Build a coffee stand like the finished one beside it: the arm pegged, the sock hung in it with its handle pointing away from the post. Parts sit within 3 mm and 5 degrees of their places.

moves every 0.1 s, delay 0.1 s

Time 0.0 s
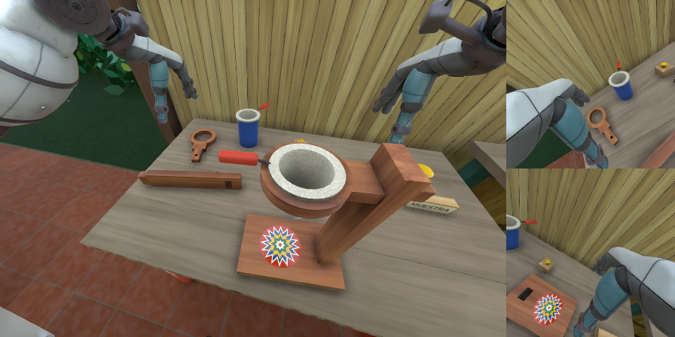C547 R578554339500600501527499596119t521486652i530630654m506630655e657542248 L450557368500600500473500404119t522514652i530370654m506370654e352561301

hold
R500498500 L500498500
R500493499e496506504 L500492500e502497501
R500486499e494506507 L500485499e504493501
R500480500e493500506 L500480499e504488500
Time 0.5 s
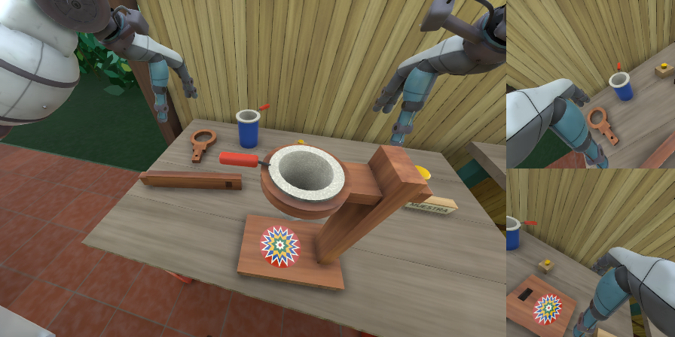C547 R578553340500600501527499596119t521486652i530630654m506630655e656546251 L450556368501600500473501404119t522514652i530370654m506370654e353563303

R500476500e493494506 L500477499e504485501
R499472500e492491507 L500472500501500500500e505482503
R500475500e493490505 L500474501e504482502
R500477500e494488503 L500477501e504482501
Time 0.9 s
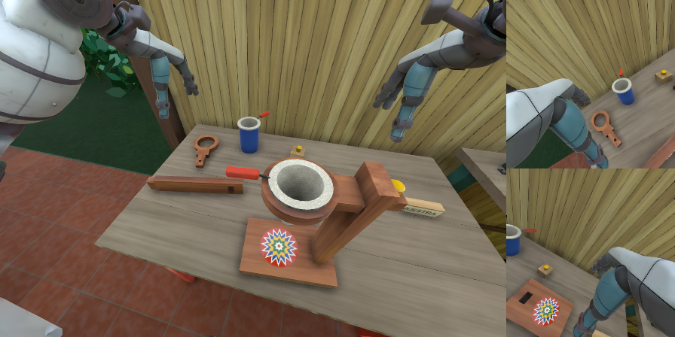C547 R579552342500600501527499596119t521486652i530630654m506630655e654552256 L451555371501600501473501404119t522514652i530370654m506370654e356565306

R500477500e495486503 L500477500e503481501
R500479500e496487502 L500479499e503482501
R500480500e496488502 L500480500e503483501
R499482500e496488501 L500481500e502483500
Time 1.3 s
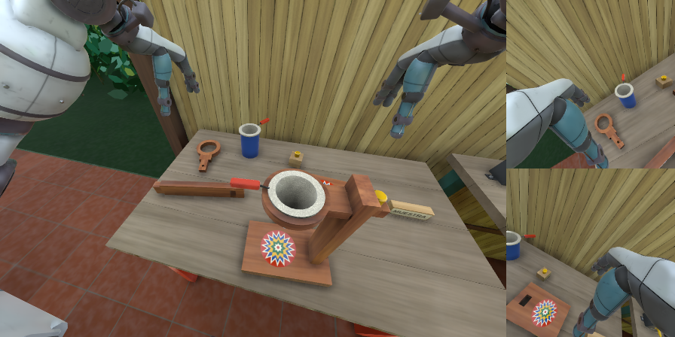C547 R580551344500600501527499596119t521486652i530630654m506630655e652556259 L451554373500600501473501404119t522514652i530370654m506370654e358566308

R500481500e496487501 L500481500e502482499
R500479500e496487501 L500480500e502482500
R500479500e495487502 L500479500e503482501
R500481500e495488502 L500480500e502483500
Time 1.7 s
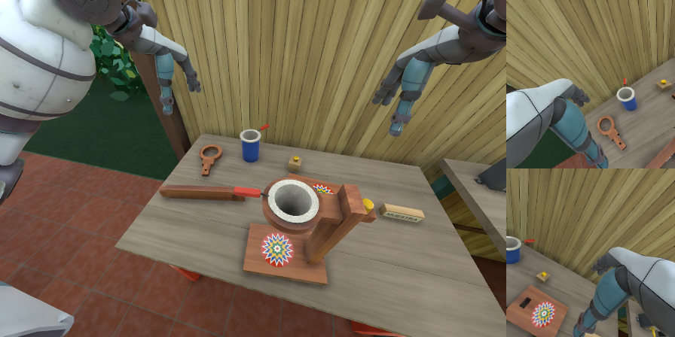C547 R580551346500600501528499596119t521486652i530630654m506630655e651559262 L452554375500600501473501404119t522514652i530370654m506370654e360568310

R500482501e495489501 L500482501e502483499
R500483501e494490501 L500483501e502483498
R500487500e494491499 L500486500e500483496
R500493500e494498500 L500493500499500500500e500489497
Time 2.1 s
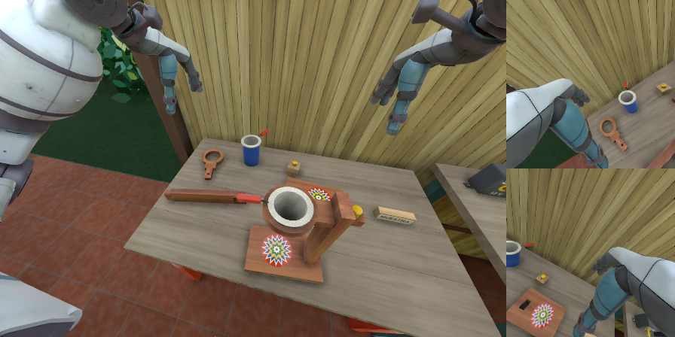C547 R581554349500600501528499596119t521486652i530630654m506630655e649564264 L453557377501600501473501404119t522514652i530370654m506370654e361570312

R500499500e495505502 L500499500e501498499
R500502501
hold
R500498500
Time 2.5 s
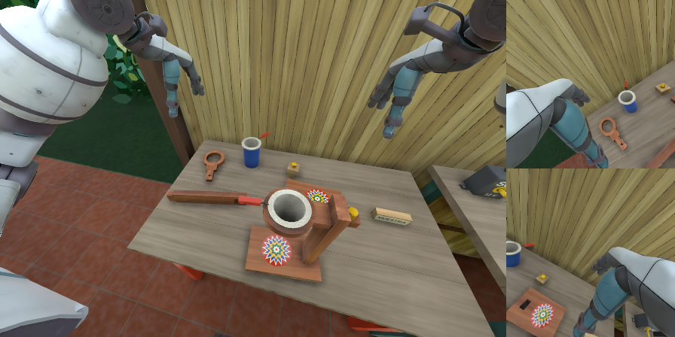C547 R581556350500600501528500596119t521486652i530630654m506630655e648567265 L453558378501600500473500404119t522514652i530370654m506370654e361571312

hold
B500500501
B498498508
B495494519
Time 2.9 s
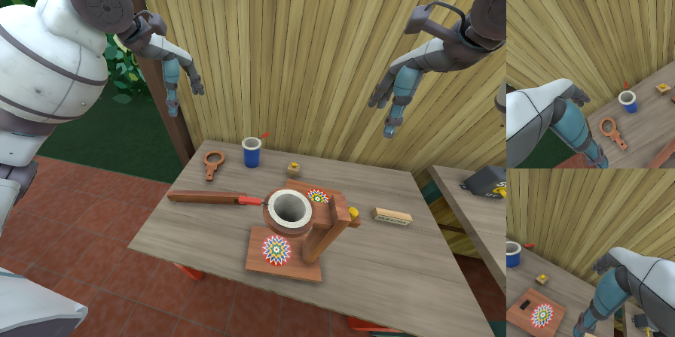C547 R581555350500600501528499596119t521486652i530630654m506630655e648567265 L453558378500600500473500404119t522514652i530370654m506370654e361571312

B491490531
B488487542
B486484553
B484481561
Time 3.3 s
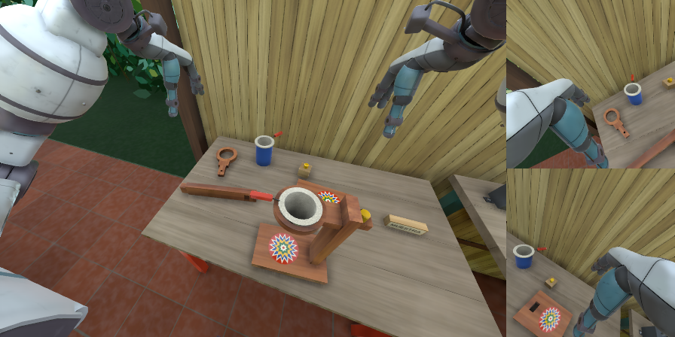C547 R581555350500600501528499596119t521486652i530630654m506630655e648567265 L453558378500600500473500404119t522514652i530370654m506370654e361571312

B482478568
B481476573
B480475577
B480475579
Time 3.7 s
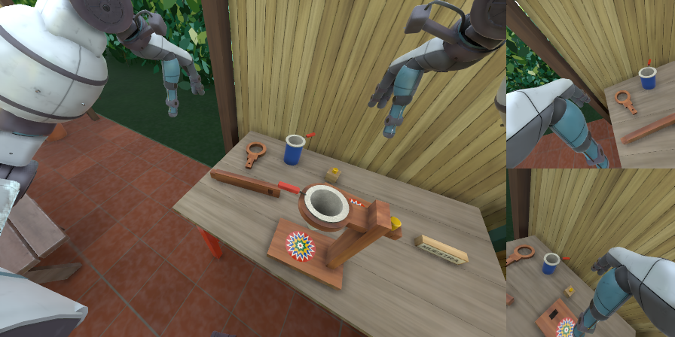C547 R581555350500600500528500596119t521486652i530630654m506630655e648567265 L453558378501600500473500404119t522514652i530370654m506370654e361571312

B480476578
B481477575
B482478571
B483479566
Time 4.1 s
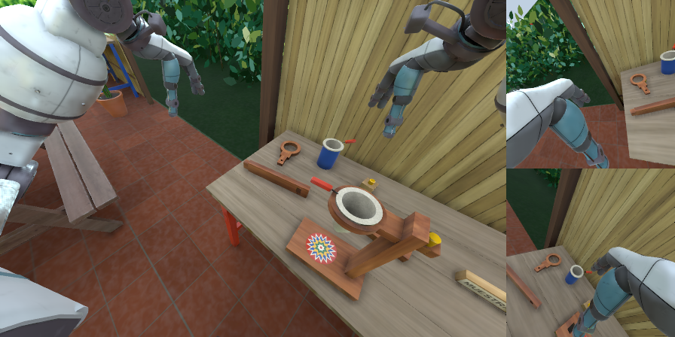C547 R581555350500600500528500596119t521486652i530630654m506630655e648567265 L453558378501600500473501404119t522514652i530370654m506370654e361571312

B485481558
B487485548
B490489538
B493492527
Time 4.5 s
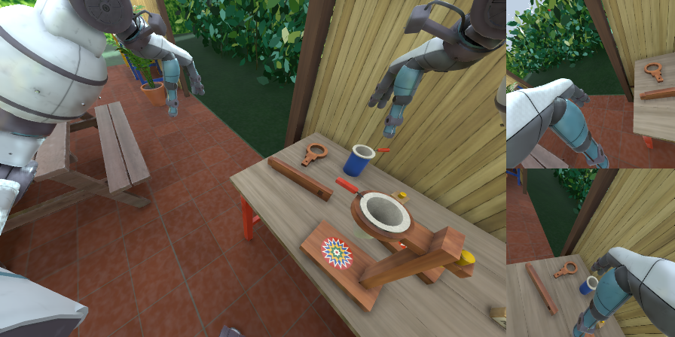C547 R581555350500600501528499596119t521486652i530630654m506630655e648567266 L453558378501600501473501404119t522514652i530370654m506370654e361571312

B496495515
hold
hold
hold
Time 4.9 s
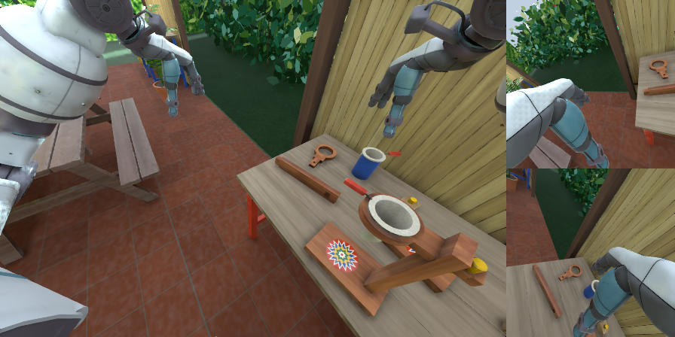C547 R581555350500600501528499596119t521486652i530630654m506630655e648567265 L453558378501600500473501404119t522514652i530370654m506370654e361571312

hold
hold
hold
hold
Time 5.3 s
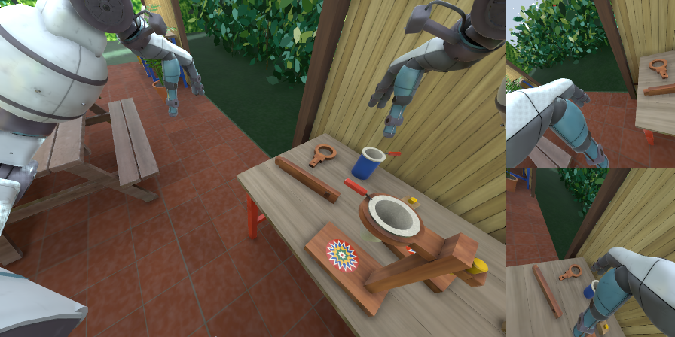C547 R581555350500600501528499596119t521486652i530630654m506630655e648567265 L453558378501600500473500404119t522514652i530370654m506370654e361571312

hold
hold
R502506510501499499500e504495496 L510507502t500497501i500503501m500503500
R505514520503498498500e507493491 L521514504t500494501i500506501m500507500
R508522531509494497500e508504485 L534523507500501501500t500491501i500509501m500510500
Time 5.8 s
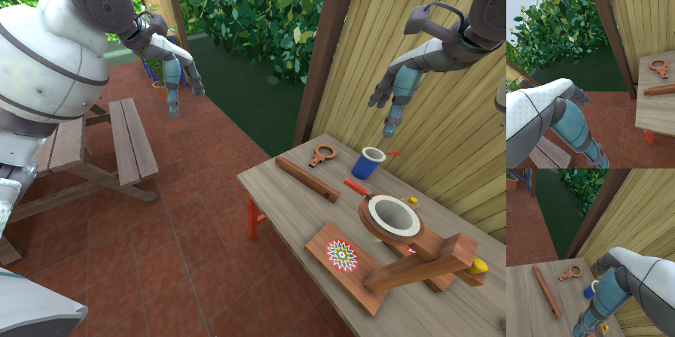C547 R582557353501600502527498596119t521486652i530630654m506630655e650565264 L456560379501600500473500404119t522512652i530372654m506371654e365573315

R509528539515489495500e504524482 L543529508501502502500t500490500i500510500m500510500
R510532539521487492500e504535474 L551533506502505506500t500490500i500510500m500510500
R510530536526486492500 L554532505503508509500t500490500i500510500m500511500
R510530532527486492500 L555533502504510511500t500489500i500510500m500511500
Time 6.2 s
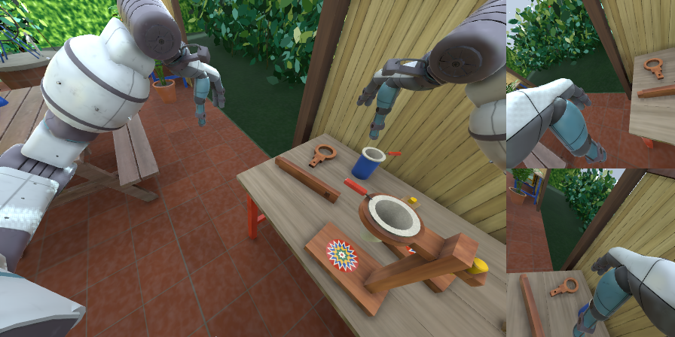C547 R585568369508596525510474596119t521486652i530630654m506630654e652576254 L474572381494600502468500405094t522499653i530386655m506385654e380581324

R510530531528486493500 L555533501506510512500t500489500i500510500m500511500
R509532532527485495500 L554533500507511512500t500489500i500511500m500511500
R510534535525485496500 L554534499506511511500t500489500i500511500m500511500
R512538539520485497500 L554534499506511511500t500499500i500501500m500501500e542510515
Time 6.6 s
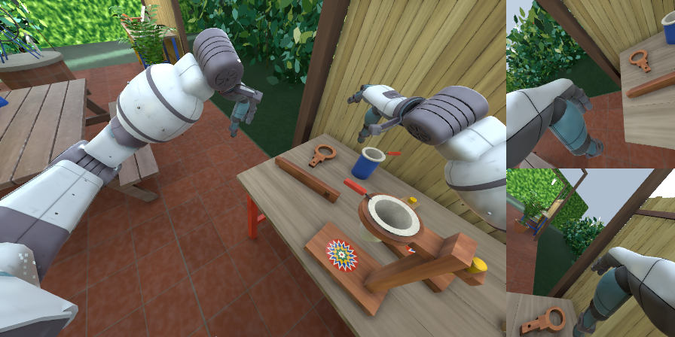C547 R589579385507579561488440579119t521486652i530630654m506630654e652590240 L497586382478597512454500411067t522486653i530399655m506399654e399586334

R512541542513485499500 L554535498507511511500t500490499i500506499m500503499e542508514
R512540541503487500500e497496515 L553533497508511510500t499500500i500503500m500503500e540508511
R510537539494489501500e499481527 L551532496508511509500t500497500e539509508
R509531536488492500500e499472535 L550532495508511508500t500496500i500503500m500501500e539509506
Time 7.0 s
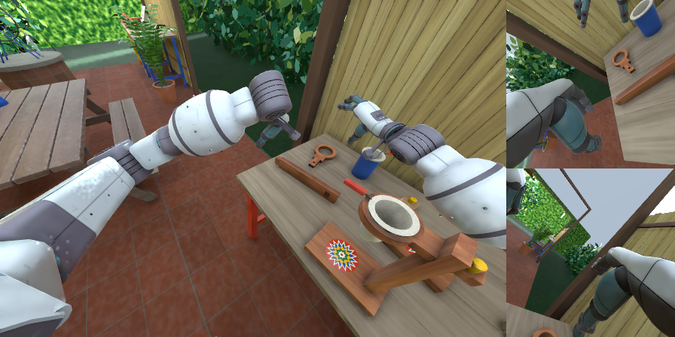C547 R593596402495571570472432567119t521486652i530630654m506630654e650589245 L519601382465590526440500420055t521480653i530405655m506404654e417590339

R508529533483495499500e495473539 L551535494508510508500t501485498i500509498m500503499e540510505
R507530531478498499500e488477545 L552535493507509507500t500499500i501500500m500501500e542511503
R505532530474501498500 L552534493505507505500i500497501e543512500
R504537529472503497500 L549535494i500495501e541514497
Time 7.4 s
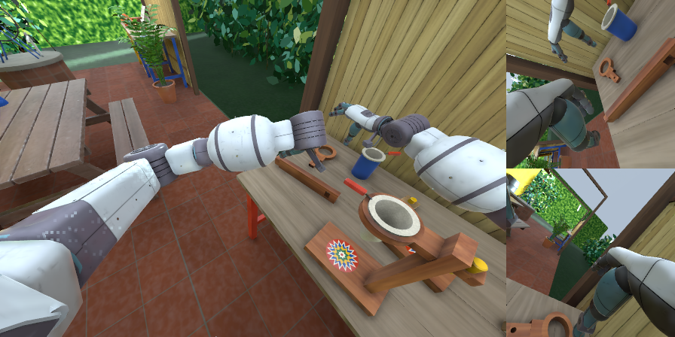C547 R596610416492588547467453582119t521486652i530630654m506630654e645579264 L542614380458582540430499429046t522473652i530409654m506406654e436594341

R503541529471504496500 L544534494e539515494
R503546524473504496500 L534530495e529513493
R502548519478504496500 L523524497t500501500
R501542512486503497500 L511515498
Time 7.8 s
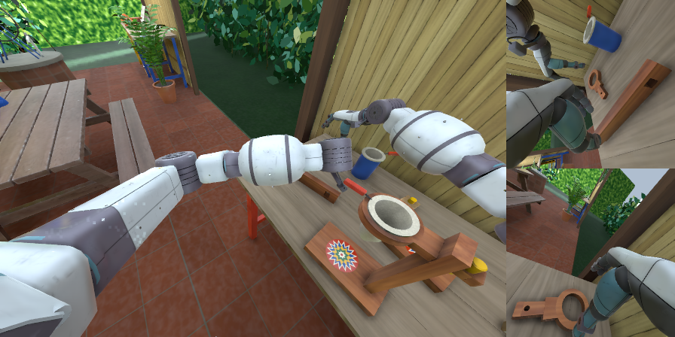C547 R598626424497599513469486594119t521486652i530630654m506630654e633575282 L558627378458581542429499430052t521478653i530406655m506405654e448598339

R500530506494502498500 L504506499
R501517501
R501509499
hold
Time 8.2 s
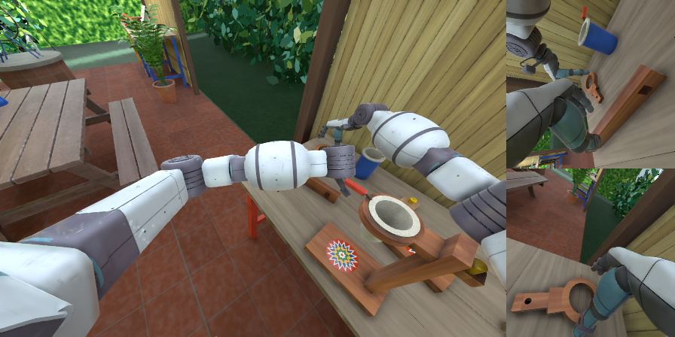C547 R599641427500600500472500596119t521486652i530630654m506630654e623577291 L561631378459581542429500430053t521479653i530406655m506405654e451600338

hold
hold
hold
hold
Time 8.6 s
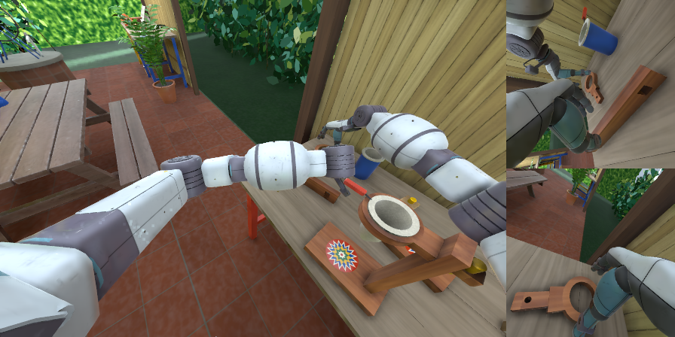C547 R599641427500600500472500596119t521486652i530630654m506630654e623578291 L561631378459581542429500430053t521479653i530406655m506405654e451600338

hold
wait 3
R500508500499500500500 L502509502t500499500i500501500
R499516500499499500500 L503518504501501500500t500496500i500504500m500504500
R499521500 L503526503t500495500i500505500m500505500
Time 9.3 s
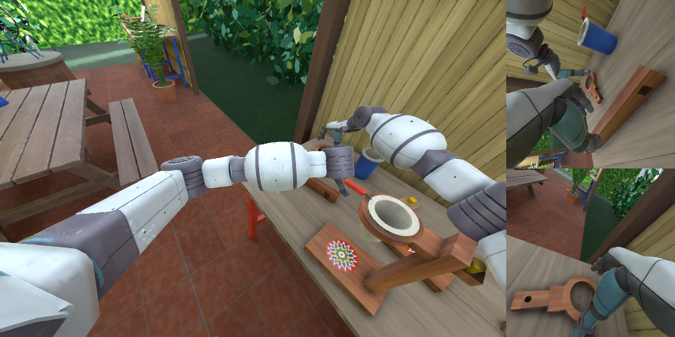C547 R599643428500600500472500596119t521486652i530630654m506630654e622578292 L562635379459581542428500430051t521477653i530407655m506406654e451602337

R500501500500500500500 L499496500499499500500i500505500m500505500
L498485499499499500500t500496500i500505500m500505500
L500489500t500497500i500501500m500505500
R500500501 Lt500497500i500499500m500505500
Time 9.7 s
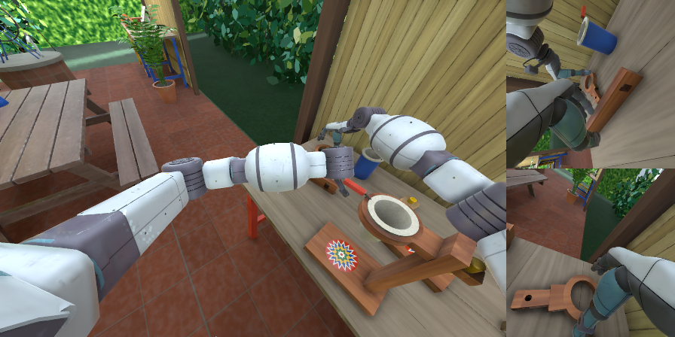C547 R599643427500600500472500596119t521486652i530630654m506630654e622578291 L561634378459581541429500430039t522472653i530413655m506413654e451602337

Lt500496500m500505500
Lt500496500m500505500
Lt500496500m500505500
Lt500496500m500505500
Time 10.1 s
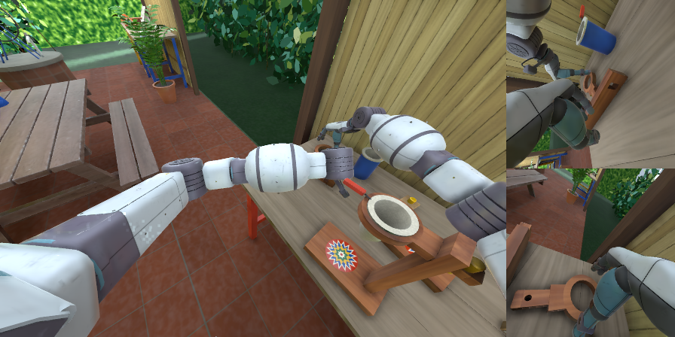C547 R599643428500600500472500596119t521486652i530630654m506630654e622578291 L561633378459581542429500430033t522468653i530411655m506419654e451602337

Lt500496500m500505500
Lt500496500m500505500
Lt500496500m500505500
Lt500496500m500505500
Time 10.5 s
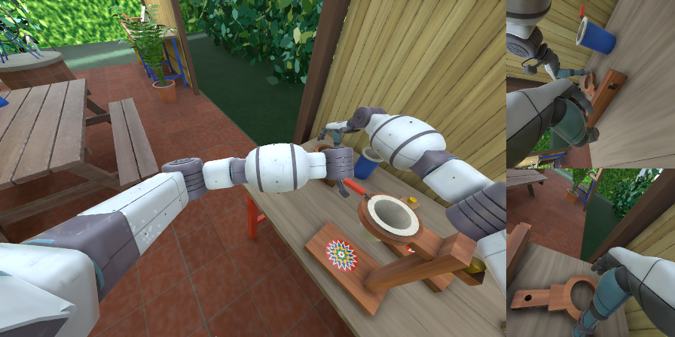C547 R599643428500600500472500596119t521486652i530630654m506630654e622578291 L561633378459581542429500430025t522463653i530411655m506426654e451602337

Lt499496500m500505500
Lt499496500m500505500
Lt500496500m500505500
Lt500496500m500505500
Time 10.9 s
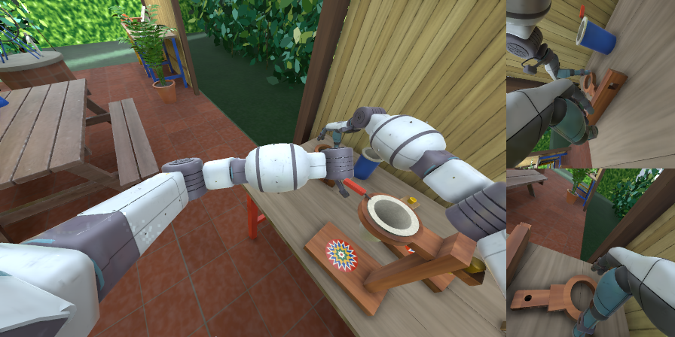C547 R599643428500600500472500596119t521486652i530630654m506630654e622578291 L561633378459581542429500430017t521459653i530411655m506432655e451602337

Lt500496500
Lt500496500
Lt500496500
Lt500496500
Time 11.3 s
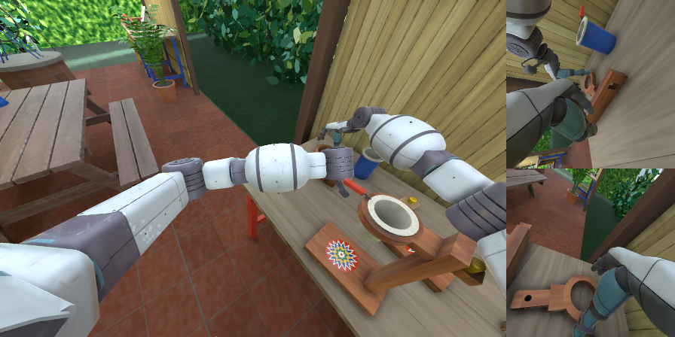C547 R599643428500600500472500596119t521486652i530630654m506630654e622578291 L561633378459581542429500430010t522454653i530411655m506435655e451602337

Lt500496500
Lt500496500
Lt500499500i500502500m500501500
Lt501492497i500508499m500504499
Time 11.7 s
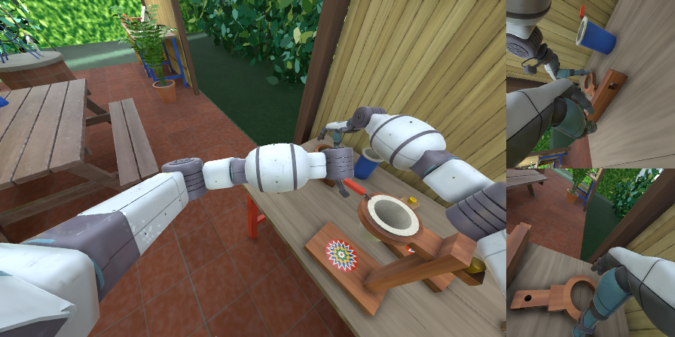C547 R599643428500600500472500596119t521486652i530630654m506630654e622578291 L561633378459581542429500430006t522450653i530411655m506435655e451602337

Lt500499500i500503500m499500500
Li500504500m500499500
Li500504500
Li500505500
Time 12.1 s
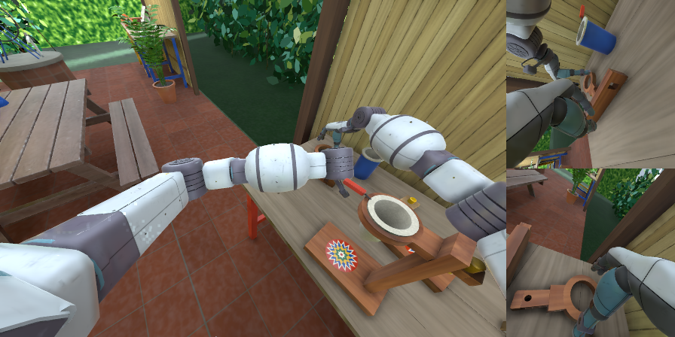C547 R599643428500600500472500596119t521486652i530630654m506630654e622578291 L561633378459581542429500430002t522449653i530417655m506436654e451602337

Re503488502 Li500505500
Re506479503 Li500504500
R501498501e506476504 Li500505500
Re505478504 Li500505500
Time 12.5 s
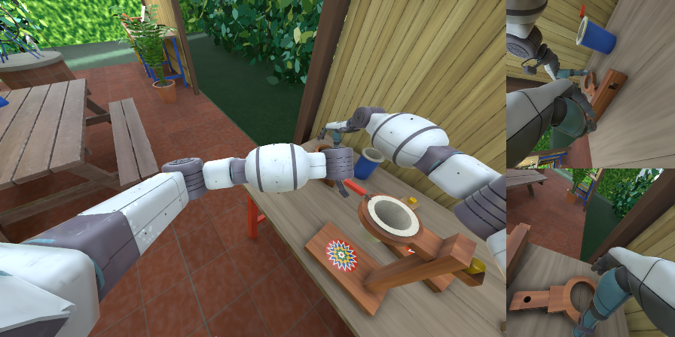C547 R599643428500600500472500596119t521486652i530630654m506630654e624572292 L561634378459581541429500430000t522449653i530423655m506436654e451602337

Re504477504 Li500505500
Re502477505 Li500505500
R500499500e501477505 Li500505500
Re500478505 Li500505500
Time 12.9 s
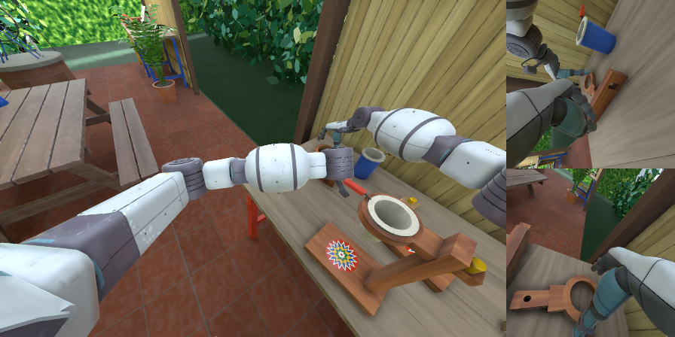C547 R599643428500600500472500596119t521486652i530630654m506630654e625561294 L561633378459581542429500430000t522449653i530429655m506436654e451602337

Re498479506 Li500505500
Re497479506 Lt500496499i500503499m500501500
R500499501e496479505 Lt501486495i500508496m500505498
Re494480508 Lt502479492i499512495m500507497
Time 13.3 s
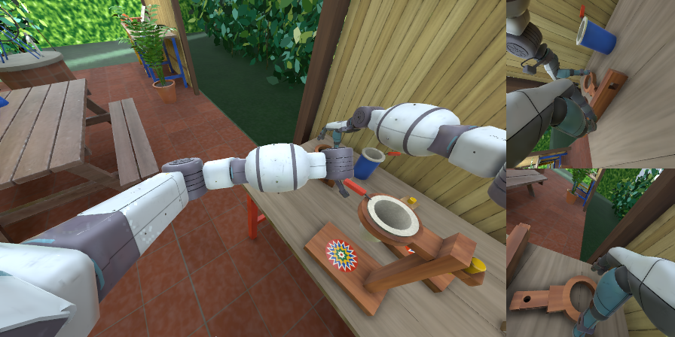C547 R599643427500600499472500596119t521486652i530630654m506630654e624553297 L561634378459581541429500430000t521447653i530433654m506437654e451602337

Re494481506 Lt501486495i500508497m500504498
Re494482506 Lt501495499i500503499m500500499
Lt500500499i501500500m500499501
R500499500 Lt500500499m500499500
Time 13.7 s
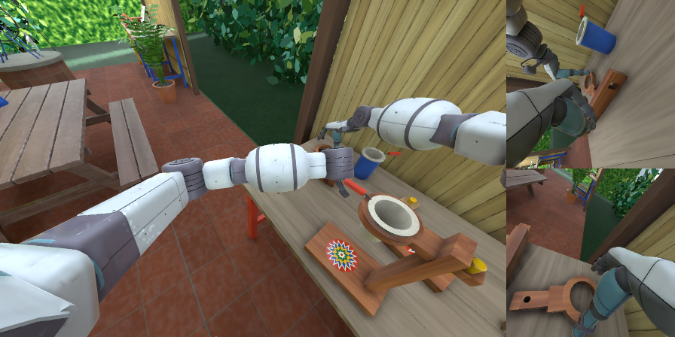C547 R599643427500600500472500596119t521486652i530630654m506630654e622545299 L561633378459581541429500430000t521446653i530432655m506437654e451602337

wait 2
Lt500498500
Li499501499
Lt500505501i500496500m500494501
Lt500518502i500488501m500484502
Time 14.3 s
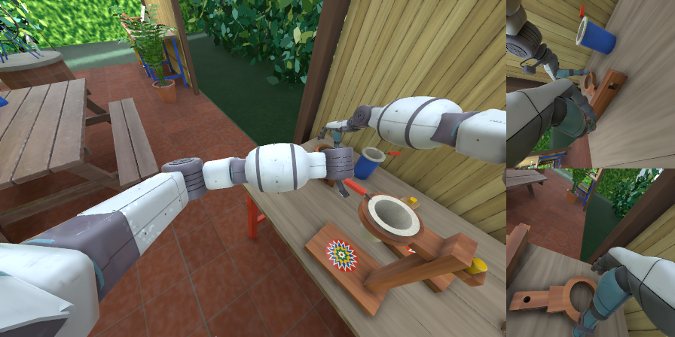C547 R599643427500600499472501596119t521486652i530630654m506630654e622545299 L561633378459581541429500430000t521448653i530431654m506435654e451602337

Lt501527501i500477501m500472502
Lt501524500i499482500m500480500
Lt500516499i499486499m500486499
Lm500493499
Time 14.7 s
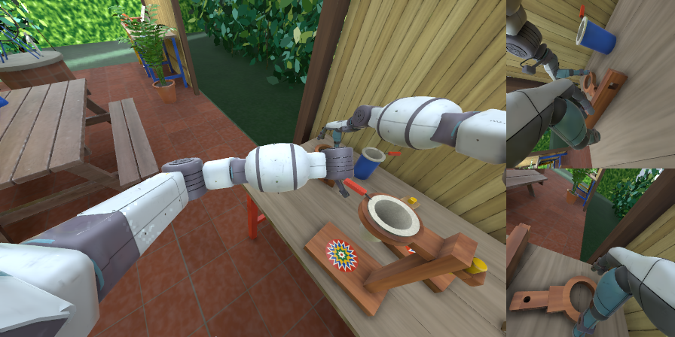C547 R599643427500600499472501596119t521486652i530630654m506630654e622545299 L561633378459581541429500430045t522475654i530409655m506410655e451602337

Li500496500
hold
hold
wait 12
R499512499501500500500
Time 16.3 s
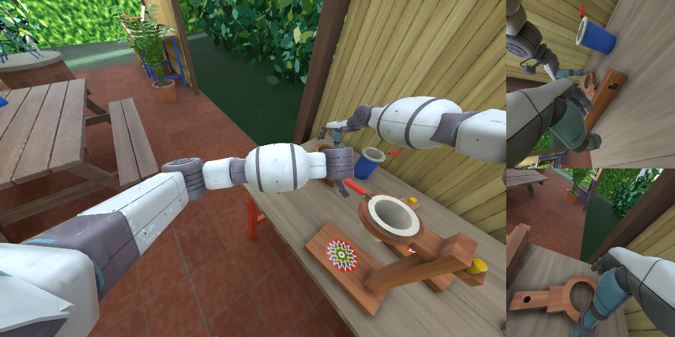C547 R599643427500600499472501596119t521486652i530630654m506630654e622545299 L561633378459581541429500430053t521478653i530405655m506405655e451602337

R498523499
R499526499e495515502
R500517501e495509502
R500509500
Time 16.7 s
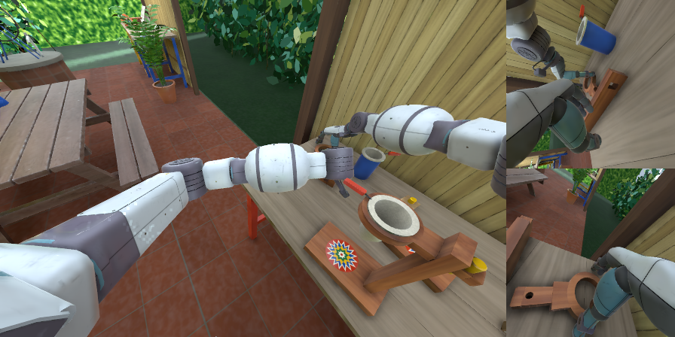C547 R598651427500600500472500596119t521486652i530630654m506630654e620551300 L561633378459581541429500430053t521478653i530405655m506405655e451602336

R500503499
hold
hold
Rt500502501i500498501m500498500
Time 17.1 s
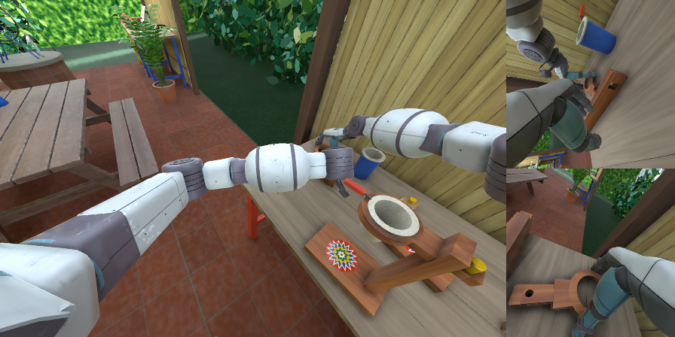C547 R598652427500600500472500596119t521486652i530630654m506630654e620552300 L561633378459581541429500430053t521478653i530405655m506405655e451602337

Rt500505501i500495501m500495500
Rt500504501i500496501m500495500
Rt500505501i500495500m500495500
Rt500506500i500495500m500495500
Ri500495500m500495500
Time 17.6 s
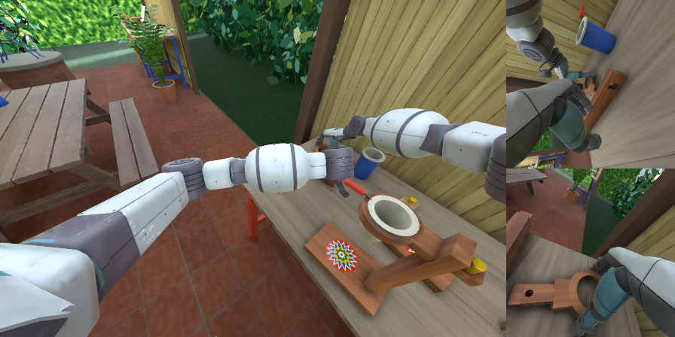C547 R598652427500600500472500596111t522492653i530623655m506624654e620552300 L561633378459581541429500430053t521478653i530405655m506405655e451602337

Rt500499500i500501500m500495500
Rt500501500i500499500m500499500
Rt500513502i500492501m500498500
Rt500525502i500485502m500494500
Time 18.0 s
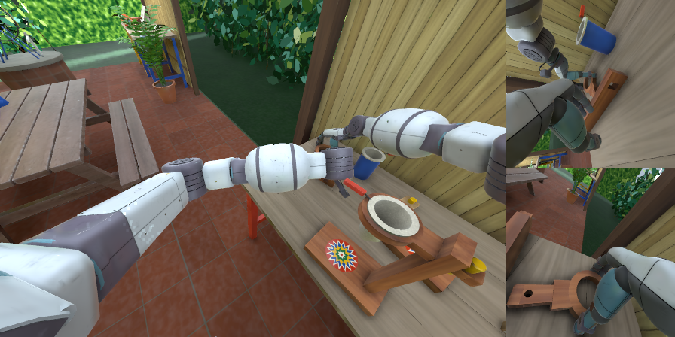C547 R598653427500600500472500596105t522495653i530621654m506621654e620552300 L561633378459581541429500430053t521478653i530405655m506405655e451602337

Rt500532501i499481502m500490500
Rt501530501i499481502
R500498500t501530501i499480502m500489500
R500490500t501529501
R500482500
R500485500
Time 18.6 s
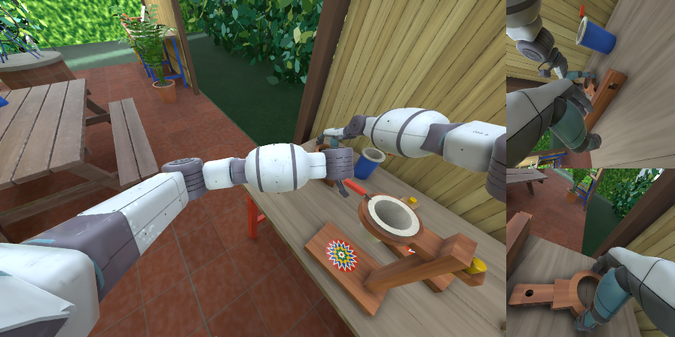C547 R598650427500600500472500596103t522497653i530620655m506621654e621549299 L561634378459581541429500430053t521478653i530405655m506405655e451602336

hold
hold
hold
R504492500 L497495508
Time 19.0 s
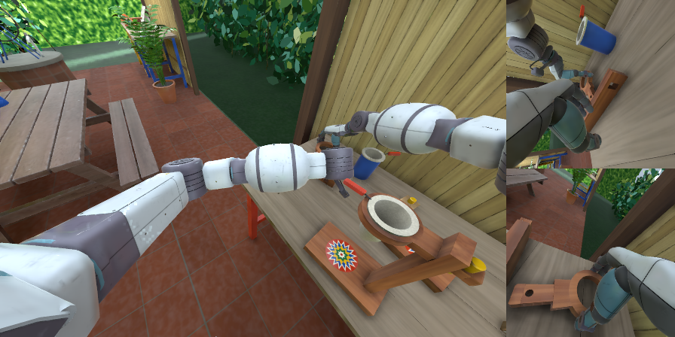C547 R598648427500600500472500596103t522497653i530620655m505621654e621548299 L561634378459581541429500430053t521478653i530405655m506405655e451602337

R511485500500499500500 L495490516e495490506
R523484500 L497487527e497486508
R534492499 L502488534e503486508
R544501499 L511493537e512488506
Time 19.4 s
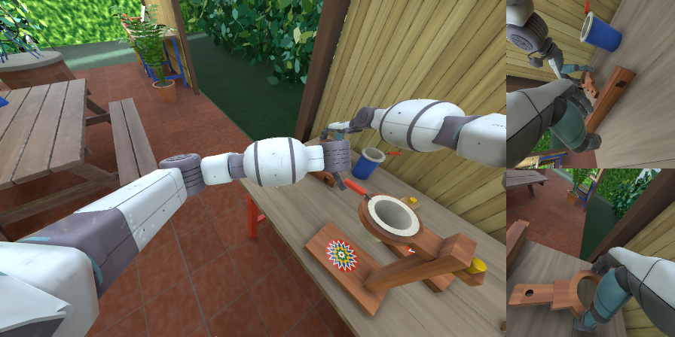C547 R605642427500600500471500596103t522497653i530620655m506621654e625549297 L560629387459581542429500430053t521478653i530405655m506405655e451597340

R544506498 L518500534e518491503
R535507496 L517505524
R523505496 L512507513
R511503498 L506505505
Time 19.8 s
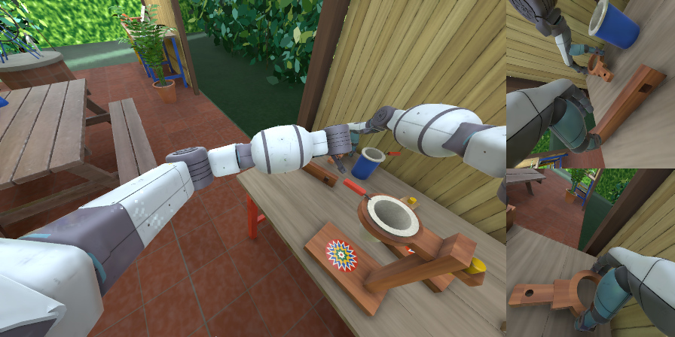C547 R621645426500600500471500596103t522497653i530620655m505621654e625555295 L566630399458581541429499429053t521478653i530405655m506405655e458595340

R504500499
R500499500 L500501500
hold
hold
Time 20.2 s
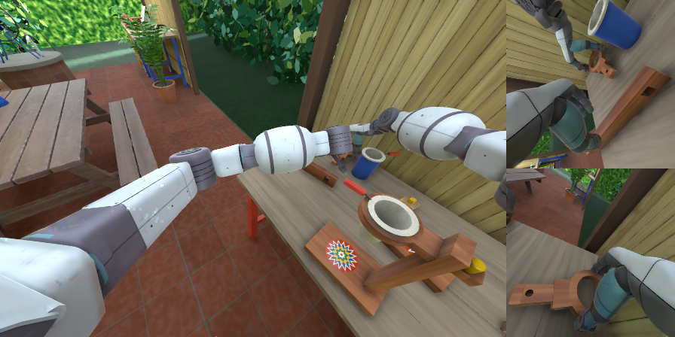C547 R624645426500600500471500596103t522497653i530620655m505621654e626556295 L568631400459581541429500430053t521478653i530405655m506405655e459595340

R500500500
hold
hold
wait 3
L500513499501500500500t500497500i500501500m500502500
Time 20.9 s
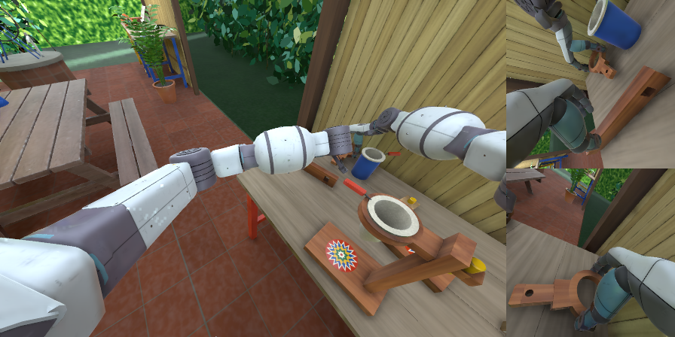C547 R624645426500600500471500596103t522497653i530620655m505621654e626556295 L568631400459581541429500430053t521478653i530405655m506405655e458595340

L500526498t500494500i500505500m500505500
L500535498m500505500
L500532500t500495500i500505500m500505500e499511494
L500527499t500496500i500505500m500505500e499508496
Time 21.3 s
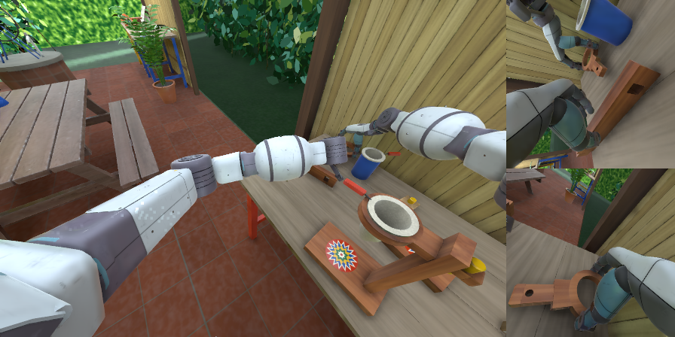C547 R624645426500600500471500596103t522497653i530620655m505621654e626556295 L568644400459581542429500430042t522473653i530410655m506410655e458600337

L500518499i500505500m500505500
L500508500t500496500i500505500m500505500
Lt500496500i500505500m500505500
L500500500t500496500i500505500m500505500
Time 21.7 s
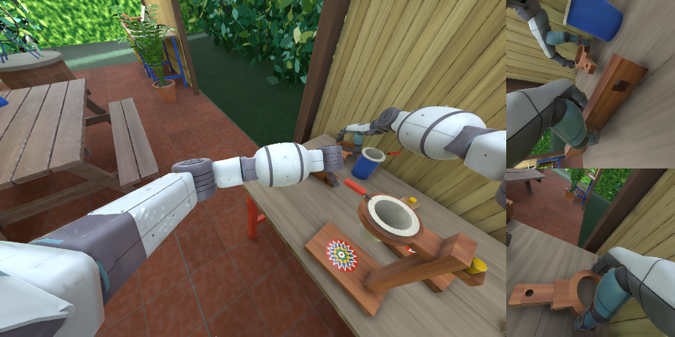C547 R624645426500600500471500596103t522497653i530620655m505621654e626555295 L568648400459581542429500430031t522468653i530417655m506417655e458602336

Lt500496500i500505500m500505500
Lt500496500i500505500m500505500
Lt499496500i500505500m500505500
Lt499495500i500506500m500506500
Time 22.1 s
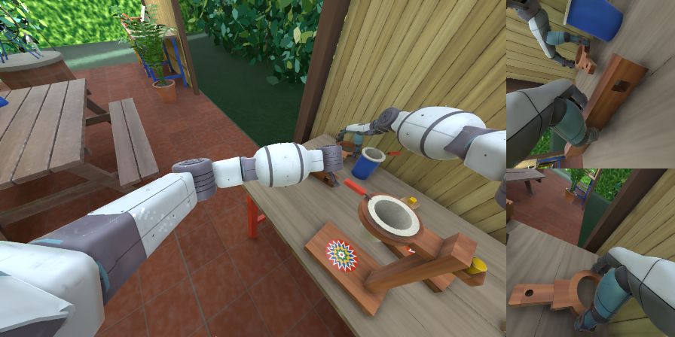C547 R624645426500600500471500596103t522497653i530620655m505621654e626555295 L568648400459581542429500430022t522465653i530422655m506422655e458602336

Lt500495499i500503499m500502499
L499500500t502485495i500509496m500504497
Lt503475491i500514494m501507496
Lt503474491i500516494m501508496
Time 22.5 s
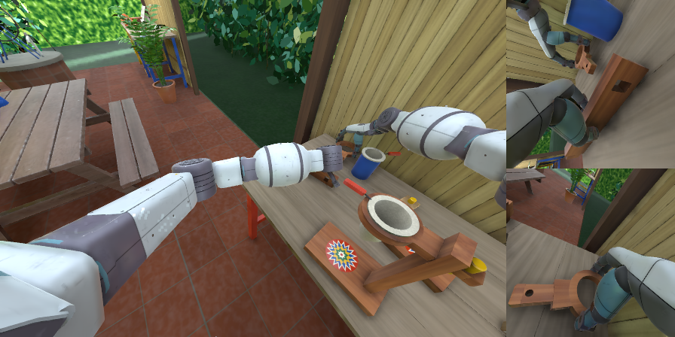C547 R624645426500600500471500596103t522497653i530620655m505621654e626555295 L567648400459581542429500430019t522463653i530424654m506423654e458602336

Lt502474491i499517494m501509496
hold
Lm500509497
L500495500
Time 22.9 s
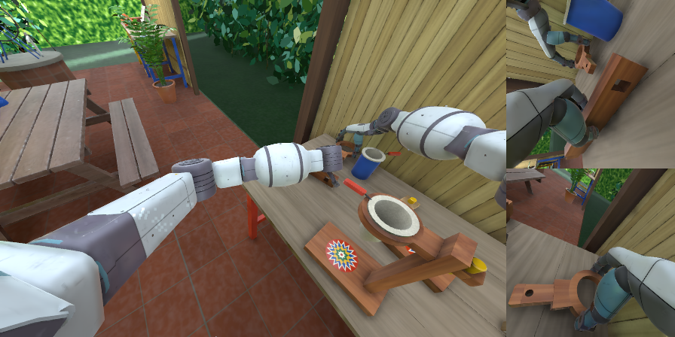C547 R624645426500600500471500596103t522497653i530620655m505621654e626555295 L567648400459581542429500430018t522462653i529424654m506423654e458602336

L500487500
L500481500
L501480499
L501486499
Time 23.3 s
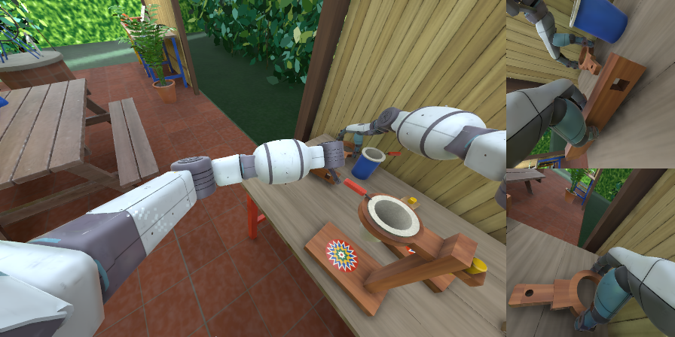C547 R624645426500600500471500596103t522497653i530620655m505621654e626555294 L567642399459581542429500430018t522462653i529424654m506423654e458600337

hold
L500499500
L500499500
hold
L499492499
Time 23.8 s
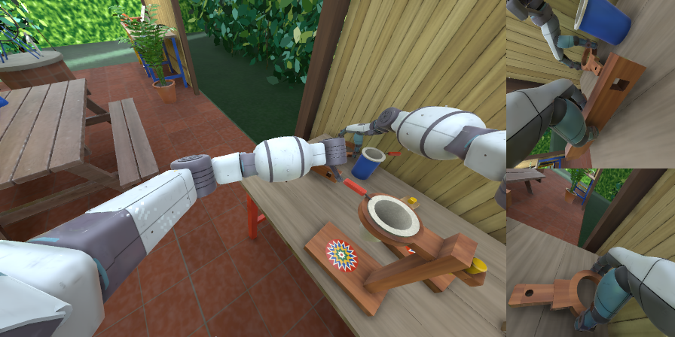C547 R624645426500600500471500596103t522497653i530620655m505621654e626555294 L567641399459581542429500430018t522462653i529424654m506423654e458600337

R499498500 L496480498e495491505
R493491499 L488467495e487486508
R484480497500501500500e508476496 L476456491e476485510
R474467493500502500500e513461493 L464452487e466486509
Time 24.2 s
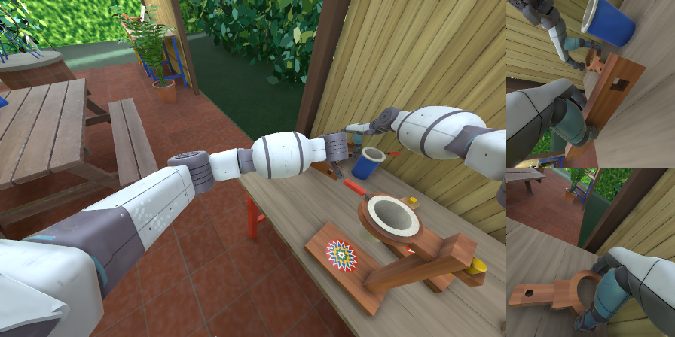C547 R621643425500600500471500596103t522497653i530620655m505621654e627551294 L564631398459581542429501430018t522462653i529424654m506423654e452595340

R464457487501503500500e514449489 L455454484e459486507
R460452482501503501500e513442486 L450458483e455487504
R459453476500502501500e511446484 L447462483e452487502
R461457470e514458479 L445466483e451488499
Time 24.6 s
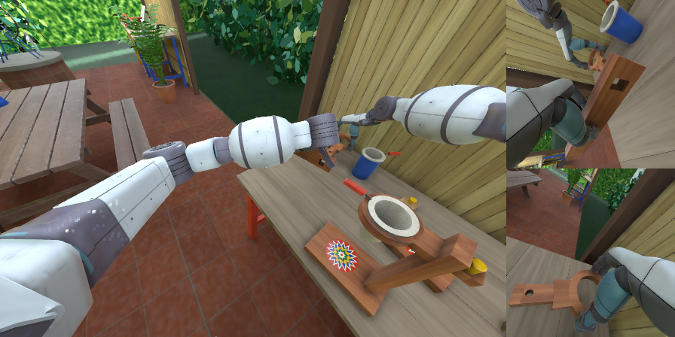C547 R607625420500600502475498597103t522497653i530620655m505621654e633528288 L545613391460581543428501430018t522462653i529424654m506423654e433590342

R462459466499499500500e518470475 L443467485e449487496
R465463461499498500500e517473474 L444469487e450485495
R467468458498497501500t500528501m501489501e515473473 L447472490
R473475460498497501500e516488476 L455476494
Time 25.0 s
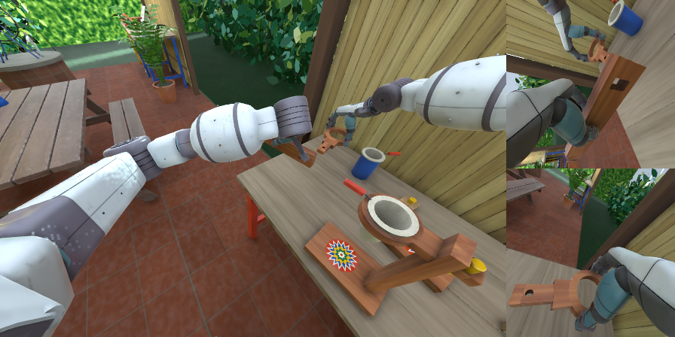C547 R591609404501600502474498596103t522497653i530620655m505621654e640514277 L521599385460581543428501430018t522462653i529424654m506423654e411584340

R482484468e515497479 L468483499
R492493479 L482491501
L494496502
R500500500499499500500
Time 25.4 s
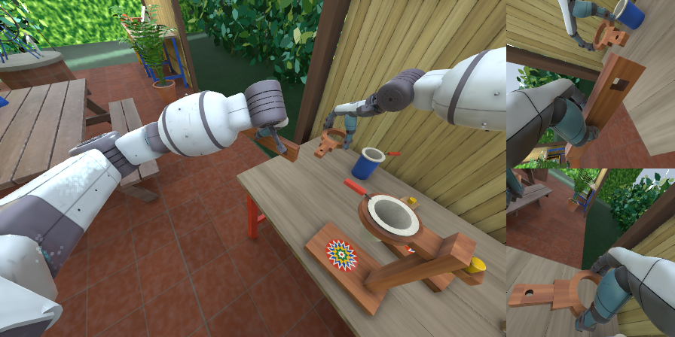C547 R584603392500600501472499596103t521497653i530620655m506621655e644512271 L509593385459581542429501430018t522462653i529424654m506423654e403581338

R500500501499499500500
hold
L499499499
hold
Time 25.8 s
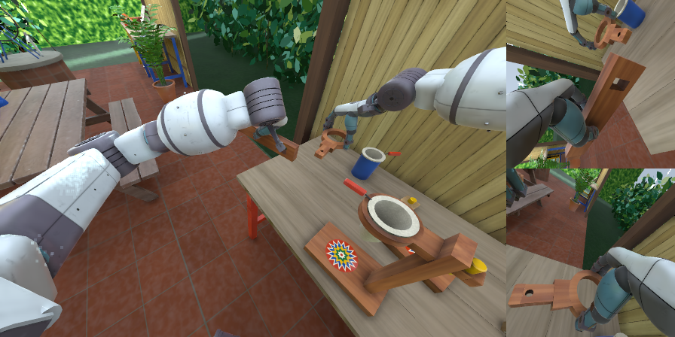C547 R584603392500600500471500596103t521497653i530620655m506621655e644513271 L509593385459581542429500430018t522462653i529424654m506423654e404581338

hold
R500500500 B502502494
B505505483
B508508471
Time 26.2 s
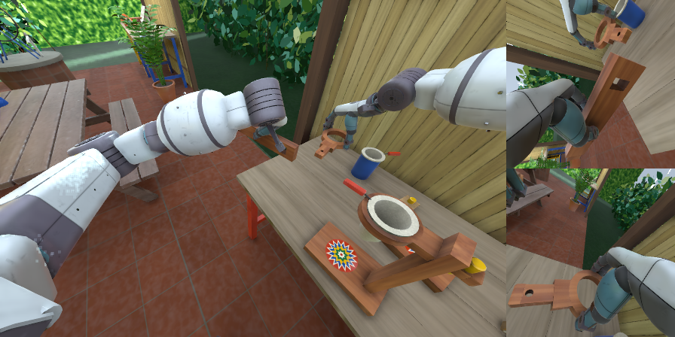C547 R584603392500600500471500596103t521497653i530620655m506621655e644513270 L509593385459581542429500430018t522462653i529424654m506423654e404581340

B512511460
B515514449
B518517440
B520519433
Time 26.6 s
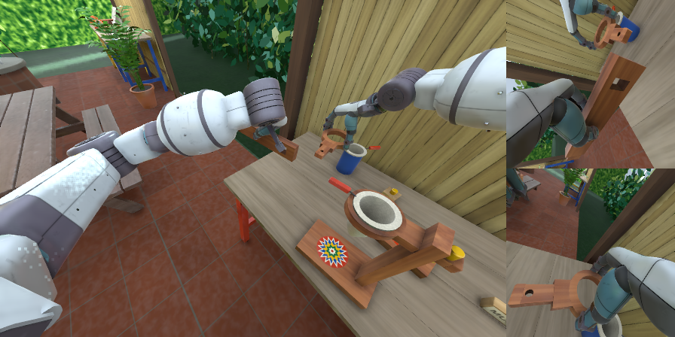C547 R584603392500600500471500596103t521497653i530620655m506621655e645513269 L509593385459581542429500430018t522462653i529424654m506423654e406581341

B522520428
B523521424
B523521422
B523521421
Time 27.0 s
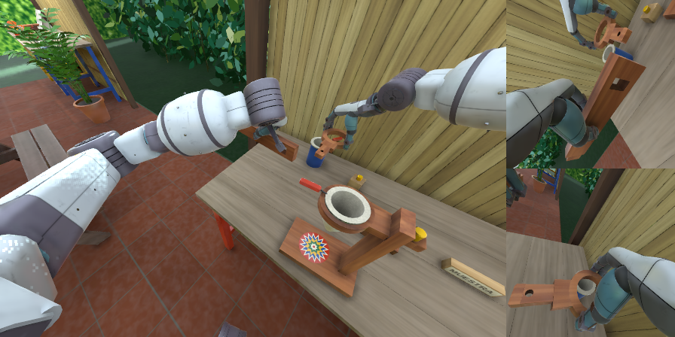C547 R584603392500600500471500596103t521497653i530620655m506621655e645513268 L509593385459581542429500430018t522462653i529424654m506423654e407581342

B523521423
B522520428
B520518434
B518516441
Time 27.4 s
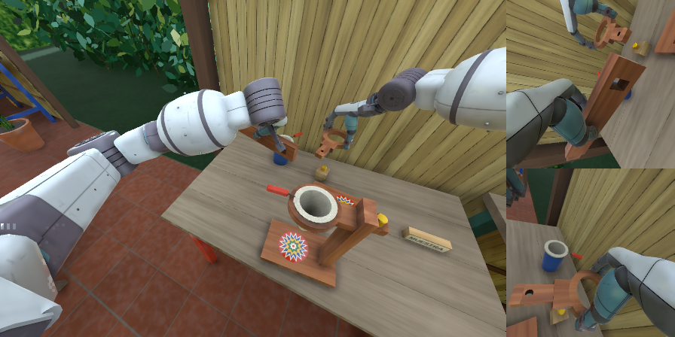C547 R584603392500600500471500596103t521497653i530620655m506621655e645513268 L509593385459581542429500430018t522462653i529424654m506423654e406581341

B515514449
B512512459
Rt501528501i498479502m501489500 B508509471
B504505483
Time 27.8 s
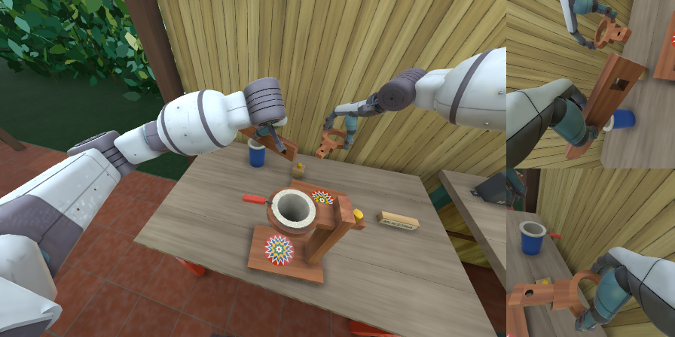C547 R584603392500600500471500596103t521497653i530620655m506621655e644513270 L509593384458581542429500430018t522462653i529424654m506423654e404581339

hold
hold
hold
L501499499500501500500
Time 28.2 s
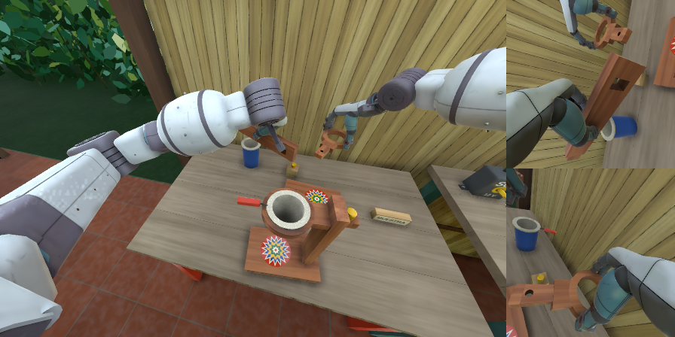C547 R584603392500600500471500596103t521497653i530620655m506620655e644513271 L509593385459581542429500430018t522462653i529424654m506423654e403581338

hold
L500499500
hold
hold
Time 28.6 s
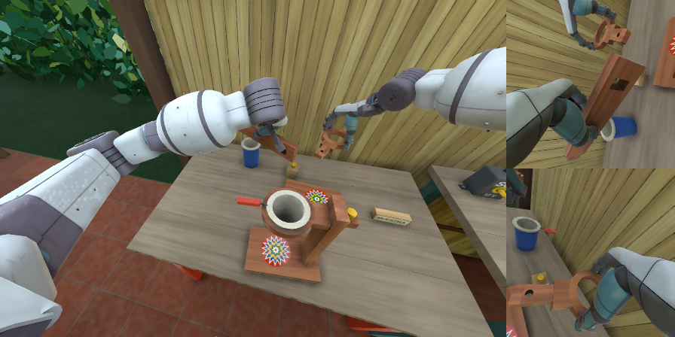C547 R584603392500600500471500596103t521497653i530620655m506620655e644513271 L509593384459581542428500430018t522462653i529424654m506423654e403581338

R500495489500502500500 L503494491498502498500
R501491477500505500500 L505490482494505495500
R503487466500513500500e516496473 L506488478490510491500
R505485460500520501500e518499469 L507490479485514488500
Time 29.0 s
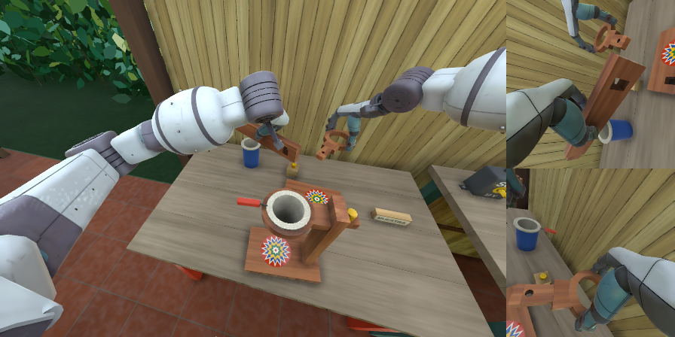C547 R585600383500600500480500598103t521497653i530620655m506620655e648511264 L512591378468587538423500436018t522462653i529424654m506423654e401581337

R507482457499526501500 L509492482481516486500
R509481455499529500500 L511493484479517486500
R510480454499530500500 L512495486478517487500
R512480453499531500500 L515497487477517488500
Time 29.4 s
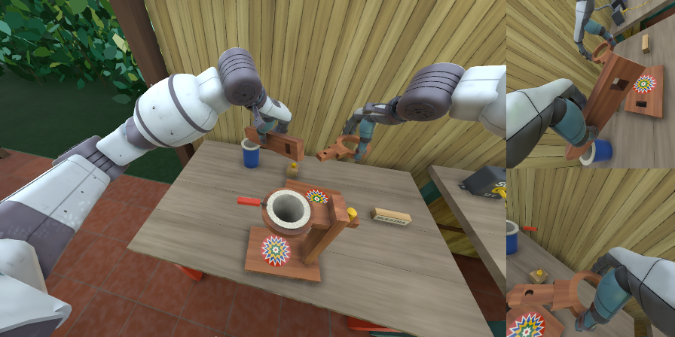C547 R589592365499600501521499598103t521497653i530620655m506620655e655509250 L517589370493599516410500457018t522462653i529424654m506423654e396584333

R513479452499531500500e510500476 L518500488476518490500
R514479453498530500500e508500479 L519503489475518492500
R514480455498529501500e505495481 L520505491474518494500t502475492m500510496
R511481458498526500500 L521508493474517495500
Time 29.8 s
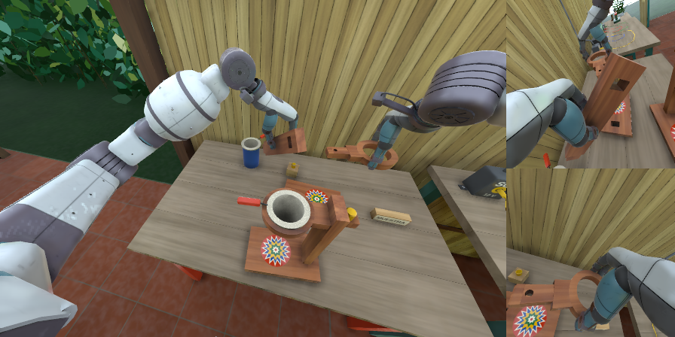C547 R595583345498600502562500579103t521497653i530620655m506620655e658508240 L526590363504598480402501483018t522462653i529424654m506424654e404589335

R505483467498517500500 L522508495474517497500
R500487478498508499500e502501494 L523511495474518499500
R499493489498503499500 L525513497475518500500
L525516498475517502500
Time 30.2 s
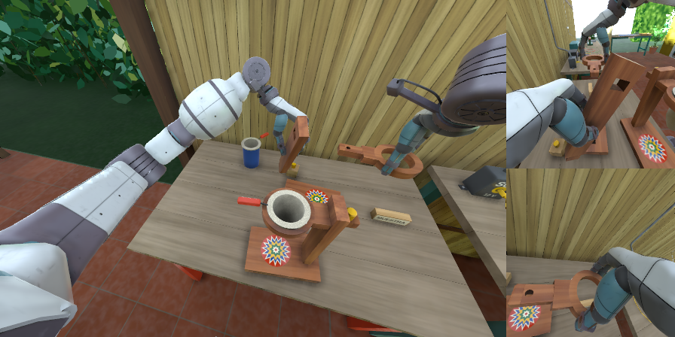C547 R596578335499600502574500567103t521497653i530620655m506620655e660508236 L535594360497583444400502509018t522462653i529424654m505424654e424594339

L523517498477516504500
L521517498480515504500
L517517498486511504500
L513517498492507503500e524495503
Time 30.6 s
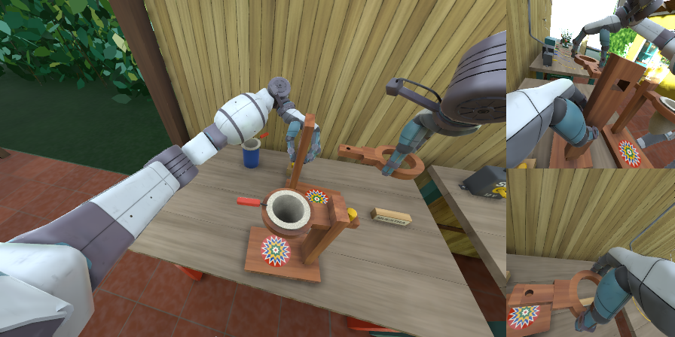C547 R596578334499600501574500567103t521497653i530620655m506620655e659508236 L543601358479562424404503529018t521462653i529424654m505424654e446596340

L507511499497503502500e508491504
R499499499 L502504500e500492504
L500500501500500500500e498495502
hold
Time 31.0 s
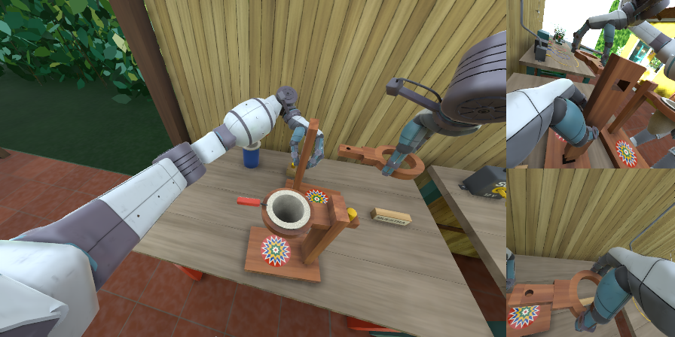C547 R596578334499600501574500567103t521497653i530620655m506620655e659508236 L545604358476559423405503532018t521462653i529424654m505424654e448593342

hold
hold
L500502503
L501503505
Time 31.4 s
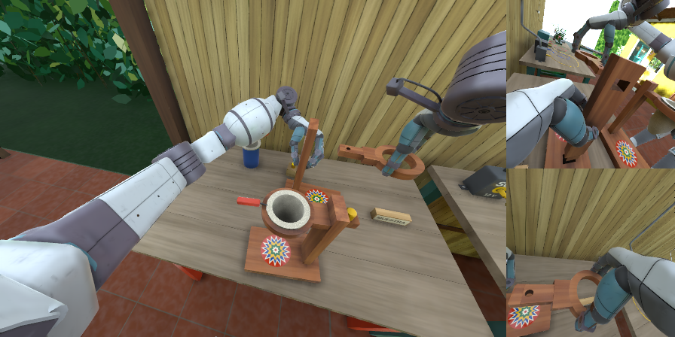C547 R596578334499600501574500567103t521497653i530620655m506620655e659508236 L545604358476559423405503532018t521462653i529424654m505424654e448593342

L501502504500501501500
L501501502
L500500501
hold
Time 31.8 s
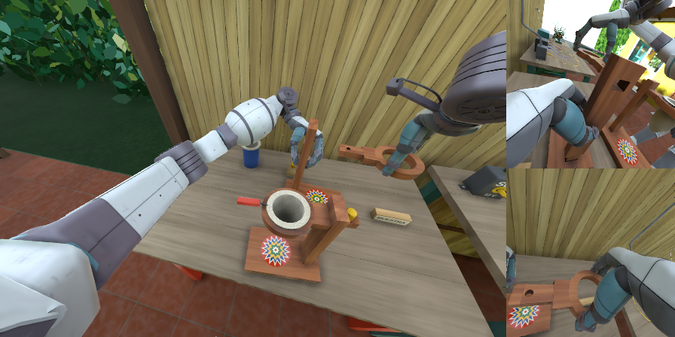C547 R596578334499600501574500567103t521497653i530620655m506620655e659508236 L545605360475559423405502532018t521462653i529424654m505424654e450592342

hold
hold
L500502500
L500505500499500499500
L500507500
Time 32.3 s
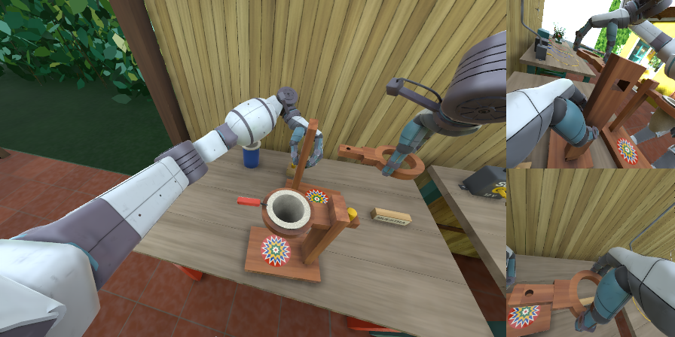C547 R596578334499600501574500567103t521497653i530620655m506620655e659508236 L545606360475559423405502532018t521462653i529424654m505424654e450593342

L500507500
L500508500
L500510500
L499509500500500501500
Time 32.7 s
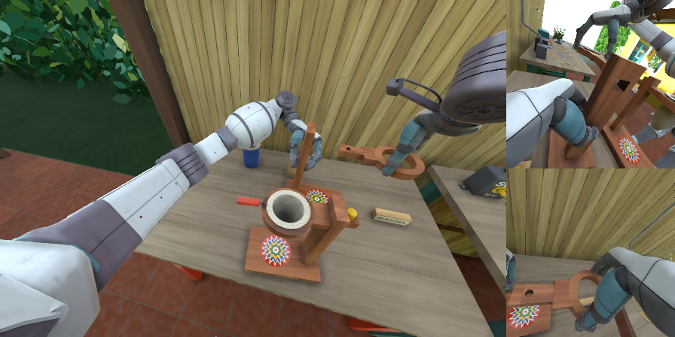C547 R596578334499600501574500567103t521497653i530620655m506620655e659508236 L545610360475558423405503532018t521462653i529424654m505424654e451594341

L500507500
L500506500
L500505500
hold
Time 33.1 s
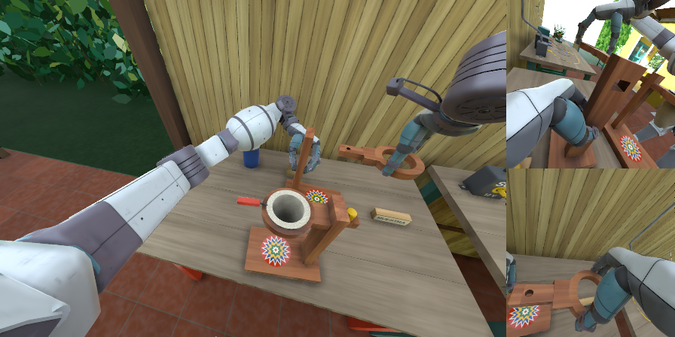C547 R596578334499600501574500567103t521497653i530620655m506620655e659508236 L545613360475558423405502532018t521462653i529424654m505424654e451595340

L500501500
hold
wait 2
Rt502529501i499480502m500490500
L500502501
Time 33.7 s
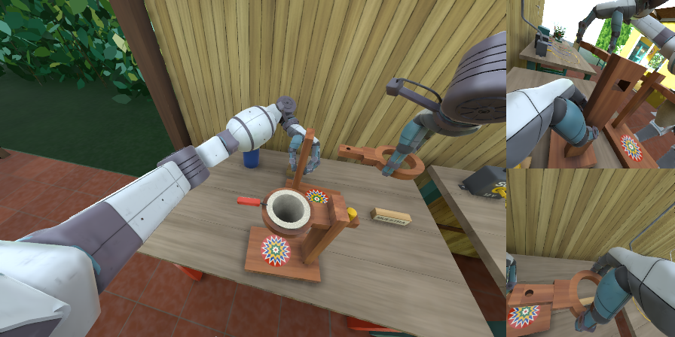C547 R596578334499600501574500567103t522497653i530620655m506620655e659508236 L545613360475558423405502532018t522462653i529424654m505424654e451595340

hold
Lt501475492i501516495
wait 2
L499503500
hold
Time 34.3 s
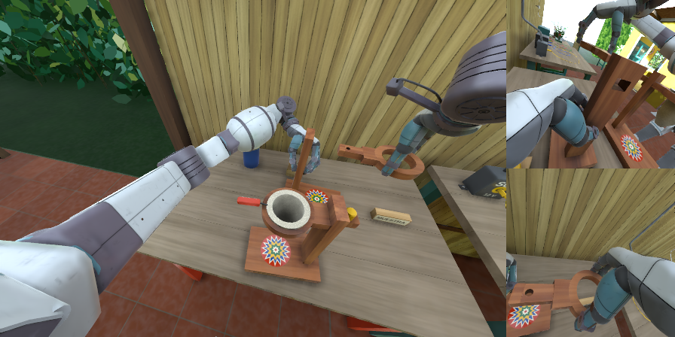C547 R596578334499600501574500567103t522497653i530620655m505620655e659508236 L545614360475558423405502532018t522462653i531424655m505424654e451596340

L499503501
L500504501
hold
hold
hold
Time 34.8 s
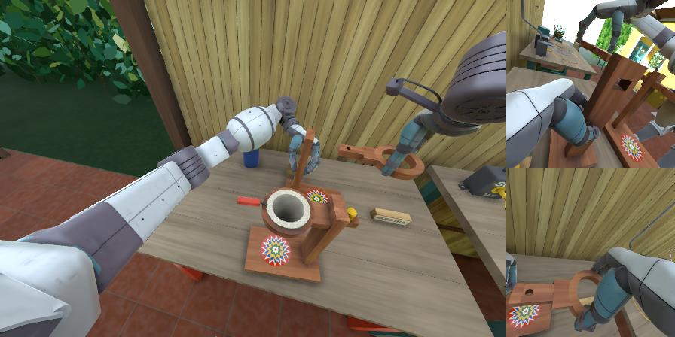C547 R596578334499600501574500567103t522497653i530620655m505620655e659508236 L545614360475558423405502532018t523462653i531424655m505424654e451596341

R494502506t500528501m501490500
R488504511
R483506514
R481507515
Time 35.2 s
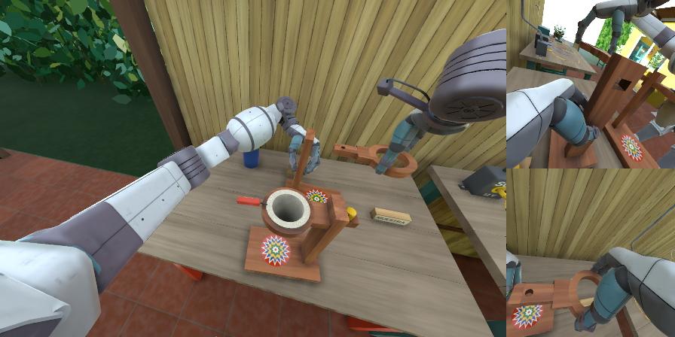C547 R591579338499600501574500567103t522497653i530620655m506620655e657507243 L545614360475558423405502532018t523462653i531424655m505424654e451596340

R481507516501499500500e487494526
R482506516
R485505512
R489504509500500500500
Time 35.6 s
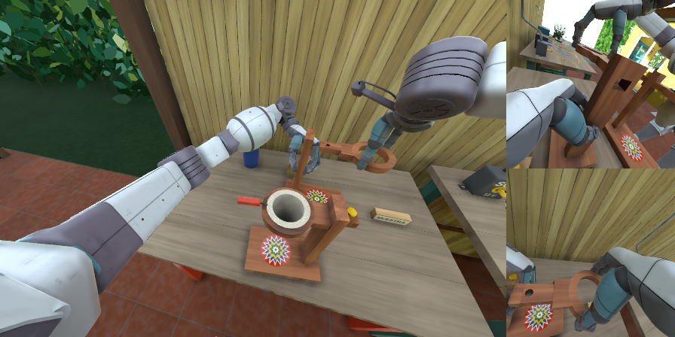C547 R584582344499600501574500568103t522497653i530620655m506620655e652505253 L545614360475558423405502532018t523462653i531424655m505424654e452596340

R494502506
Lt499475491m501510495
hold
hold
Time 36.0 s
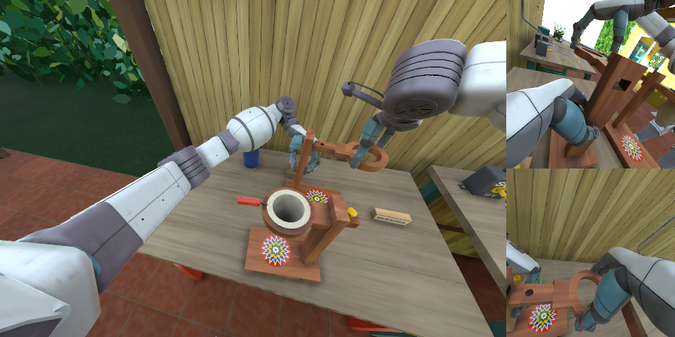C547 R582582345499600501574500568103t522497653i530620655m506620655e651505255 L545614360475558423405502532018t523462653i531424655m506424654e451596340

R496500503
R493500505500500499500
R490501505t499528501
R489501504 L499503501
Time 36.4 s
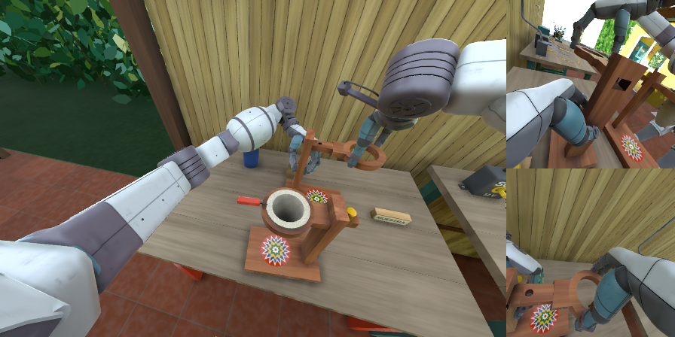C547 R580582346500600501574499568103t521497653i530620655m506620655e649504258 L545614360475558423405502532018t523462653i531424655m506424654e451596340

R486500505e491495513
R483500507e488492516
R480501508
R479501508
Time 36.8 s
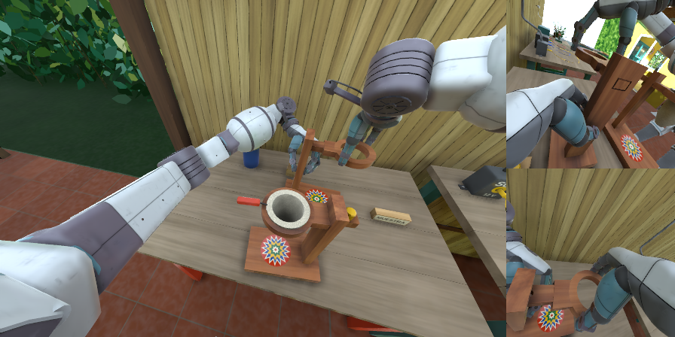C547 R573583349500600501574499568103t521497653i530620655m506620655e645502265 L545614360475558423405502532018t523462653i531424655m506424654e451596340

R482500507
R486500505500500501500
R490501503
R493501503
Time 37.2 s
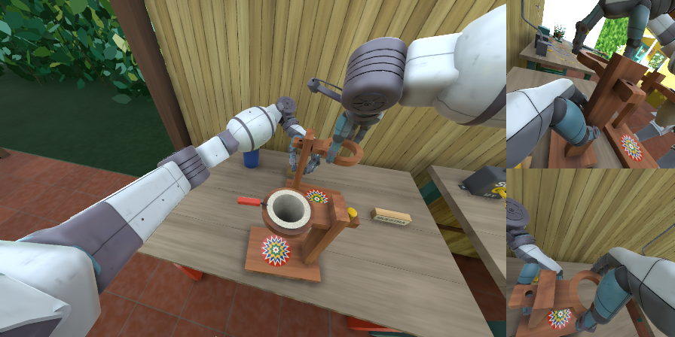C547 R566583351500600501574499568103t521497653i530620655m506620655e641502271 L545614360475558423405502532018t523462653i531424655m506424654e451596340

hold
hold
R499501501
hold
Rt502528501
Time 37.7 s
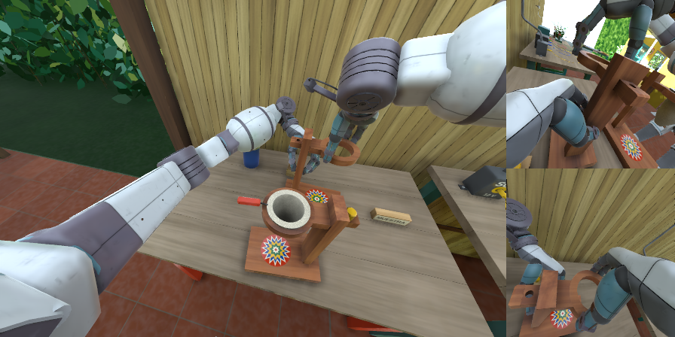C547 R565583351500600501574499568103t520497653i529620655m505621655e640502272 L545614360475558423405502532018t523463653i531425654m506424654e451596341

Lt498474492m501509497
L500500501
hold
hold
hold
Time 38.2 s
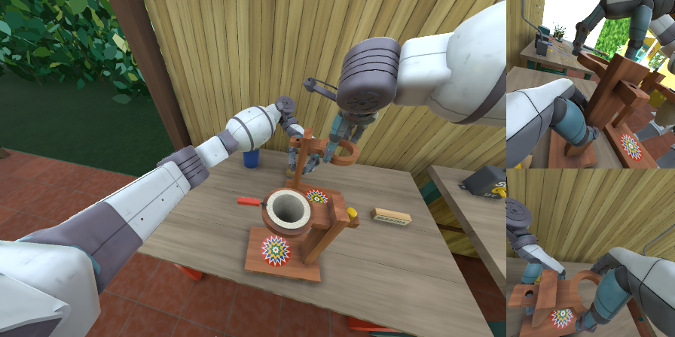C547 R565583351499600501574500568103t521497653i529620655m506620655e640502272 L545613360475558423405502532018t522463653i531425654m506424654e451595340

L500499500
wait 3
Rt502527501 Lt500475492i499515495m500509496
Rt501513501i500491501m500495500 L500501500t500488497i499507498m500504498
Rt499500500i500501500m500501500 Lt500501500i501500500m501500500
Rt500499500 Li500499500m500499500
Ri500501500m500501500
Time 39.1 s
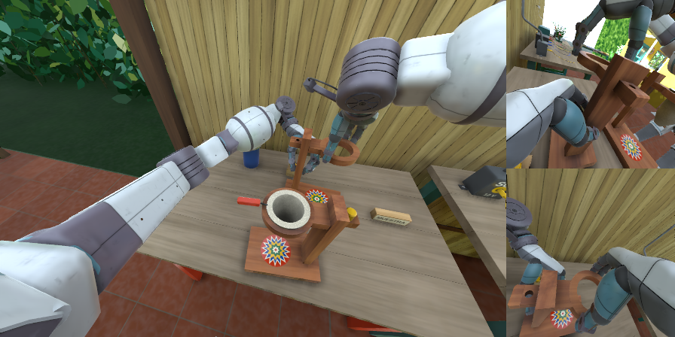C547 R565583351500600501574499568108t520494653i530622655m505622654e640502272 L545614360475558423405502532022t522465654i531423655m507423655e451596340

Rm500501500 Lt499500500i500499500m500499500
Rt500500501i500501500m500502500 Lt500501500i500499500m500498500
Rt501496500i500504500m500505500 Lt500505500i500494500m500494500
Rt501493499m500508500 Lt500508500i500489500m500491500
Rt501493499i500504500 Lt500505500i499489499
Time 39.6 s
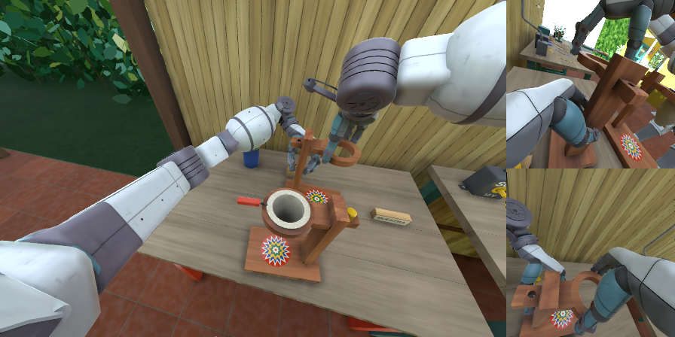C547 R565583351500600501574499568116t521490653i530626654m505627655e640502271 L545614360475558423405502532032t522469654i531416655m506417655e451596340

Ri500504499 Li499494499
Rt500499500 Li499500500m499499500
hold
R500496500 L502499504
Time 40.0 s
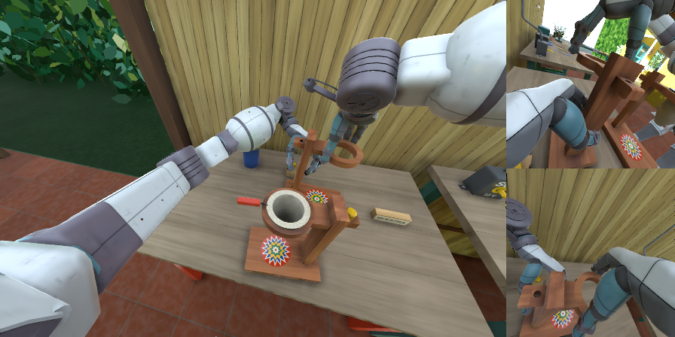C547 R565583351500600501574499568119t521486652i530629654m505630655e640502271 L545614360475558423405502532039t522472654i530412655m506413655e451596340

R500489500 L504497509i500501500
R500482500 L506491515
R500479500 L508486520
R500484500 L508484520e518477509
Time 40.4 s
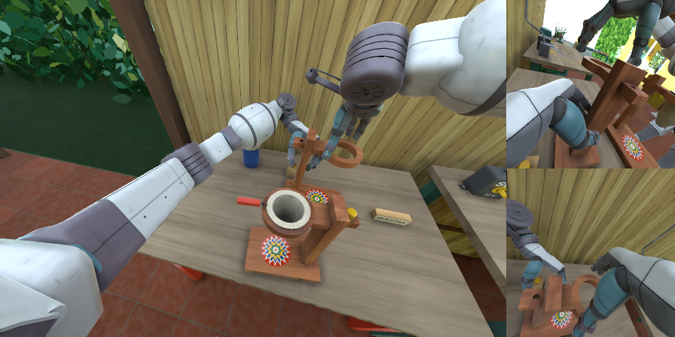C547 R565576351500600501574499568119t521486652i530630654m505630655e640499270 L547610366475558422405502532039t522472654i530412655m505413655e457591342

R501492500e500495496 L506487517e513475509
Re500496497 L503492511e506481507
Le502491503
R499501500500500500500
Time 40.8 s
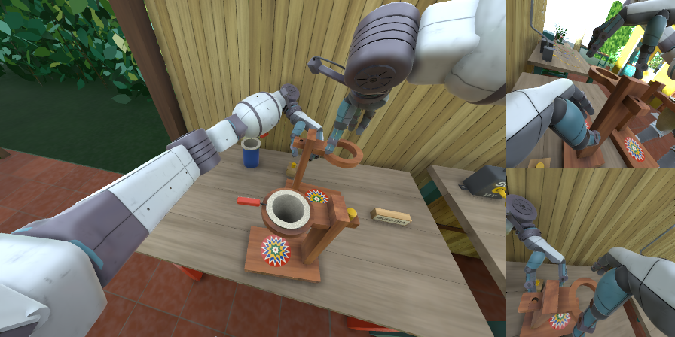C547 R565574351500600501574499568119t521486652i530630653m505630655e640498269 L549606371475558423405502532039t522472654i530412655m505413655e461583345

R500500500
hold
hold
hold
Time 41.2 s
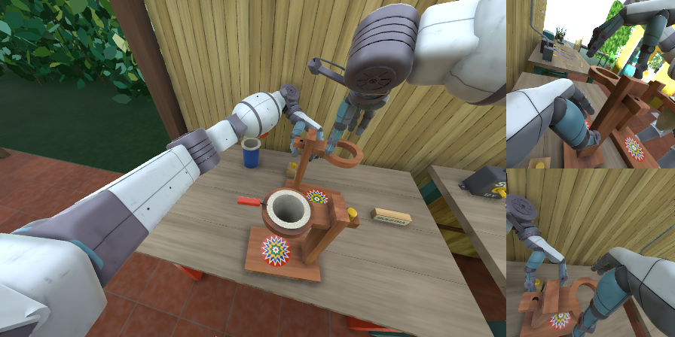C547 R565574351500600501574499568119t521486652i530630654m505630655e640498269 L549606371475558423405502532039t522472654i530412655m505413655e460583345

Lt499505501i499493502m500506496
Lt499518502i497479503m501521482
Lt500528501i494470501m502531460
Lt501531498i494472497m502524450
Lt501524497i495479495m502510461
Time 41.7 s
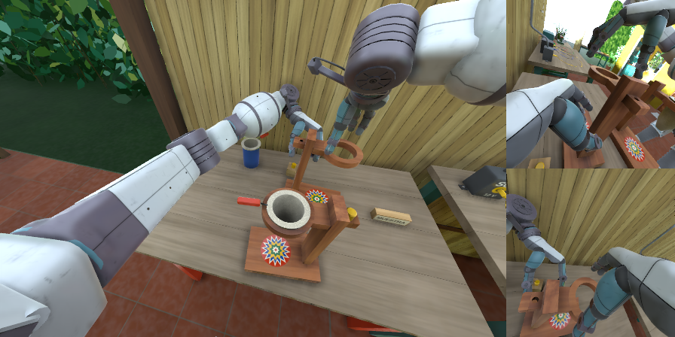C547 R565574351500600501574499568119t521486652i530630653m505630655e640498269 L549606371475558423405502532059t521493655i525386657m507441624e461583345

Lt500516497m501503483
Lm501501493
Lm500500496
L501499501501499500500t500498501i500503501
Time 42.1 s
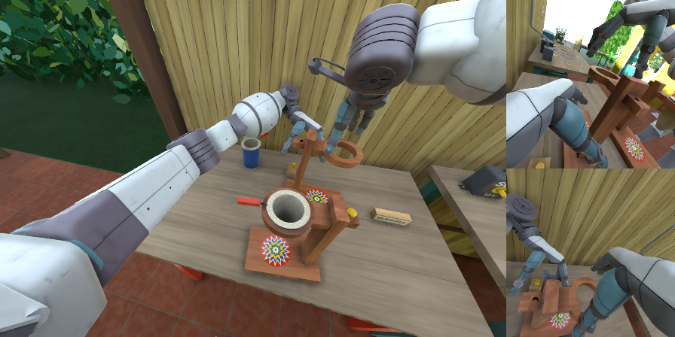C547 R565574351500600501574499568119t521486652i530630654m505630655e640498269 L549606371475558423405502532084t521514652i522371653m509446595e461583345

L501498505504498500500t500494502i500506502
L501497508508496499500t500491501i500509501
L500498508512493499500t500490501i500511501
L500501507516490499500t500490500i500510500
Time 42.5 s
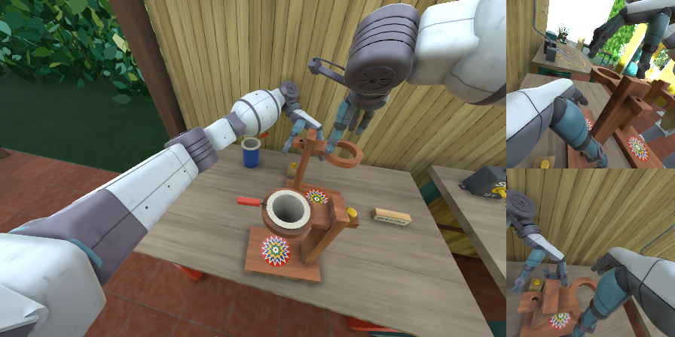C547 R565574351499600501574499568119t521486652i530630653m505630655e640498269 L549606373478564427404500528073t521506654i522380655m508446593e456582346

L499504507519488498500t500490500i500510500
L498506506520487498500t500490500i500510500
L498508505521487498500t500490500i500511500
L498509504521487498500t500490500i500511500e457502496
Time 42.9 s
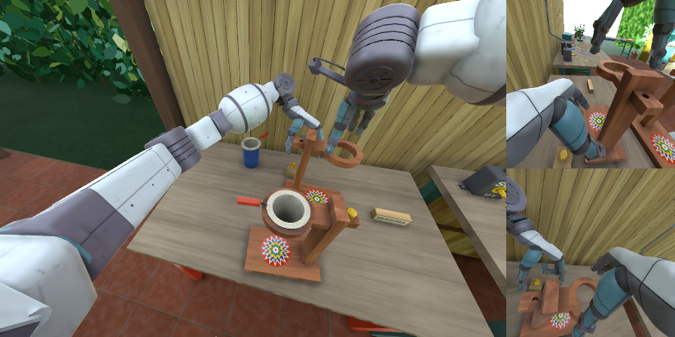C547 R565574351499600501574499568119t521486652i530630653m505630655e640498269 L550609377491583445401496511054t522494654i522393655m508446593e440584345

L498509503521487498500t500491500i500511500
L498509503520488498500t500491500i500504500
L499510502517490498500t500491500i500504500
L499511504513492498500t500500499i500504500
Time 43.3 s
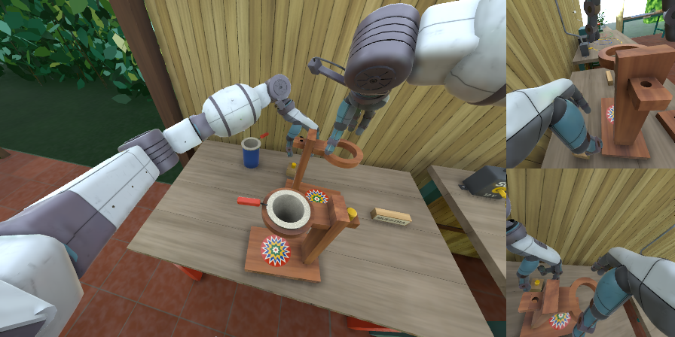C547 R565574351499600501574499568119t521486652i530630653m505630655e640498269 L549613380500596471400498492037t522482654i522403655m508446593e425584343

L499518509507496499500t500492499i501515498m500500497
L499526515t500500499i500502500m500499500
L500530520t500498500i500501500m500500501
L499529522i499494501
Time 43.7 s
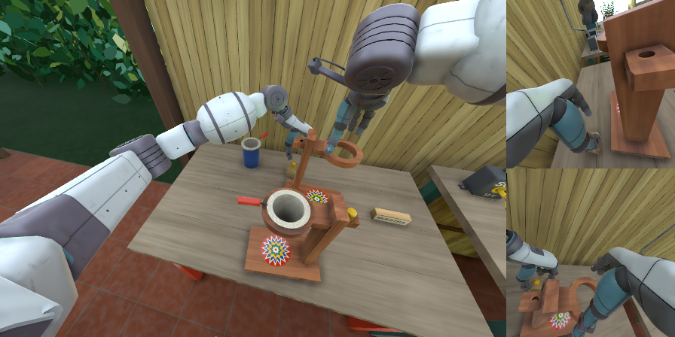C547 R565574351500600502574499568119t521486652i530630653m505630655e640498269 L549622385503598479401500487029t521477653i522411654m508445592e425588342

L500522518
L501514512e505501500
L500506506
L500502502
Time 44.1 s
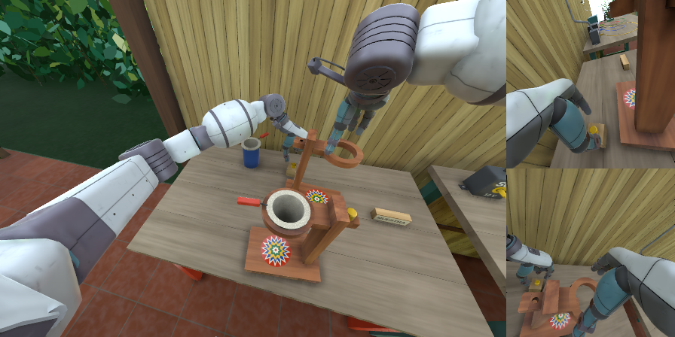C547 R565574351500600501574499568119t521486652i530630653m505630655e640498269 L549630392503598479401500487031t521478653i522407655m508446593e428589342

hold
hold
L500502501t500499500i500502499
L500507503t500495500i501505500
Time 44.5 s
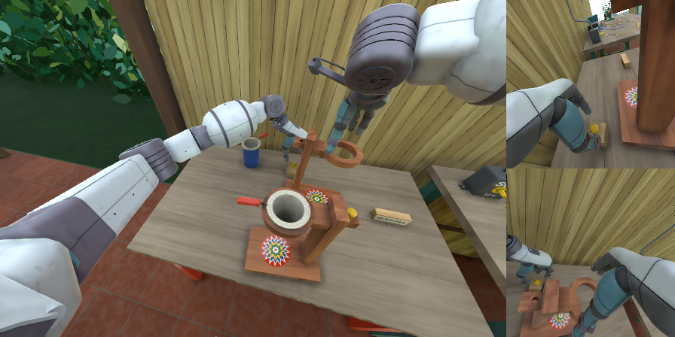C547 R565574351500600501574499568119t521486652i530630653m505630655e640498269 L549631392503598479401500487031t521478653i522408655m508446593e428589342

L500514504t500494500i501506500
L500518503
L500518501t500496500i500505500
L500514500t500497500i500505500
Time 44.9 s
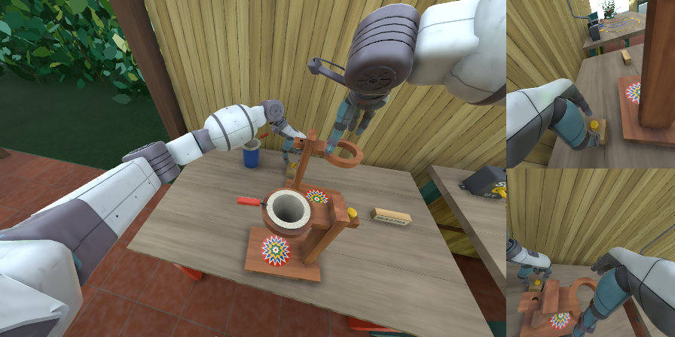C547 R565574351500600501574499568119t521486652i530630653m505630655e640498269 L549637393503598479401500487022t522472653i523414655m508446593e429592340

L500510500t500497500i500505500
L500505500t500496500i501505500
Lt500496500i501505500
Lt500496500i501505500
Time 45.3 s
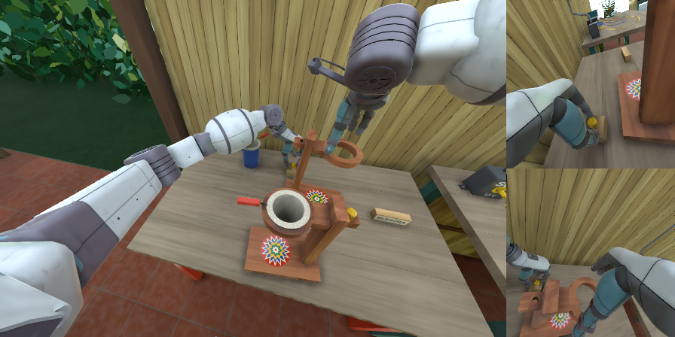C547 R565574351500600501574499568119t521486652i530630654m505630655e640498269 L549640393503598479401500487014t522468653i523420655m508446593e429594340

Lt499496500i500505500
Lt499496500i500505500
Lt500496500i500505500
Lt500496500i500499500
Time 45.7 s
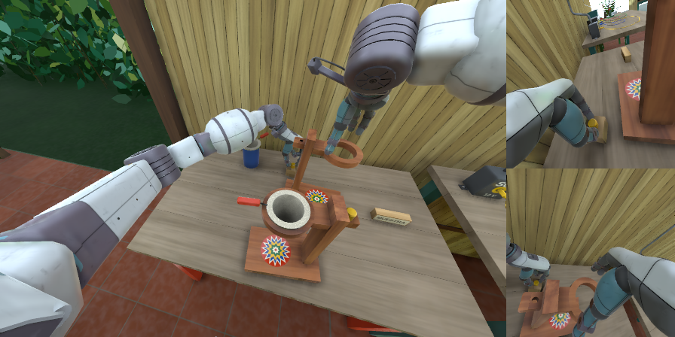C547 R565574351500600501574499568119t521486652i530630653m505630655e640498269 L549640393503598479401500487008t521464653i524425655m508446593e429594340

Lt501498500i501504499
Lt501494498i502508497m500500497
Lt501490497i502513496m500501496
Lt501489497
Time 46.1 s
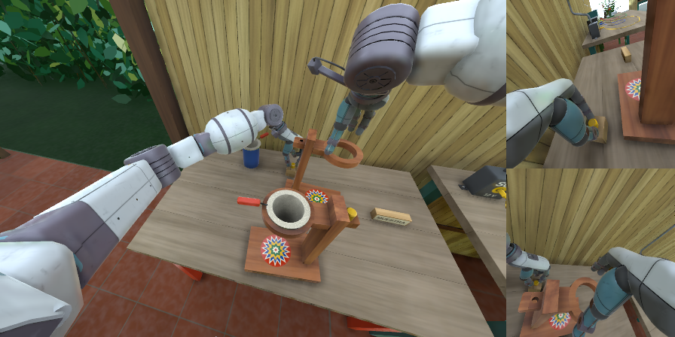C547 R565574351500600501574499568119t521486652i530630654m505630655e640498269 L549640393503598479401500487006t521463653i524426655m508446591e429594340

Li501511497m500500496
L500499500m500500496
L500492500m500500496
L500484500m500500496
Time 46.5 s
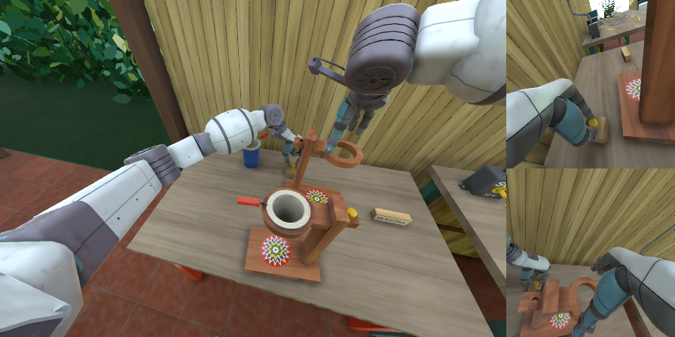C547 R565574351500600501574499568119t521486652i530630654m505630655e640498269 L549639393503598479401500487006t521463653i524427655m509446586e429593340

L500479500
L500478500t501489497m500500496
L500480500e497489504
L500484500m500499497
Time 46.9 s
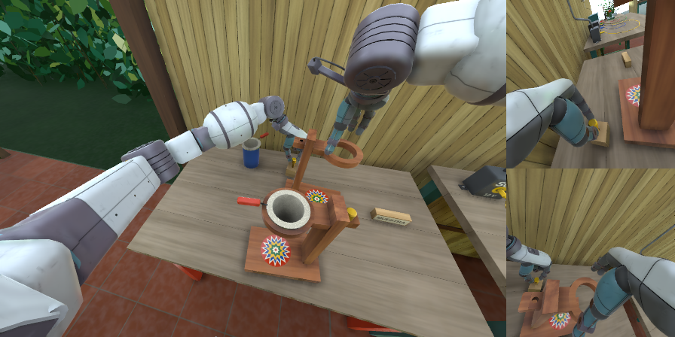C547 R565574351500600501574499568119t521486652i530630653m505630655e640498269 L549630393503598480401500487006t521462653i524427655m509446581e428589342

L500491500
hold
Lm500499498
hold
R500498500 L500498500
R503490501 L500489500500499500500
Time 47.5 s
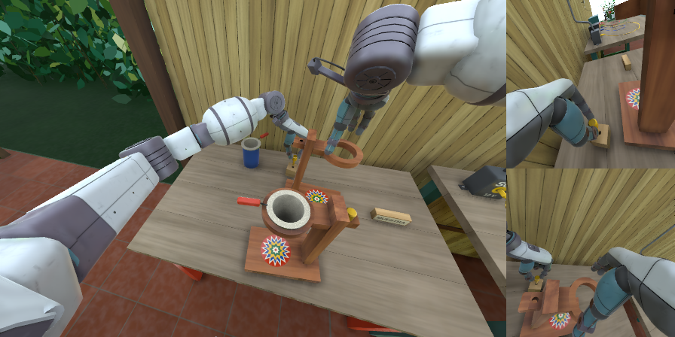C547 R565574351500600501574499568119t521486652i530630653m505630655e640498269 L549628393503598479401500487006t521462653i524426655m509444578e428588342

R508482504 L499476500500497500500
R520479509 L498462499500491500500
R533482514 L497451497500484500500e482479505
R545490519e516506479 L495444495500478501500
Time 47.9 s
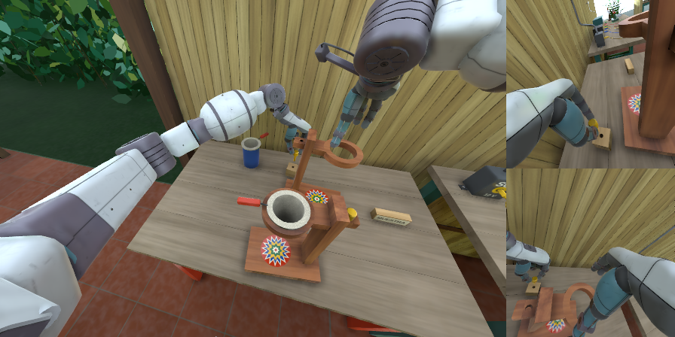C547 R571567354500600501574499568119t521486652i530630654m505630655e643497264 L549616393505598480403500477006t521462653i524426655m509444578e424582344

R551498521e516508479 L493442492500475501500
R547503520e514510483 L491442488499474501500
R539505516e512512487 L489443485499473501500
R525504510501500500500e507507492 L487444480499473501500
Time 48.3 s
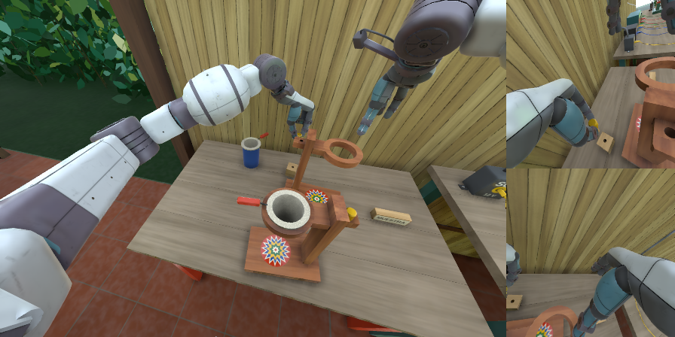C547 R591566362499600501573500568119t521486652i530630653m505630655e649501257 L545591389510598482418498443006t521462653i524426655m509444578e414570346

R513502505 L486447474499473501500
R505500502 L485451467499473501500
L486458461499473501500
L489469458499477501500
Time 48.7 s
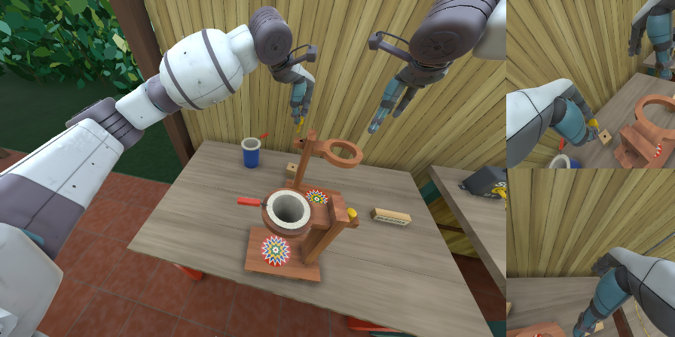C547 R596567365499600501573500568119t521486652i530630653m505630655e650502256 L539569377517598487447498415006t521462653i524426655m509444578e411560347

L493481458498482501500
L497496467498489502500
L500506480499495502500
L501508490
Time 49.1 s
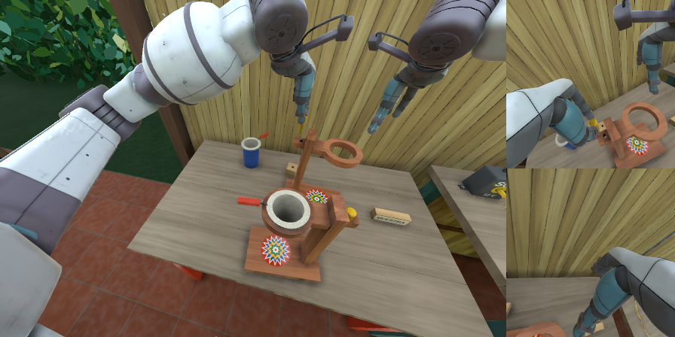C547 R596567365499600502573500568119t521486652i530630653m505630655e650502256 L537562362519598491469497405006t521462653i524426655m509444578e412557348

hold
L500501499
hold
hold
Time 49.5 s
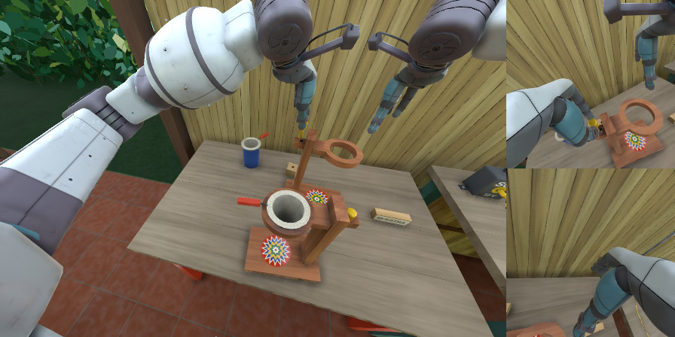C547 R596567365499600502573499568119t521486652i530630653m505630655e650502256 L537564360518598490469496405006t521462653i524426655m509444578e413557348

hold
L504502500500499500500
L508504500
L507506500
L502507500
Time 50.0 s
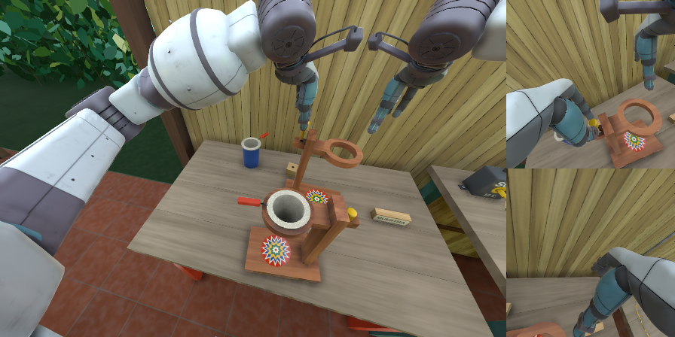C547 R596567365499600502573499568119t521486652i530630653m505630655e650502256 L539565360518598491470496405006t521462653i524426655m509444578e415558348

L499507500
L499508500
L499512500e496503498
L499515500
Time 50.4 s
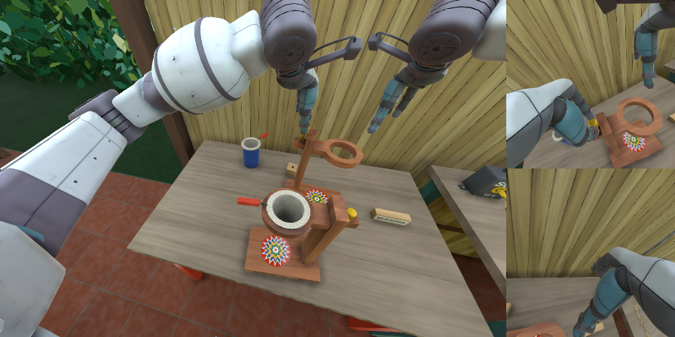C547 R596567365499600502573499568119t521486652i530630653m505630655e650502255 L539569360518598491470496405006t521462653i524426655m509444578e414560348

L499515501
L500515500
L500511500
L500507500
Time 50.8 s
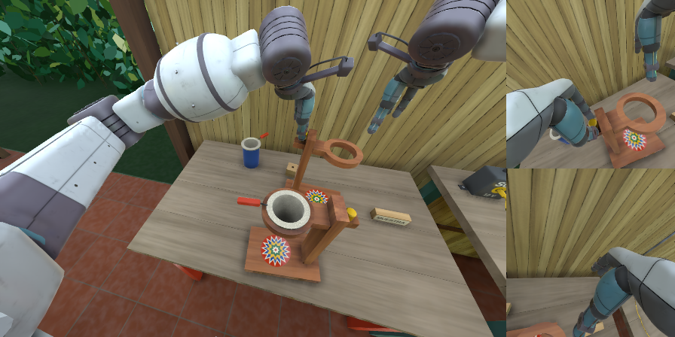C547 R596568365499600502573500568119t521486652i530630653m505630655e650502255 L539575360518598491470496405006t521462653i524426655m509444578e412563346

L500504500
hold
hold
hold
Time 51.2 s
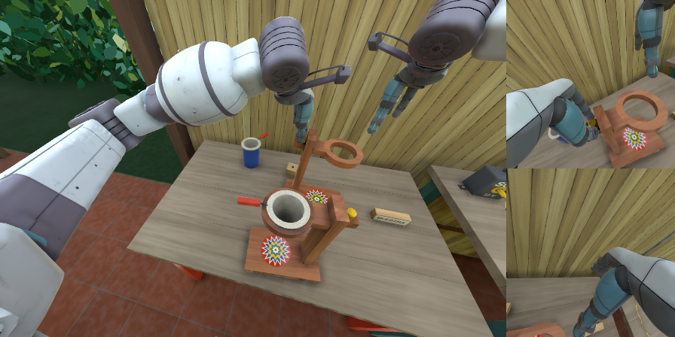C547 R596567365499600502573499568119t521486652i530630653m505630655e650502255 L539577360518598491470496405006t521462653i524426655m509444578e412564346

L497500501
L494500502
L493500502
L494500502
L495501502
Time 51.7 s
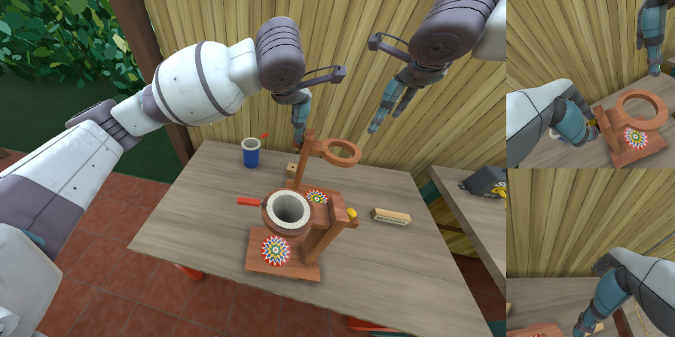C547 R596567365499600502573499568119t521486652i530630653m505630655e650502255 L537577361518598491470496405006t521462653i524426655m509444578e410564345

L496501502
L499500500
L502500499
L504500499
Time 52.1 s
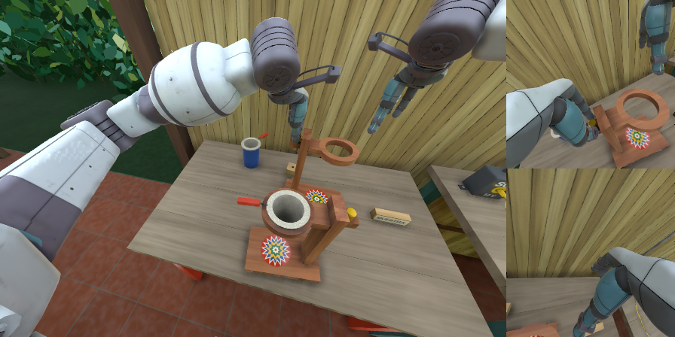C547 R596567365499600502573499568119t521486652i530630653m505630655e650502255 L536577361518598491470496405006t521462653i524426655m509444578e409564345

L504500499
L503499499
hold
L500500500
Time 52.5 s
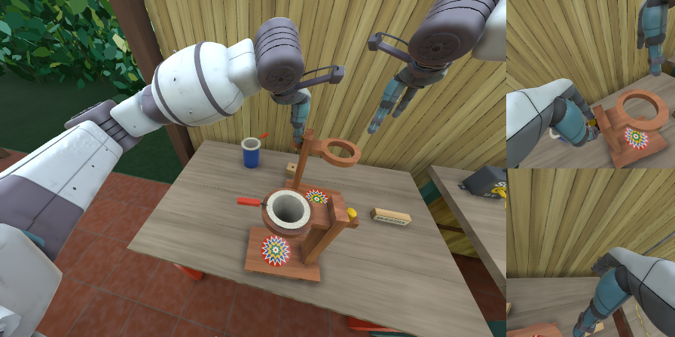C547 R596568365499600502573499568119t521486652i530630653m505630655e650502256 L537577361518598491470496405006t521462653i524426655m509444578e410564346

hold
Lt501492498i501509497
Lt500497499i500503499
Lt500501500i500499500
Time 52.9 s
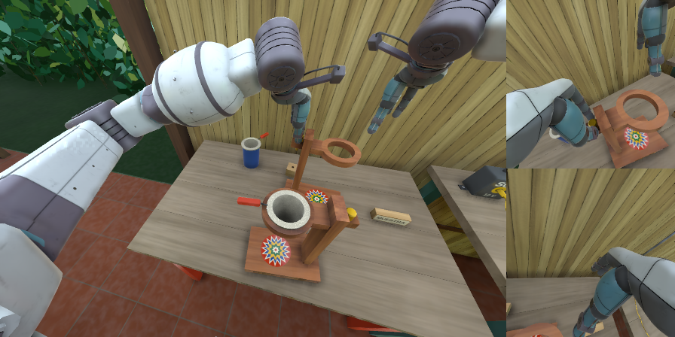C547 R596567365499600502573499568119t521486652i530630653m505630655e650502256 L537577361518598491470496405007t521462653i524426655m509444578e410564346

hold
Lt500501500i500499500
Lt500501500i500499500
Lt500503500i499497500
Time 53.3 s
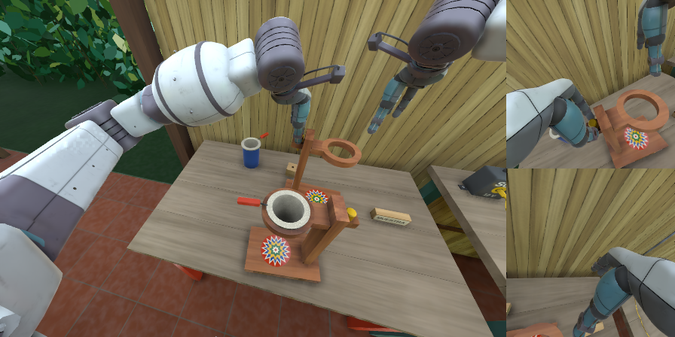C547 R596567365499600502573499568119t521486652i530630653m505630655e650502256 L537577361518598491470496405009t521464653i524425655m509444578e410564346

Lt500506500i499492500m500502503
Li499492500m500501505
Lt500502500m500501510
hold
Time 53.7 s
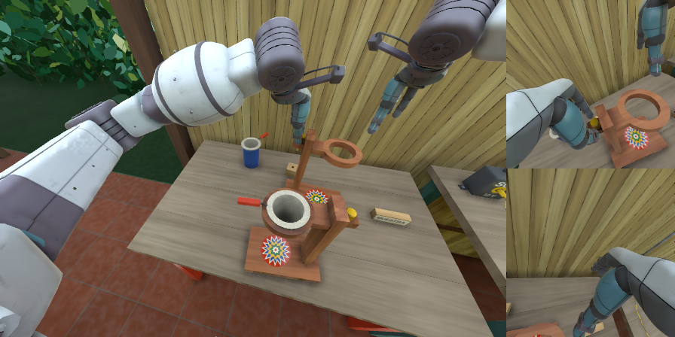C547 R596567365499600502573499568119t521486652i530630653m505630655e650502256 L537577361518598491470496405018t521469653i523417655m509446582e410564346

Lm500500504
L500498500m500500503
L498490500m500500503
L496481501
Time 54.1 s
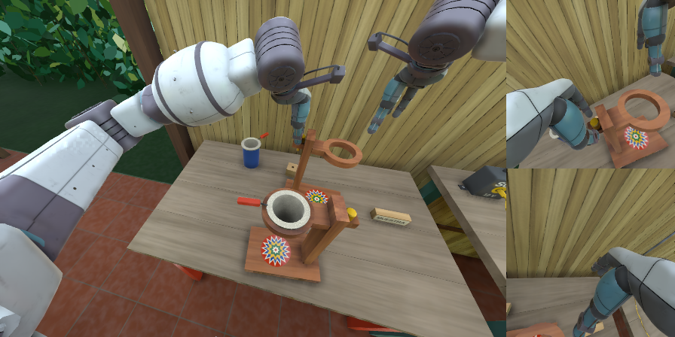C547 R596567365499600502573499568119t521486652i530630653m505630655e650502255 L537576361518598491470496405018t521469653i523416655m509446589e411563346

L496477502m500500503e499484503
L496479501
L497487501
hold
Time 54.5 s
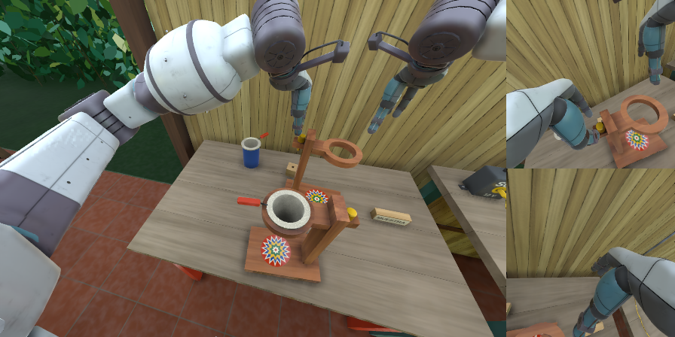C547 R596567365499600502573499568119t521486652i530630653m505630655e650502255 L535567361518598491470497405018t521469653i523416655m509446592e410558347

hold
hold
Lt500501500i500498500m500499501
Lt500510502i500487502m499498513
Lt500526503i500472502m498488538
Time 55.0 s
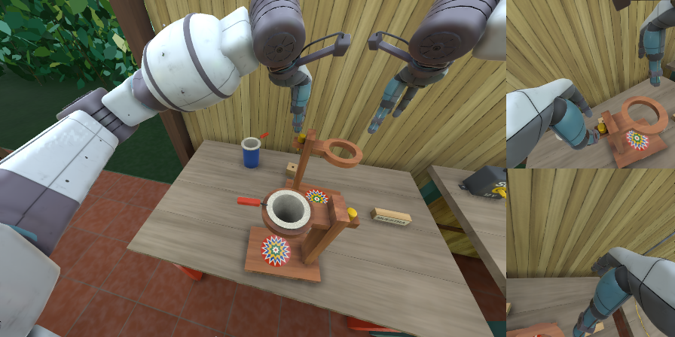C547 R596567365499600502573499568119t521486652i530630653m505630655e650502255 L535567361518598491470496405019t521469653i523414655m509446593e410558347

Lt501534501i504463499m496454556
Lt501533497i506471496m498429545
Lt501521496i507483496m499438521
Lm501470504
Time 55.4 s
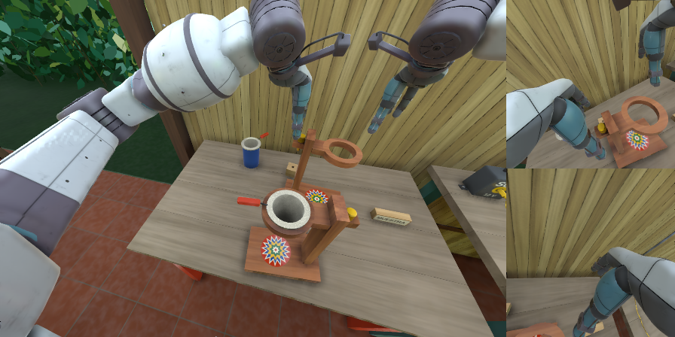C547 R596567365499600502573499568119t521486652i530630653m505630655e650502255 L535567361518598491470496405103t522507654i527376655m505390654e410558347

Lm500489499
hold
L499495501t500496501i500499499m500503499
L496488502t500492501i500503499m500509500
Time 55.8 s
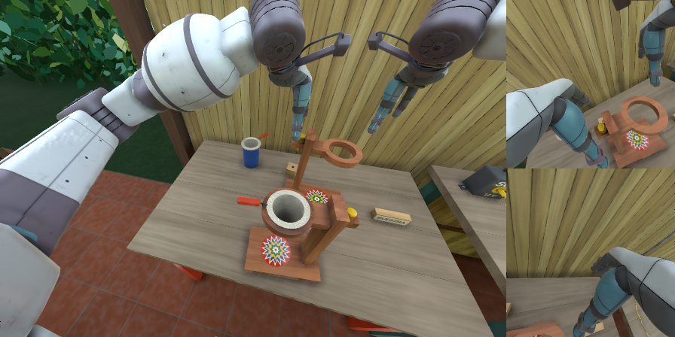C547 R596567365499600502573499568119t521486652i530630653m505630655e650502255 L535566361518598491470496405119t522514652i530376655m505371654e410558347

L491486506500499501500t499489501i500506499m500511500
L485491512500498501500t499489500i500506498m500511500
L481502519499495502500t500490500i500507499m500511500
L479515526497491503500t500490500i500508500m500511500
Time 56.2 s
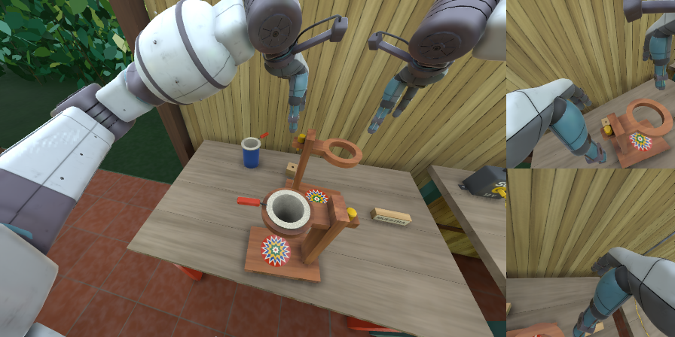C547 R596567365499600502573499568119t521486652i530630653m505630655e650502256 L530562365517598491472496404096t521500653i530384654m506384654e407556346

L479525531497486504500t500489500i500510500m500511500
L481530533497481505500t500489500i500510500m500511500e497505498
L483533535497479506500t500489500i500511500m500511500e504503501
L486534536497479506500t500490500i500511500m500511500
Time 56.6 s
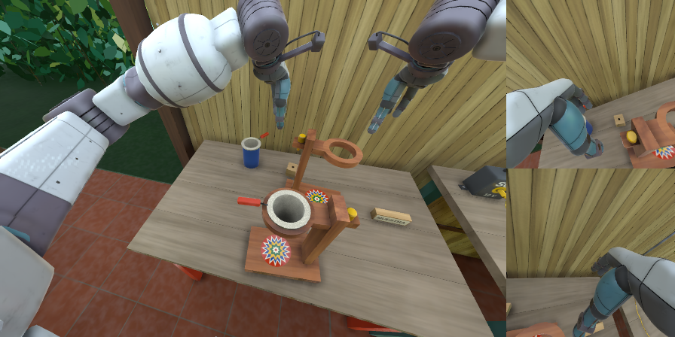C547 R596567365499600502573499568119t521486652i530630653m505630655e650502255 L521573379514598489495490401070t521487653i530396654m506398654e405558345

L488535536498479505500t500491500i500511500m500505500
L490534537501478505500t500492500i500505500m500505500
L491534538503478505500t500498500i500505500m500503500
L494533539504479505500t500498500e521507505
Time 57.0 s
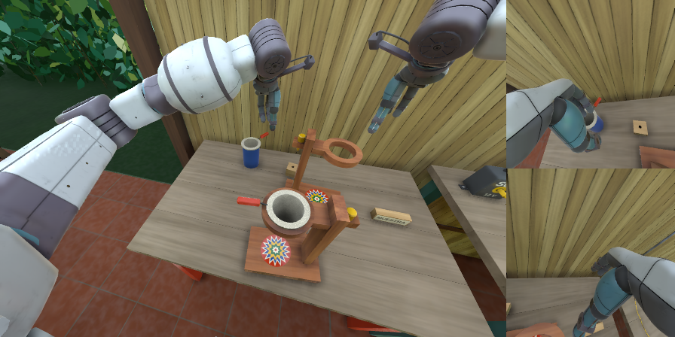C547 R596567365499600502573499568119t521486652i530630653m505630655e650502255 L516587394510599490527488405049t521477653i530407654m506407654e411563346

L497532539504479506500i500502500e526505506
L499531540505479506500t500494499i500504500m500502500e532506507
L501530539504482506500t500501500i500499500m500499500e533507506
L503528535504486505500t500500501i500499500m500500501e530506505
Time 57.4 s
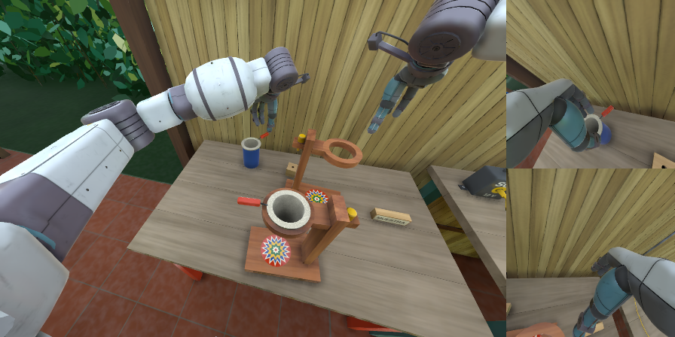C547 R596567365499600502573499568119t521486652i530630653m505630655e650502256 L514601412504600497556495417043t521474653i530411654m506410654e423566349

L503522528503490504500t500501500
L503518518502495502500m500501500
L502511509
L501506503
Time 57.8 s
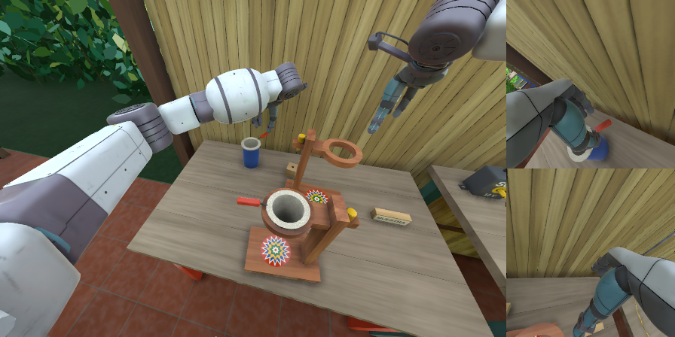C547 R596567365499600502573499568119t521486652i530630653m505630655e650502255 L515610422500600499565499424045t521474653i530409654m506409655e430567349

L501501501501500500500
L501500501
hold
hold
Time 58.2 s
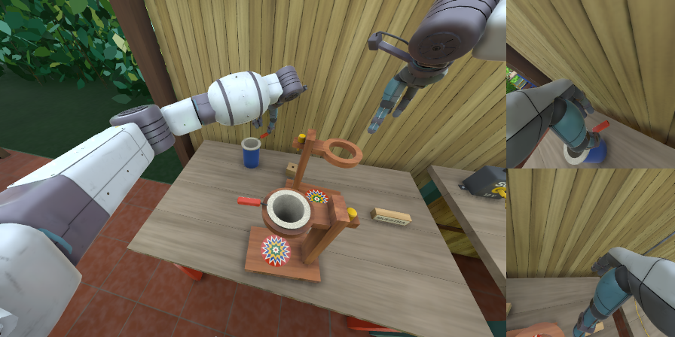C547 R596567365499600502573499568119t521486652i530630653m505630655e650502255 L515611423500600500565500424045t521474653i530409654m506410654e431568350

hold
L501507501500499500500t500498500i500503500m500503500
L503515502t500496500i500504500m500505500
L503521502i500504500m500505500
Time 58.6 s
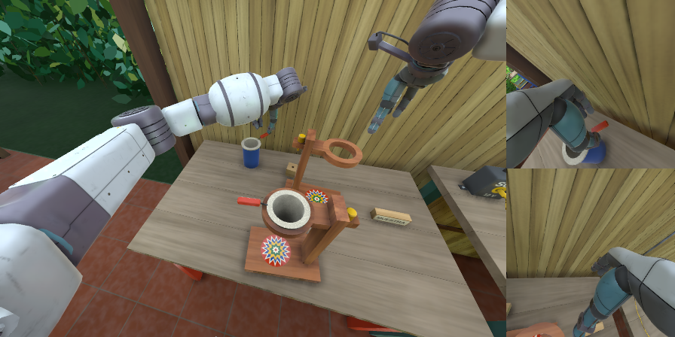C547 R596567365499600502573499568119t521486652i530630653m505630655e650502256 L516614424500600500566500425041t522473653i530412654m506412654e432569349

L502520501t500496500i500504500m500505500
L501517500t500497500i500504500m500505500
L500511500t500497500i500504500m500505500
L499506500t500497500i500504500m500505500
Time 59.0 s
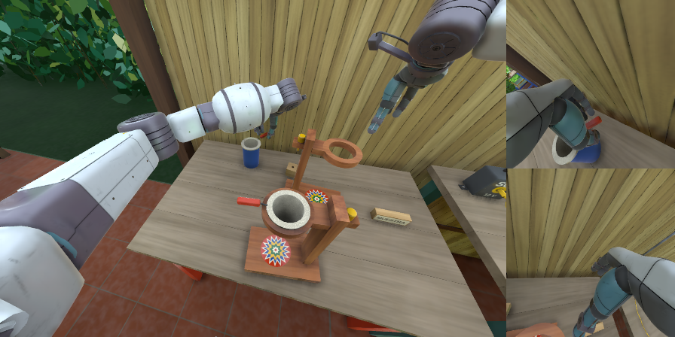C547 R596567365499600502573499568119t521486652i530630653m505630655e650502255 L516621424500600500566500425031t522469653i530416654m506419654e433573348

Lt500497500i500504500m500505500e499498501
L500500500t500496500i500504500m500505500
Lt500496500i500505500m500505500
Lt500496500i500505500m500505500
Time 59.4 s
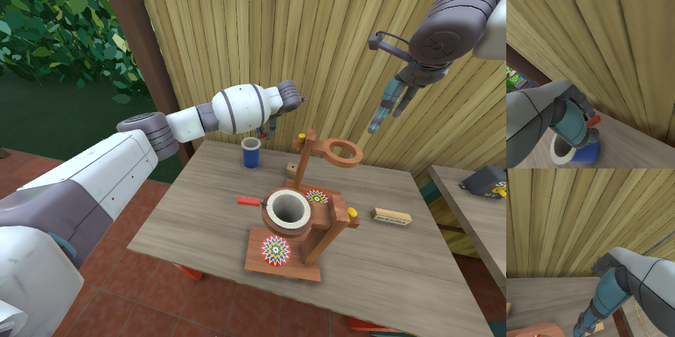C547 R596567365499600502573499568119t521486652i530630653m505630655e650502255 L516621424500600500566500425021t522465653i530422655m506425655e432572349

Lt499496500i500505500m500505500
Lt499496500i500505500m500505500
Lt500496500i500505500m500505500
Lt500501500i500505500m500500499
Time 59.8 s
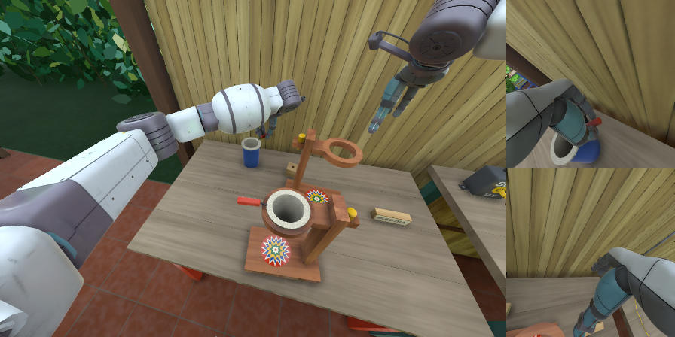C547 R596567365499600502573499568119t521486652i530630653m505630655e650502255 L516621424500600500566500425013t521462653i530428655m506429655e432572349

Li500505500m500500499
Li500505500
Lt500495499i500502499m500502499
Lt501487497i500505498m500504499
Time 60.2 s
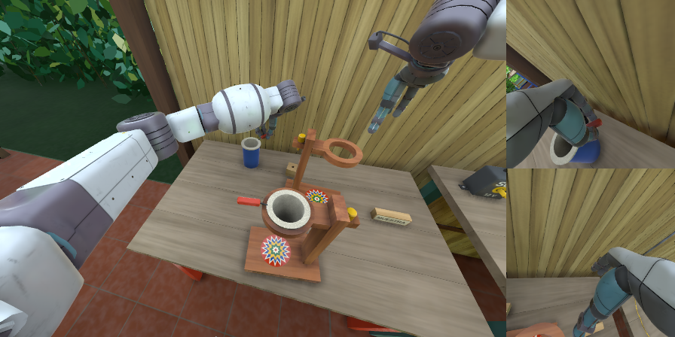C547 R596567365499600502573499568119t521486652i530630653m505630655e650502255 L516621424500600500566500425012t521463653i530432655m506429654e432572349

Lt502480495i500508496m500506498
Lt502480494i500511495
Li499512495m501507497
L500498500
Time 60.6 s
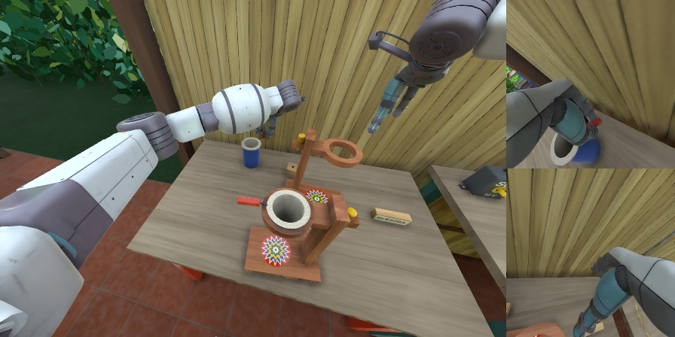C547 R596567365499600502573499568119t521486652i530630653m505630655e650502255 L516621424500600500566500425009t522460653i530431654m506430654e432572349

L500488500
L500475500
L500462500
L500455500e501477505
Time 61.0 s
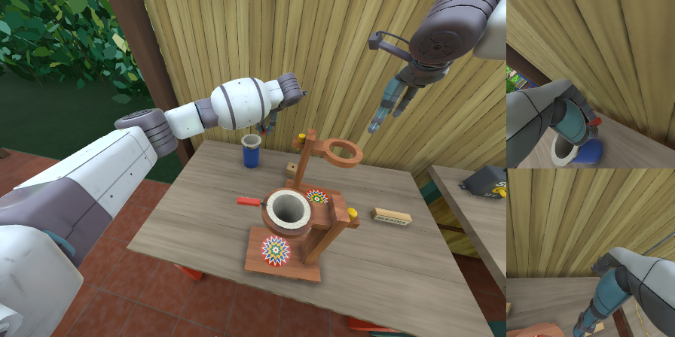C547 R596567365499600502573500568119t521486652i530630653m505630655e650502255 L516611424500600500566500425009t522460653i529431654m506430654e432568349

L500451500e501474505
L500452500e502474505
L501463500e502473505
L500474500e499474504
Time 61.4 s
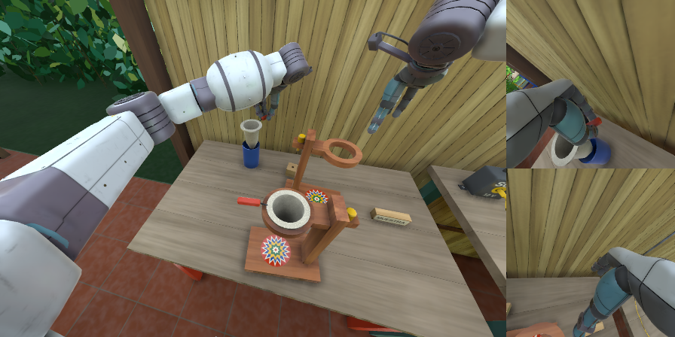C547 R596567365499600502573499568119t521486652i530630653m505630655e650502256 L516592424500600500566500425009t522460653i529431654m506430654e433557352

L500486500e499484502
Le501494501
hold
hold
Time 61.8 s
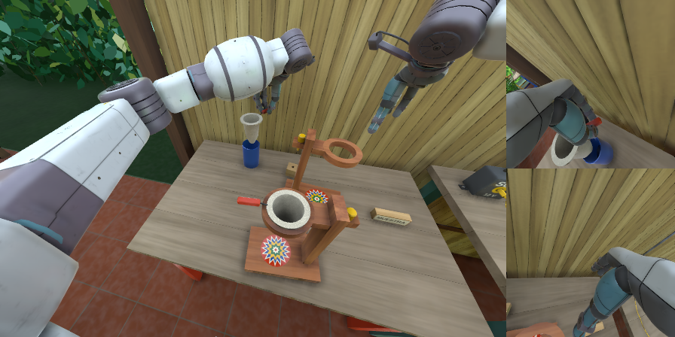C547 R596567365499600502573499568119t521486652i530630653m505630655e650502255 L516589424500600500566500425009t522460653i529431654m506430654e432553352

L502489499500501500500e499487501
R502499500 L506476498500504500500e499471502
R509494499 L514463494500511500500e499457502
R519489500 L524458488500519501500e501461501
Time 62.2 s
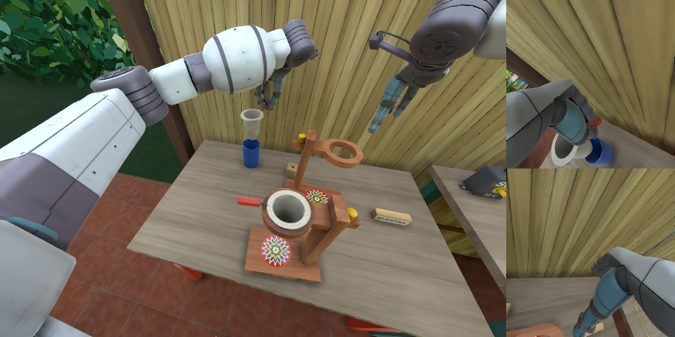C547 R598566365499600502573499568119t521486652i530630653m505630655e651502254 L519580422500600500560500420009t522460653i529431654m506430654e432542352

R533483501 L534457481500524501500e504471500
R544478501 L540462477499527501500e508479500
R551473502 L543466473499528501500e509484500
R553473502 L544470469499528501500e511486500
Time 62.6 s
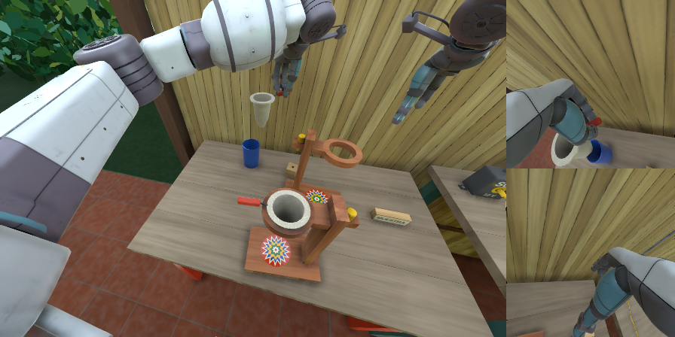C547 R615557366499600501573500568119t521486652i530630653m505630654e654503246 L535563413497600500525501403009t522460653i529431654m506430654e435532353

R554471503 L544474466500528501500e512487500
R553471503 L543476464500527501500e513490500
R550474502 L542480460499526501500e514492500
R546476502 L541481458499523500500e517493500
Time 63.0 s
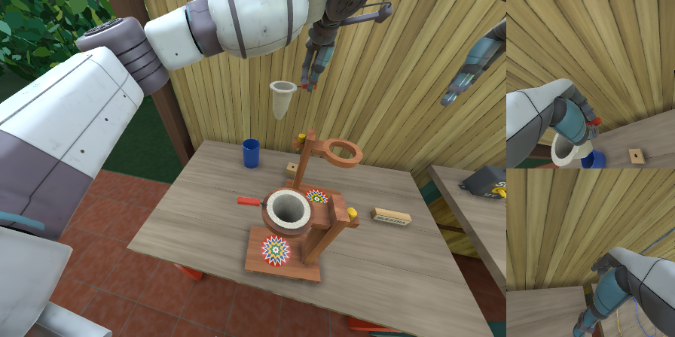C547 R637545367499600501573500568119t521486652i530630653m505630655e657503239 L554553397495600502485501401009t522460653i529431654m506430654e441526353

R535481501 L540484457500515500500e521490499
R524488501 L539487455500507499500
R512494501 L537488452
L535491451499500500500
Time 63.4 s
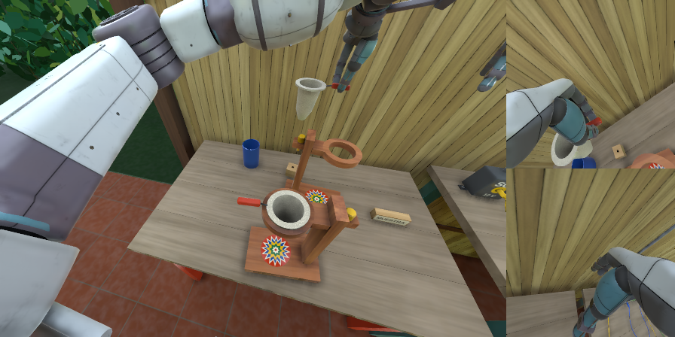C547 R649540368499600501573500568119t521486652i530630653m505630654e658503237 L570547378496600503471502404009t522460653i529431654m506430654e453523352

L534492450e535482494
Re500501500 L532495448e530467490
L527498449e526459487
L523501453e523472489
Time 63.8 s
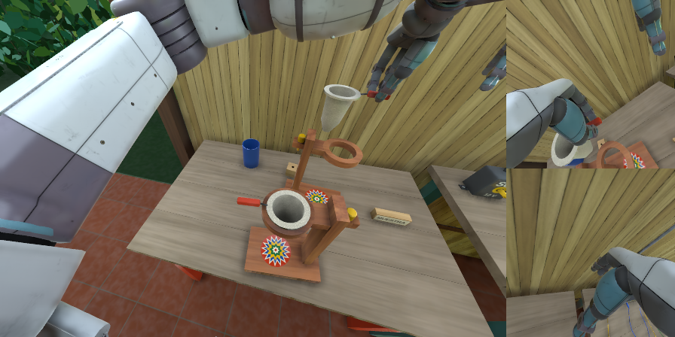C547 R649539367499600502574500568119t521486652i530630653m505630654e657503237 L584545356495600503471501404009t522460653i529431654m506430654e466511348

L516505465e519491494
L509509478e512502498
L504506490e506501499
L501504496
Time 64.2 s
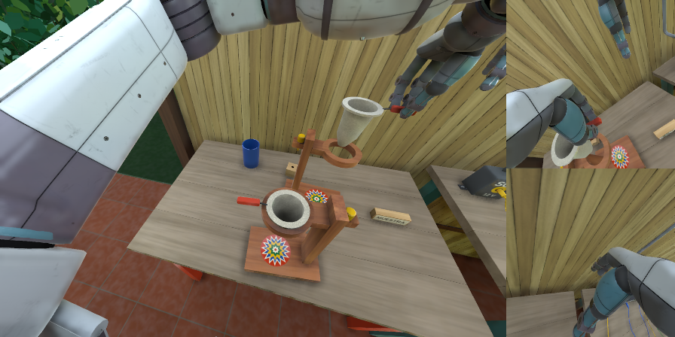C547 R649539367499600502574500568119t521486652i530630653m505630654e658503237 L589548345495600503471501404009t522460653i529431654m506430654e472509347

Lt501482495m500508497
L500500499
hold
hold
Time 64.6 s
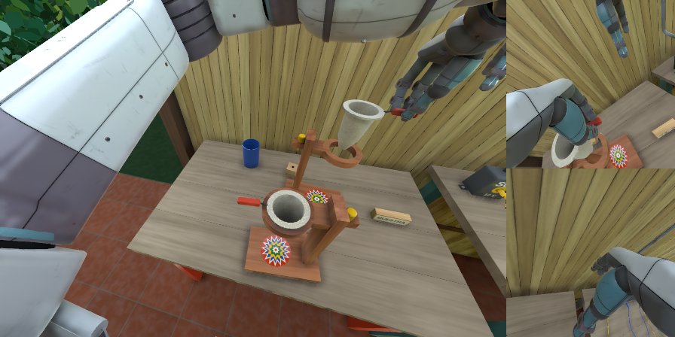C547 R649539367499600502574499568119t521486652i530630653m505630654e658503237 L589548344495600502471501404009t521460653i529431654m506431655e473509347

L502512499500499501500
R500500500 L503525498501498502500
L502537499e504515503
L500543501e500520505
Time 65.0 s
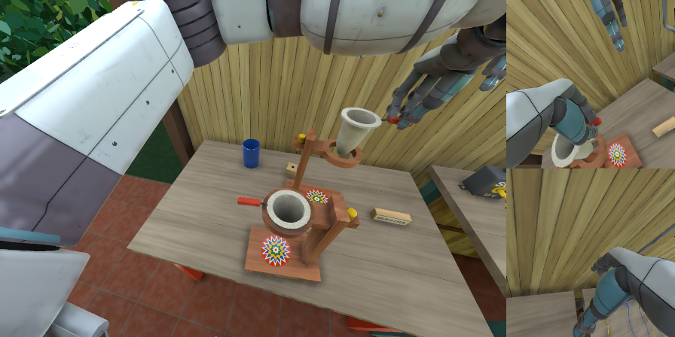C547 R649539367499600502574499568119t521486652i530630653m505630654e658503237 L590557344494600503473501404009t521460653i529431654m506431655e475513347

L498543501e498521505
L498540501
L498531501
L499524500
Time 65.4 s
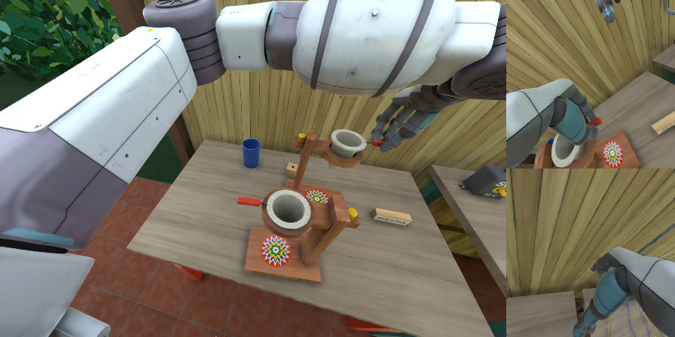C547 R649539367499600502574499568119t521486652i530630653m505630654e658503236 L589574344493600503473501404009t521460653i529431654m506431655e474521349

L500516500
L500510499
L500505499
L499502500
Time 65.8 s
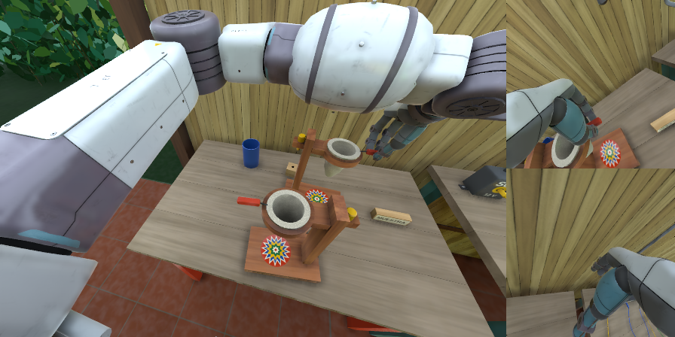C547 R649539367499600502574499568119t521486652i530630653m505630654e658503237 L589579344494600503473501404009t521460653i529431654m506431655e474525349

hold
L500500500
hold
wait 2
L500500501
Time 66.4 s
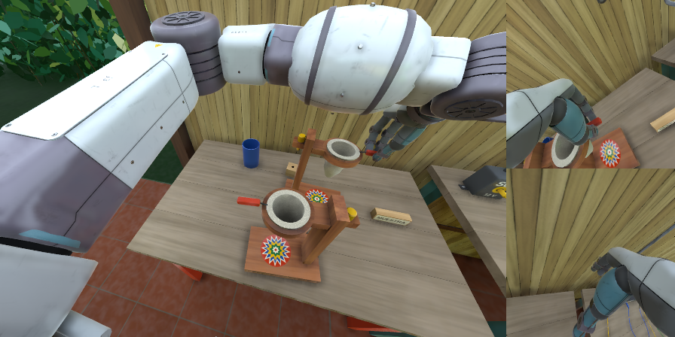C547 R649539367499600502574499568119t521486652i530630653m505630654e658503237 L589579344494600503473501404009t521460653i529431654m506431655e474525350

L501500501499501501500
hold
hold
hold
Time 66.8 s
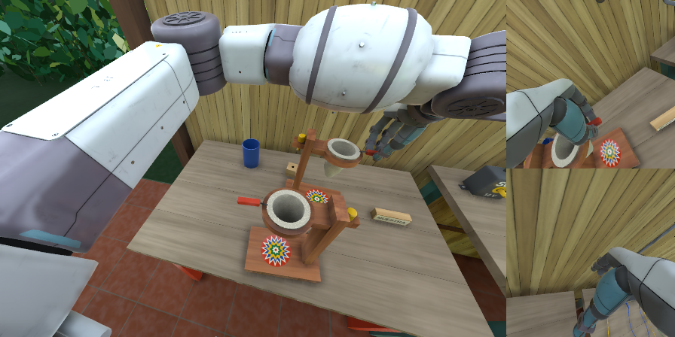C547 R649539367499600502574499568119t521486652i530630653m505630654e658503237 L589579344493600502472500404009t521460653i529431654m506431655e474525349

Lt500491498i500506498m500504498
Lt501500500i500501500m500501500
Lt500501500i500499500m500499500
hold
Lt500500499i500499500m500499500
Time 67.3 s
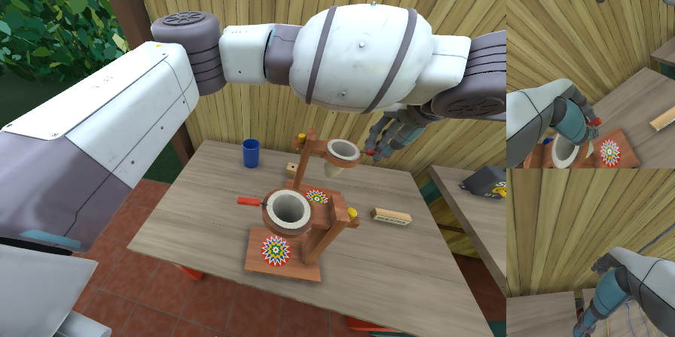C547 R649539367499600502574499568119t521486652i530630653m505630654e658503237 L589579344493600502472500404012t522462654i529430655m505430655e474525349

Li500499500m500498500
Lt500504500i500495500m500495500
Lt500508500i500488500m500489500
Lm500489500
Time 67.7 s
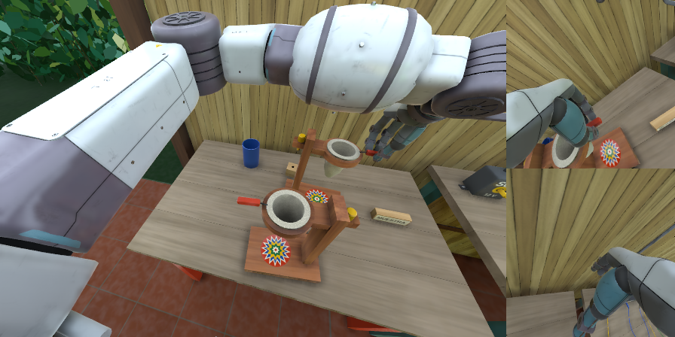C547 R649539367499600502574499568119t521486652i530630653m505630654e658503237 L589579345493600502472500404021t522466653i529424655m505424655e474525349

Lt500503500i501493500
Lt500499500
Lt500498500
L500496500e500493499
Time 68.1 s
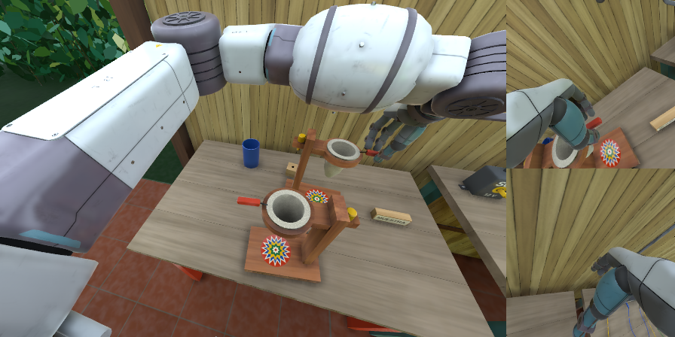C547 R649539367499600502574499568119t521486652i530630653m505630654e658503237 L589579345493600502472500404031t522468653i530417655m505416655e474525349

L500488500
L500479501
L499473502
L501466502
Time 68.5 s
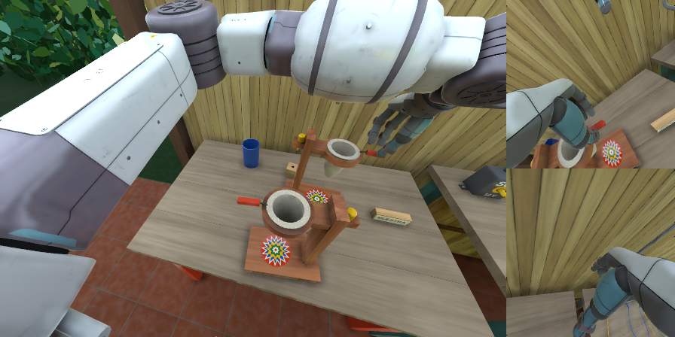C547 R649539367499600502574499568119t521486652i530630653m505630654e658503237 L589571345493600502472500404030t522468653i530417655m505416655e474520349

L503461502e503479496
L506463500e505479494
L508472496e508483494
L507485495
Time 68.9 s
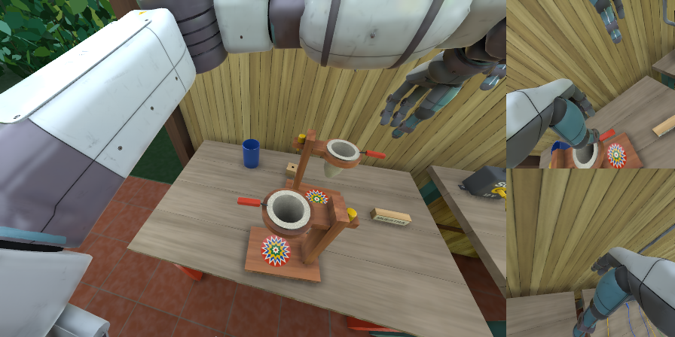C547 R649539367499600501574500568119t521486652i530630653m505630654e658503237 L591557344493600502472500404030t522468653i530417655m505416655e476512347

L504491498
hold
hold
hold
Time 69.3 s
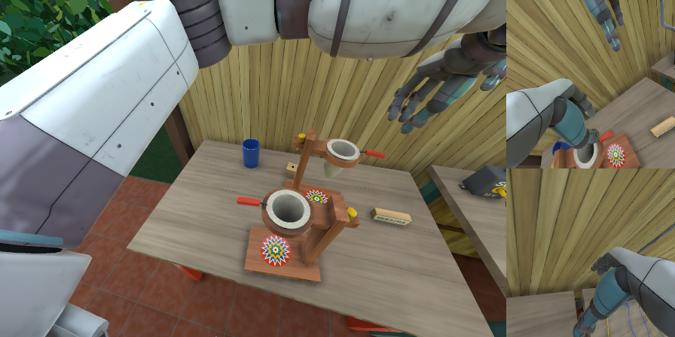C547 R649539367499600502574499568119t521486652i530630653m505630654e658503237 L592554344493600502472500404030t522468653i530417655m505416655e477511346

hold
hold
hold
hold
hold
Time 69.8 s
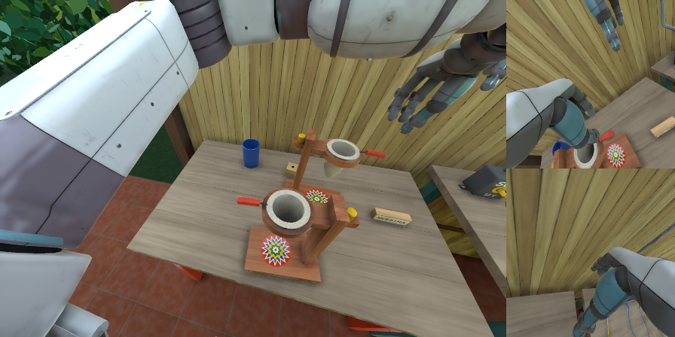C547 R649539367499600502574499568119t521486652i530630653m505630654e658503237 L592555344493600502472500404030t522468653i530417655m505416655e477511346

hold
hold
hold
hold
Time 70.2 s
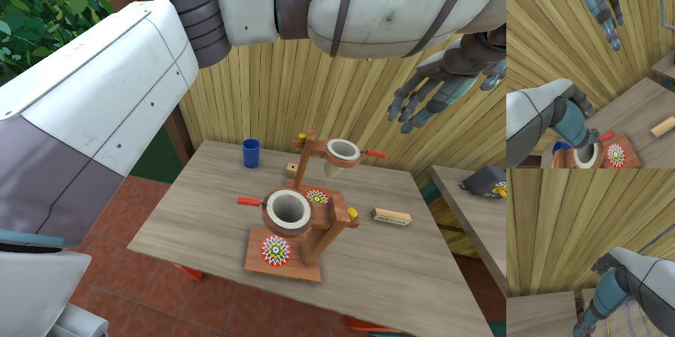C547 R649539367499600502574499568119t521486652i530630653m505630654e658503237 L592555344493600502472500404030t522468653i530417655m505416655e477511346

hold
hold
hold
hold
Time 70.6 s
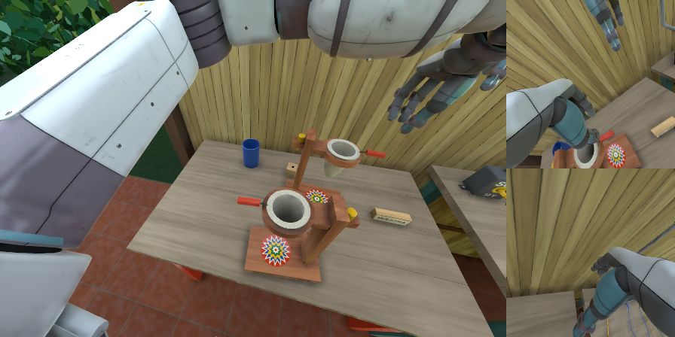C547 R649539367499600502574499568119t521486652i530630653m505630654e658503237 L592555344493600502472500404030t522468653i530417655m505416655e477511346

done
